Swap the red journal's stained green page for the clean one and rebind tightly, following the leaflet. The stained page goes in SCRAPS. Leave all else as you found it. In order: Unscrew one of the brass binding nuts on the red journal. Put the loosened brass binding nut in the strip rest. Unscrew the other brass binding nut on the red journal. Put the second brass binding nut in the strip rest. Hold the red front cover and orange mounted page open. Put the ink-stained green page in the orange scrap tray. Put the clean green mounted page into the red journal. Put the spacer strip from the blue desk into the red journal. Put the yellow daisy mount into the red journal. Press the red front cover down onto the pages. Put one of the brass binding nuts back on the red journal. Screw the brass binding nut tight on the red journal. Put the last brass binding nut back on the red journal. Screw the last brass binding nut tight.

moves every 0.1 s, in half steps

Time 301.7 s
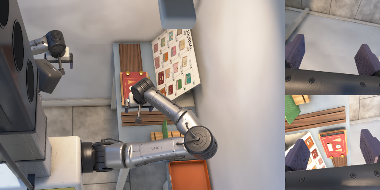C562 R539846412500600500401500489094e588776350 L448848461500600500401500489094e374813428

hold
B503500494
B511500479
B520500463
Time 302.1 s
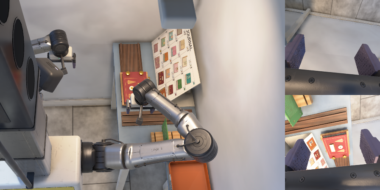C562 R542846410500600500400500493094e588776348 L453848463500600500400500493094e377813431

B524501456
B521501461
B513501476
hold
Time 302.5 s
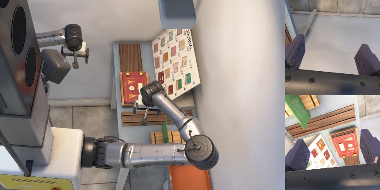C562 R549846409500600500400500503094e588776341 L465847471500600500400500503094e387813447

hold
hold
hold
hold
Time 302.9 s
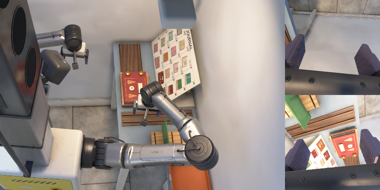C562 R548846409500600500400500503094e588776341 L465848470500600500400500503094e387813447

hold
hold
hold
hold
R502500502500502500500
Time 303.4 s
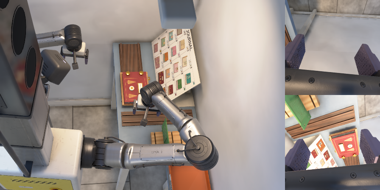C562 R548846409500600500400500503094e588776341 L465848470500600500400500503094e387813447

R506502506502506502500e506512498
R511506511502512504500e514524497
R515508517504518506500e518536499
R522512524505524508500e522546498
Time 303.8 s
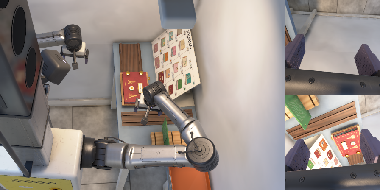C562 R551847411497600502401497512094e590780341 L465848470500600500400500503094e387813447

R526516530505530510500e524558502
R527522534505534512500e526570504
R527528540503536512500e529578510
R526536546501540514500e526586522
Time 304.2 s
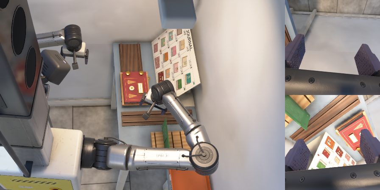C562 R557852419490599507407488536094e596795342 L465848470500600500400500503094e387813447

R522544552499542514500e522590530
R514548557497542514500e517594541
R507552564495542514500e512594553
R495556569493540513500
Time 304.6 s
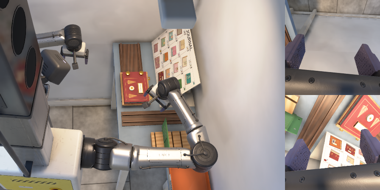C562 R560862431481598509426479564094e600816351 L465848470500600500400500503094e387813447

R486556573489538509500e496586579
R474554578488536505500e487576587
R464548581488532503500e477564596
R456544580488530499500e470554599
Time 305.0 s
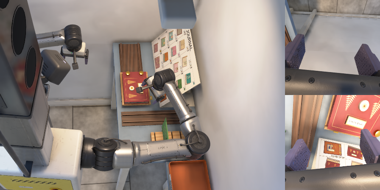C562 R555874448478597506447483583094e597833370 L465848470500600500400500503094e387813447

R450536578488528495500e464540599
R446528576489526493500e458528600
R445520570491522491500e457514592
R447512564493520487500e455508586
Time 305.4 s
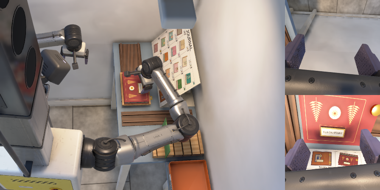C562 R544880465483599501464493593094e588839391 L465848470500600500400500503094e387813447

R451506560495518484500e454500578
R456502552497516486500e457492568
R461496543499514486500e462490555
R469494535501512488500e467492545
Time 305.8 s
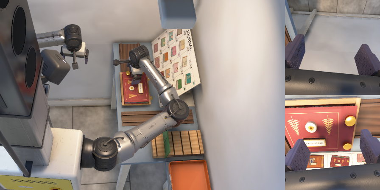C562 R534881477494600499476499597094e579838407 L465848470500600500400500503094e387813447

R476496528501510490500e474492532
R483496519501506492500
R491496511
hold
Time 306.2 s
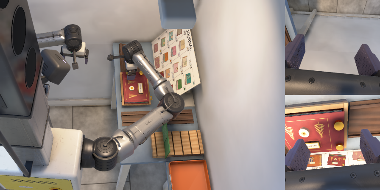C562 R530880481500600500480500598094e574837412 L465848470500600500400500503094e387813447

hold
hold
hold
R498516506500544500460
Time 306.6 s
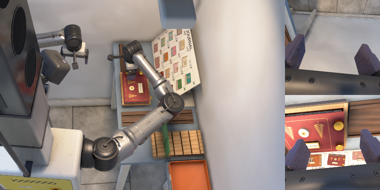C562 R530880481500600500485500599094e574837412 L465848470500600500400500503094e387813447

R497530512500588500460
R497534514500602500460e489518507
R497534514500596500500e489516507
R499536510500572500460e490516505
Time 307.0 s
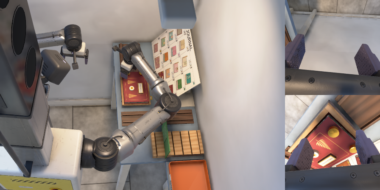C562 R529888484500600500554500584074e572841414 L465848470500600500400500503094e387813447

R500540506500546500460
R500540502500522500465
R498534500
R500520500
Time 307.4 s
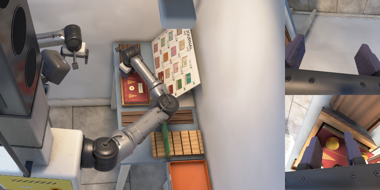C562 R529896485500600500566500575038e570845414 L465848470500600500400500503094e387813447

R500508500
hold
hold
R500498500500500500465
R500498500500492500500
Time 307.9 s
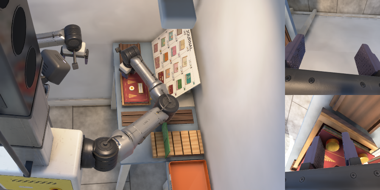C562 R529896485500600500565500576034e570845414 L465848470500600500400500503094e387813447

R500498500500450500500
R500498500500406500500
R500498500500386500500
R500500500500384500500e504486500
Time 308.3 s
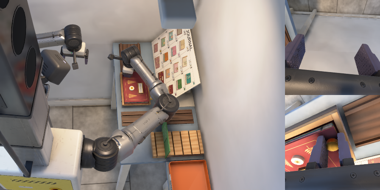C562 R529896485500600500512500599021e570845414 L465848470500600500400500503094e387813447

R500500500500382502500
R500500500500382500500
R500500500500382500500
R500500500500382500500e502488502
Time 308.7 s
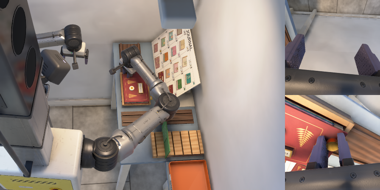C562 R529896485500600500423500563021e571843415 L465848470500600500400500503094e387813447

R500500500500384500500
R500500500500384500500
R500500500500382500500
R500500500500382500500e500488504
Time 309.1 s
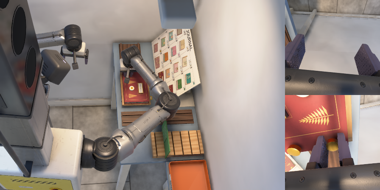C562 R530896485500600500402500480021e571841415 L465848470500600500400500503094e387813447

R500500500500382500500
R498500500500384500500
R498500500500382500500
R498500500500382500500
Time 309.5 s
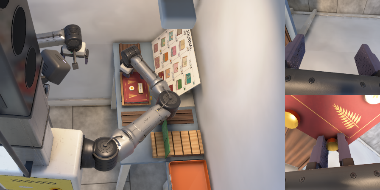C562 R530896485500600500455500411021e571839415 L465848470500600500400500503094e387813447

R500500500500384500500e500486504
R500500500500382500500
R500500500500382500500
R500500500500382500500
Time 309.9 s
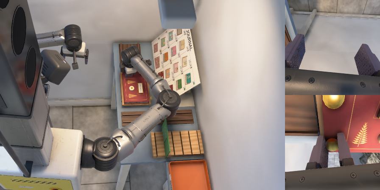C562 R529896485500600500541500409021e571837416 L465848470500600500400500503094e387813447

R500500500500382500500
R500500500500384500500e500490502
R500500500500384500500
R500500500500382500510
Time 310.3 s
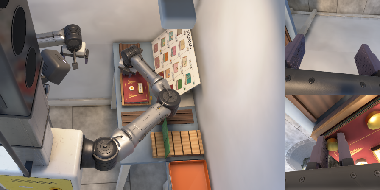C562 R529896485500600500597500475021e571836416 L465848470500600500400500503094e387813447

R500500500500382500507
R500500500500400500500
R500500500500482500500e500492502
R500500500500570500500
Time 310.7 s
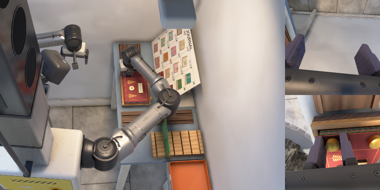C562 R529896485500600500599500512028e571835416 L465848470500600500400500503094e387813447

R500498500500610500500
R500500498500618500500
R500500500500618500500
R500500500500616500500e500502500
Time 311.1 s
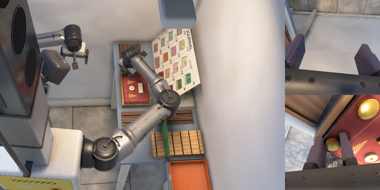C562 R529896485500600500572500431028e571837416 L465848470500600500400500503094e387813447

R500500500500616500500
R500500500500618500500
R500500500500618500500
R500500500500618500500e498500502
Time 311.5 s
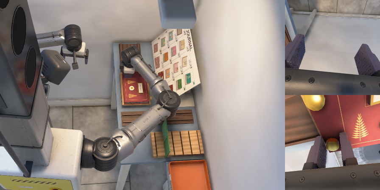C562 R529896485500600500491500400028e571838415 L465848470500600500400500503094e387813447

R500500500500618500500
R500500502500618500500
R500502500500616500500
R500500500500616500500
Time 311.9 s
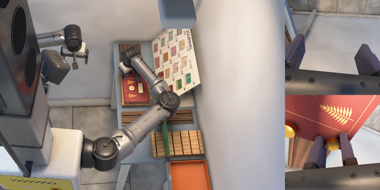C562 R529896485500600500417500445028e571839415 L465848470500600500400500503094e387813447

R500500498500618500500e500502500
R500500500500618500500
R500498500500618500500
R500500500500616500500
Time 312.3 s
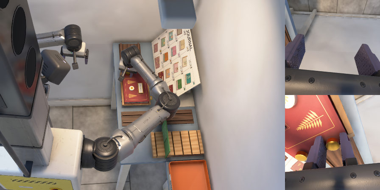C562 R529896485500600500405500531028e571841415 L465848470500600500400500503094e387813447

R500500500500616500500e500504498
R500500500500618500500
R500500500500618500500
R500502500500618500500
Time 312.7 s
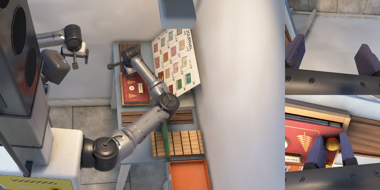C562 R530896485500600500454500589028e571843415 L465848470500600500400500503094e387813447

R498500500500618500500e500506498
R500500500500616500487
R502498500500616500500
R500500500500602500500
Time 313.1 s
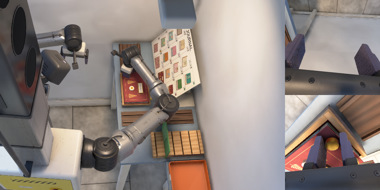C562 R530896485500600500549500587028e570845414 L465848470500600500400500503094e387813447

R498502500500518500500e500496500
R500500500500430500500
R500498500500390500500
R500498500500382500500
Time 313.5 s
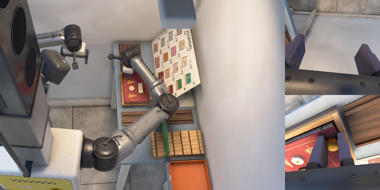C562 R529896485500600500502500600021e570844414 L465848470500600500400500503094e387813447

R500498500500382500492e504488500
R500498500500382500500
R500498500500384500500
R500498500500382502500e502488502
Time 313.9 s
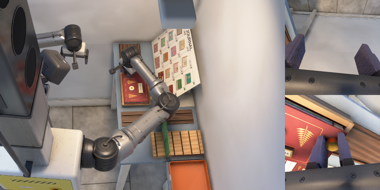C562 R529896485500600500423500564021e571842415 L465848470500600500400500503094e387813447

R500498500500382502500
R500498500500384500500
R500500500500384500500
R500498502500382500500e500490502
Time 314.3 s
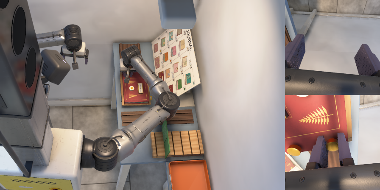C562 R529896485500600500402500480021e571841415 L465848470500600500400500503094e387813447

R500498502500382500500
R500498502500382500500
R500498500500382500500e502488502
R500498500500382500500
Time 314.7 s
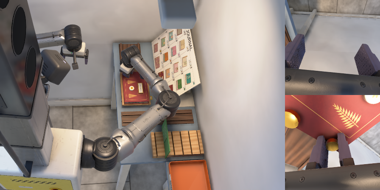C562 R529896485500600500445500416021e571838416 L465848470500600500400500503094e387813447

R500498500500384500500
R500498500500384500500
R500498500500382502500
R500498500500382502500e502490500
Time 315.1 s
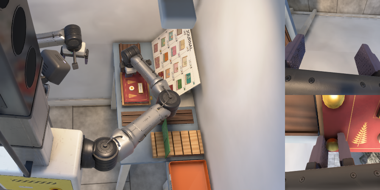C562 R529896485500600500530500405021e571838416 L465848470500600500400500503094e387813447

R500498500500382500500
R500498500500382500500
R500498500500382500500
R500498500500384500510e500490502
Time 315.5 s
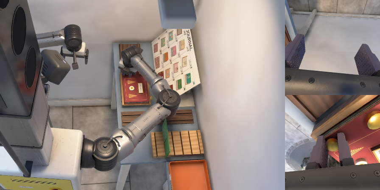C562 R529896485500600500597500475021e571837416 L465848470500600500400500503094e387813447

R500498500500384500507
R500498500500390500500
R500500500500432500500
R500500500500476500500
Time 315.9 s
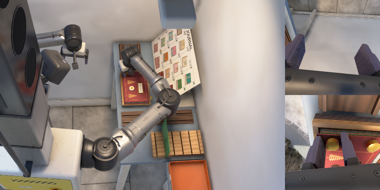C562 R529895485500600500593500537030e571835416 L465848470500600500400500503094e387813447

hold
hold
R500500500
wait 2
R500500500500550500500
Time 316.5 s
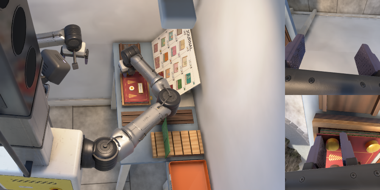C562 R529895485500600500594500533028e571835416 L465848470500600500400500503094e387813447

R500500500500600500500e502498498
R500500500500616500500
R500500500500616500500
R500500500500616500500
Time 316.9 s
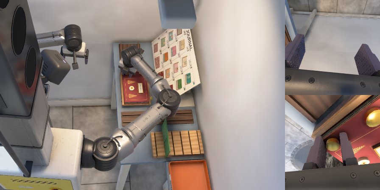C562 R529896485500600500586500449028e571836416 L465848470500600500400500503094e387813447

R500500500500618500500e500502500
R500500500500618500500
R502500500500618498500
R500500500500618498500
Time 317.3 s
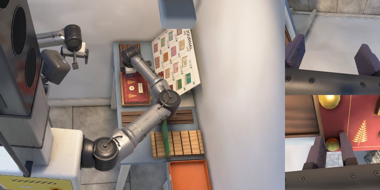C562 R530895485500600500513500401028e571837416 L465848470500600500400500503094e387813447

R498500500500616500500e500500500
R500500500500616500500
R502498500500618500500
R500500500500618500500
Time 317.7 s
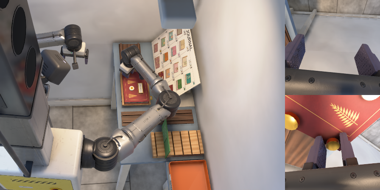C562 R530895485500600500431500428028e571839415 L465848470500600500400500503094e387813447

R500500500500618500500
R500502500500616500500e500504498
R500502500500616500500
R500498500500618500500
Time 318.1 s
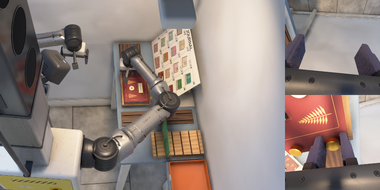C562 R530896485500600500400500508028e571840415 L465848470500600500400500503094e387813447

R498500500500618500500
R498500500500618500500e500506498
R500500500500616500500
R502500500500616500500
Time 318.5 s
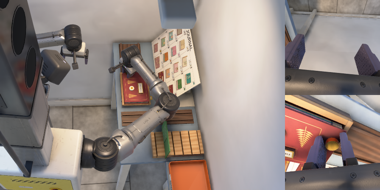C562 R529895485500600500444500583028e571842415 L465848470500600500400500503094e387813447

R500500500500618500500e500504498
R498500500500618500500
R500500500500618500487
R500502500500616500500
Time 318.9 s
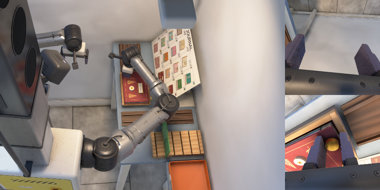C562 R529896485500600500530500595028e570844414 L465848470500600500400500503094e387813447

R500500500500600500500e500504498
R500500500500518500500
R502498500500430500500
R502500500500390500500
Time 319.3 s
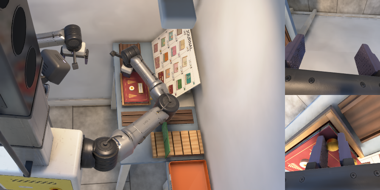C562 R529896485500600500524500597022e570844414 L465848470500600500400500503094e387813447

R500500500500382500500e502488502
R500500500500382500492
R500500500500382500500
R500500500500382500500
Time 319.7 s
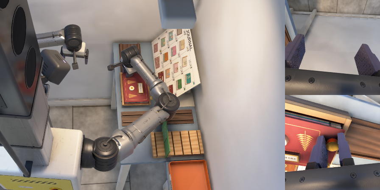C562 R529896485500600500439500579021e571842415 L465848470500600500400500503094e387813447

R500500500500384500500e502488502
R500500500500384500500
R500500502500382500500
R500500502500382500500
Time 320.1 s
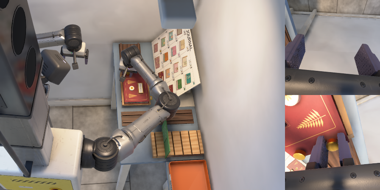C562 R529896485500600500400500502021e571841415 L465848470500600500400500503094e387813447

R500500500500382500500e502488502
R500500500500382500500
R498500500500384500500
R498500500500384500500
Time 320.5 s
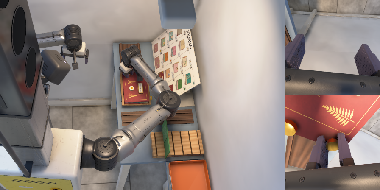C562 R530896485500600500436500423021e571839415 L465848470500600500400500503094e387813447

R498500500500382500500e500490502
R498500500500382500500
R500500500500382500500
R500500500500382500500
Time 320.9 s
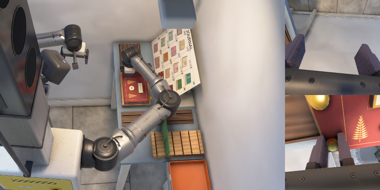C562 R530895485500600500520500402021e571838416 L465848470500600500400500503094e387813447

R500500500500382500500e502490500
R500500500500384500500
R500500500500384500500
R500500500500382500500
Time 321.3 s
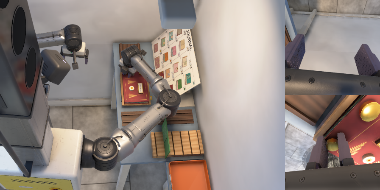C562 R529895485500600500589500454021e571836416 L465848470500600500400500503094e387813447

R500500498500382500510
R500500498500382500507e502490500
R500500500500400500500
R500500500500482500500
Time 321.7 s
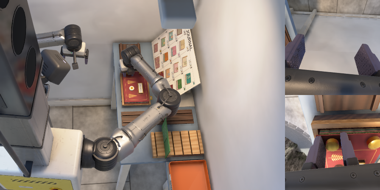C562 R529895485500600500597500526028e571835416 L465848470500600500400500503094e387813447

R500500500498570500500
R500500500498610500500
R500500500500618500500e500500500
R500500500500618500500
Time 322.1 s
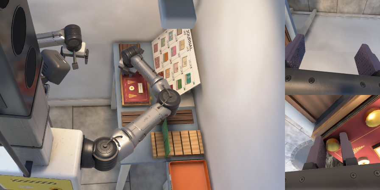C562 R529895485500600500586500448028e571836416 L465848470500600500400500503094e387813447

R500498500500618500500
R500500500500618498500
R500500500500616498500e498502502
R500502500500616500500
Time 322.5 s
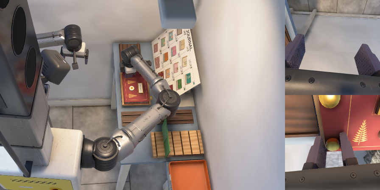C562 R529895485500600500514500401028e571837416 L465848470500600500400500503094e387813447

R500500500500618500500
R500500498500618500500
R498500500500616500500e500500500
R500500500500618500500
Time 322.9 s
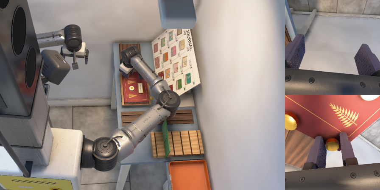C562 R529896485500600500440500420028e571838415 L465848470500600500400500503094e387813447

R500498502500618500500
R500500500500618500500
R500500500500618500500
R500502498500616500500e500506498
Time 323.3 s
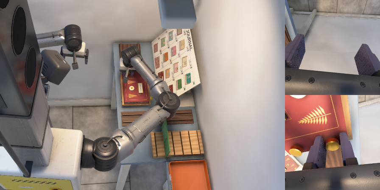C562 R529895485500600500400500509028e571841415 L465848470500600500400500503094e387813447

R500500500500616500500
R500500500500616500500
R500500500500618500500e500506498
R500500500500618500500
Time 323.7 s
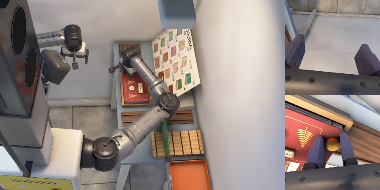C562 R529895485500600500435500576028e571842415 L465848470500600500400500503094e387813447

R500500500500618500500
R500500500500616500500e500506498
R500500500500616500487
R500498500500618500500
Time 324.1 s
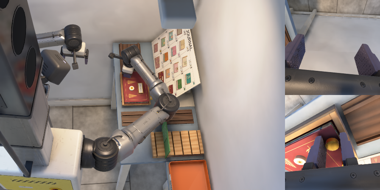C562 R529895485500600500530500595028e570844414 L465848470500600500400500503094e387813447

R500500500500610500500e498506500
R500502500500568500500
hold
hold
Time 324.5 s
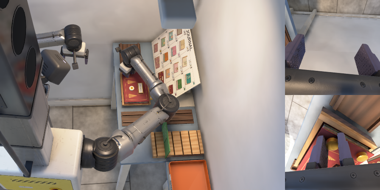C562 R529895485500600500566500575021e570844414 L465848470500600500400500503094e387813447

R500502500500500500492
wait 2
R500500500500450500500
R500500500500400500500
R500500500500384500500
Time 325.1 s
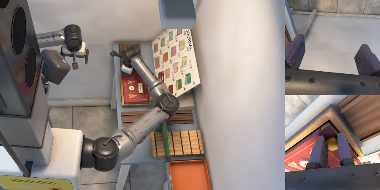C562 R529895485500600500524500597021e570844414 L465848470500600500400500503094e387813447

R500500500500384500500e502488502
R500500500500382500500
R500500500500382500500
R500500500500382500500e502492500
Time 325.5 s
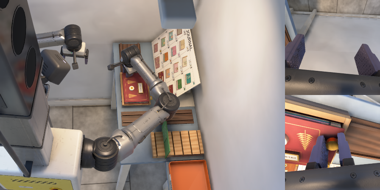C562 R529895485500600500439500579021e571842415 L465848470500600500400500503094e387813447

R500502500500382500500
R500502500500382500500
R500500500500382500500e502488502
R500500500500382502500
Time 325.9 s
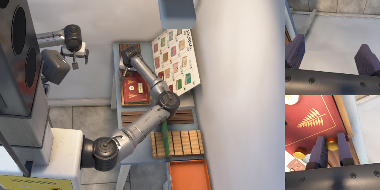C562 R529895485500600500400500502021e571840415 L465848470500600500400500503094e387813447

R500502500500384500500
R500500500500384500500
R500500500500382500500e500490502
R500500500500382500500
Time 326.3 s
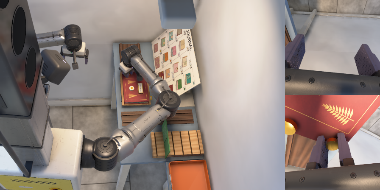C562 R529895485500600500436500423021e571839415 L465848470500600500400500503094e387813447

R500500500500382500500
R500500500500382500500
R500500500500382500500e502490500
R500500500500382500500
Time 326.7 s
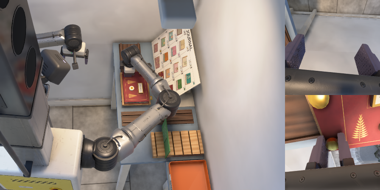C562 R529895485500600500520500402021e571837416 L465848470500600500400500503094e387813447

R500500500500382500500
R500500500500384500500
R500500500500384500500e500492502
R500500500500382500500
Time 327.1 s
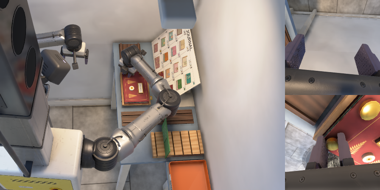C562 R529895485500600500589500453021e571836416 L465848470500600500400500503094e387813447

R500500500500382500510
R500500500500382500507e500492502
R500500500500398500500
R500500500500482500500
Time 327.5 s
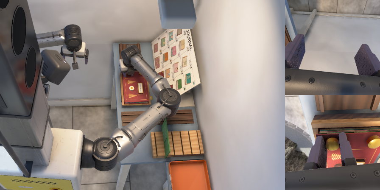C562 R529895485500600500597500525026e571835416 L465848470500600500400500503094e387813447

R500500500500570500500
R500500500500610500500e500500500
R500502500500618500500
R500500500500618500500
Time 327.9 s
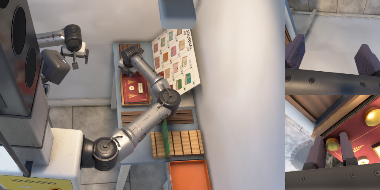C562 R529895485500600500586500448028e571836416 L465848470500600500400500503094e387813447

R500500500500618500500
R500500500500618500500e498504502
R500500500500618500500
R500500500500616500500
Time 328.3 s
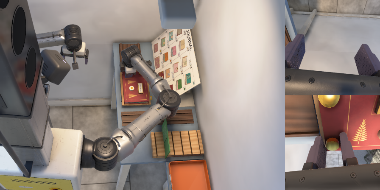C562 R529895485500600500513500401028e571837416 L465848470500600500400500503094e387813447

R500500500500616500500
R500500500500618500500e498502502
R500500500500618500500
R500500500500618500500
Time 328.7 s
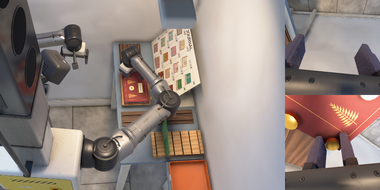C562 R529895485500600500431500428028e571838415 L465848470500600500400500503094e387813447

R500502500498616500500
R500500500498616500500e498500502
R500500500500618500500
R500498500500618500500
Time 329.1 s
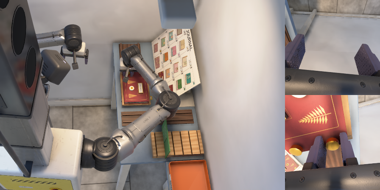C562 R529895485500600500400500509028e571839415 L465848470500600500400500503094e387813447

R500502498500618500500
R498500500500618500500
R500500500500616500500e498502502
R502500502500616500500
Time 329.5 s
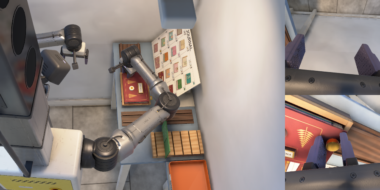C562 R529895485500600500444500583028e571841415 L465848470500600500400500503094e387813447

R502500502500618500500
R500500498500618500500
R498500498500616500484
R500500500500616500500e498506500
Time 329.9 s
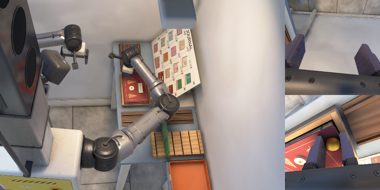C562 R529895485500600500529500596028e571844414 L465848470500600500400500503094e387813447

R500500502500602500500
R500500500500518500500
R500500500500430500500
R500500500500390500500e502488502
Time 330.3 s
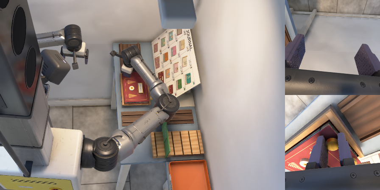C562 R529895485500600500524500597022e570844414 L465848470500600500400500503094e387813447

R500500500500382500500
R500500500500382500500
R500500500500382500500
R500500500500382500500e502486502
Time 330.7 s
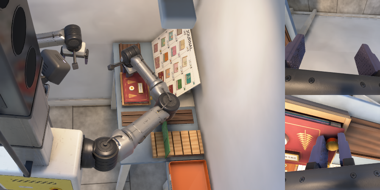C562 R529895485500600500439500579022e571842415 L465848470500600500400500503094e387813447

R500500500500382500500
R500500500500382500500
R500500500500382500500
R500500500500384500500e502492500
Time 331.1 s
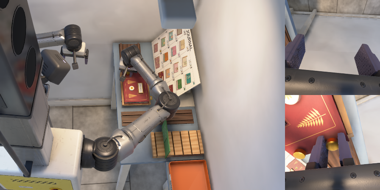C562 R529895485500600500400500502022e571840415 L465848470500600500400500503094e387813447

R500500500500384500500
R500500500500384500500
R500500500500382500500e502492500
R500500500500382500500
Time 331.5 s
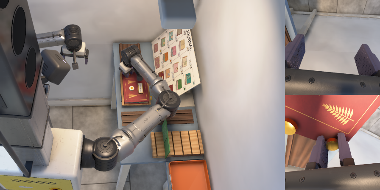C562 R529895485500600500436500423022e571839415 L465848470500600500400500503094e387813447

R500500500500382500500
R500500500500382500500e502490500
R500500500500382500500
R500500500500384500500
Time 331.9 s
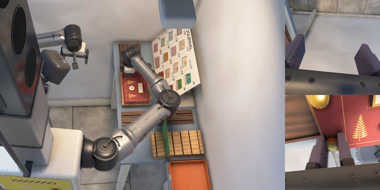C562 R529895485500600500520500402022e571837416 L465848470500600500400500503094e387813447

R500500500500382500500
R500498500500382500500e500492502
R500498500500382500500
R500498500500384500500
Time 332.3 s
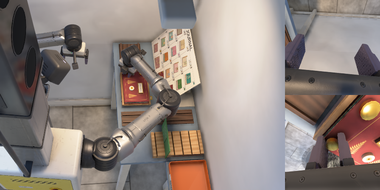C562 R529895485500600500589500454022e571836416 L465848470500600500400500503094e387813447

R500498500500382500500e500490502
R500496500500382500500
R500498500500390500500
R500500500500432500500
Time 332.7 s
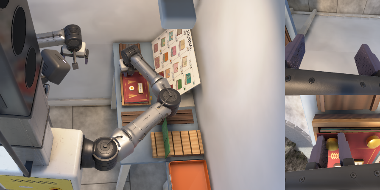C562 R529895485500600500594500534022e571835416 L465848470500600500400500503094e387813447

hold
hold
R500498500500500500500
R500496500
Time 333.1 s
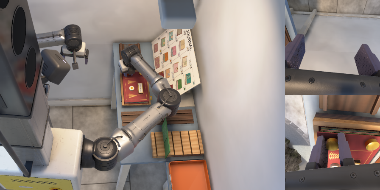C562 R529894485500600500593500537022e571835416 L465848470500600500400500503094e387813447

R500488500
R500480504500504500500
R500482528500530500500
R500492550500562500500
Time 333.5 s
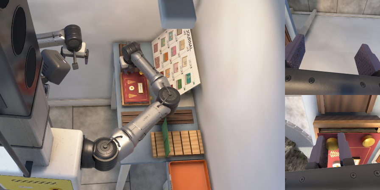C562 R530891487500600500596500528022e570834417 L465848470500600500400500503094e387813447

R496500552500582500500e464500531
R497504544500594500500e466500529
R499506540500600500500e468504525
R499508536500600500500e469508520
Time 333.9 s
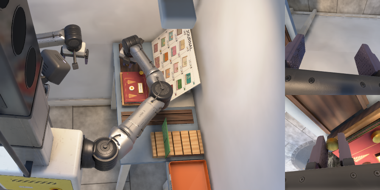C562 R529892499500600500588500452022e562834424 L465848470500600500400500503094e387813447

R498518532500598500500e469512520
R498532526500598498500e471516514
R499558514500600498500e475530510
R500572506502594500500e480538506
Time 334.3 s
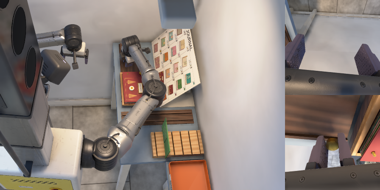C562 R529902503500600500531500405022e556839428 L465848470500600500400500503094e387813447

R500566500502562500500
R500546500500528500511
R500524500500508500500
hold
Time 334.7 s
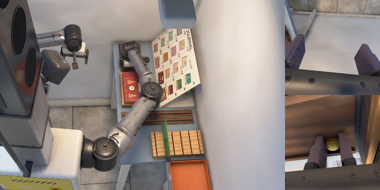C562 R529910503500600500510500401025e553844428 L465848470500600500400500503094e387813447

hold
hold
hold
R502460498500526500500
R504424494500556500500
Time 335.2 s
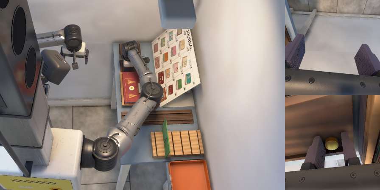C562 R529909503500600500508500400033e555843427 L465848470500600500400500503094e387813447

R508420493500584500503
R507436489500604500500e523472492
R507448485500610500500e523472490
R511456483500612500500e525478486
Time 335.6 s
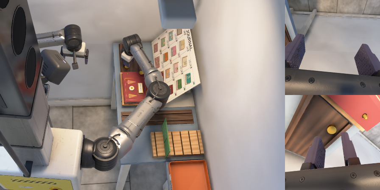C562 R530892501500600501436501423033e561836425 L465848470500600500400500503094e387813447

R519474482498614500500e523490484
R525490480498614502500
R526498478500614502500
R526502476500614500500
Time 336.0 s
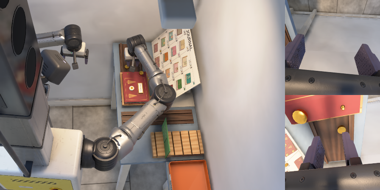C562 R535888496500600500400500499036e566836421 L465848470500600500400500503094e387813447

R528502476500614500500e526504476
R528502478500614500500e524500478
R528502478500612500500e524500476
R528502478498612500500e522502476
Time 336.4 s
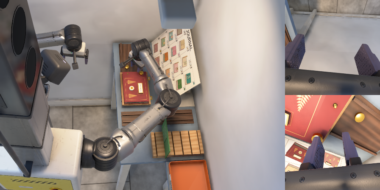C562 R541889491500600500435500576036e572836415 L465848470500600500400500503094e387813447

R528502478500614502500e522500478
R524504478500614500500
R517514485500614500500
R506524496500612500500
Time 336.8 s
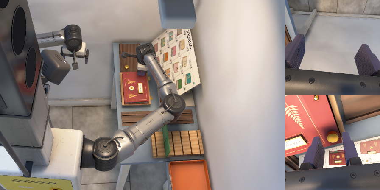C562 R547890487500600500515500599036e576837411 L465848470500600500400500503094e387813447

R502530500500608500500
R500528500500598500500
R500518498500564500500e500504498
R500508500500528500500
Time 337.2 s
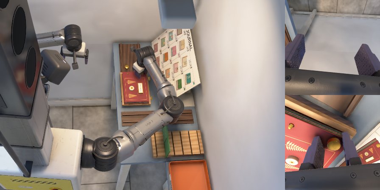C562 R547896487500600500574500567036e575841410 L465848470500600500400500503094e387813447

R502502502500508500500
R500500500500502500500
hold
R500500500
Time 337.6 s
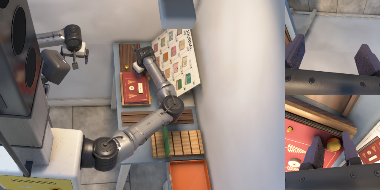C562 R547896487500600500577500564036e575841410 L465848470500600500400500503094e387813447

R500500502500500500464
R500500502
R502498502500492500500
R502498502500450500500
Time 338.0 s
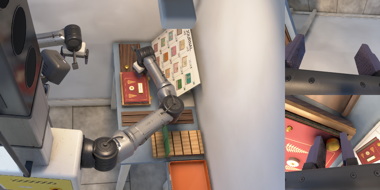C562 R547896487500600500572500569024e575841411 L465848470500600500400500503094e387813447

R500500500500406500500
R500500500500386500500
R500500500500382500500e502492500
R500500500500382500500
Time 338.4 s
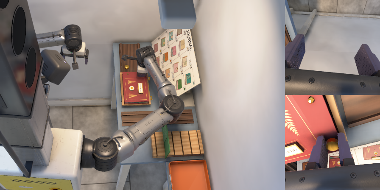C562 R547896487500600500495500600022e575840411 L465848470500600500400500503094e387813447

R500500500500382500500
R500500500500384500500e502492500
R500500502500384500500
R500500502500382500500
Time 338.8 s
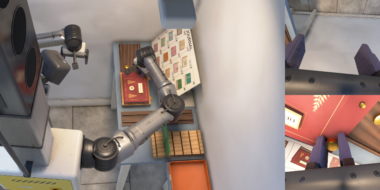C562 R547896487500600500419500559022e575838411 L465848470500600500400500503094e387813447

R500500502500382500500
R500500502500382500500e500492502
R500500502500382500500
R500500502500382500500
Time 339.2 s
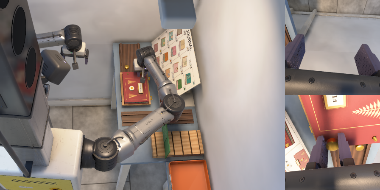C562 R547896487500600500401500484022e575837411 L465848470500600500400500503094e387813447

R498500502500384500500
R498500502500384500500e498494504
R498500502500382500500
R498500502500382500500
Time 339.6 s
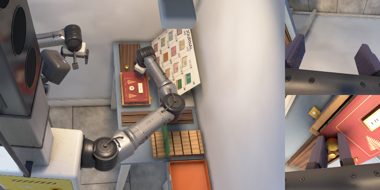C562 R547896487500600500450500414022e576837411 L465848470500600500400500503094e387813447

R498500500500382500500e500494502
R498500500500382500500
R498500500500382500500
R498500500500384500500
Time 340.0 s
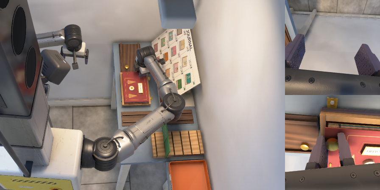C562 R547896487500600500546500411022e576836411 L465848470500600500400500503094e387813447

R498500500500382500500e500490502
R498500500500382500500
R500500500500382500510
R500500500500382500506
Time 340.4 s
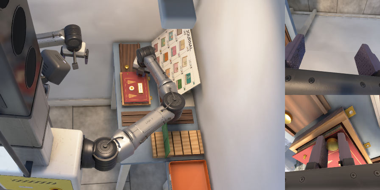C562 R547896487500600500598500481022e575835412 L465848470500600500400500503094e387813447

R500500500500400500500
R500500500500482500500e500496500
R500500500500570500500
R500500500500610500500
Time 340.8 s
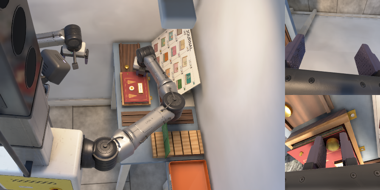C562 R547895487500600500599500485028e575835412 L465848470500600500400500503094e387813447

R500502500500618500500e500502500
R500500500500618500500
R500498500500618500500
R500500500500618500500
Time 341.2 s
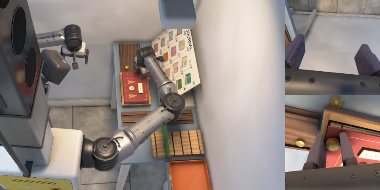C562 R547896487500600500541500409028e576836411 L465848470500600500400500503094e387813447

R500500500500618500500e500500500
R500500500500618500500
R500500500500618500500
R500502500500616500500
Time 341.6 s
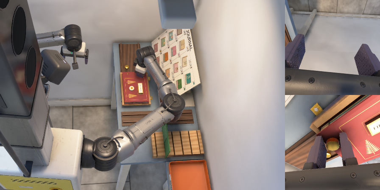C562 R547896487500600500464500407028e576837411 L465848470500600500400500503094e387813447

R500500500500616500500e498498504
R500500500500618500500
R502498500500618500500
R500500500500618500500
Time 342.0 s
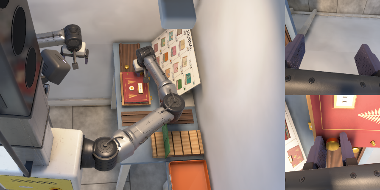C562 R547896487500600500402500480028e575837411 L465848470500600500400500503094e387813447

R500500500500618500500
R500502500500618502500e500500500
R500500500500616502500
R500498500500616500500
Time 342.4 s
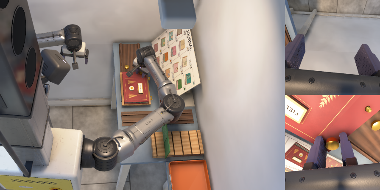C562 R547896487500600500423500564028e575838411 L465848470500600500400500503094e387813447

R500500500500616500500
R498500500500618500500e500502500
R500500500500618500500
R500500500500616500500
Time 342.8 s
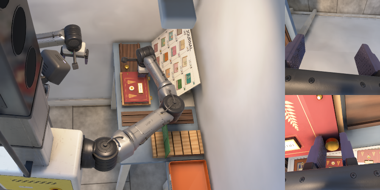C562 R547896487500600500501500600028e575839411 L465848470500600500400500503094e387813447

R500500500500618500487
R500502500500618500500e500502498
R500500500500600500500
R500498500500518500500
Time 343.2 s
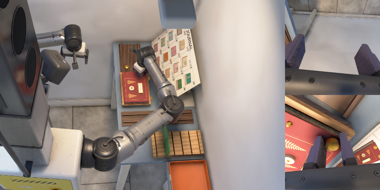C562 R547896487500600500569500572028e575840411 L465848470500600500400500503094e387813447

R500500500500430500500
R500500500500390500500
R500500500500384500500e500490504
R500500500500384500500
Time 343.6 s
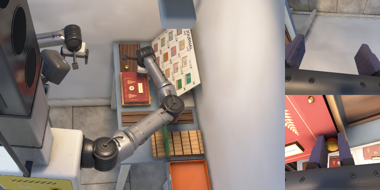C562 R547896487500600500496500600022e575840411 L465848470500600500400500503094e387813447

R500500500500382500500
R500500500500382500500
R500500502500382500500e500492502
R500500502500382500500
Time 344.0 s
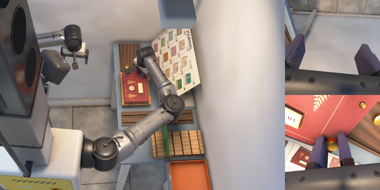C562 R547896487500600500419500558022e575838411 L465848470500600500400500503094e387813447

R500500502500382500500
R500500502500384500500
R500500502500384500500e500492502
R500500502500382500500
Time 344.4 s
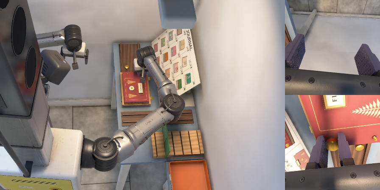C562 R547896487500600500403500474022e575837411 L465848470500600500400500503094e387813447

R500500502500382500500
R500500502500382500500
R498500502500382500500e500494500
R498500502500384500500
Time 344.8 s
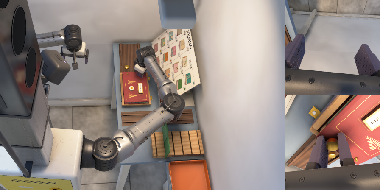C562 R547896487500600500460500408022e575837411 L465848470500600500400500503094e387813447

R498500502500382500500
R498500500500382500500e500492502
R498500500500382500500
R498500500500382500500
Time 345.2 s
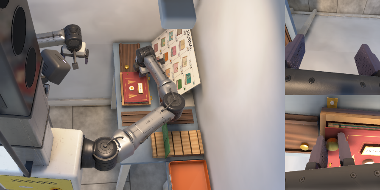C562 R547896487500600500547500412022e575835412 L465848470500600500400500503094e387813447

R498500500500384502500
R498500500500384502500e500494502
R500500500500382500510
R500500500500382500506
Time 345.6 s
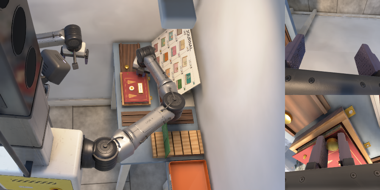C562 R547895487500600500598500481022e575835412 L465848470500600500400500503094e387813447

R500500500500390500500
R500500500500432500500
hold
hold
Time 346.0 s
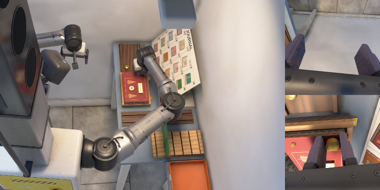C562 R547895487500600500598500522028e575835412 L465848470500600500400500503094e387813447

R500500500500500500500
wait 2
R500500500500550500500e500492502
R500500500500600500500
R500500500500616500500
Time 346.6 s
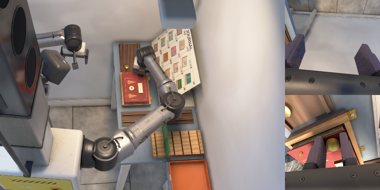C562 R547895487500600500597500475028e575834412 L465848470500600500400500503094e387813447

R500500500500618500500
R500500500500618500500
R500500500500616500500e500500500
R500500500500618500500
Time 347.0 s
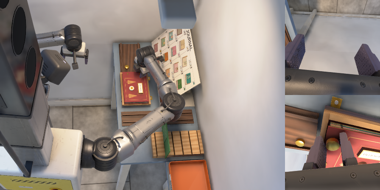C562 R547896487500600500541500409028e575836411 L465848470500600500400500503094e387813447

R500500500500618500500
R500500500500616500500
R500500500500618500500e500500500
R500500500500618500500
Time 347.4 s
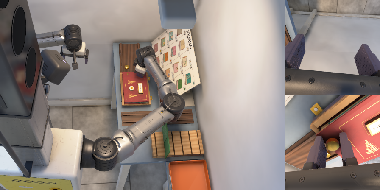C562 R547895487500600500454500411028e576836411 L465848470500600500400500503094e387813447

R500500500500618500500
R500500500500618500500
R500500500500616500500e500500500
R500500500500618500500
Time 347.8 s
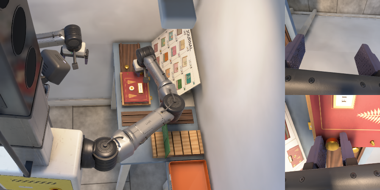C562 R547896487500600500405500469028e575837411 L465848470500600500400500503094e387813447

R500500500500618500500
R500500500500618500500
R500500500500616500500e500500500
R500500500500616502500
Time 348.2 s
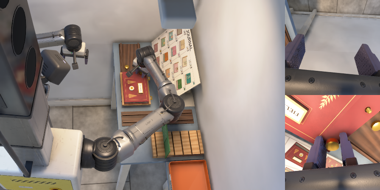C562 R547895487500600500423500564028e575838411 L465848470500600500400500503094e387813447

R500500500500616502500
R500500500500618500500
R500500500500618500500e498502502
R500500500500616500500
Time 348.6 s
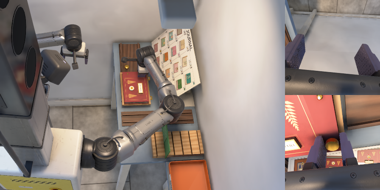C562 R547895487500600500502500600028e575839411 L465848470500600500400500503094e387813447

R500500500500616500487
R500502500500618500500e500506498
R500500500500602500500
R500498500500518500500
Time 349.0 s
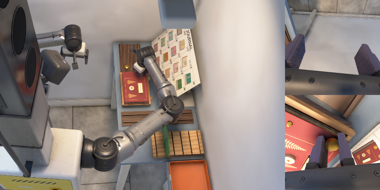C562 R547896487500600500569500572022e575841411 L465848470500600500400500503094e387813447

R500498500500430500500
R500498500500390500500e500490504
R500498500500382500491
R500498500500382500500
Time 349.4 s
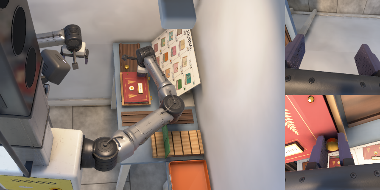C562 R547896487500600500506500600022e575840411 L465848470500600500400500503094e387813447

R500498500500382500500
R500500500500382500500e500490504
R500500500500384500500
R500498500500384500500
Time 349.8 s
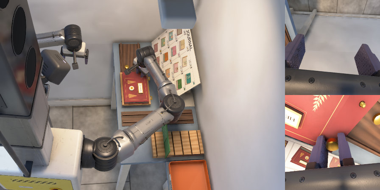C562 R547896487500600500419500559022e575838411 L465848470500600500400500503094e387813447

R500498500500382500500
R500498500500382500500e500492502
R500498502500382500500
R500498502500382500500
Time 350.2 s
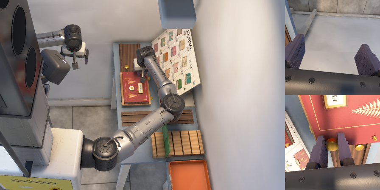C562 R547896487500600500404500474022e575837411 L465848470500600500400500503094e387813447

R500498500500384500500
R500498500500384500500e502492500
R500498500500382500500
R500498500500382500500
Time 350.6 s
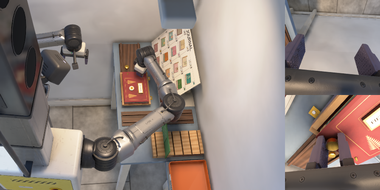C562 R547895487500600500460500408022e576836411 L465848470500600500400500503094e387813447

R500500500500382500500
R500500502500382500500e500494500
R500498500500382500500
R500498500500384500500
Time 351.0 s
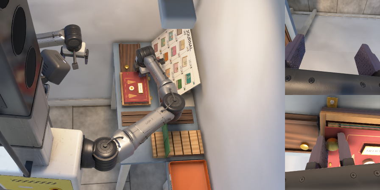C562 R547895487500600500546500411022e575836411 L465848470500600500400500503094e387813447

R500498500500384500500e500492502
R500498502500382500500
R500498502500382500510
R500498500500382500506
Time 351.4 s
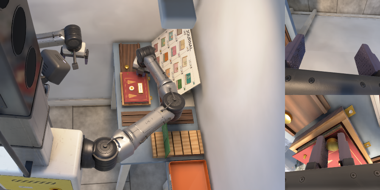C562 R547895487500600500595500470022e575835412 L465848470500600500400500503094e387813447

R500498500500398500500e502496498
R500500502500482500500
R500500502500570500500
R500498502500610500500e500500500
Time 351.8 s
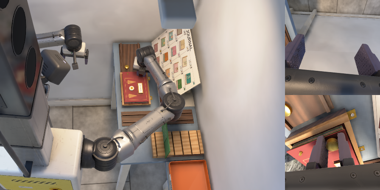C562 R547895487500600500597500475023e575835412 L465848470500600500400500503094e387813447

R500498500500618500500
R500500500500618500500
R500502498500618500500e500502500
R500502500500618500500
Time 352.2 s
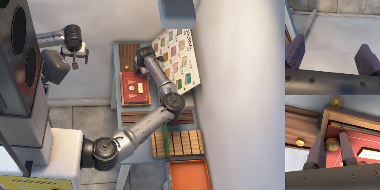C562 R547895487500600500541500409028e576835411 L465848470500600500400500503094e387813447

R500500500500618500500
R500500500500616500500e500502500
R500500500500618500500
R500500500500618500500
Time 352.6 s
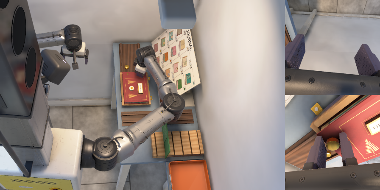C562 R547895487500600500464500407028e576836411 L465848470500600500400500503094e387813447

R500500500500616500500e500502500
R500500500500616500500
R500500500500618500500
R500500500498618500500e500500498
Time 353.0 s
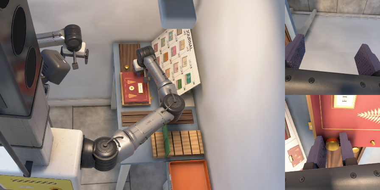C562 R547895487500600500402500480028e575837411 L465848470500600500400500503094e387813447

R500500500500618500500
R500500500500618500500
R500500500500616500500
R500500500500616500500e500504498
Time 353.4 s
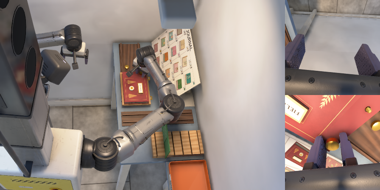C562 R547895487500600500423500564028e575838411 L465848470500600500400500503094e387813447

R500500500500618500500
R500500500500618500500
R500500500500616500500e500502500
R500500500502618500500
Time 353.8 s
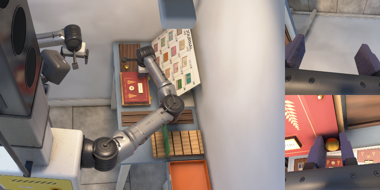C562 R547895487500600500501500600028e575839411 L465848470500600500400500503094e387813447

R500500500502618500487
R500500500500618500500e500504498
R500500500500608500500
R500498500500568500500
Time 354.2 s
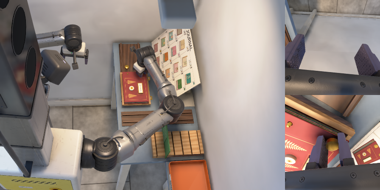C562 R547895487500600500574500567022e575840411 L465848470500600500400500503094e387813447

hold
hold
R500500502500500500492
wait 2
R500498502500450500500
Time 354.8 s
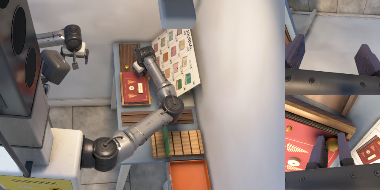C562 R547895487500600500577500563021e575841411 L465848470500600500400500503094e387813447

R500498500500400500500e502492500
R500498500500384500500
R500500502500384502500
R500500502500382502500e500492502
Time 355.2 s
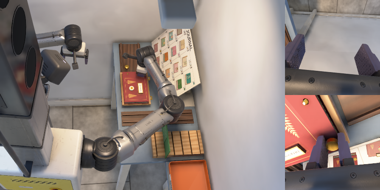C562 R547895487500600500507500600021e575840411 L465848470500600500400500503094e387813447

R500498500500382500500
R500498500500382500500
R500500500500384500500
R500500500500384500500e500494502
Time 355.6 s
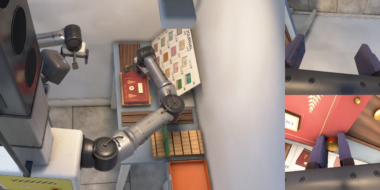C562 R547895487500600500434500575021e575839411 L465848470500600500400500503094e387813447

R500498500500382500500
R500498500500382500500
R500500500500382500500e500492502
R500500500500382500500
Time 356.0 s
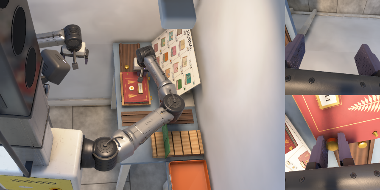C562 R547895487500600500400500496021e575837411 L465848470500600500400500503094e387813447

R500498500500382500500
R500498500500382500500
R500498500500384500500e500494502
R500498500500384500500
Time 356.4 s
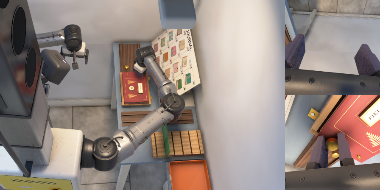C562 R547895487500600500450500413021e575836411 L465848470500600500400500503094e387813447

R500498500500382500500
R500500502500382500500e500492502
R500500502500382500500
R500498500500384500500
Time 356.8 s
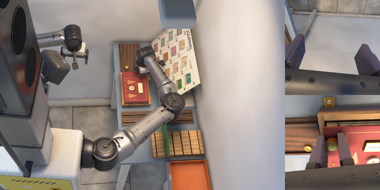C562 R547895487500600500536500407021e576835412 L465848470500600500400500503094e387813447

R500498500500382500500
R500500502500382500500e500494500
R500500502500382500510
R500498502500384500507
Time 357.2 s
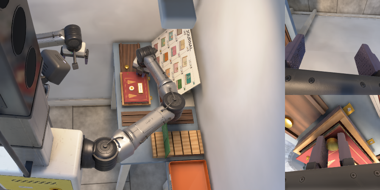C562 R547895487500600500595500470021e576835412 L465848470500600500400500503094e387813447

R500498502500400500500
R500500502500482500500e500494500
R500502498500570500500
R500500498500610500500
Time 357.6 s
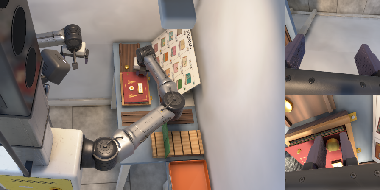C562 R547895487500600500599500485028e575834412 L465848470500600500400500503094e387813447

R500500500500616500500
R500500500500616500500e500502500
R500500500500618500500
R500500500500618500500
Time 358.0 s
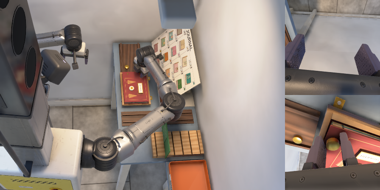C562 R547895487500600500551500414028e576835411 L465848470500600500400500503094e387813447

R500500500500618500500e500500500
R500500500500618500500
R500500500500616500500
R500500500500618500500
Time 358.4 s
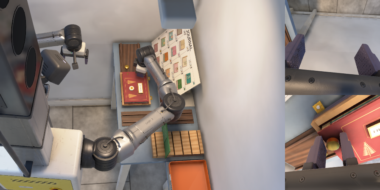C562 R547895487500600500475500403028e576836411 L465848470500600500400500503094e387813447

R500500500500618500500e500500500
R500500500500618500500
R500500500500616500500
R500502500500616500500
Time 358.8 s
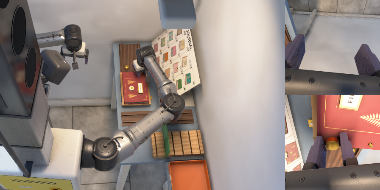C562 R547895487500600500405500469028e575837411 L465848470500600500400500503094e387813447

R500500500500618500500e500500500
R500500500500618500500
R500498500500618500500
R500500500500618500500
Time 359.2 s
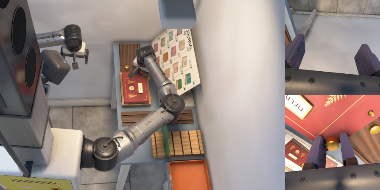C562 R547895487500600500417500555028e575838411 L465848470500600500400500503094e387813447

R500502500500616500500e500502498
R500500500500616500500
R500498500500618500500 L504502500500504500460
R500500500500618500500 L518506497504530496460
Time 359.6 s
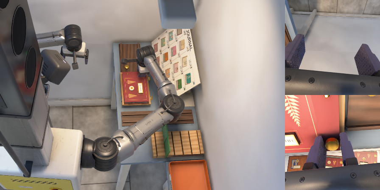C562 R547895487500600500491500600028e575839411 L465848470500600500400500504094e387813447

R500500500502616500484e502502498 L533508491505556490460
R500500500502616500500 L541510489507568487460
R500500500500602500500 L541510491509570487460
R500502500500520500500 L541510491509568489460
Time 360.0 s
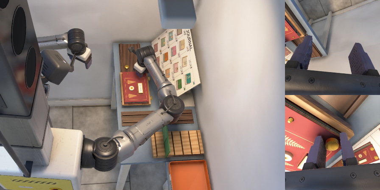C562 R547895487500600500568500573028e575841411 L473850468509600503413506550065e390816447

R500500500500430500500e502490500 L539514491511568489460
R500498500500390500500 L539518491513568487500
R500498500500382500500 L538520493517566487500e506518502
R500498500500382500500e500496502 L536524493523564484500e500518500
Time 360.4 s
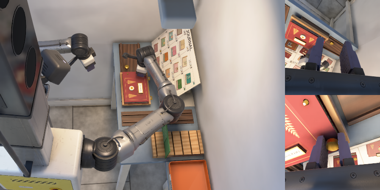C562 R547895487500600500507500600022e575839411 L482854466521598505450506586029e393820447

R500498500500382500500 L536526493527564482500
R500498500500384500500 L534528493527562482500
R500498502500382500500e500490502 L534526493527562482500
R500498502500382500500 L534528493529562484500
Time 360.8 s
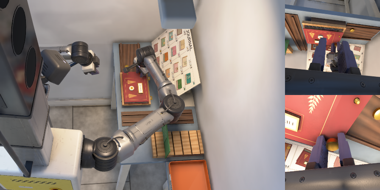C562 R547895487500600500426500567022e575838411 L489859465538592511496490599025e392827447

R500498502500384500500 L534528493529562482500
R500498502500382500500 L535530491531560482500
R500498502500382500500e500492502 L536530493535558483500
R500498502500384500500 L536532493539556483500
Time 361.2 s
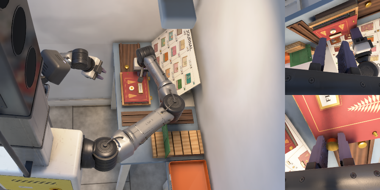C562 R547895487500600500401500485022e575837411 L497866463554583510537465586025e392835446

R500498502500382500500 L536534493543552483500
R500498502500382500500 L536536493549546482500e500530494
R500498502500382500500 L538536493553544482500e502528494
R500498502500384500500 L538536493553542482500e503534492
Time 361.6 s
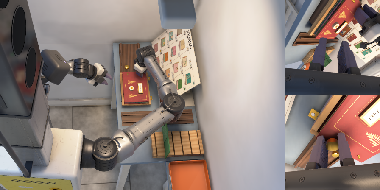C562 R547895487500600500450500413022e575836411 L505874461569570515556434549025e392842445

R500498502500384500500 L538536493553542482500e507532491
R500498500500382500500 L537538491553542480500e509530491
R500498500500382500500 L537536491553542480500
R500498500500382500500e500492502 L535536489551540482500
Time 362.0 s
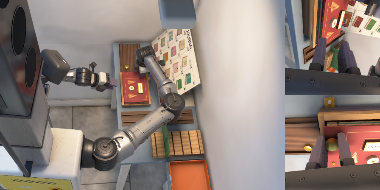C562 R547895487500600500536500407022e576836411 L514882459584553515553415500025e394848443

R500500500500382500500 L531532492545536484500
R500498502500384500500 L520520494529524490500
R500498500500384500500 L508508497514510495500
R498498500500382500500e502494498
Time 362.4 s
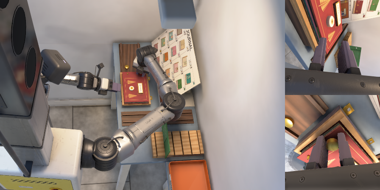C562 R547895487500600500595500470022e576835412 L519887457590542510543415470025e398847443

R500498500500390500500
R500498500500432500500
hold
hold
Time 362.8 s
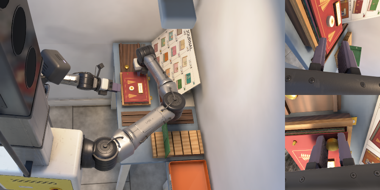C562 R547894487500600500598500522022e576834412 L519887457590542510543415470025e398848443

hold
R502488500500500500500
R498478504500504500500
R488482525500528500500
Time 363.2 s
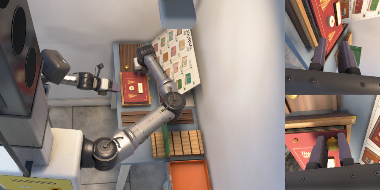C562 R547892487500600500598500521022e576833412 L519887457590542510543415470025e398848443

R476492548500554500500e461498541
R472498550500574500500e457498543 L500500502
R477502544500586500500e461502535
R483506537500592500500e462506531
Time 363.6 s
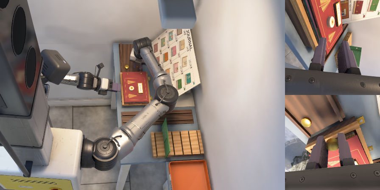C562 R542891497500600500595500469022e567833420 L519887458590542510543415470025e398848443

R481508536500594500500
R482520531502594498500
R486536525502592498500
R493560513500592500500
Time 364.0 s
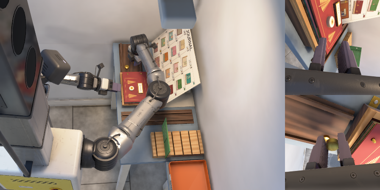C562 R539896504500600500551500414022e559837426 L519887458590542510543415470025e398848443

R498576504500586500500e476536506
R500566498500556500500e484528503
R500542500502522500511
R502518502
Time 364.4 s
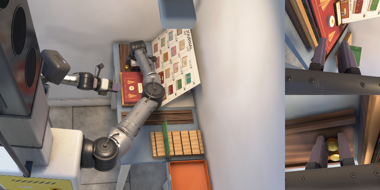C562 R538909504500600500511500401022e555843427 L519887457590542510543415470025e398848443

R502504500500500500500
hold
hold
R498500500
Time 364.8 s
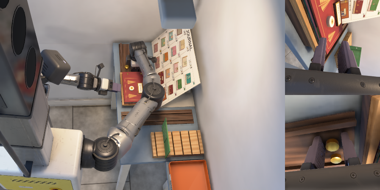C562 R539910504500600500510500401033e555844427 L519887457590542510543415470025e398848443

hold
R500500500
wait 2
R500458506 L505504488487496493500
R501416512 L510508475477490484500
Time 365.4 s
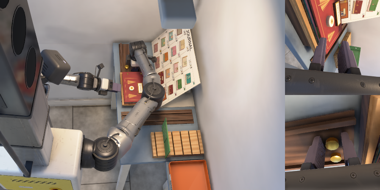C562 R538907505500600500511500401033e556842427 L519887456591541509542413474025e398850443

R503398516 L514510469472488480500
R505404516 L514510469470488480500
R503404518e495448512 L512508471470488480500
R501410518 L510508471472488480500
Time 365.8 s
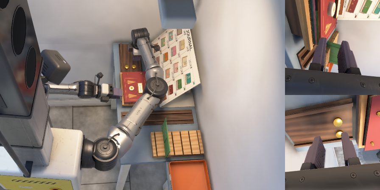C562 R539885508500600500511500401033e556832429 L522889450595529510530405498025e397869434

R503444510 L512510471472488480500
R502484502 L512510471470488480500
R500500498 L512510469470488480500
L514508469472488480500
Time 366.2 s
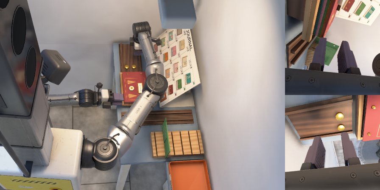C562 R540878510500600500511500401033e555828430 L524891444597519513517403519025e399885421

L520508474474488480500
L527508480477490482500
L537508491487494485500
L544506503497498490500
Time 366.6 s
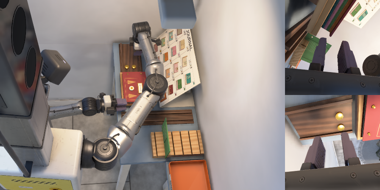C562 R539878510500600500511500401033e555828430 L530893439598507519500407537025e406894410

L535502511500500494500
L519500517500500496500
L505502518
L499502516
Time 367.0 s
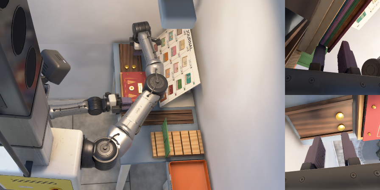C562 R539878510500600500511500401033e555828430 L535893442598504519497407538025e411890413

L499500510
hold
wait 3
L498500506
R500498504
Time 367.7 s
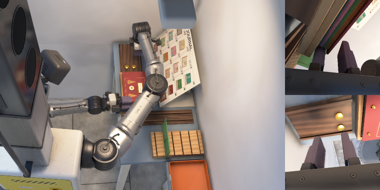C562 R539878510500600500511500401033e555828430 L535894443598504518497408538025e411889414

hold
hold
hold
L498488506506498502500
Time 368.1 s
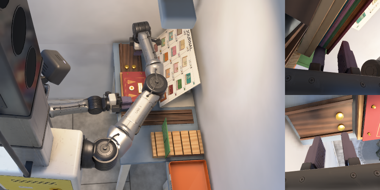C562 R539878510500600500511500401033e555828430 L535893443598504518497407538025e411889414

L499476508514498501500
L498478506524500502500
L498486506532500504500
L498490506536498503500
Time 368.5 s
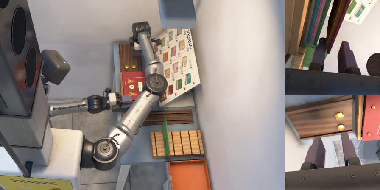C562 R539878510500600500511500401033e555828430 L535890442598502518498402520025e411889415

L498494506538498503500
L500496506538498503500
L498498506539498505500
L498500506539498505500
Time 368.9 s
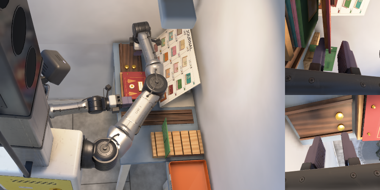C562 R539878510500600500511500401033e555828430 L536889441598499519501400492025e411890414

L499502508539500505500
L499502508536500503500
L499500508536498503500
L499502508539498505500
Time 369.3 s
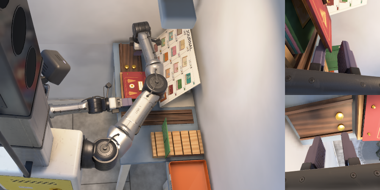C562 R539878510500600500511500401033e555828430 L536889441598497518503406465024e411889414

L499502510539498505500
L499504510537498505500
L499504510534498503500
L499500508524500502500
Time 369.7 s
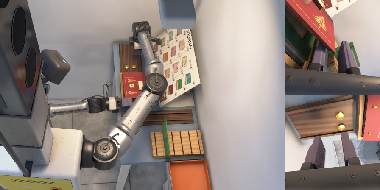C562 R539877510500600500511500401033e555828430 L535890442598495517506419442025e411889414

L499500508510500501500
L499498510490502501500
L499498510474504500500
L497496510466504499500
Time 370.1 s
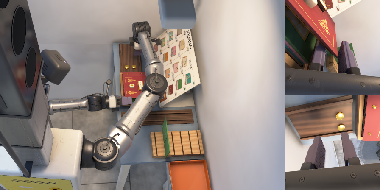C562 R539878510500600500511500401033e555828430 L535890444599497516505413451025e410887417

L497496510464504499500
L499498510464504499500
L499500514464504497500
L497500516466504497500
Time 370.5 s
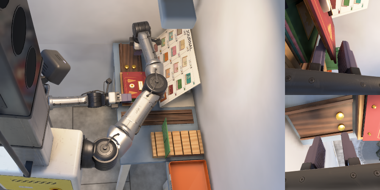C562 R539878510500600500511500401033e555828430 L535889447599499513502403477025e410882422

L497498516466504497500
L497500516466504497500
L499500518466502497500
L502502522464502497500e508464523
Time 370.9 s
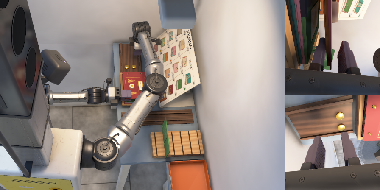C562 R539878510500600500511500401033e555828430 L534889451599500511499400504025e410876426

L504504526466502497475e512462523
L504504520482500497500e509478511
L500506506
L500510498
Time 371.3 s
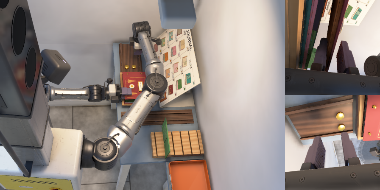C562 R539878510500600500511500401033e555828430 L535891454599500511498401516017e412871429

L500512496
hold
L500502500
hold
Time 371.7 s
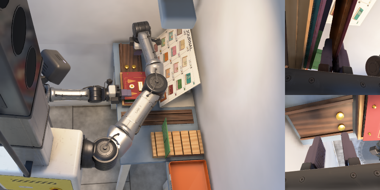C562 R539878510500600500511500401033e555828430 L535892453599500511498401516007e412872429

hold
L500500500498500500500
hold
hold
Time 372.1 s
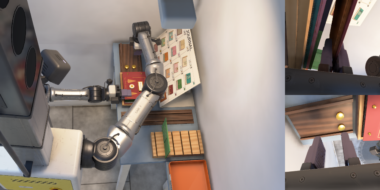C562 R539878510500600500511500401033e555828430 L535892453599500511499401516007e412872429

hold
L500504498508500499500
L502508498516500501500
L502504498518500503500
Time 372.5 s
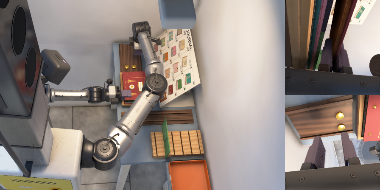C562 R539878510500600500511500401033e555828430 L535893453599500511499400509007e412873428

L502496498518500503500
L500486500514500501500
L500476500508500499500
L500468500
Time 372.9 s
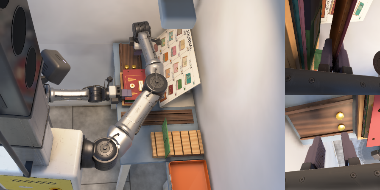C562 R539878510500600500511500401033e555828430 L535890453599500511500400500007e412873428

L492464501
L452460504
L410458505
L386456505
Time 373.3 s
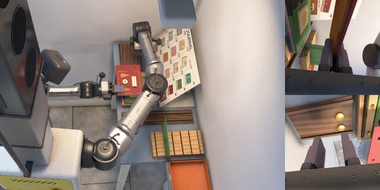C562 R539878510500600500511500401033e555828430 L522881454599500511500400500007e399873431

L386456503
R502500500 L390454505
L390454505
L388454505
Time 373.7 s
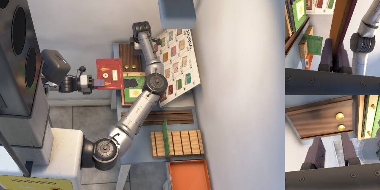C562 R540878510500600500511500401033e555828430 L497871454599500511500400500007e374868434

L386456505
L388456505
L388456505
L388454505e399410486
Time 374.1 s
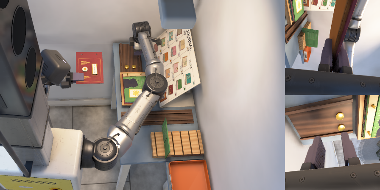C562 R540878510500600500511500401033e555828430 L472861455599500511500400500007e350855432

L388456505e400402478
L388456507
L388456505
L388454505
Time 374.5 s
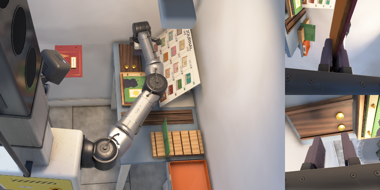C562 R539878510500600500511500401033e555828430 L448852457599500511500400500007e330834425

L396458504
L434474503
L478490502
hold
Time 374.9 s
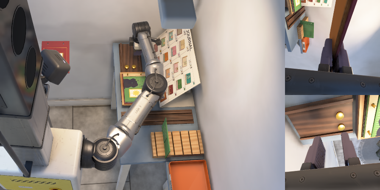C562 R539878510500600500511500401033e555828430 L436847457599500511500400500007e320823418

hold
hold
R498496500 L498496500
R500488500e500486500 L500488500e500482502
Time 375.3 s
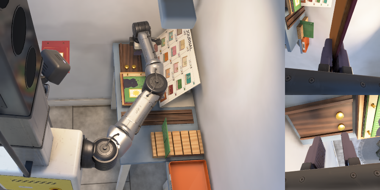C562 R539877510500600500511500401033e555828430 L436846457599500511500400500007e320823418

R500476500e500474500 L500476500e502470502
R500464502e500464500 L500464502e502464500
R500458500e500462500 L500456502e500460500
R500450500e500458500 L500450500e500456498
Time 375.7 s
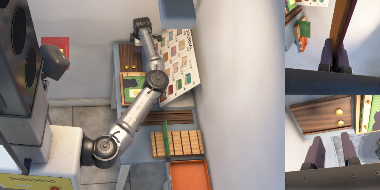C562 R539868510500600500511500401033e555821430 L437838457599500511500400500007e320815418

R500452500e500454500 L500450500e500454498
R500456500e500454500 L500454500e500456500
R500454500e500454500 L500454500e500456500
R500454500e500456500 L500456500e500456500
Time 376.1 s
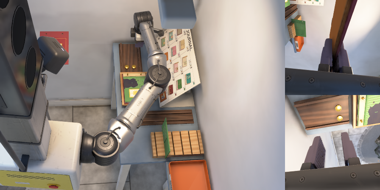C562 R539858510500600500511500401033e555811430 L436827457599500511500400500007e320804418

R500456500e500458500 L500458500e500458500
R500456500e500456500 L500456500e500456500
R502456500e500454500 L500456500e500456500
R502456500e500454500 L500454500e500456500
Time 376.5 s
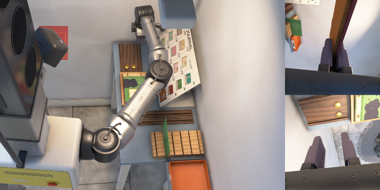C562 R540848510500600500511500401033e555801430 L436818457599500511500400500007e320795418

R500456500e500456500 L500454500e500456500
R498456500e498456500 L500456500e500456500
R500456500e498456500 L500456502e500456500
R500456500e500456500 L500456502e500456500
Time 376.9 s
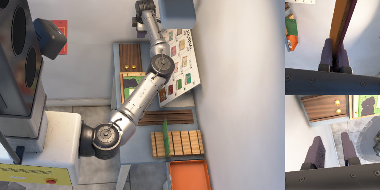C562 R539838510500600500511500401033e555791430 L436808457599500511500400500007e320785418

R500458500e500456500 L500458500e500458500
R500466500e498458500 L500464500e500462500
R500476500e498470502 L500474500e500472502
R500486500e500484500 L500486500
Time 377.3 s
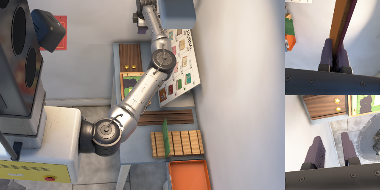C562 R539832510500600500511500401033e555782430 L437801457599500511500400500007e320776418

R500496500
hold
hold
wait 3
R498502500
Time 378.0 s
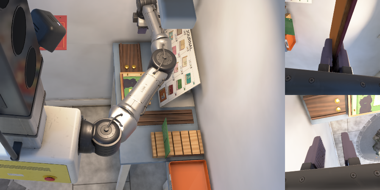C562 R539831510500600500511500401033e555782430 L436801457599500511500400500007e320776418

R494510500500500498500
R490518499500498494500
R484526497499498492500e492522501
R480536498501498490500e488534505
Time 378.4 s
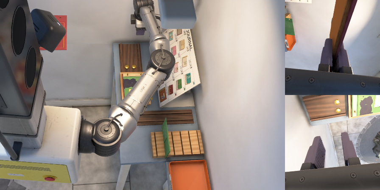C562 R537835510504600500511500401033e554784430 L437801457599500511500400500007e320776418

R474544498501498488500e484540501
R470550496503498486500e480544506
R466556497503498484500e478544500
R461560493505498484500e476552500
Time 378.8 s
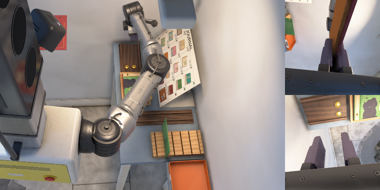C562 R531846509514599502513500401033e550794431 L437801457599500511500400500007e321776418

R457562491507498483500e475560494
R453566490511498483500e473566492
R451566488513500483500e469572488
R449564486515502485500e467576483
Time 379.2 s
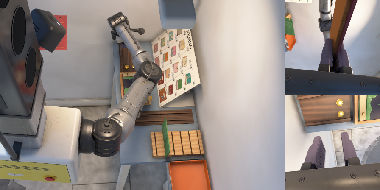C562 R522859507525596508514504401033e543808429 L437801457599500511500400500007e321776418

R447564484519504486500e464578477
R448562480521506486500e464580471
R450556476523508488500e463582465
R454552472525512490500e463582457
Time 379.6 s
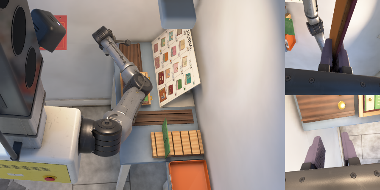C562 R509874503537590522511519402033e535826423 L436801457599500511500400500007e321776418

R459546467527516492500e460580451
R467542464527518492500e459578443
R475536460529522492500e459576437
R484530455529526492500e459572433
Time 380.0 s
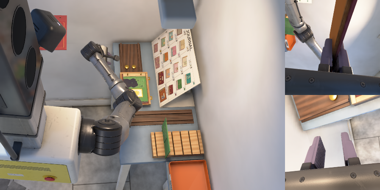C562 R502883495546582534499539408033e526843411 L436801457599500511500400500007e321776418

R496526450529528492500e458566427
R506522445527530492500e460560425
R513518439527532492500e462554423
R521516436525534490500e462548421
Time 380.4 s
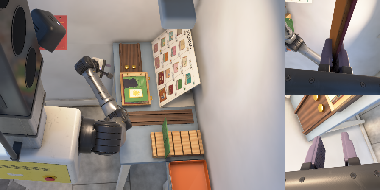C562 R502888483559571538481558421033e518856395 L436801457599500511500400500007e320776418

R529512432523534486500e462540421
R535510429523534484500e464534423
R538506425521534484500e466528424
R538504425519532484500e468524428
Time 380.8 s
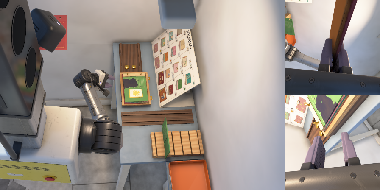C562 R510890467574559532469572438033e510864378 L436801457599500511500400500007e321776418

R538502427517530483500e471518434
R537500429513528483500e473514438
R535496433511524483500e476510444
R529496440509522483500e480506451
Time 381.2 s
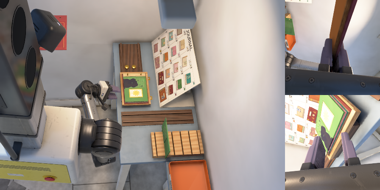C562 R518890451586546521467582453033e504868364 L436801457599500511500400500007e320776418

R526496446507518485500e483504459
R523496454505514488500e485502463
R517496463505512490500e488502473
R510496473503510492500e490500481
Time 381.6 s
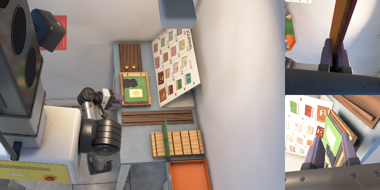C562 R523889441592537513470587460033e500868355 L436801457599500511500400500007e320776418

R507496485502506494500e493500489
R504498494
hold
hold
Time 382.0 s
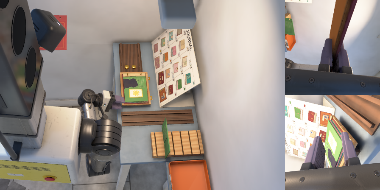C562 R524889438594534510472588462033e499868354 L436801457599500511500400500007e320776418

hold
hold
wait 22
R510516505501492488492
R523530510500484478500
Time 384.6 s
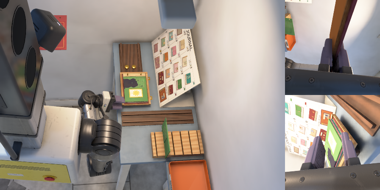C562 R525891439595528514479590462033e501868354 L436801457599500511500400500007e320776418

R537526509500488480500
R541514509501494486500
R537508511501496490500
R531504512502498494500
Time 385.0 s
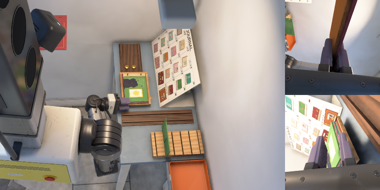C562 R533894441597518519490592461025e508868355 L436801457599500511500400500007e320776418

R517502513500500496500
R505500514
R497500510
hold
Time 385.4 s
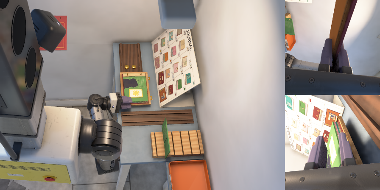C562 R535894442597517518492592461025e509868357 L437801457599500511500400500007e321776418

R498500506
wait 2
R498492506506500498500
R497480508511500493500
R497476508521500490500
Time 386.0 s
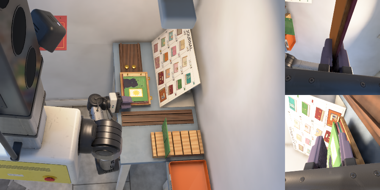C562 R535893442597514518494593464025e509868357 L436801457599500511500400500007e320776418

R496482506529500492500
R496488506535500491500
R496490506538500493500
R496492506538500497500
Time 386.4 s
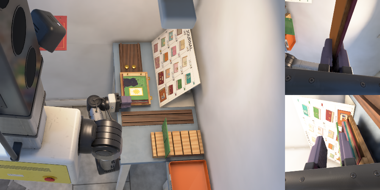C562 R534890442598503518500599487025e509868357 L437801457599500511500400500007e321776418

R498496506538498501500
R498498506538498503500
R498498506538498503500
R499498508539498505500
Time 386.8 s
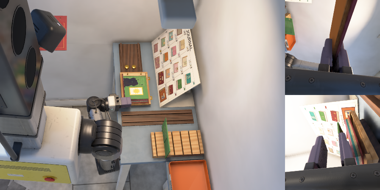C562 R534890441598499518499599511024e509868357 L437801457599500511500400500007e320776418

R499500508539498505500
R499500508539498505500
R499500508539498505500
R499500508539498505500
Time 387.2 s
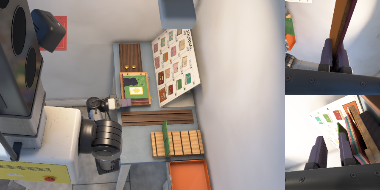C562 R534891441598497518496591541024e509868357 L437801457599500511500400500007e320776418

R499500510538498503500
R499502508530500504500
R498502506518500503500
R499498508500502500500
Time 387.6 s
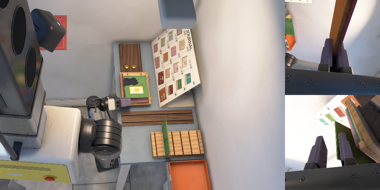C562 R534891443598495517494580560025e508868360 L436801457599500511500400500007e320776418

R499496510478504500500
R499498510466504501500
R497498508464504499500
R497498510464504497500
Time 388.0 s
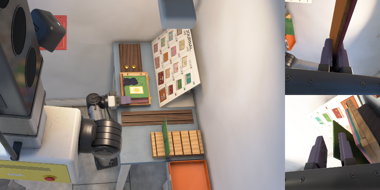C562 R534890445599498515496591542025e507868362 L436801457599500511500400500007e320776418

R497498514464504497500
R497498516466504497500
R497500514466504497500
R499500514464504497500
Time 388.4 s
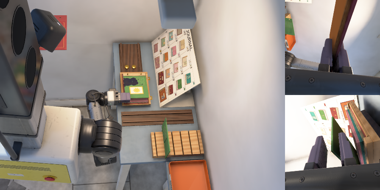C562 R533890448599499512499599516025e505867366 L436801457599500511500400500007e320776418

R497500516466504497500
R496500522466502497500
R494502527464500497475
R496506522474500498500
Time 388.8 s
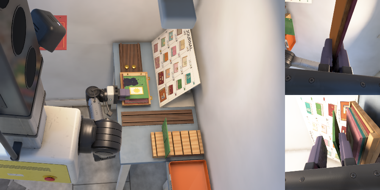C562 R532890452599500511502599488025e504866371 L436801457599500511500400500007e320776418

R499508510
R500510500498500500500
R500514496
R500510498
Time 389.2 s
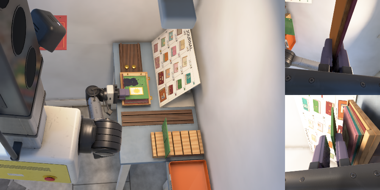C562 R532893453599500511502599483010e503866373 L436801457599500511500400500007e320776418

R500504500
hold
hold
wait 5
R502500498
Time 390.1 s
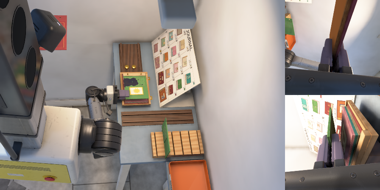C562 R532893453599500511502599484004e503866373 L436801457599500511500400500007e320776418

hold
hold
R500500500
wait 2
R500504500508500501500
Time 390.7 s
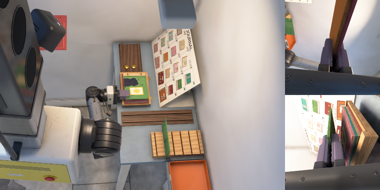C562 R532893453599500511502599484004e504866373 L436801457599500511500400500007e320776418

R500508498516500503500
R500504498520500502500
R500498498518500501500
R500488498512500501500
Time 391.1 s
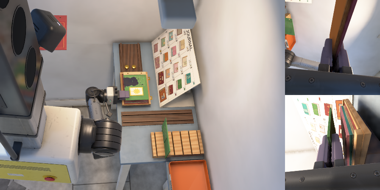C562 R532894453599500511500600497004e503866373 L436801457599500511500400500007e320776418

R500478500506500502500
R502470500
R502466494e513502487
R501476458498500498500e517508455
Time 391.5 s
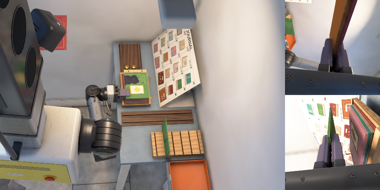C562 R532887451599501511499600499004e505866370 L436801457599500511500400500007e320776418

R500490418494500496500e516514419
R500498394492500497500
R500498394492500499500e498506396 L500500498
R500498400492502499500e484498397
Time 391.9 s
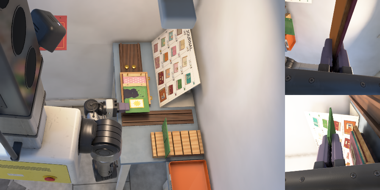C562 R532886429599501511500600493004e507868349 L437801457599500511500400500007e320776418

R498498400492502497500e490492400
R500498398492500497500
R502498398492500499500
R502500400492502499500
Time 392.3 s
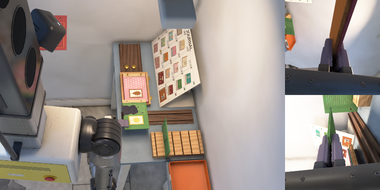C562 R532886406599501511501599487004e506866327 L437801457599500511500400500007e320776418

R500506400490502499500e493472410
R504516401490500497500e481468411
R506526401488500497500
R509534405488500499500
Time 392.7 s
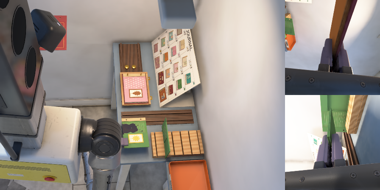C562 R533890384599500511502597478004e504859308 L436801457599500511500400500007e320776418

R511540411488500499500
R508542427484500497500
R504536450480502498500
R501512482478502498500
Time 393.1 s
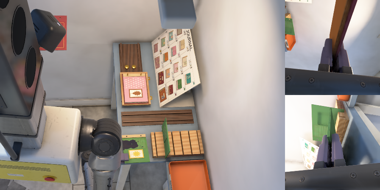C562 R535898370599500511504594465004e506854299 L436801457599500511500400500007e320776418

R500486506476500498500
R499474516476500498500
R497472516476500496500
R497472516474500496500
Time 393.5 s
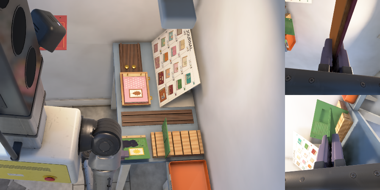C562 R534893374599500511505585448004e505853299 L436801457599500511500400500007e320776418

R499474514476500496500
R499484508486500497500
R500494500
R501498488
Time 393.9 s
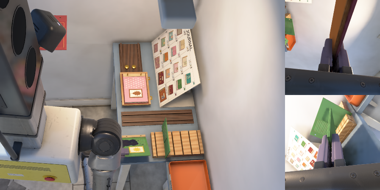C562 R534890375599500510506580440004e504853299 L436801457599500511500400500007e320776418

R502500474502500500500
R497500466510500501500
R489502465518500503500
R482502469524500502500e503486484
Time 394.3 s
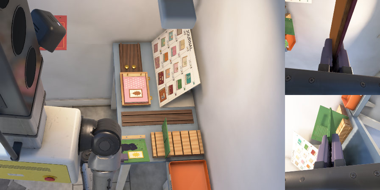C562 R533890368599500511506584446004e504850294 L436801457599500511500400500007e320776418

R480502475526500502500
R487502485518500503500
R493502492508500501500
hold
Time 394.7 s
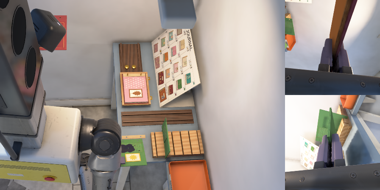C562 R530891364599500511504591458004e504848292 L436801457599500511500400500007e320776418

hold
hold
R489508519530500504500
R477514536561500507500e468522531
R470516547571500509500e455524536
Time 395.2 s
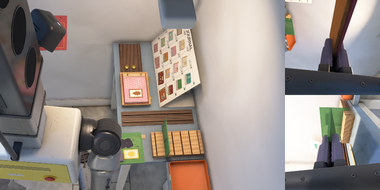C562 R528892368599500511502598480004e501851296 L437801457599500511500400500007e320776418

R471518544571500509500e467524539
R477518542571500509500e485524541
R481516544571500509500
R483516543571500509500
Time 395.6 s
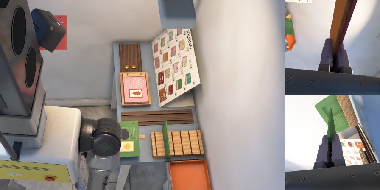C562 R522896379599500511496592539004e497856305 L436801457599500511500400500007e320776418

R485518543571500509500
R487518543571500509500
R487516543571500509500
R491516533565500507500
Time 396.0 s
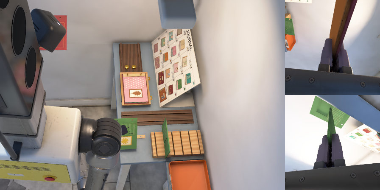C562 R519900387599500510492563577004e496861314 L436801457599500511500400500007e320776418

R495516518559500507500
R498514506557500508500
R500514502555500506500e482500503
R502512498548500504500e480498498
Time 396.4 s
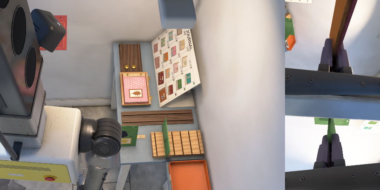C562 R519903390599500510490519598004e494862318 L437801457599500511500400500007e320776418

R500508494542498505500e494498496
R501502492540498505500e506498494
R501500492539500505500
R501502490536500503500
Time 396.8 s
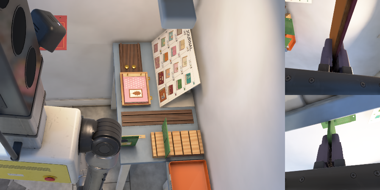C562 R519904388599500511489488599004e494862317 L436801457599500511500400500007e320776418

R501502492534500503500
R502500496520500502500
hold
hold
R500500500500500500500
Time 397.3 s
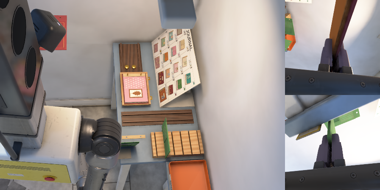C562 R519904387599500511490476596004e495861316 L436801457599500511500400500007e320776418

hold
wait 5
R503466484470500496500
R505434467439498495500
R512438447430496499500
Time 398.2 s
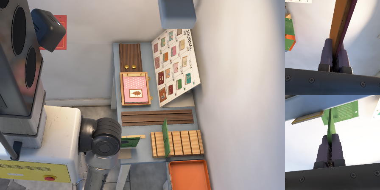C562 R520897384599501511489498599004e495859309 L436801457599500511500400500007e320776418

R517456438428494504500
R521466434428494504500
R525470432430494505500
R534474425430492507500
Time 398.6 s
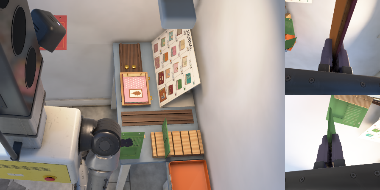C562 R524889370598512512483549585004e497848292 L436801457599500511500400500007e320776418

R546478420430488507500
R562486415433486509500e556428425
R573492412435484513500
R583496411439482515500
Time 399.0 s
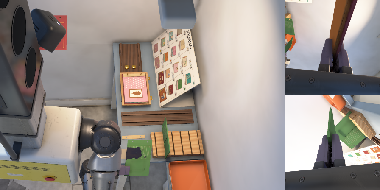C562 R535886354596525513472580553004e508832276 L436801457599500511500400500007e320776418

R584498417447484514500
R568498443465490511500e574438472
R548500470481494508500e604462502
R537502481486496505500e655472534
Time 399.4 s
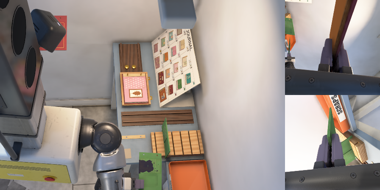C562 R551885338591539512460589520004e527818270 L436801457599500511500400500007e320776418

R539500481486496505500e671472557
R542498479486496505500e652470568
R546498478486496505500e639464579
R563498481487496507500e644452603
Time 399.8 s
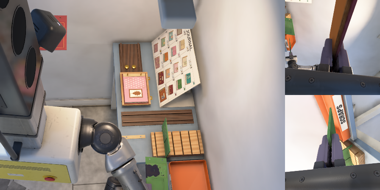C562 R560885333589545511454589507004e562811284 L436801457599500511500400500007e320776418

R579498484487498509500e642444627
R591496487489498509500e628436645
R604496490491498509500e609430658
R612496493493498509500e585430660
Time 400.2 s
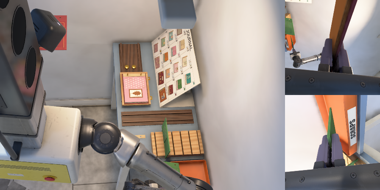C562 R580885330585552510448585498004e590797314 L436801457599500511500400500007e320776418

R616500497495498508500e558440648
R608510498497500508500e533456614
R584526499498500506500e512484555
R556542502e501508508
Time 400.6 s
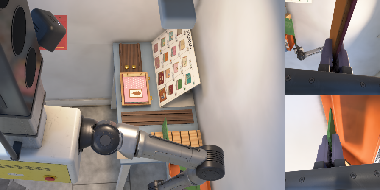C562 R602887329582557509443582494004e598788337 L437801457599500511500400500007e320776418

R538550501e493530489
R526544504500500500526e493528490
R514524503
R504508502
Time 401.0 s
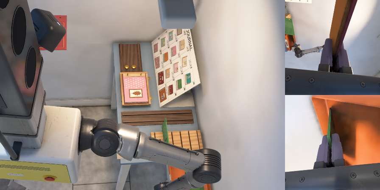C562 R608896329582557509443582494005e597793335 L436801457599500511500400500007e320776418

hold
hold
hold
R496502500500500504500
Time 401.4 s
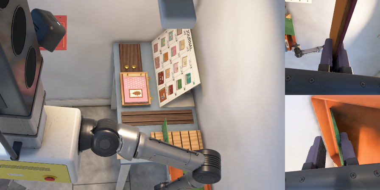C562 R608896329582557509443582494030e597793335 L436801457599500511500400500007e320776418

R484512499499500516500
R474520496496500526500
R470522496496500528500
R472520496498500524500
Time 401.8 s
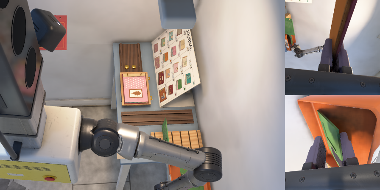C562 R603900329571570508431572492030e597791336 L436801457599500511500400500007e320776418

R484512497499500514500
hold
hold
hold
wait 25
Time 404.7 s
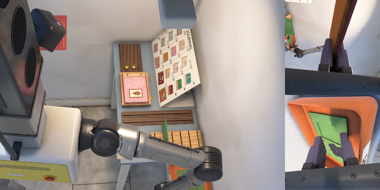C562 R601901329567574508426567492030e597791337 L436801457599500511500400500007e320776418

R464460501498498498500
R426424506493494492540
R410432531481484483540
R408458557466474473540
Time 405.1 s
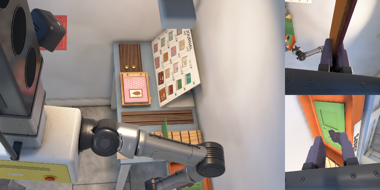C562 R589890331571570507431571483030e598788339 L437801457599500511500400500007e320776418

R410480577457468467540
R414494585453466466540
R437498567462474473539
R459500545475484482500
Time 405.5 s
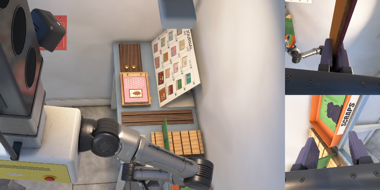C562 R571887347584555504455572447061e592807331 L436801457599500511500400500007e321776418

R475500536483486485500e477550484
R471504536485486489500e462552451
R470502532483488489500e441556410
R474498532481488485500e431558407
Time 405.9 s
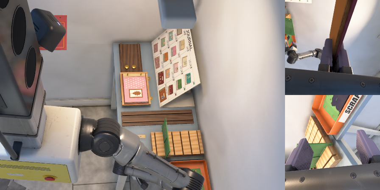C562 R565887355588547505468568434082e583819320 L436801457599500511500400500007e320776418

R476500550472484478500e414576426
R472502574464480473500e400594456
R471506591455480469500e403598491
R484508608447482466500e416596531
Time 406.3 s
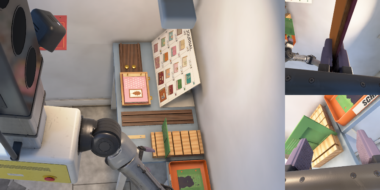C562 R560888369595532506488551415082e563837311 L436801457599500511500400500007e320776418

R499510620441482462500e424588556
R510512626441484462500e429578564
R522512609449488468500e440558557
R542510579464492479500e461534537
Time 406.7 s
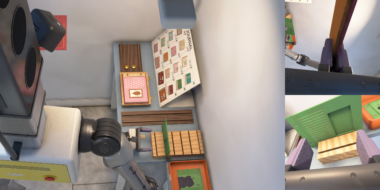C562 R562890395599509507506511401082e548854323 L436801457599500511500400500007e320776418

R550506548479496490500e477516518
R532504524490498495500e486510505
R511502509e490506499
hold
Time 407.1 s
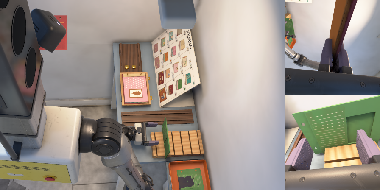C562 R569891401600504508508500400082e544857326 L437801457599500511500400500007e320776418

R500500502500498500500
hold
R500500500
hold
hold
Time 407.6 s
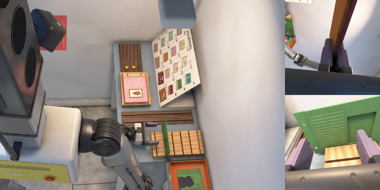C562 R569891401600504509509500400082e544857325 L436801457599500511500400500007e320776418

hold
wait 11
R527500506500498500500e493500492
R553500512500496500500e501498492
R551500508
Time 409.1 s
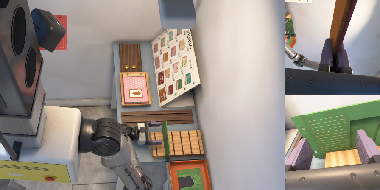C562 R574891402599504510510500401082e544856324 L436801457599500511500400500007e320776418

R535498505500498500500
R516500503
hold
R502500502500500500478
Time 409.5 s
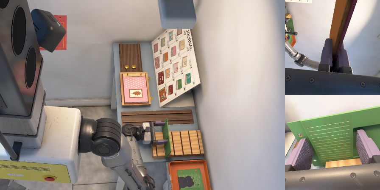C562 R579891403599504511511500401082e546856325 L436801457599500511500400500007e320776418

hold
hold
R502500502
hold
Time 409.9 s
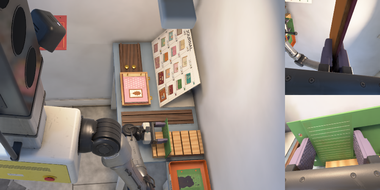C562 R579891403599504511511500401071e546856325 L436801457599500511500400500007e320776418

hold
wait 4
R502478500
R502456500
R502446500
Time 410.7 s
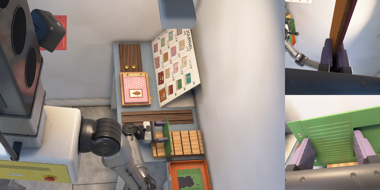C562 R579887403599504511511500401071e548854323 L436801457599500511500400500007e320776418

R496450506500500504500
R474464528496500528500
R450482554494502553500
R439496573493502565500
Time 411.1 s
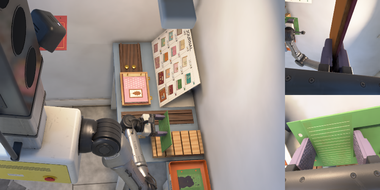C562 R574879409596525510510500401071e546856325 L437801457599500511500400500007e320776418

R442508581493500567500
R446512584493500567500
R447514586493500567500
R445516589493500567500
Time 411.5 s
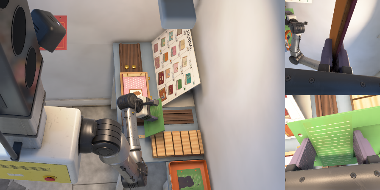C562 R561881427571570507510500401071e537863344 L437801457599500511500400500007e320776418

R445516589493500565500
R447518592493500565500
R449522598493498567500
R454526602493500565500
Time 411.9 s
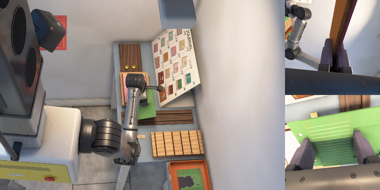C562 R550886448529596503511500401071e529864369 L436801457599500511500400500007e320776418

R460528599494500557500
R470526581499500534500
R486522557501500514500
R496516530
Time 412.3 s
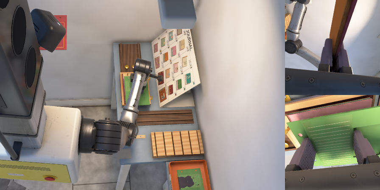C562 R543891466500600500511500401071e525859387 L436801457599500511500400500007e320776418

R501506512500500500500
R500502502
hold
hold
hold
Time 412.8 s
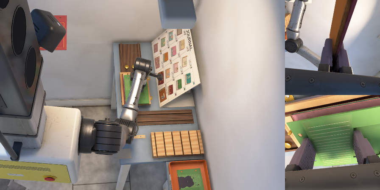C562 R543892468500600500511500401071e525858389 L436801457599500511500400500007e320776418

hold
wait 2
R498502520e492490523
R495502539
R495500537500500500500
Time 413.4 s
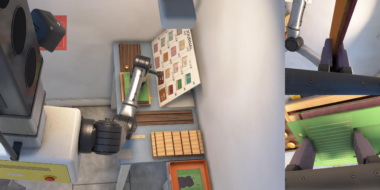C562 R542892473500600500511500401071e524856393 L436801457599500511500400500007e320776418

R499502518
R500504502
R500504500
R500506502
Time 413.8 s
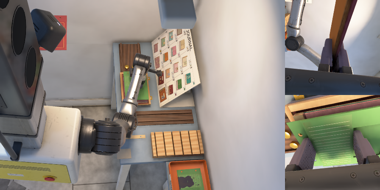C562 R543893474500600500511500401071e524855395 L436801457599500511500400500007e320776418

R500508502
R500508500
R500508500
R500512500
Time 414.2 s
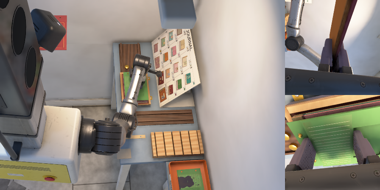C562 R543895474500600500511500401071e524855395 L436801457599500511500400500007e320776418

R500516500
R500518500
R500516500
R500508500
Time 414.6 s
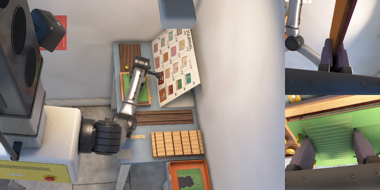C562 R543899474500600500511500401071e524855395 L436801457599500511500400500007e320776418

hold
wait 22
R500500500500500500510
R500500500500500500508
hold
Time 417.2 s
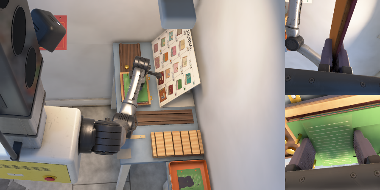C562 R543899474500600500511500401072e524855394 L436801457599500511500400500007e320776418

hold
hold
R500490500
R500480500
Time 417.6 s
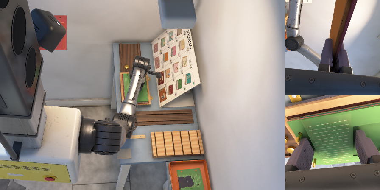C562 R543898474500600500511500401079e524855394 L436801457599500511500400500007e320776418

R500470500
R500464496498500500460
R499472460498500500460
R501486410500500500460e494540420
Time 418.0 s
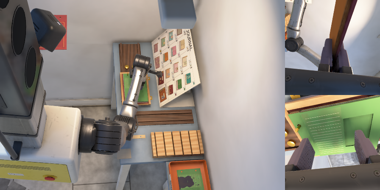C562 R542891468500600500511500401071e525857392 L436800458599500511500400500007e320776418

R501498378500500500460
R498502374500502500467
R501504378
R501508378e489522385
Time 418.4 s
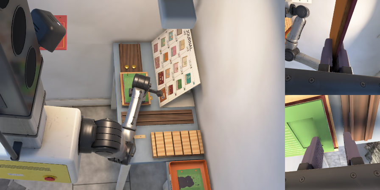C562 R542891441500600501510501401036e524865367 L436801457599500511500400500007e320776418

R498518376e483516383
R497526378498502500500e481508381
R497532382e481500381
R497534386498502500500e477490383
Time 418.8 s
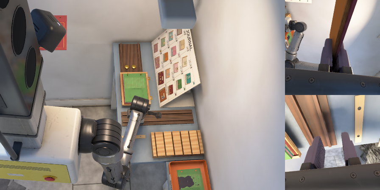C562 R542897415500600500509500400034e519867341 L436801457599500511500400500007e320776418

R499546408e479488405
R503554438500502500500
R502542468
R501520488
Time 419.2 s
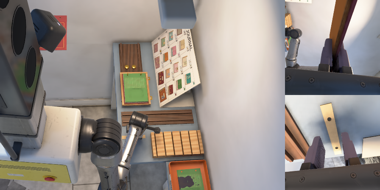C562 R542906403500600500508500400034e516865326 L436801457599500511500400500007e320776418

R500506498
hold
hold
R500500500
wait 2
R498516498500498500500
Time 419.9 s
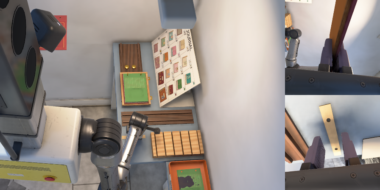C562 R542906403500600500508500400034e516865325 L436801457599500511500400500007e320776418

R496528498500496500500
R496526498
R498518498
R500508500
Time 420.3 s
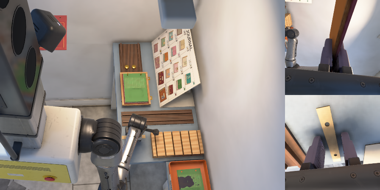C562 R541912402500600500510500400034e516864325 L436801457599500511500400500007e320776418

hold
R500500500500500500475
hold
hold
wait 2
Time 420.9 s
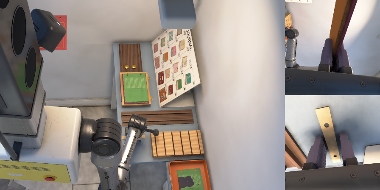C562 R541912402500600500510500400024e516864325 L436801457599500511500400500007e320776418

hold
hold
hold
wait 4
R501456514e503504516
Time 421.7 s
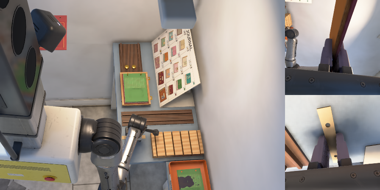C562 R541912402500600500510500400017e516864325 L436801457599500511500400500007e320776418

R501416534e511508537
R500424574e518514575
R496450609e521516613
R496464625500498500500e520510629
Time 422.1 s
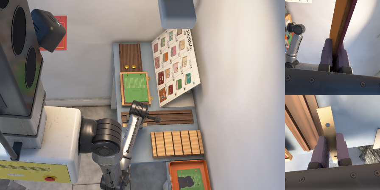C562 R541897417500600500510500400017e519867340 L436801457599500511500400500007e320776418

R498468629500498500500e516500629
R498476629e512490627
R498482629e510482626
R496490631e505474622
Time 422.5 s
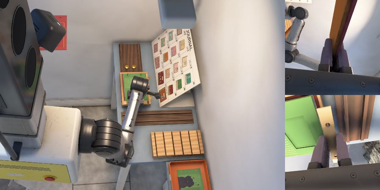C562 R540892445500600499511499401017e522865368 L436801457599500511500400500007e320776418

R496496629e503464618
R495500621e500458608
R494502609e499456596
R495506587e496462579
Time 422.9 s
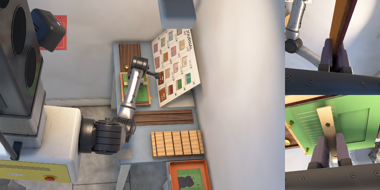C562 R540892472500600499511499401017e523856393 L436801457599500511500400500007e320776418

R495508565
R495506537
R497504514
hold
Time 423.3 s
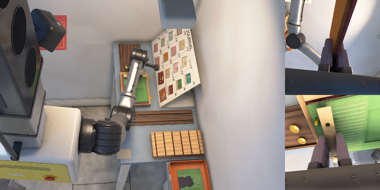C562 R539893481500600499511499401017e522852401 L436801457599500511500400500007e320776418

hold
hold
hold
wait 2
R497500516
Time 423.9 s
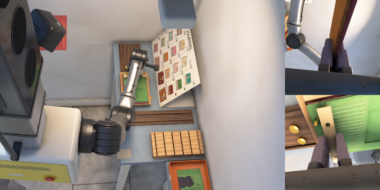C562 R539893481500600500511500401017e522852401 L436801457599500511500400500007e320776418

R496498530
R496498526
R499502512
R498506502
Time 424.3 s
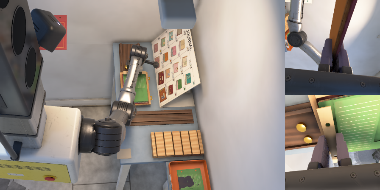C562 R538893486500600500511500401017e522849406 L436801457599500511500400500007e320776418

R500506502
R500506502
R500506500
R500508498
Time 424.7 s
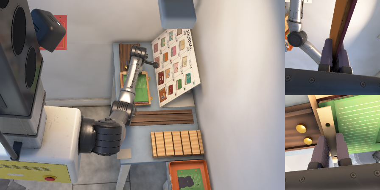C562 R538894486500600500511500401017e522848406 L436801457599500511500400500007e320776418

R500510500
R500510500
R500510500
R500512500
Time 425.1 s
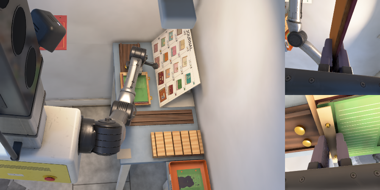C562 R538897486500600500511500401017e522848406 L436801457599500511500400500007e320776418

R500512500
hold
R500502500
hold
hold
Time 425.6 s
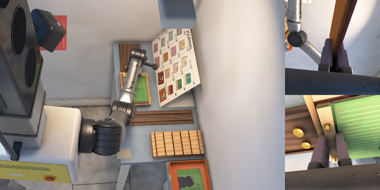C562 R538898486500600500511500401017e522848406 L436801457599500511500400500007e320776418

R500500500500500500510
R500500500500500500508
hold
hold
hold
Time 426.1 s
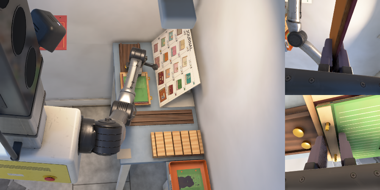C562 R538898486500600500511500401025e522848406 L436801457599500511500400500007e320776418

R500486500
R500466500500500500539
R488464481507516491500
R470476448518540475500
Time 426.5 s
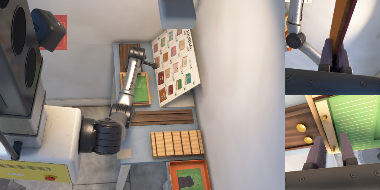C562 R537892483506600504502504400033e521851403 L437800458599500511500400500007e320776418

R454490419523558464500e432568399
R445490406527568460500e417560390
R444484400530576453500e411548387
R443486390536578453500
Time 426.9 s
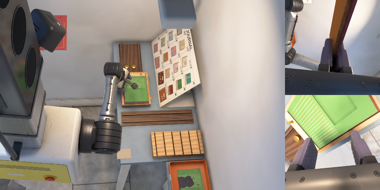C562 R525889462542590512457531415064e504864380 L437801457599500511500400500007e320776418

R445492384543576457500
R453500383553570460500
R461506387559562463500e458504369
R467512386566554467500e490498370
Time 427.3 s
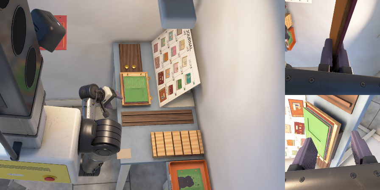C562 R515889437572568516440572465064e490867352 L436801457599500511500400500007e320776418

R473516390570548468500e495490378
R475520388572546470500e485484387
R473522386574546472500e487480405
R477526387576542472500e504482423
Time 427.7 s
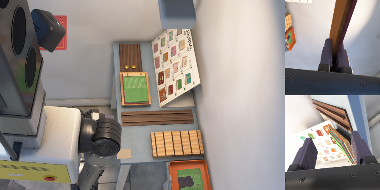C562 R509893412590540517457585529064e487864328 L436801457599500511500400500007e320776418

R488532395580538476500e509484441
R497542404585532479500e511488455
R505554413589524483500
R514560423591518485500
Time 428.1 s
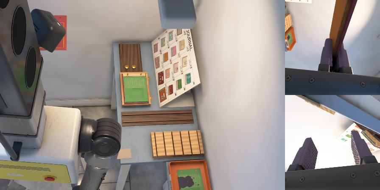C562 R509904391598514514481552583064e490861317 L436801457599500511500400500007e320776418

R520562426589514485500
R525556438579510490500
R539544457558506496500e502500500
R542530477534502499500e500498498
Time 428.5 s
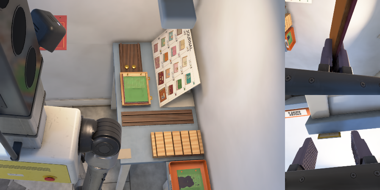C562 R516915380599500511489505599064e493861317 L436801457599500511500400500007e320776418

R525518490516502503500
R510506497506500502500
R502502500
hold
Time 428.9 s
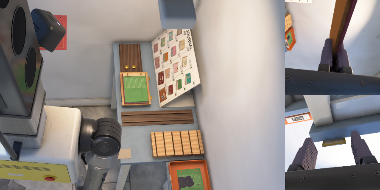C562 R518916379599500512488500599064e494861317 L436801457599500511500400500007e320776418

hold
hold
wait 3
R514500503
R526498504
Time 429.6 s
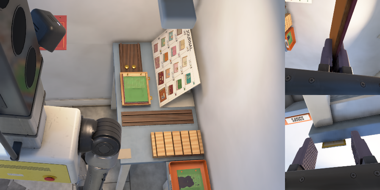C562 R520916379599500512488500599064e494861316 L436801457599500511500400500007e320776418

R530498504
R522500502
R510500501
hold
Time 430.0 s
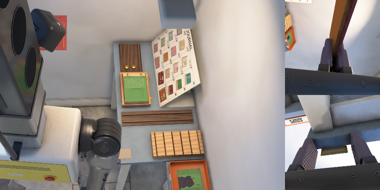C562 R524916379599500512488500599064e497861316 L436801457599500511500400500007e320776418

hold
R500500500500500500476
hold
hold
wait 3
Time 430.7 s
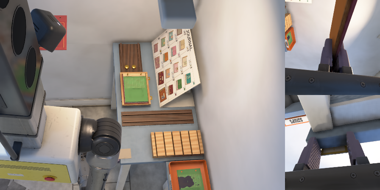C562 R524916379599500512488500599049e497861316 L436801457599500511500400500007e320776418

hold
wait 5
R500480500
R500456504496502500500
R504428524470502496500
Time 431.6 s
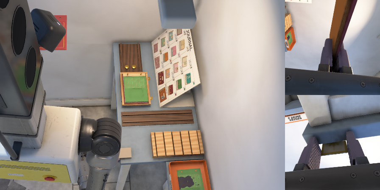C562 R524911380599501511489501599049e497860313 L436801457599500511500400500007e320776418

R506406548443500492500
R507404566427500492500
R506416574417500488500
R504440582411500489500
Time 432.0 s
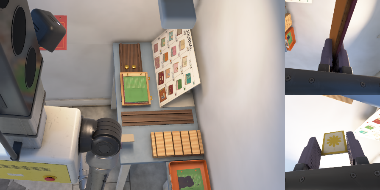C562 R525892393599501510491551585049e496860314 L436801457599500511500400500007e320776418

R505462586409500489500
R503472588409498489500
R503476588411498489500
R503478586409500489500
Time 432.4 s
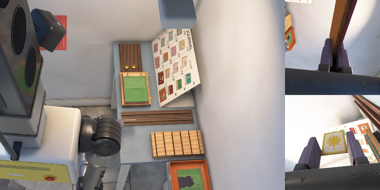C562 R526885412599500511496594533049e492865328 L436801457599500511500400500007e320776418

R505480584409500489500
R506488580409500491500
R508496574409500491500
R509502569409498491500
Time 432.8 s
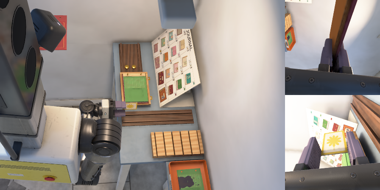C562 R528882429600500510503593465049e489867345 L436801457599500511500400500007e320776418

R513506567411498491500
R515508565411500491500
R513510565411500491500
R515512565413500491500
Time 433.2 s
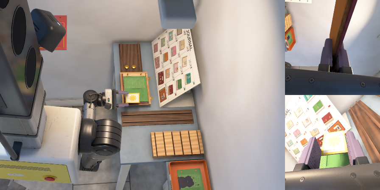C562 R531884444600500510509550414049e488866360 L436801457599500511500400500007e320776418

R517516563419498492500
R520524553437498495500
R519528541460500497500
R514520525480500498500
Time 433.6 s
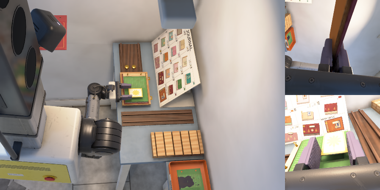C562 R535889456600500510510504401049e491864373 L436801457599500511500400500007e320776418

R507510511492500499500
hold
hold
hold
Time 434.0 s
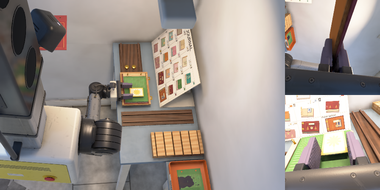C562 R536890457600500510510500400049e492864375 L436801457599500511500400500007e320776418

hold
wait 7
R498510504498498506500
R494518506499498510500
R496516502499500508500
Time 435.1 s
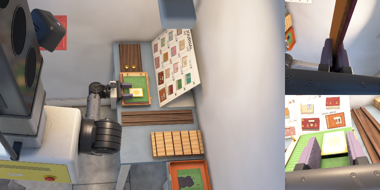C562 R535892458599504511511500401049e491864375 L436801457599500511500400500007e320776418

R500510500
hold
R502502500
R502502502
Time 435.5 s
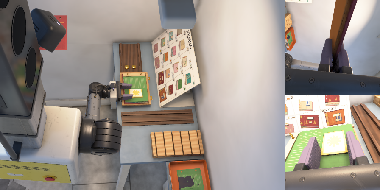C562 R536893458599505511511500401049e491864376 L436801457599500511500400500007e320776418

R504502502
hold
R502500500500500500510
R500500500500500500507
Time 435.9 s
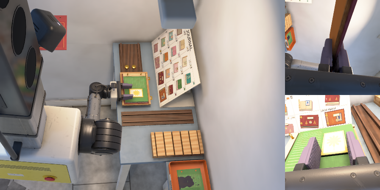C562 R536893458599505511511500401049e491864376 L436801457599500511500400500007e320776418

hold
hold
hold
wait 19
R500496500
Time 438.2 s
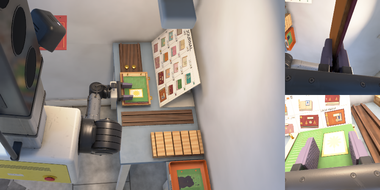C562 R536893458599505511511500401056e491864376 L436801457599500511500400500007e320776418

R500486500
R500474502500500504478
R501468508496500530500e493504487
R499464514493500559500e497502492
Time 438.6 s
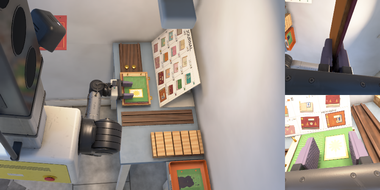C562 R536890458599510510510500401056e490864374 L436801457599500511500400500007e320776418

R497460518491500571500e494498506
R497462518493500569500e504494522
R495478512497500542500e509496517
R498492504499500514500
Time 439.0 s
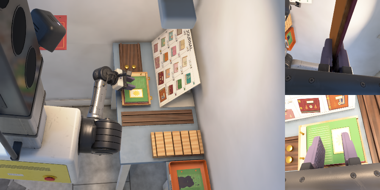C562 R536881462582557509511501401034e491863377 L437800457599500511500400500007e320776418

hold
hold
hold
R500500502500498500500
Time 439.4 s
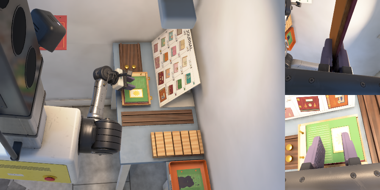C562 R536881462581558509511500401034e491863377 L436801457599500511500400500007e320776418

R495500508500498502500
R488498521504496504500e507498511
R479494536507492508500e515498517
R474492548509488511500e518494525
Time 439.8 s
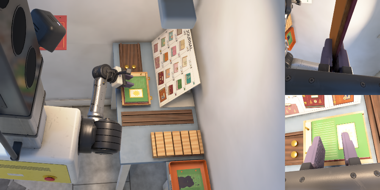C562 R533881466579560513514503401034e493863379 L436801457599500511500400500007e320776418

R464490559509484513500e518492531
R455488568511482515500e523490538
R447484572512480519500e525486542
R442482575510478521500e530480548
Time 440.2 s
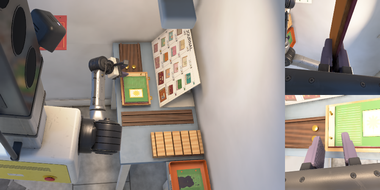C562 R524878480569567528526513404034e497861387 L436801457599500511500400500007e320776418

R436480577508476521500e534476554
R434480575506474522500e537474557
R433480571504474524500e541470559
R435480563500476524500e543464559
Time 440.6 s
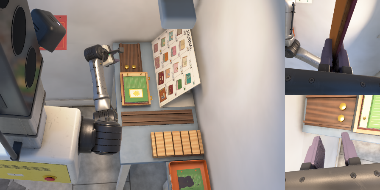C562 R509874497551575542540523411034e505855399 L436801457599500511500400500007e320776418

R442482557498476522500e545458561
R450484548494478521500e547452559
R461488539490482521500e549448558
R474490530485486519500e551444556
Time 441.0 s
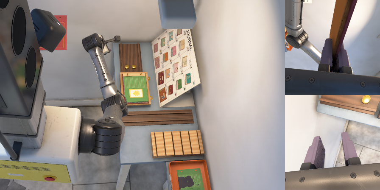C562 R498871508532583545550526417034e515844412 L436801457599500511500400500007e320776418

R492490523483490517500e550440552
R505490516481496516500e550436546
R519490511479502516500e549434542
R533488507477506516500e549434538
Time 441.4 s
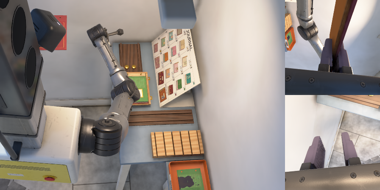C562 R499869511520592534550520416034e526831423 L436801457599500511500400500007e320776418

R542484505479510514500e547434532
R550480500479514514500e546434526
R554478498481516514500e546436521
R558474497483518511500e541440517
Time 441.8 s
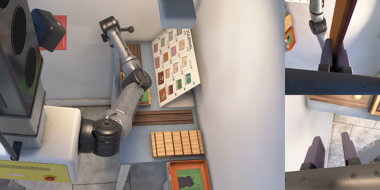C562 R509865512513598518539512409034e536817429 L436801457599500511500400500007e320776418

R558472497483520511500e535444513
R556472498485520511500e531448510
R552472498489520511500e529454506
R548472496491520511500e526460502
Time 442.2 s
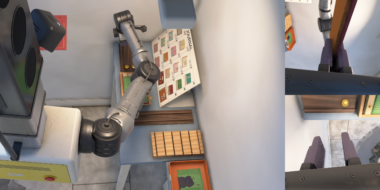C562 R521859511506600506524504403034e543805431 L436801457599500511500400500007e320776418

R542474497493516509500e522466502
R534478497494514506500e518472501
R526482498496512506500e514478503
R520488498496508504500e508484501
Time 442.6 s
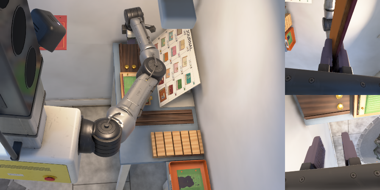C562 R529854510501600501513501401034e548799431 L436801457599500511500400500007e320776418

R512492499498504502500
hold
hold
hold
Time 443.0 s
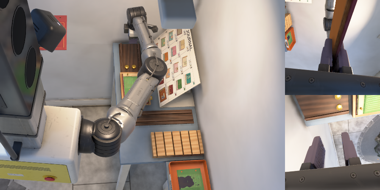C562 R531853510500600500511500401034e548798431 L436801457599500511500400500007e320776418

L546528494
L591558489
L611570487
L609570487
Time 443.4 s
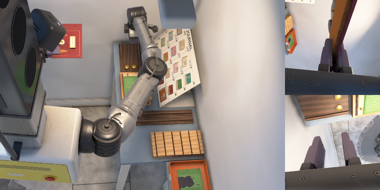C562 R531853510500600500511500401034e548798431 L455812455599500510500400500007e331791426

L607570488
L607568488
L607568488
L607570488
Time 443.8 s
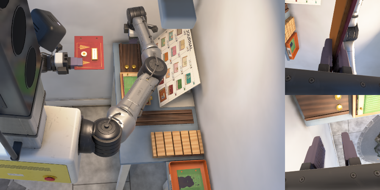C562 R531853510500600500511500401034e548798431 L478827452599500510500400500007e351814430

L607570488
L609568487
L608562490
L604558494
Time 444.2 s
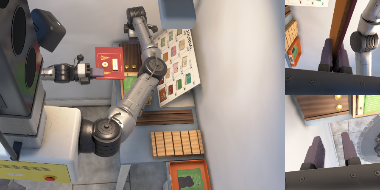C562 R531853510500600500511500401034e548798431 L499840450599500510500400500007e374829429

L596548499
L592538503e600508498
L589530509e596496501
L585524511e596490499
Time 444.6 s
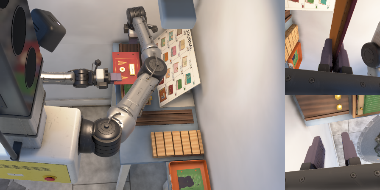C562 R531853510500600500511500401034e548798431 L522850451599500510500400500007e396831428

L583522512e596486495
L577520510e592482493
L549512506
hold
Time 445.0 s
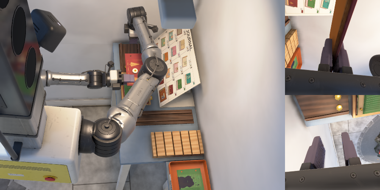C562 R531853510500600500511500401034e548798431 L535853453599500510500400500007e413828427

hold
hold
L502500500502500500500
R502504500 L502504500
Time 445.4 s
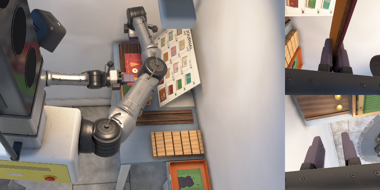C562 R531853510500600500511500401034e548798431 L535853453599500511500400500007e414828427

R500516500e498514500 L500516500e500516500
R500530500e498528502 L500528500e500532500
R500542500e498540500 L500540500e500540500
R500548500e498544500 L500548500e502542498
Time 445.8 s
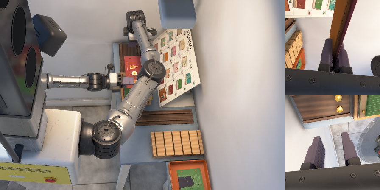C562 R531860510500600500511500401034e548804431 L535861453599500511500400500007e414834427

R500548500e498544500 L500548500e502544498
R500546500e498544500 L500546500e502544498
R500542500e498542500 L500542502e500542500
R500540500e500540500 L500540502e500542500
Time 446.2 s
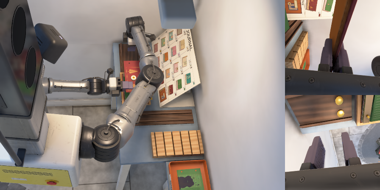C562 R531871510500600500511500401034e548813431 L535871453599500511500400500007e414843426

R500540500e500540500 L500538500e500542500
R500540500e500540500 L500538500e500540500
R500540500e498540500 L500540500e500540500
R500536500e500538500 L500538500e500540500
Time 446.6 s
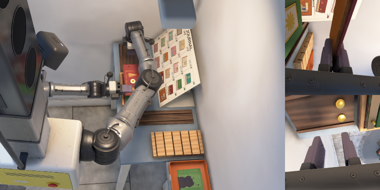C562 R531879510500600500511500401034e548822431 L535880453599500511500400500007e414852426

R500536500e500538500 L500536500e498538500
R500536500e500538500 L500536502e498538502
R500540500e500540500 L500538502e498540502
R500536500e502538500 L500534500e496542502
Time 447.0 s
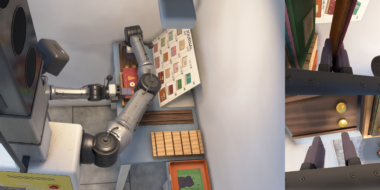C562 R531888510500600500511500401034e548831431 L535888453599500511500400500007e414861426

R502524500e502530500 L500524500e494534502
R502510502e500516500 L500510500e498518502
hold
hold
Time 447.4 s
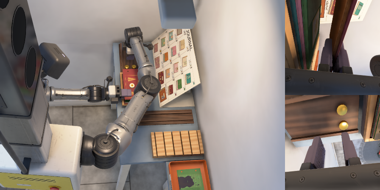C562 R531890510500600500511500401034e548835431 L535890453599500511500400500007e414865427

hold
hold
L500502500
R500500500 L500510500
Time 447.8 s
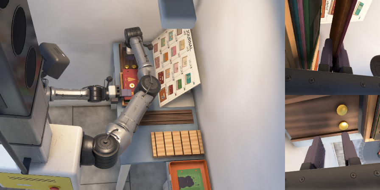C562 R531890510500600500511500401034e548835431 L535890453599500511500400500007e414865427

L500518498
L502516498496500498500
L500508500492500499500
R500500500 L500500502488500499500
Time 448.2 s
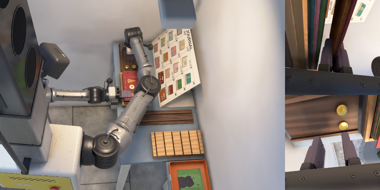C562 R531890510500600500511500401034e548835431 L535893453599500511500400504007e415866426

L500496502484500497500
L500496502490500499500
L500498500
hold
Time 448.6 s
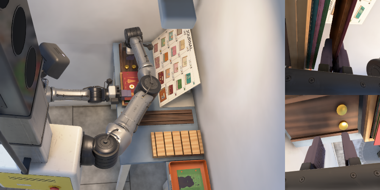C562 R531890510500600500511500401034e548835431 L535893453599500511499401510007e415865426

hold
hold
L500498502494500498500
L500496502488500497510
L500496502492500499500
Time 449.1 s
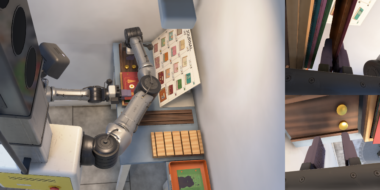C562 R531890510500600500511500401034e548835431 L535892453599500511498401515007e415865427

hold
hold
L500500498498500500500
L501498482492500499500
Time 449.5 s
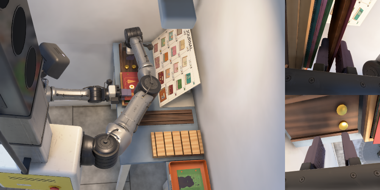C562 R531890510500600500511500401034e548835431 L535892453599500511498402517017e415865427

L503498466486500497500
L505498458478500498500
L505496461474500498500
L504500472474500498500
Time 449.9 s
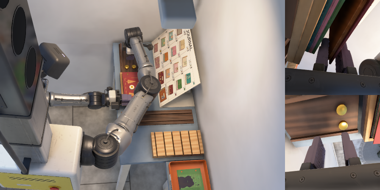C562 R531890510500600500511500401034e548835431 L536891444599500511497406534017e412870423

L502504478476500502500
L503510486485500507500
L501518488495500510500
L501512484505500510500
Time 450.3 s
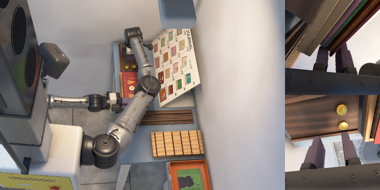C562 R531890510500600500511500401034e548835431 L536894441599507511502409542017e412872422

R500502498 L496504480511500507500
R497518490 L474496480510502503500
R495534482 L448490478508502501540
R492540479 L424482480506500502540
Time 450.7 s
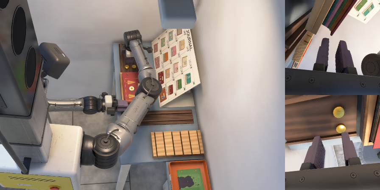C562 R530895508500600500511500401034e550837429 L528892436599509511504407535017e404878418

R492540479 L410474483504500502540
R494540480 L401458490510502503540e399514492
R495534484 L393442496517502507540e392496502
R497522488 L390434499521504508540e389476513
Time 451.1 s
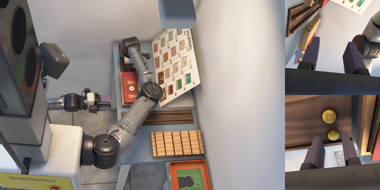C562 R529903503500600500511500401034e552842427 L506882434599512511509404526051e382882416

L396438500521504506540e397464516
R500502500 L436462499512502503539e437472511
L480486500e479488508
Le500496504
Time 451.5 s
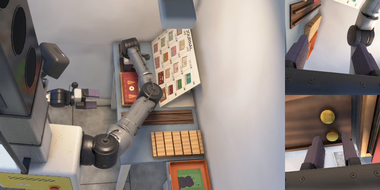C562 R529903503500600500511500401034e552843426 L494876434598514511511402519087e368877418

hold
hold
hold
hold
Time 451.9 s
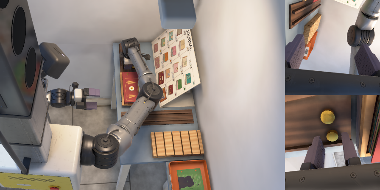C562 R529903503500600500511500401034e552842426 L494875434599513511511402519094e368877418

hold
R500516500
R498534500
R498534500
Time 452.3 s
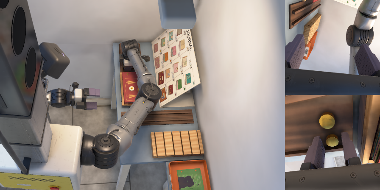C562 R529908503500600500511500401034e550844426 L494876434599513511511402519094e368877418

R500522500
hold
R500502500
R500500500500502500478
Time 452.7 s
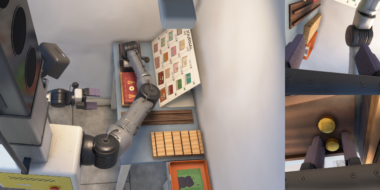C562 R529910503500600500511500401034e549845426 L494875434599513511511402519094e368877418

hold
R500502500
hold
hold
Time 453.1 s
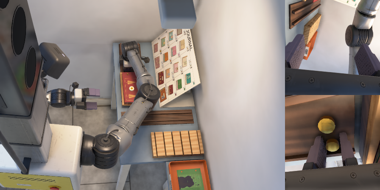C562 R529910503500600500510500401023e549846426 L494875434599513511511402519094e368877418

hold
hold
hold
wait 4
R500458500500456500500
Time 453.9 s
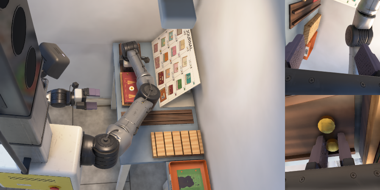C562 R529909503500600500515500401022e549846426 L494876434599513511511402519094e368877418

R500420498500414500500
R502418494500400500500e534454497
R503438484498398500500e534462493
R502458472498400500500e535474485
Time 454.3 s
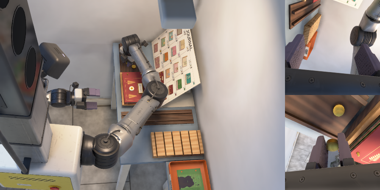C562 R529893501500600500579500439022e556837425 L494876434599513511511402519094e368877418

R501470464500400500500e538482479
R501476460500400500500e538484477
R503482456498402500500e538484475
R502492450498412502500
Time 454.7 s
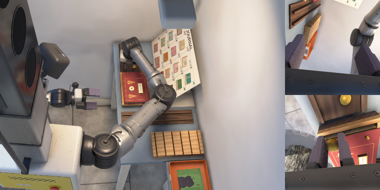C562 R529888491501600500600499509022e565833420 L494875434599513511511402519094e368877418

R502502448498428502500
R501506464500456500500
R501502486500482500500
R500500498
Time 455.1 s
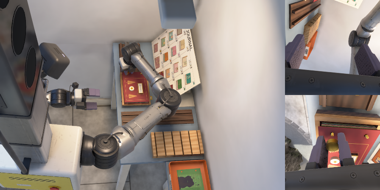C562 R529889485500600500593500536022e570833415 L494876434599513511511402519094e368877418

hold
R500500500500500500500
hold
R500502500
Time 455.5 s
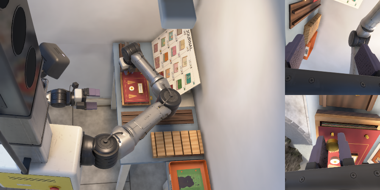C562 R529889485500600500593500536022e570833415 L494876434599513511511402519094e368877418

R500514500
R500526500
R500524500
R500516500
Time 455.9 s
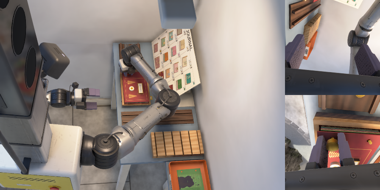C562 R529894485500600500593500536022e570835415 L494876434599513511511402519094e368877418

R500510500
R500508500500508500500
R500506500500550500500
R500502500500594500500
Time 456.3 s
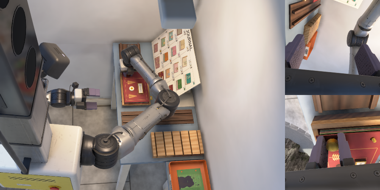C562 R529895485500600500599500511022e569836415 L494875434599513511511402519094e368877418

R502500500500612500500
R502500500500616500500e500506498
R500502500500618500500
R500502500500618500500
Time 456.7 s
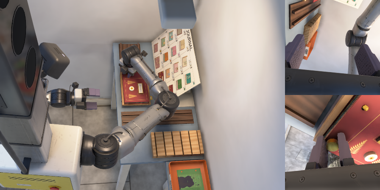C562 R530895485500600500571500430022e569838414 L494875434599513511511402519094e368877418

R500502498500618500500
R500502498500618500500e500508498
R500502498500616500500
R500500498500616500500
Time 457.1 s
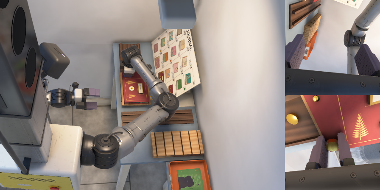C562 R530895485500600500490500400022e569840414 L494876434599513511511402519094e368877418

R500502498498618500500
R498502498500618500500
R498500500500618500500e498506498
R498500500498618500500
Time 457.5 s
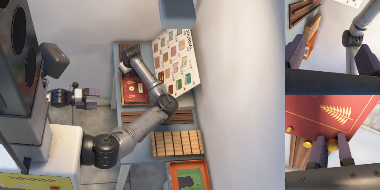C562 R530895485500600500416500446022e568843413 L494875434599513511511402519094e368877418

R498502500500616500500
R498502500500616500500
R498500500500618500500
R498500500500618500500
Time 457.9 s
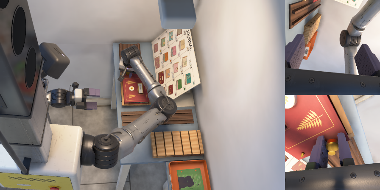C562 R529895485500600500405500531022e567846412 L494876434599513511511402519094e368877418

R498500500500616500500e496512498
R500502500500616500500
R500502500500618500500
R500502502500618500500
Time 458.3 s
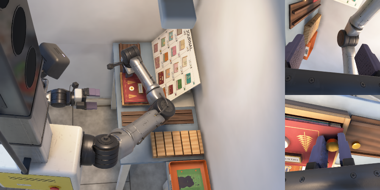C562 R529895485500600500465500594022e566850412 L494875434599513511511402519094e368877418

R500502502500618500500
R500500502500618500500e492514499
R500502500500618500500
R500502500500608500500
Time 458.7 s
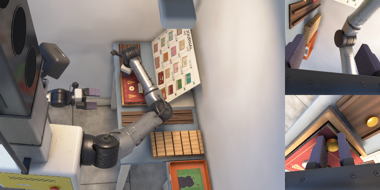C562 R529895485500600500550500587022e564854411 L494875434599513511511402519094e368877418

R500500500500568500500
hold
R500502500500504500500
hold
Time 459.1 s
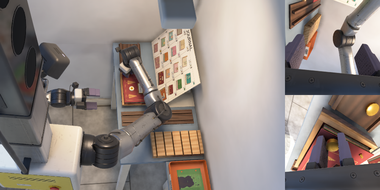C562 R529895485500600500567500575022e563855411 L494875434599513511511402519094e368877418

hold
R500502500500500500510
R500502500500500500506
hold
hold
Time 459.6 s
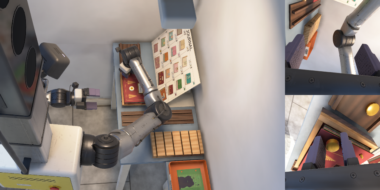C562 R529896485500600500567500575028e563856411 L494876434599513511511402519094e368877418

R500500500500492500500
R500498500500450500500
R500498500500406500500e510478505
R502498500500386500500
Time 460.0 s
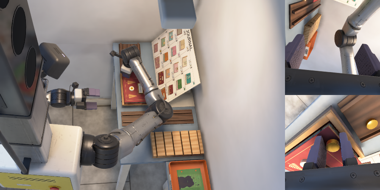C562 R529896485500600500524500597028e564853411 L494875434599513511511402519094e368877418

R502498500500382500500
R500500500500382500500
R500500500500384500500
R500498500500384500500e508478505
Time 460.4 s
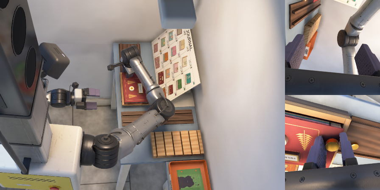C562 R529896485500600500449500586028e566850412 L494876434599513511511402519094e368877418

R500498500500382500500
R500500500500382500500
R500500498498384500500
R500500500500384500500
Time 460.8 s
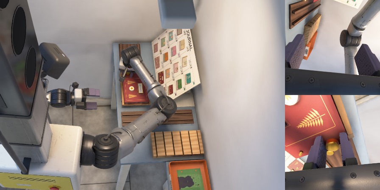C562 R529895485500600500400500503028e567846412 L494876434599513511511402519094e368877418

R500500500500382500500
R500500500498382500500e504480506
R500500500500382500500
R502498500500384502500
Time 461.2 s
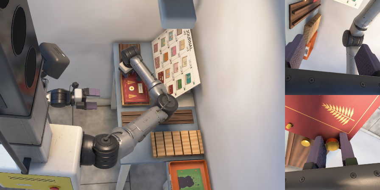C562 R529895485500600500435500424028e568842413 L494875434599513511511402519094e368877418

R500500500500384500500
R500500500500382500500
R498500500500382500500
R500500500500382500500e502486504
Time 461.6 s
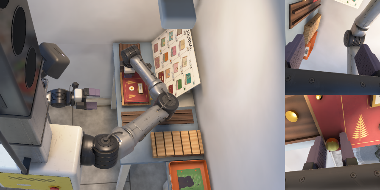C562 R529895485500600500519500402028e569841414 L494875434599513511511402519094e368877418

R500500500500382500500
R500500500500384500500
R500500500500384500500
R500498500500382500500
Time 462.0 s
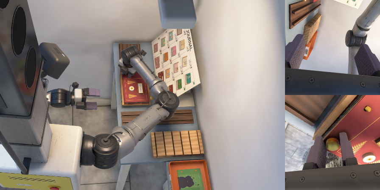C562 R529895485500600500588500453028e569838414 L494876434599513511511402519094e368877418

R500500500500382500487e502484504
R500500500500384500500
R502500500500400502500
R500500500498482500500
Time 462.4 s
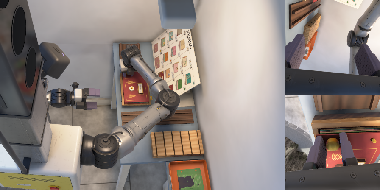C562 R529895485500600500597500525026e570836415 L494875434599513511511402519094e368877418

R500500500500570500500
R500500500500610500500
R500500500500616500500e500506498
R500500500500616500500
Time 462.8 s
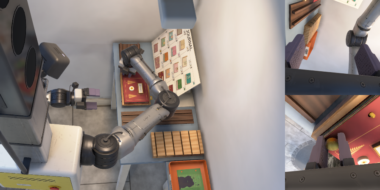C562 R529895485500600500585500448022e569837414 L494876434599513511511402519094e368877418

R500500500500618500490
R500500500500618498500
R500500500500618500500
R500500500500618500500e498506500
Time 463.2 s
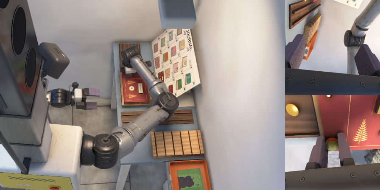C562 R529895485500600500512500401022e569840414 L494875434599513511511402519094e368877418

R500500500500616500500
R500500500500618500500
R500500498500618500500
R500500498500618500500
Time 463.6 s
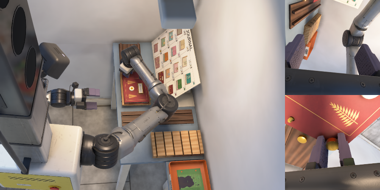C562 R529895485500600500430500428022e568842413 L494875434599513511511402519094e368877418

R500500500500618500500e498508498
R500500500500616500500
R500500500500616500500
R500500498500618500500
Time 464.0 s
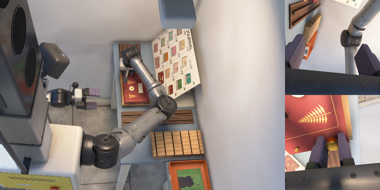C562 R529895485500600500400500509022e568845413 L494875434599513511511402519094e368877418

R500500498500618500500
R500500498500618500500e496512498
R500500498500618500500
R500500500500618500500
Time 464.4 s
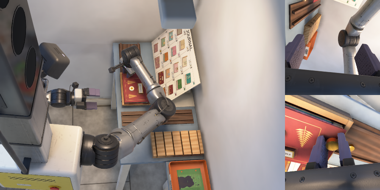C562 R530895485500600500436500577022e567848412 L494875434599513511511402519094e368877418

R498500500500616500500
R498500500500616500500e492514499
R500500500500618500510
R500500500500618500506
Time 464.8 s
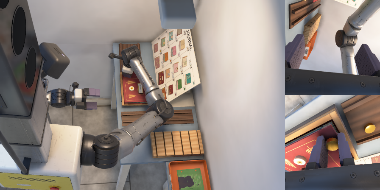C562 R530895485500600500531500595022e565852411 L494875434599513511511402519094e368877418

R498500500500602500500
R498500500500518500500
R500500500500428500500e508482505
R502500500500390500500
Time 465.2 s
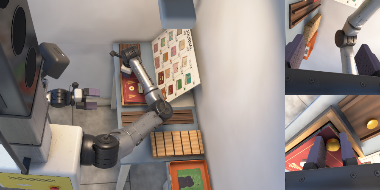C562 R529895485500600500524500597028e564853411 L494876434599513511511402519094e368877418

R502500500500384500500
R500500500500382500500
R500500500500382502500
R500500500498382500500e508478505
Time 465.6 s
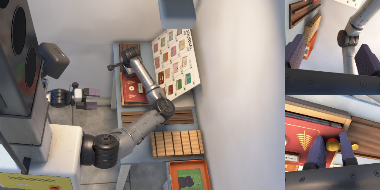C562 R529896485500600500449500586028e566850412 L494876434599513511511402519094e368877418

R500500500500382500500
R500498500500384500500
R500500500500384500500
R500500500500382500500
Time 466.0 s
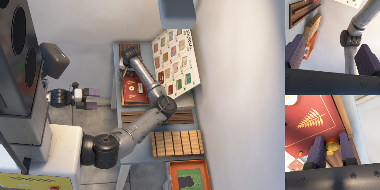C562 R529896485500600500400500503028e567846412 L494875434599513511511402519094e368877418

R500500500498382500500
R500498500500382500500e504480506
R500500500500382500500
R502500500500384500500
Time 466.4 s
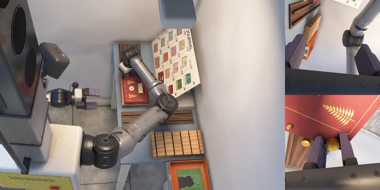C562 R529896485500600500435500424028e568842413 L494875434599513511511402519094e368877418

R500500500500384500500
R498500500500382500500
R498500500498382500500
R500500500500384500500e502484506
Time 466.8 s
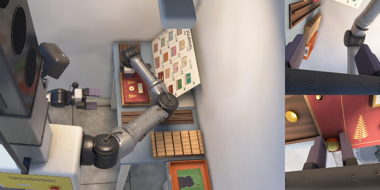C562 R529895485500600500519500402028e569840414 L494876434599513511511402519094e368877418

R500500500500382502500
R502500500500382502500
R500498500500384500500
R500500500500384500500
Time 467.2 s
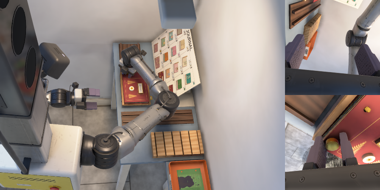C562 R529895485500600500588500453028e569838414 L494875434599513511511402519094e368877418

R500500500500382500487
R500500500500382500500e502488502
R500500500500392500500
R500500500500432500500
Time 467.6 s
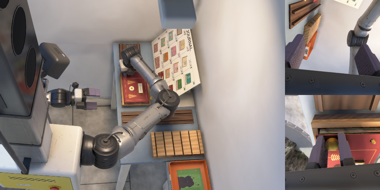C562 R529896485500600500595500532022e569836415 L494875434599513511511402519094e368877418

R500500500
hold
R500500500500500500500
R500500500500500500490
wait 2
R500500500500550500500
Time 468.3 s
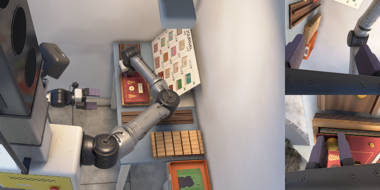C562 R529896485500600500593500537022e570836415 L494875434599513511511402519094e368877418

R500500500500600500500e500504498
R500500500500616500500
R500500500500616500500
R500500500500616500500
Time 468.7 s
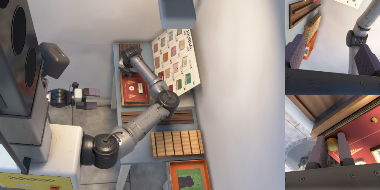C562 R529896485500600500590500457022e569838414 L494875434599513511511402519094e368877418

R500500500500618500500e500506498
R500500500500618500500
R500500500500616500500
R500500500500618498500
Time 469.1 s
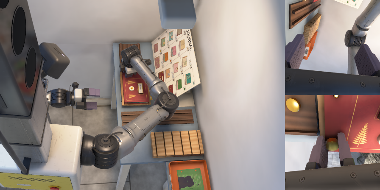C562 R529896485500600500523500403022e569840414 L494876434599513511511402519094e368877418

R500500500500618498500
R500500500500618500500e498508498
R500500500500616500500
R500500498500616500500
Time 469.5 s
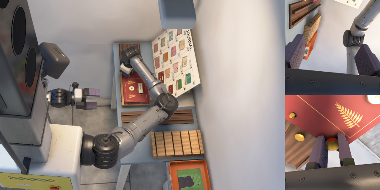C562 R529896485500600500439500421022e568842413 L494875434599513511511402519094e368877418

R500500498500618500500
R500500500500618500500
R500500500500618500500e498508498
R500500500500618500500
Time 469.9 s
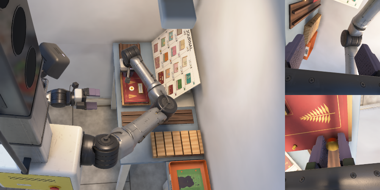C562 R529896485500600500400500498022e568845413 L494876434599513511511402519094e368877418

R500500498500616500500
R500500498500618500500
R500500500500618500500
R500500500500618500500e494512498
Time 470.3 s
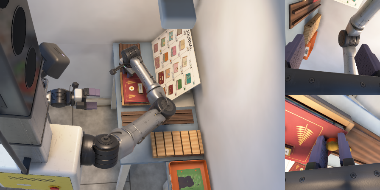C562 R529896485500600500436500577022e566849412 L494875434599513511511402519094e368877418

R500500500500616500500
R500500500500616500500
R498500500500618500510
R498500500498618500506e492516499
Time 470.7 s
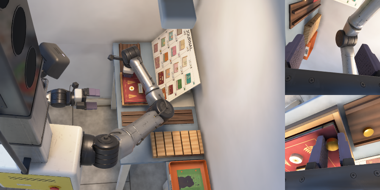C562 R530896485500600500520500598022e565852411 L494876434599513511511402519094e368877418

R498500500498600500500
R500500500500518500500
R500500500500430500500
R502500500500390500500
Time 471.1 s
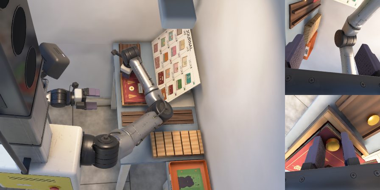C562 R529896485500600500535500594032e564853411 L494875434599513511511402519094e368877418

R500500500500382500500
R500500500500382500500e508478505
R500500500500382500500
R502498500500384500500
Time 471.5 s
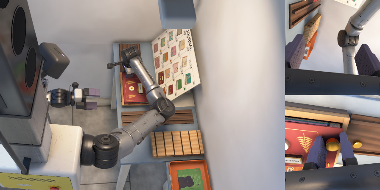C562 R529896485500600500449500586028e566849412 L494875434599513511511402519094e368877418

R500500500500384500500
R498500500498382500500
R498500500498382500500e506480504
R500500500500382502500
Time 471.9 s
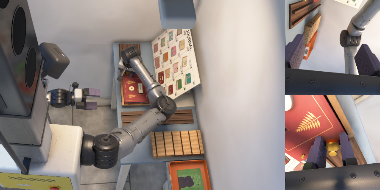C562 R529896485500600500401500514028e567846413 L494876434599513511511402519094e368877418

R502498500500384502500
R502500500500382500500
R500500500500382500500
R500500500500384500500e504484504
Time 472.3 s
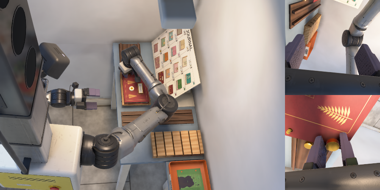C562 R529896485500600500427500431028e568843413 L494876434599513511511402519094e368877418

R500500500500384500500
R500500500500382500500
R498500500500382500500
R498498500500384500500
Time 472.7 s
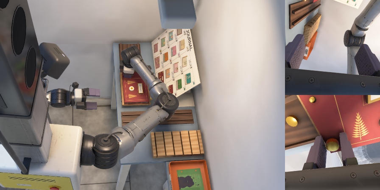C562 R529896485500600500496500400028e569840414 L494876434599513511511402519094e368877418

R500500500500382500500e502484504
R502500500500382500500
R502500500500384500500
R500500500500382500500
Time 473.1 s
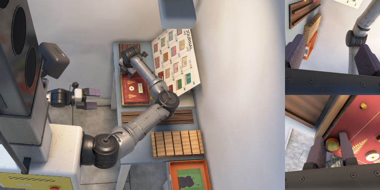C562 R529896485500600500576500435028e569838414 L494875434599513511511402519094e368877418

R498500500500382502487
R500500500500384502500
R502500500500392500500e502486504
R500500500500432500500
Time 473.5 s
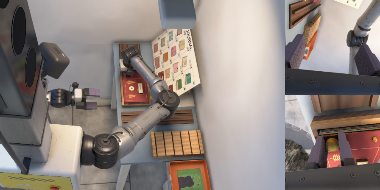C562 R529896485500600500596500527023e570836415 L494876434599513511511402519094e368877418

R500498500500476500500
hold
hold
R500500500500500500490
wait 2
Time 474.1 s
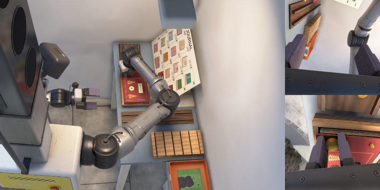C562 R529896485500600500593500537022e570835415 L494875434599513511511402519094e368877418

R500500500500550500500
R500500500500600500500
R500500500500616500500
R500500502500618500500
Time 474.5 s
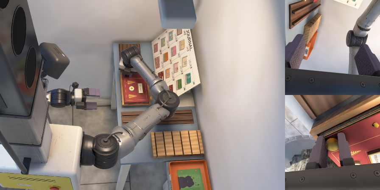C562 R529896485500600500595500468022e569837414 L494876434599513511511402519094e368877418

R500500500500618500500e498504502
R500500500500612500500
R500500500500584500500
R500500500500556500500
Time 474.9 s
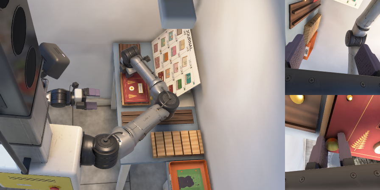C562 R529896485500600500550500413022e569838414 L494875434599513511511402519094e368877418

R500500500500542500500
R500498500500538500500
R500498500500538500500
R500500500500544500500
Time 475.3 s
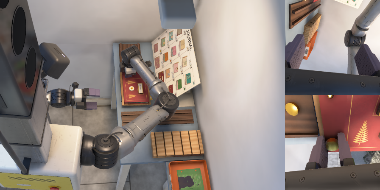C562 R529896485500600500521500402022e569840414 L494875434599513511511402519094e368877418

R500500500498572500500
R500500500500600500500
R500500500500614500500e498508498
R500500500500612500500
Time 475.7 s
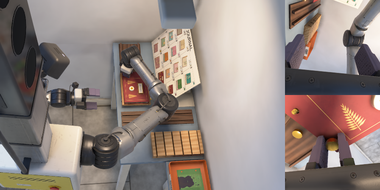C562 R529896485500600500448500414022e569842413 L494875434599513511511402519094e368877418

R500500500498584500500
R500498498498554500500
R500498498500542500500
R500500500500540500500
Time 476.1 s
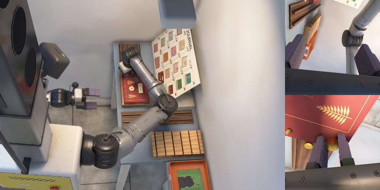C562 R529896485500600500417500444022e568843413 L494875434599513511511402519094e368877418

R500500500500538500500
R500500500500544500500
R500500500500572500500e500502500
R500500500500600500500
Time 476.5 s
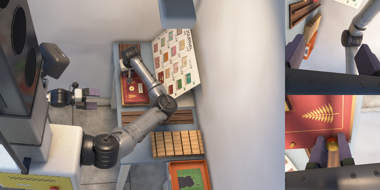C562 R529896485500600500402500478022e568844413 L494876434599513511511402519094e368877418

R500500500500614500500
R500500498500612500500
R500500498500584500500
R500500500500554500500
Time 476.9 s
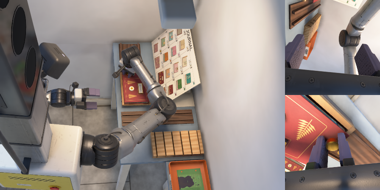C562 R529896485500600500417500556022e567847412 L494875434599513511511402519094e368877418

R500500500500542500500
R500500500500538500500
R500500500500538500500e500498500
R500500500500544500500
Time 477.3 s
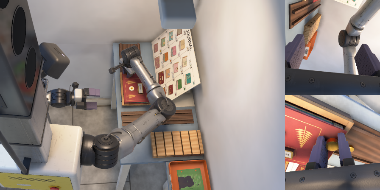C562 R529896485500600500438500578022e567848412 L494875434599513511511402519094e368877418

R500500500500572500500
R500500500500596500500
R500500500500582500500
R500500500498554500500
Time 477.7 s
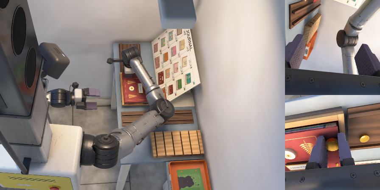C562 R530896485500600500487500599022e566851411 L494876434599513511511402519094e368877418

R498500500498540500500
R498500500500538500500
R500500500500538500500
R500500500500544500510e500500500
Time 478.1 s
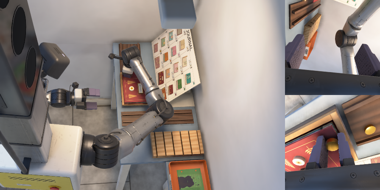C562 R530896485500600500522500598022e565852411 L494875434599513511511402519094e368877418

R500500500500572500506
R500500500500586500500
R498500500500516500500
R498500500500430500500
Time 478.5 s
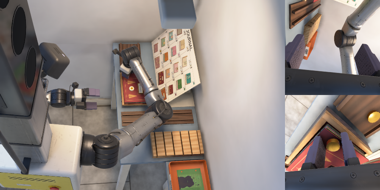C562 R529896485500600500545500589032e564854411 L494876434599513511511402519094e368877418

R502498500500390500500
R502498500500388500500e510478505
R500500500500416500500
R500500500500444500500
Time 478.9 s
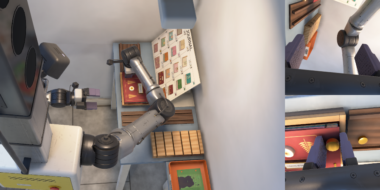C562 R529896485500600500475500597028e566850412 L494876434599513511511402519094e368877418

R500500500500458500500
R500500500500462500500
R500500500500462500500
R500500500500456500500
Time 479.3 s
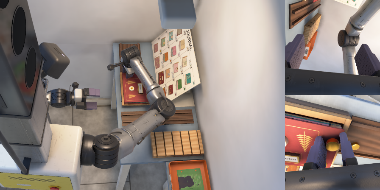C562 R529896485500600500447500585028e566849412 L494875434599513511511402519094e368877418

R500500500500428500500
R500500500500400500500e506482506
R500500500500386500500
R500498500500382500500
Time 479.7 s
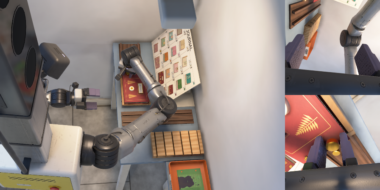C562 R529896485500600500403500525028e567846412 L494876434599513511511402519094e368877418

R500500500498382500500
R500500500498384500500
R500500500500384500500e504482504
R500500500500382502500
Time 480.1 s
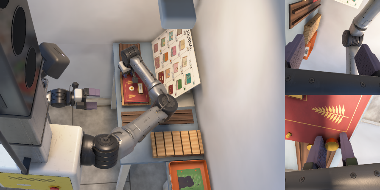C562 R529896485500600500420500440028e568843413 L494875434599513511511402519094e368877418

R502500500500382502500
R500500500500382500500
R500500500500382500500
R498500500500384500500
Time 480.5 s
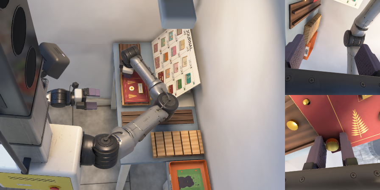C562 R529896485500600499497499400028e569841414 L494876434599513511511402519094e368877418

R500498500500384500500e504484504
R500500500500382500500
R500500500500382500500
R500500500500382500500
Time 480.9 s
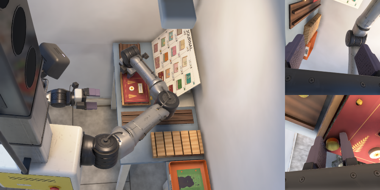C562 R529896485500600500576499435028e569838414 L494875434599513511511402519094e368877418

R500500500500384502500
R500500500500384502483e502484504
R502500500500382500500
R502498502500400500500
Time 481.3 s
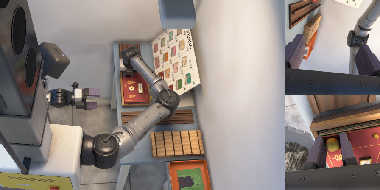C562 R530896485500600500599500517028e570836415 L494875434599513511511402519094e368877418

R500500500500482500500
R498500500500570500500
R500500500500610500500
R500500500500618500500
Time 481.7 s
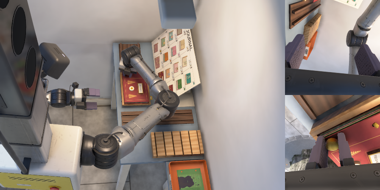C562 R529896485500600500595500468022e569837415 L494876434599513511511402519094e368877418

R500500500500618500500e500506498
R500500500500612500500
R500500500500584500500
R500500500500554498500
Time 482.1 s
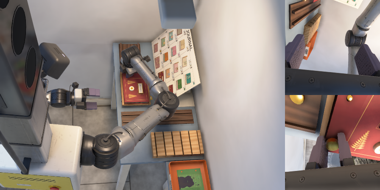C562 R529896485500600500550500413022e569839414 L494875434599513511511402519094e368877418

R500500500500542500500
R500500500500540500500
R500500500500538500500
R500500500500544500500
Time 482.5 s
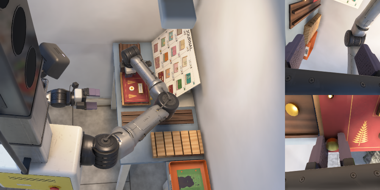C562 R529896485500600500521500402022e569840414 L494875434599513511511402519094e368877418

R500500500500572500500
R500500500500600500500e498504500
R500500500500614500500
R500500500500616500500
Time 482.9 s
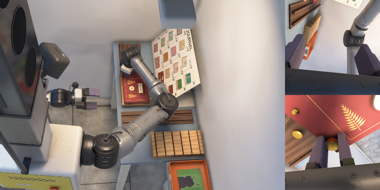C562 R529896485500600500448500414022e569841413 L494875434599513511511402519094e368877418

R500500498500618500500
R500500498500618500500
R500500500500618500500e496508500
R500500500498618500500
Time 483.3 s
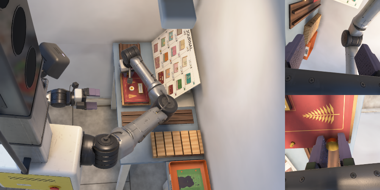C562 R529896485500600500401500487022e568844413 L494875434599513511511402519094e368877418

R500500500500618500500
R500500500500484500500
hold
hold
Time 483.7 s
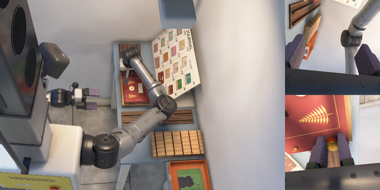C562 R529896485500600500400500491021e568845413 L494876434599513511511402519094e368877418

hold
hold
R500500500500518500500
R500500500500540500500
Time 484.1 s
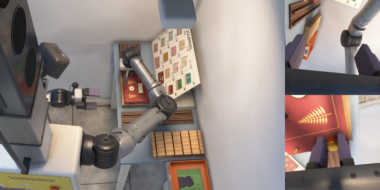C562 R529896485500600500400500501021e567845413 L494876434599513511511402519094e368877418

R500502500500572500500
R500502500500602500500e498508498
R500502500500616500500
R500502500500610500500
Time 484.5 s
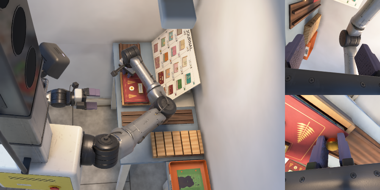C562 R530896485500600500427500568021e567847412 L494876434599513511511402519094e368877418

R498502500500568500500
R498502498500526500500
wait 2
R500500500500500500513
hold
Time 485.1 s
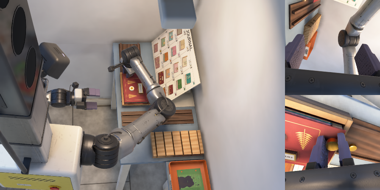C562 R529896485500600500442500582021e566849412 L494875434599513511511402519094e368877418

hold
hold
hold
hold
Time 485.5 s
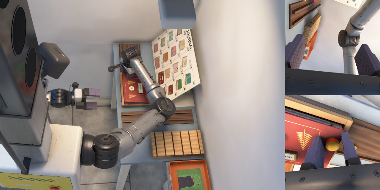C562 R529896485500600500442500582034e566849412 L494875434599513511511402519094e368877418

R500498500500496500500
R500480500500468500500
R502462504500436500500
R507468515500412500500
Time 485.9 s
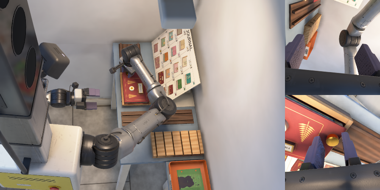C562 R530892485500600500424500565034e567846412 L494876434599513511511402519094e368877418

R512486527500398500500
R512494531500394500500e491476519
R512496531500394500500e490476521
R515498533500392500500e486480521
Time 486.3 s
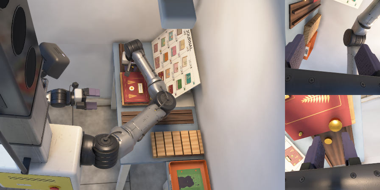C562 R532890490500600500400500502034e565841417 L494875434599513511511402519094e368877418

R517504535500392500500
R517508537500392500500
R515512537500392500500
R515516537502392500500
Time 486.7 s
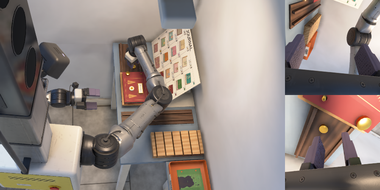C562 R536891499500600500438499422034e560839422 L494876434599513511511402519094e368877418

R517522535502394500500
R510542523502410500500
R505560510500428500500
R502550500500456498500
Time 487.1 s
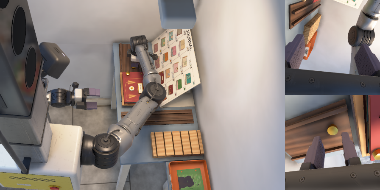C562 R539900505499600500502500400034e554841425 L494875434599513511511402519094e368877418

R500524500502480498500
hold
hold
hold
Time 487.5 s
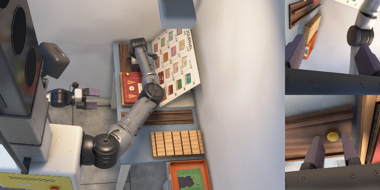C562 R539903505500600500511500401034e553842425 L494875434599513511511402519094e368877418

hold
R498518498
R498534498
R498534498
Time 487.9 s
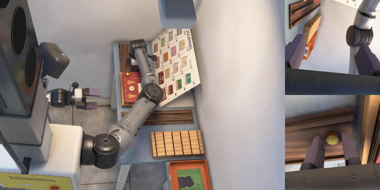C562 R538906504500600500510500401034e552844425 L494875434599513511511402519094e368877418

R498524500e492502505
R500512502
hold
hold
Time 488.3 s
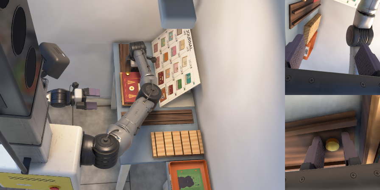C562 R538910504500600500510500401034e551844426 L494875434599513511511402519094e368877418

R500500500500500500478
hold
R500500500
hold
hold
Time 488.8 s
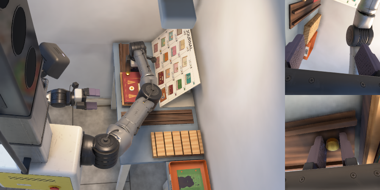C562 R538910504500600500510500401023e551844426 L494875434599513511511402519094e368877418

hold
hold
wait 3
R500460500500460500500
R500420498500420502500
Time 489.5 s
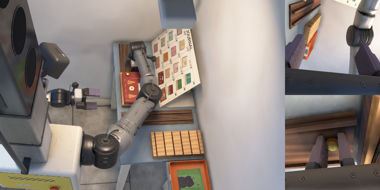C562 R538907504500600500522500402022e552843426 L494876434599513511511402519094e368877418

R507416491498408502500
R513438481498408500500
R514458469500406500500
R517470463500406500500
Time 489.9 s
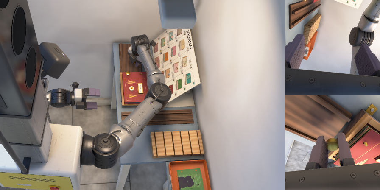C562 R540892501500600500580500441022e561836422 L494875434599513511511402519094e368877418

R523478456500408500500e550480466
R525482454500412500500e549482462
R525492454498424500500e543490461
R523502456498440502500e537494463
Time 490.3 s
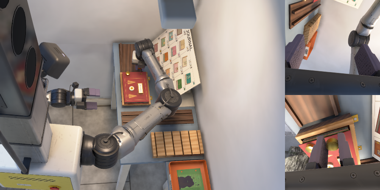C562 R545888491500600500600500502022e572833414 L494875434599513511511402519094e368877418

R514506471500464502500
R507502487500484500500
hold
hold
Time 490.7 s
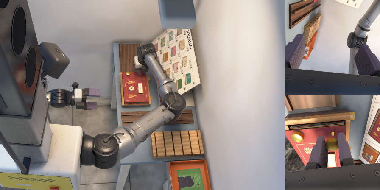C562 R547889487500600500598500520022e575832410 L494876434599513511511402519094e368877418

R500500500500500500500
hold
R500502500
R500508500
R500514500
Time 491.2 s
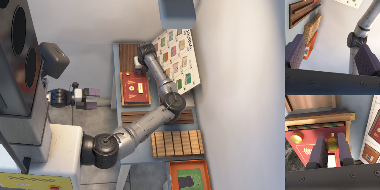C562 R547890486500600500598500520022e575833410 L494875434599513511511402519094e368877418

R500518500
R500518500
R500514500
R502510500
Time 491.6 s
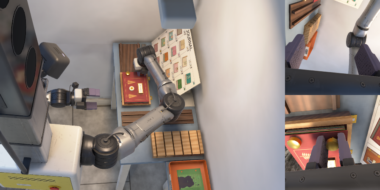C562 R547894486500600500598500520022e574834410 L494875434599513511511402519094e368877418

R502510500
R500510500500508500500
R500506500500550500500
R500502500500594500500
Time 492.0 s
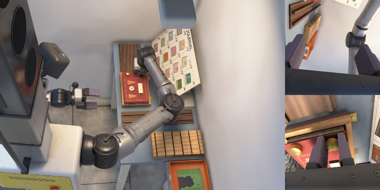C562 R547895487500600500600500493022e574835410 L494875434599513511511402519094e368877418

R500502500500612500500e498504502
R500502500498616500500
R500502500498618500500
R500502500500618500500
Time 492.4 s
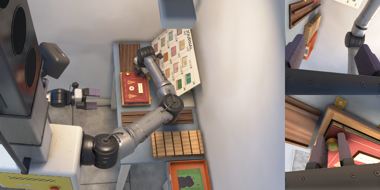C562 R547895487499600500567500425022e574837410 L494876434599513511511402519094e368877418

R500502500500616500500
R500502500500616500500e498504502
R500502500500618500500
R500502500498618500500
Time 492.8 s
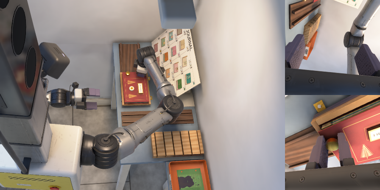C562 R547895487500600500473500404022e573838410 L494875434599513511511402519094e368877418

R500502500498618500500
R500502500500618500500
R500502500500618500500e498506500
R500502500498616500500
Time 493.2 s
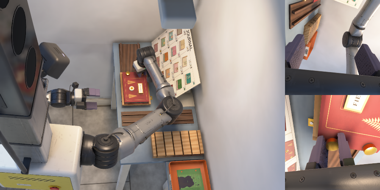C562 R547895487500600500408500461022e573840409 L494875434599513511511402519094e368877418

R500502500498616500500
R500502500500618500500
R500502500500618500500
R500502500500616500500e498508498
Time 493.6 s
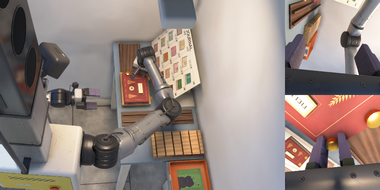C562 R547895487500600500412500547022e572843409 L494876434599513511511402519094e368877418

R500502500500618500500
R500502500500618500500
R500502500500618500500
R500502500500618500500e496508500
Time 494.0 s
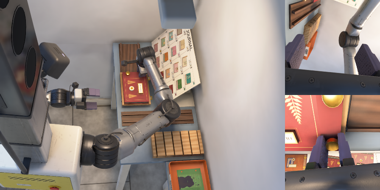C562 R547895487500600500482500598022e571846408 L494875434599513511511402519094e368877418

R500502500498616500500
R500502498498616500500
R500502498500618500500
R500502498500610500500
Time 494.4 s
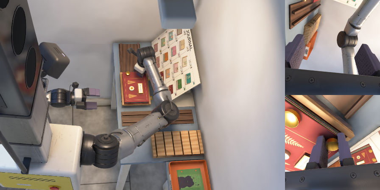C562 R547895487500600500556500583022e570848408 L494875435599513511511402519094e368877418

R500502500500568500500
R500502500500524500500
hold
hold
R500502500500498500510
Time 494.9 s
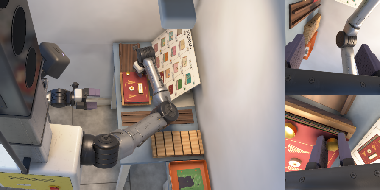C562 R547895487500600500579500561022e569850408 L494875434599513511511402519094e368877418

R500502500500498500506e504492502
Re504494500
hold
R498500500500490500500
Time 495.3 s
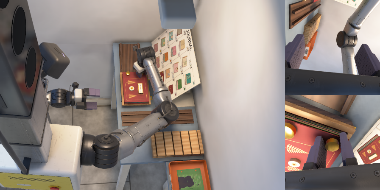C562 R548896487500600500579500562028e570849408 L494876434599513511511402519094e368877418

R498500500500450500500
R500498500500406500500
R502498500500386500500
R500498500500384500500e508482501
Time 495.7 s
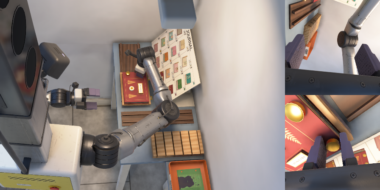C562 R547896487500600500530500595028e570848408 L494875434599513511511402519094e368877418

R500500500500384500500
R500500500500382502500
R500500500500382502500
R500500500500382500500
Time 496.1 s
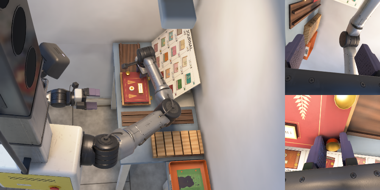C562 R547895487499600500445500584028e572845409 L494875434599513511511402519094e368877418

R500500500500382500500e504484504
R500498500500384500500
R502498500500384500500
R500500500500382500500
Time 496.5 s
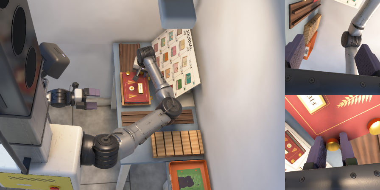C562 R547895487500600499400500510028e572842409 L494875434599513511511402519094e368877418

R500500500502382502500
R500500500500382502500e504486502
R500500500500384500500
R500500502502384500500
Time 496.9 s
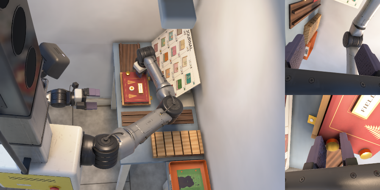C562 R548895486499600500423499436028e573840410 L494875434599513511511402519094e368877418

R498502500500382500500
R498500498500382500500
R500500500500384500500e502486502
R502500500502382500500
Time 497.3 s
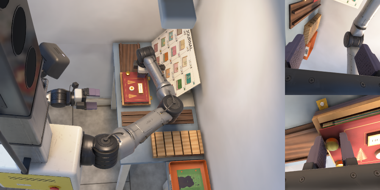C562 R547896486500600500512500401028e573838410 L494875434599513511511402519094e368877418

R500498500502382500500
R500500500500382500500
R500500500500384500500
R500500500500384500487
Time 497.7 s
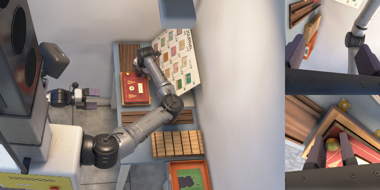C562 R547895487500600500585500448028e574837410 L494876434599513511511402519094e368877418

R500500500500384500500e502486504
R500500500500398500500
R502498500500482500500
R500500500500570500500
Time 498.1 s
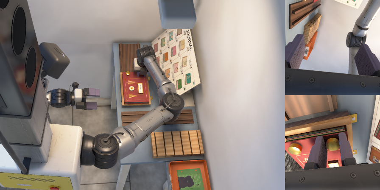C562 R547895487500600500600500502023e574835411 L494875434599513511511402519094e368877418

R500502500500610500500
R500502500500618500500
R500502500500618500500
R500502500500616500490e500504498
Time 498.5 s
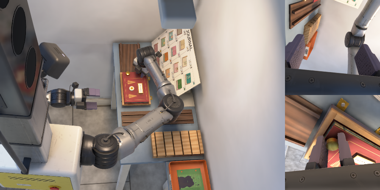C562 R547895487500600500567500425022e574837410 L494875434599513511511402519094e368877418

R500502500500616500500
R500502500500618500500
R500502500500618500500
R500502500498618500500e498506498
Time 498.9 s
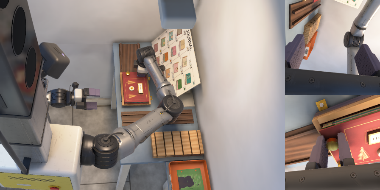C562 R547895487500600500484500401022e573839410 L494875434599513511511402519094e368877418

R500502500498618500500
R500502500500616500500
R500502498500618500500
R500502498500618500500e500504498
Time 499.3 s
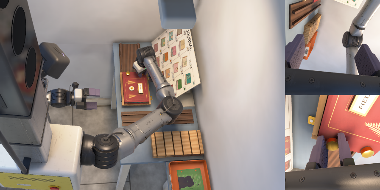C562 R547895487500600500419500441022e573841409 L494875434599513511511402519094e368877418

R500502498500618500500
R500502498498616500500
R500502498498616500500
R500502498500618500500
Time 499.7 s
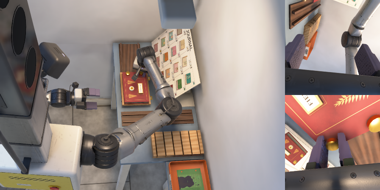C562 R547895487500600500407500537022e572842409 L494875435599513511511402519094e368877418

R500502498500618500500
R500502498500618500500e498508498
R500502498500618500500
R500502500500618500500
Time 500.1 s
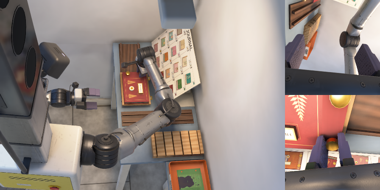C562 R547895487500600500471500596022e571845408 L494875434599513511511402519094e368877418

R500502500500618500500
R500502500500616500510
R500502500498616500506e496510498
R500502500498602500500
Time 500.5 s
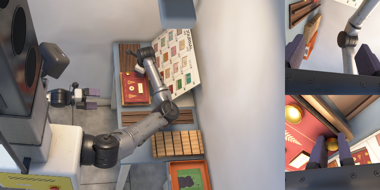C562 R547895487500600500556500583022e570848408 L494876434599513511511402519094e368877418

R500502500500520500500
R498500500502430500500
R500498500500390500500
R502498500500382500500e506482504
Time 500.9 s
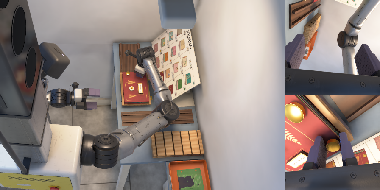C562 R547896487500600500531500595028e570848408 L494875434599513511511402519094e368877418

R500500500500382502500
R500500500500382502500
R500500500500384500500
R500500500500384500500e504486504
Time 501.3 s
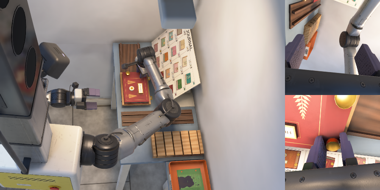C562 R547896487500600500445500584028e571845409 L494876434599513511511402519094e368877418

R500500500500382500500
R500498500502382500500
R500500500500382500500
R500500500500382500500e504486502
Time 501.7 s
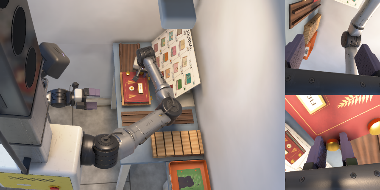C562 R547896486500600500400500509028e572842409 L494875434599513511511402519094e368877418

R500500502500382502500
R500500500500384500500
R500500500500382500500
R500500500500382500500
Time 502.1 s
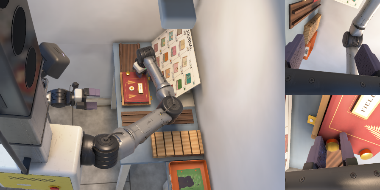C562 R547896487500600500430499428028e573840410 L494875434599513511511402519094e368877418

R500500500500384500500e504486500
R500500500500384500500
R500498500500382500500
R498500500500382502500
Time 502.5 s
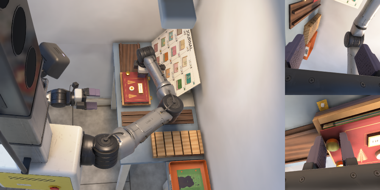C562 R547896487500600500512500401028e573838410 L494875434599513511511402519094e368877418

R500500500500382502500
R500500500502382500500e504488502
R500500500502382500500
R500500500500384500487
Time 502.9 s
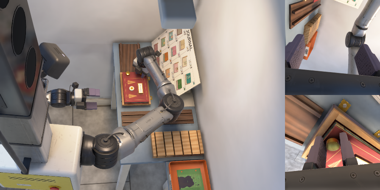C562 R547896487500600500579500439028e574836410 L494876434599513511511402519094e368877418

R500500500500384500500
R500500500500390500500
R502500500500432500500
R500500500500478500500
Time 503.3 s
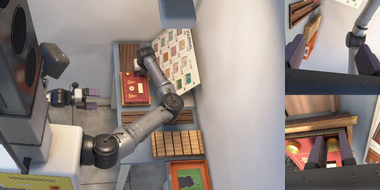C562 R547896487500600500598500518023e574835411 L494875434599513511511402519094e368877418

hold
hold
hold
R500498500500500500490
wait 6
R500498500500550500500e502494498
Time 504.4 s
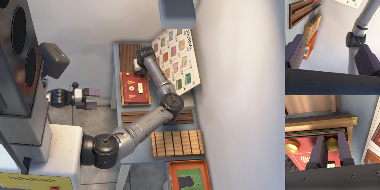C562 R547896487500600500599500515022e574835411 L494875434599513511511402519094e368877418

R500498500500600500500
R500498500500616500500
R500498500500616500500
R500498500500616500500
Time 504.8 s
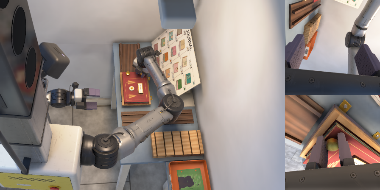C562 R547896487500600500582500442022e574836410 L494876434599513511511402519094e368877418

R500498500500618500500e500502500
R500498500498618500500
R500498500498618500500
R500498500500618500500
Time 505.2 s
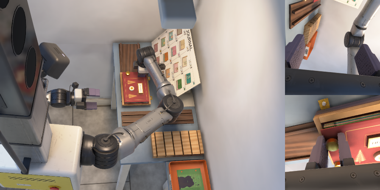C562 R547896487500600500495500400022e573838410 L494876434599513511511402519094e368877418

R500498500500618500500
R502500500498618500500
R502500498498618500500e498504500
R500498498498616500500
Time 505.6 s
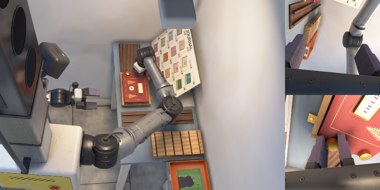C562 R547896487500600500419500441022e573840409 L494875435599513511511402519094e368877418

R500498498498618500500
R500500498498618500500
R500500498498616500500e500506496
R500500498500616500500
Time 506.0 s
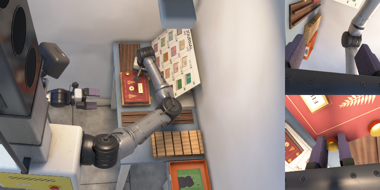C562 R547896487500600500404500526022e572842409 L494876435599513511511402519094e368877418

R502498498500618500500
R500498498500618500500
R500500498498618500500
R500500498498616500500e496506502
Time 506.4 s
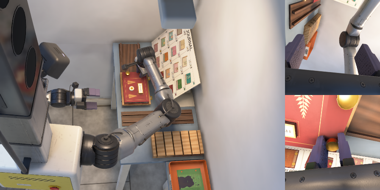C562 R547896487500600500460500592022e571845408 L494875434599513511511402519094e368877418

R500500500498618500500
R500498500500618500500
R500498498500616500510
R500498500498616500506
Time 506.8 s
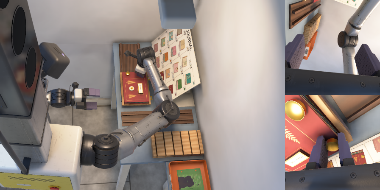C562 R547896487500600501536500593022e571847408 L494875434599513511511402519094e368877418

R500498500498602500500e496506500
R500498500500520500500
R502500500500430500500
R502500500500390500500
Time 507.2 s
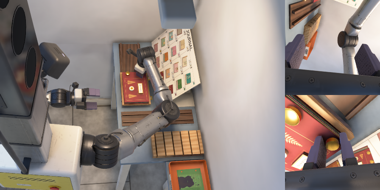C562 R547896487500600500541500591028e570848408 L494875434599513511511402519094e368877418

R500500500500382500500
R498500500500382500500
R500500500500382500500e506482504
R500500500500382500500
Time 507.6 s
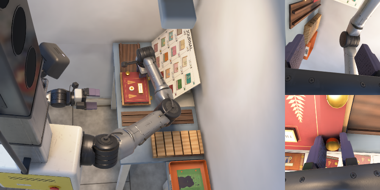C562 R547896487500600500454500589028e571845409 L494876434599513511511402519094e368877418

R500500500500384500500
R500500500500384502500
R500500498500382502500
R500500500500382500500e504484502
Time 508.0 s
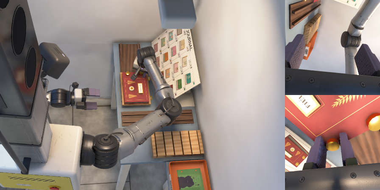C562 R547896486499600500402499520028e572843409 L494875434599513511511402519094e368877418

R500500500502382500500
R500498502502384500500
R500500500500382500500
R500500500500382500500
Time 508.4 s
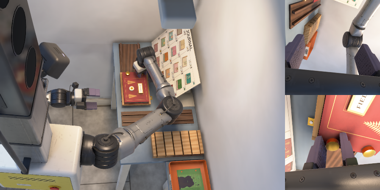C562 R547896487499600500423499436028e573840409 L494876434599513511511402519094e368877418

R500500500500384500500
R500500500500384500500e504484502
R500500500500382500500
R500498500500382500500
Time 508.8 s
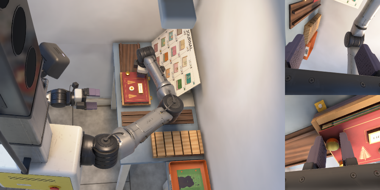C562 R547895487500600500501500400028e573838410 L494876434599513511511402519094e368877418

R500500500500384500500
R500500500502384500500
R500500500502382502500
R500500500500382500500
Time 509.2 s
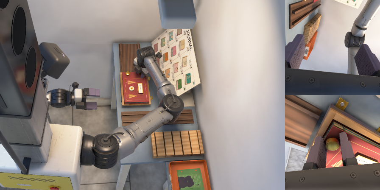C562 R547896487499600500579501438028e574837410 L494875434599513511511402519094e368877418

R502500500500384500487e502488502
R500500500500382500500
R500500500500390500500
R500500500500432500500
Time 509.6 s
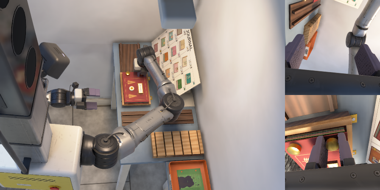C562 R547896487500600500599500516022e574835411 L494875434599513511511402519094e368877418

R500500500500476500500
hold
hold
R500500500500502500490
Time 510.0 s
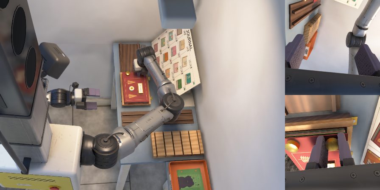C562 R547896487500600500598500520022e574835411 L494875434599513511511402519094e368877418

hold
hold
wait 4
R500502500500550500500
R500502500500598500500e500504498
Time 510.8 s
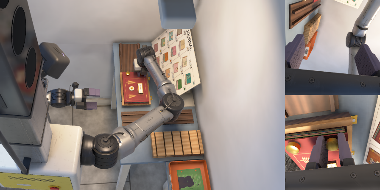C562 R547896487500600500600500504022e574836411 L494875434599513511511402519094e368877418

R500502500500616500500
R500502500500616500500
R500502500500616500500
R500502500500618500500e500502500
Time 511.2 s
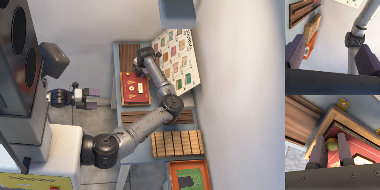C562 R547896487500600500567500426022e574837410 L494876434599513511511402519094e368877418

R500502500500618500500
R500502500498618500500
R500502500498618500500
R500502498500618500500
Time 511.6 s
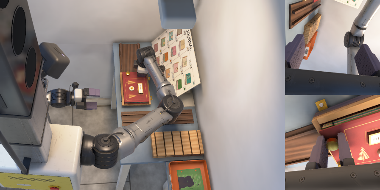C562 R547896487499600500484500401022e573838410 L494876434599513511511402519094e368877418

R500502498498618500500
R500502498498616500500e498504500
R500502498498616500500
R500502498498618500500
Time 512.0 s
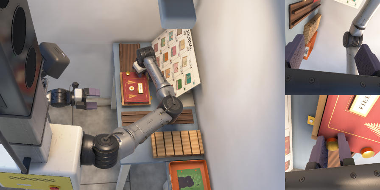C562 R547896487500600500419500441022e573840409 L494875435599513511511402519094e368877418

R500502498498618500500
R500502498498616500500
R500502498498616500500e498506498
R500502498500618500500
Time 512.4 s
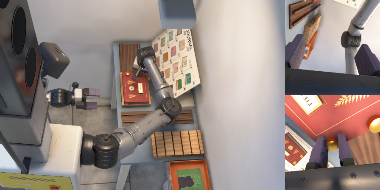C562 R547896487500600500407500537022e572842409 L494875435599513511511402519094e368877418

R500502498500618500500
R500502498500618500500
R500502498500618500500
R498502498500618500500e498508498
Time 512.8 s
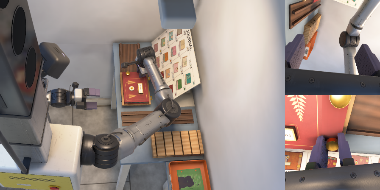C562 R547896487500600500461500592022e571846408 L494875434599513511511402519094e368877418

R498502498498616500500
R498502498498616500510
R498502498500618500506
R500502498500602500500
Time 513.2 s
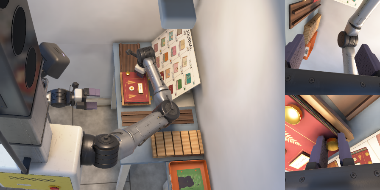C562 R547896487500600500557500582022e570848408 L494875434599513511511402519094e368877418

R500502500500518500500e500498502
R500500500500430500500
R500500500500388500500
R500502500500380500500
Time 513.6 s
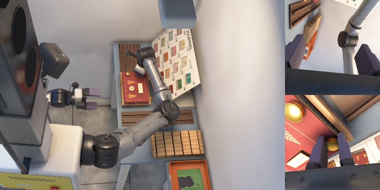C562 R547896487500600500531500595024e571847408 L494875434599513511511402519094e368877418

R500500500500382500500
R500498500500382500500e506482504
R500498500500382500500
R500500500500384500500
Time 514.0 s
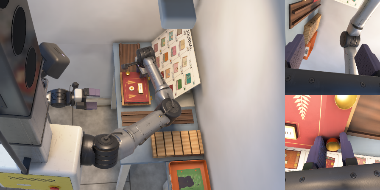C562 R547896487500600500445500583028e572844409 L494875434599513511511402519094e368877418

R500500500500384500500
R500500500500382500500
R500500500500382502500e504484504
R500500500500382500500
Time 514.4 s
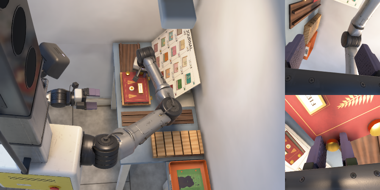C562 R547896486499600500400499509028e572842409 L494875434599513511511402519094e368877418

R500498500500384500500
R498500500500384500500
R500500500500384500500
R500500500500382500500
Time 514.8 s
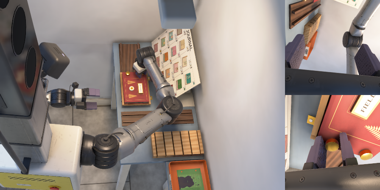C562 R547896486500600500430500429028e573840410 L494876434599513511511402519094e368877418

R500500500500382500500e504486502
R500500500500382500500
R500500500500384500500
R500500500500384502500
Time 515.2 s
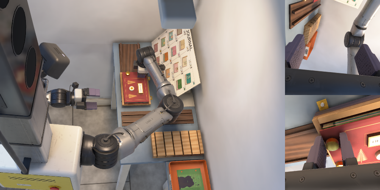C562 R547896486500600500512500401028e573838410 L494875434599513511511402519094e368877418

R500500500500382502500
R502500500502382500500e502488504
R500500500502384500500
R500500500500384500484
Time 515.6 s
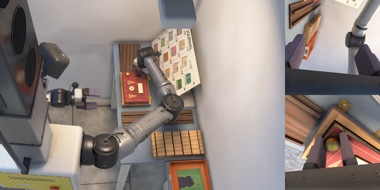C562 R547896487500600500585500447028e574836410 L494875434599513511511402519094e368877418

R500500500500382500500
R500500500500398500500
R500500500500482500500
R500500500500570500500e500500500
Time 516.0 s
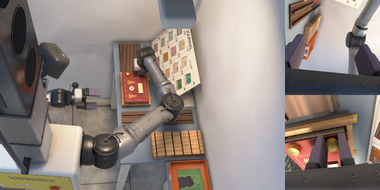C562 R547896486500600500600500502022e574836410 L494875434599513511511402519094e368877418

R500500500500610500500
R500500500500616500500
R500500500500618500500
R500500500500618500500e500504498
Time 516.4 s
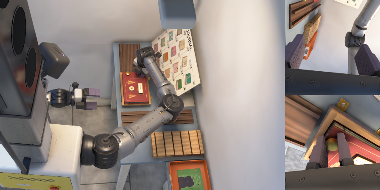C562 R547896487500600500567500425021e573837410 L494876434599513511511402519094e368877418

R500500500500618500500
R502500500500618500500
R502500500500616500500
R500500498498616500500
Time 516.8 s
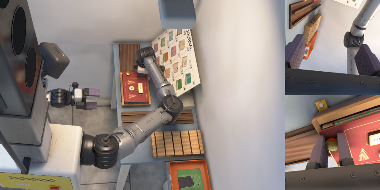C562 R547896487500600500484500401021e573839410 L494875434599513511511402519094e368877418

R500500498498618500500e500502498
R500500498498618500500
R500500498498618500500
R500500498500618500500
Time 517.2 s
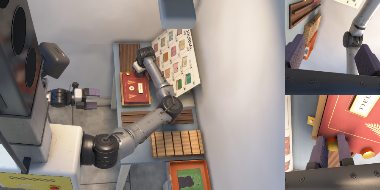C562 R547896487500600500413500451021e573840410 L494875434599513511511402519094e368877418

R500500498500618500500
R500500498498616500500
R500500498498616500500e500504496
R500500498500618500500
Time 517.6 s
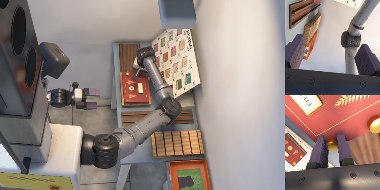C562 R547896487500600500404500526021e572842409 L494875434599513511511402519094e368877418

R500500498500618500500
R500500498500618500500
R500500498498618500500
R500500498498614500500e498508496
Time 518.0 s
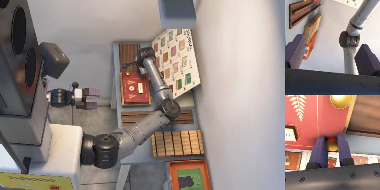C562 R548896487500600500470500595021e571845409 L494875434599513511511402519094e368877418

R498500498500588500500
R500500500500558500500
R502500498500542500500
R502500498500540500500
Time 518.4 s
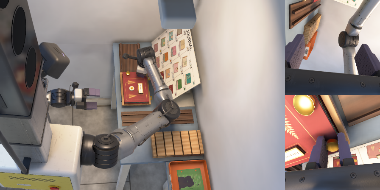C562 R547896487499600500520500598022e571847408 L494875434599513511511402519094e368877418

R500500498500540500500
R500500498500544500500
R500500498498572500500
R500500498498596500500e496506500
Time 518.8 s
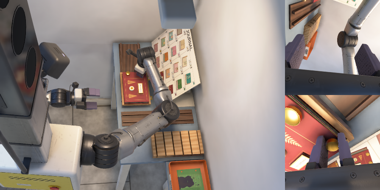C562 R547896487499600500557500582022e570848408 L494875435599513511511402519094e368877418

R500500498500568500500
R500500498500528500500
R498500498500510500500
R498502498500506500500
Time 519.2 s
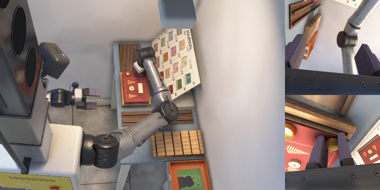C562 R548896487499600500580500561022e570849408 L494875434599513511511402519094e368877418

R498502500498504500500
R500500498498504500500
hold
hold
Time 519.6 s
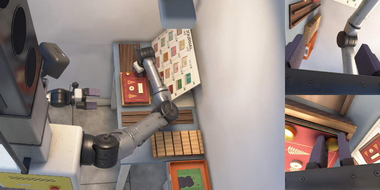C562 R547896487500600500582500558021e570849408 L494875434599513511511402519094e368877418

hold
R498500500500500500510
R498500500500500500506
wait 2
R500500500500474500500
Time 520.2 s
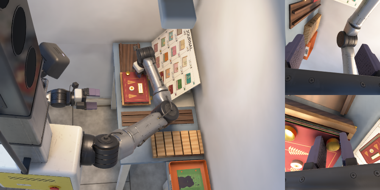C562 R547896487500600500582500558027e570849408 L494876434599513511511402519094e368877418

R502500500500426500500
R502500500500394500500
R500500500500384500500
R500500500500384500500e508482501
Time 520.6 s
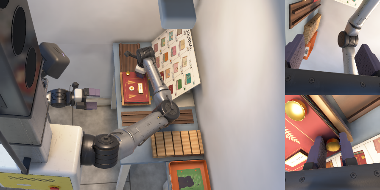C562 R547896486500600500525500597027e570847408 L494875434599513511511402519094e368877418

R500500500500384502500
R502498500500384502500
R500500500500382500500
R498500500502382500500
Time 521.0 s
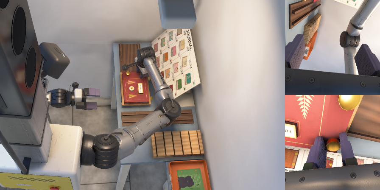C562 R547896486500600500441500580027e572844409 L494875434599513511511402519094e368877418

R500500500500384500500e504484504
R502500500500384500500
R502500502500384502500
R500500500500384500500
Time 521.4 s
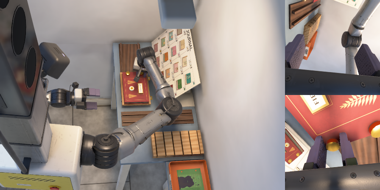C562 R548896487499600500400499505027e572842409 L494875434599513511511402519094e368877418

R498500500500384500500
R498500500500384500500e504486502
R500500500500384500500
R500498500500382500500
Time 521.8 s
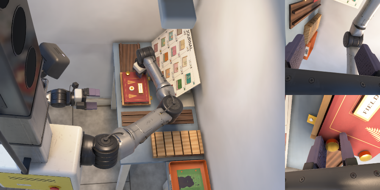C562 R547896487500600500433500426027e573839410 L494876434599513511511402519094e368877418

R500500500500382500500
R500500500500384500500
R500500500500384502500
R500500500500382502500e502488502
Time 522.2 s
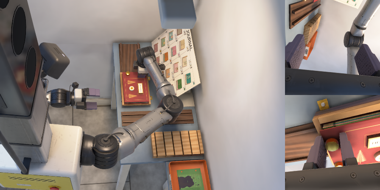C562 R547896487500600499516500401027e573838410 L494875434599513511511402519094e368877418

R500500500502384500500
R500500500502384500500 L500500500
R500500500500382500500
R500500500500382500500
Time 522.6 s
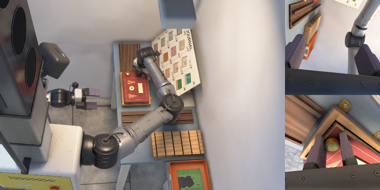C562 R547896486500600500587500451027e574836410 L494875434599513511511402519094e368877418

R500500500500384500500e502488502
R500500500500410500500
R502498500500456500500
hold
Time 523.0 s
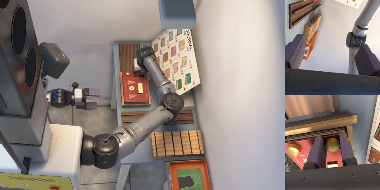C562 R547896487500600500599500512027e574835411 L494875434599513511511402519094e368877418

R500500500
hold
R500500500500528500500
R500500500500574500500
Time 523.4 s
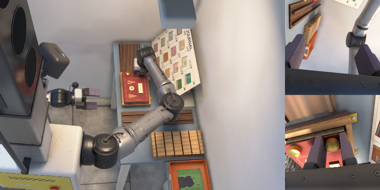C562 R547896487500600500600500496027e574835411 L494875434599513511511402519094e368877418

R500502500500606500500
R500500500500614500500
R500500500500616500500e500502498
R500500500500616500500
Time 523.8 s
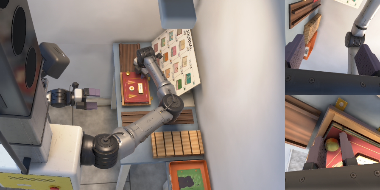C562 R547896487500600500561500421027e574837410 L494875434599513511511402519094e368877418

R500500500500616500484
R500500500500616500500
R498500500500618500500
R498500500498618500500e498504500
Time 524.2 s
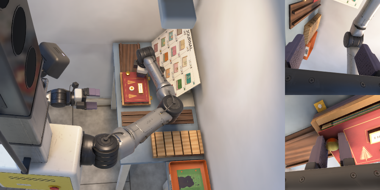C562 R547896487500600500477500403022e573839410 L494875435599513511511402519094e368877418

R500500498498616500500
R502500498500616500500
R500502498500620500500
R498502498498620500500e498506500
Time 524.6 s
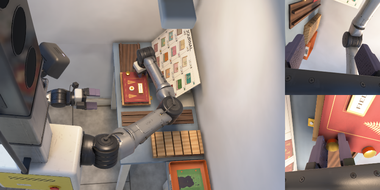C562 R548896487500600500410500457022e573840409 L494875434599513511511402519094e368877418

R498502500498600500500
R498500500500568500500
R500500500500548500500
R500500498500542500500
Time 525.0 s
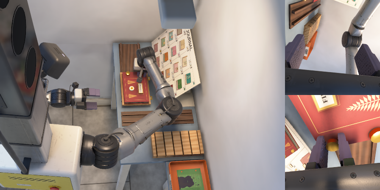C562 R547896487500600500400500505022e573841409 L494875434599513511511402519094e368877418

R500500500500540500500
R500500500500540500500
R500500500500558500500
R500500500500588500500
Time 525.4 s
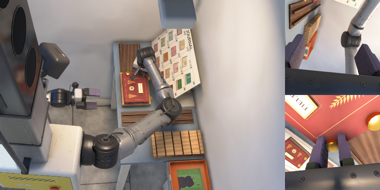C562 R547896486500600500410500544021e572843409 L494875434599513511511402519094e368877418

R500500500500610500500e498506500
R500502500500618500500
R500500500500602500500
R500500500500568500500
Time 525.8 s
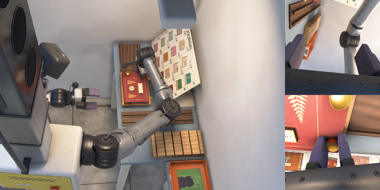C562 R547896487500600500467500594021e572845409 L494875434599513511511402519094e368877418

R500500500500546500500
R500502500500542500500
R500500500500490500500
hold
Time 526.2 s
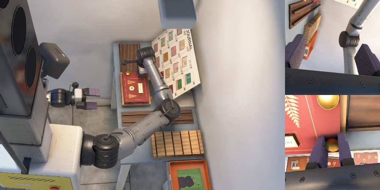C562 R547896487500600500474500597021e571846409 L494875434599513511511402519094e368877418

hold
hold
hold
R500500500500536500500
R500500500500576500500
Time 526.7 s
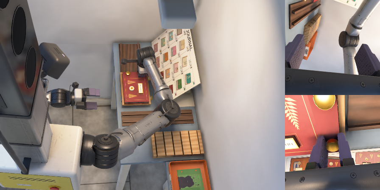C562 R547896487500600500492500600022e571846409 L494875434599513511511402519094e368877418

R500500500500602500500
R500500500500614500500e498508498
R502500498500618500500
R502500498500610500500
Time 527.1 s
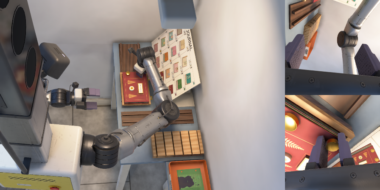C562 R548896487500600500569500573023e570848408 L494875435599513511511402519094e368877418

R500500498500570500500
hold
R498500500498504500500
hold
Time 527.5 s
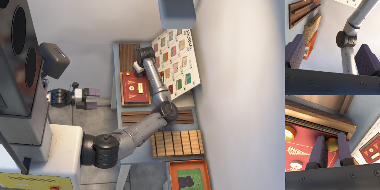C562 R548896487500600500582500557022e570850408 L494875434599513511511402519094e368877418

hold
R498500500500500502512
hold
hold
hold
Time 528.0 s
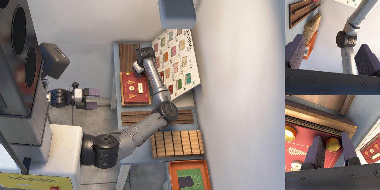C562 R547896487499600500582501557034e570850408 L494875434599513511511402519094e368877418

hold
hold
R500498500
R500486500
R500466498500496500540
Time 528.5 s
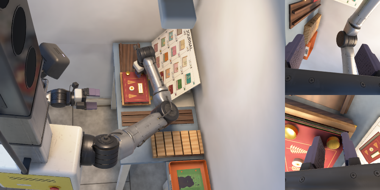C562 R547894487499600500582501557034e570849408 L494875434599513511511402519094e368877418

R500436496500474500540
R499414490500452500540
R498416472500442500540e531456488
R492432452500440500540
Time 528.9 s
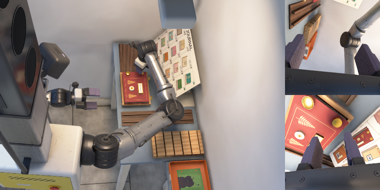C562 R547877482499600500556500583046e574842407 L494875435599513511511402519094e368877418

R489440441500438500540
R490446443500442500540
R493466464498466500534
R497490488498488500500
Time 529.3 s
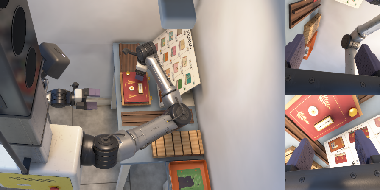C562 R545867472500600500526500596082e581837401 L494875434599513511511402519094e368877418

hold
R500502500
hold
hold
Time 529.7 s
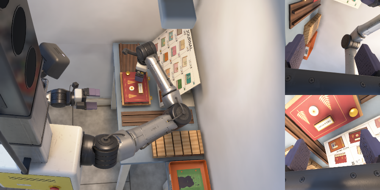C562 R545868472500600500526500597094e581837401 L494875434599513511511402519094e368877418

hold
hold
hold
hold
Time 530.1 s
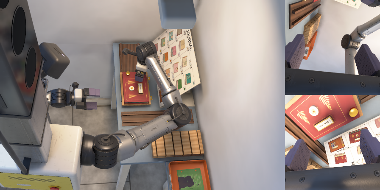C562 R545868473500600500526500597094e581837401 L494875434599513511511402519094e368877418

hold
hold
hold
hold
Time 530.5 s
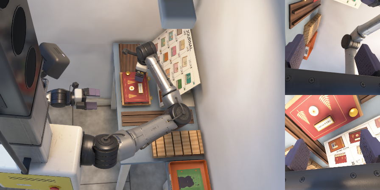C562 R545868473500600500526500597094e581837401 L494875434599513511511402519094e368877418

done
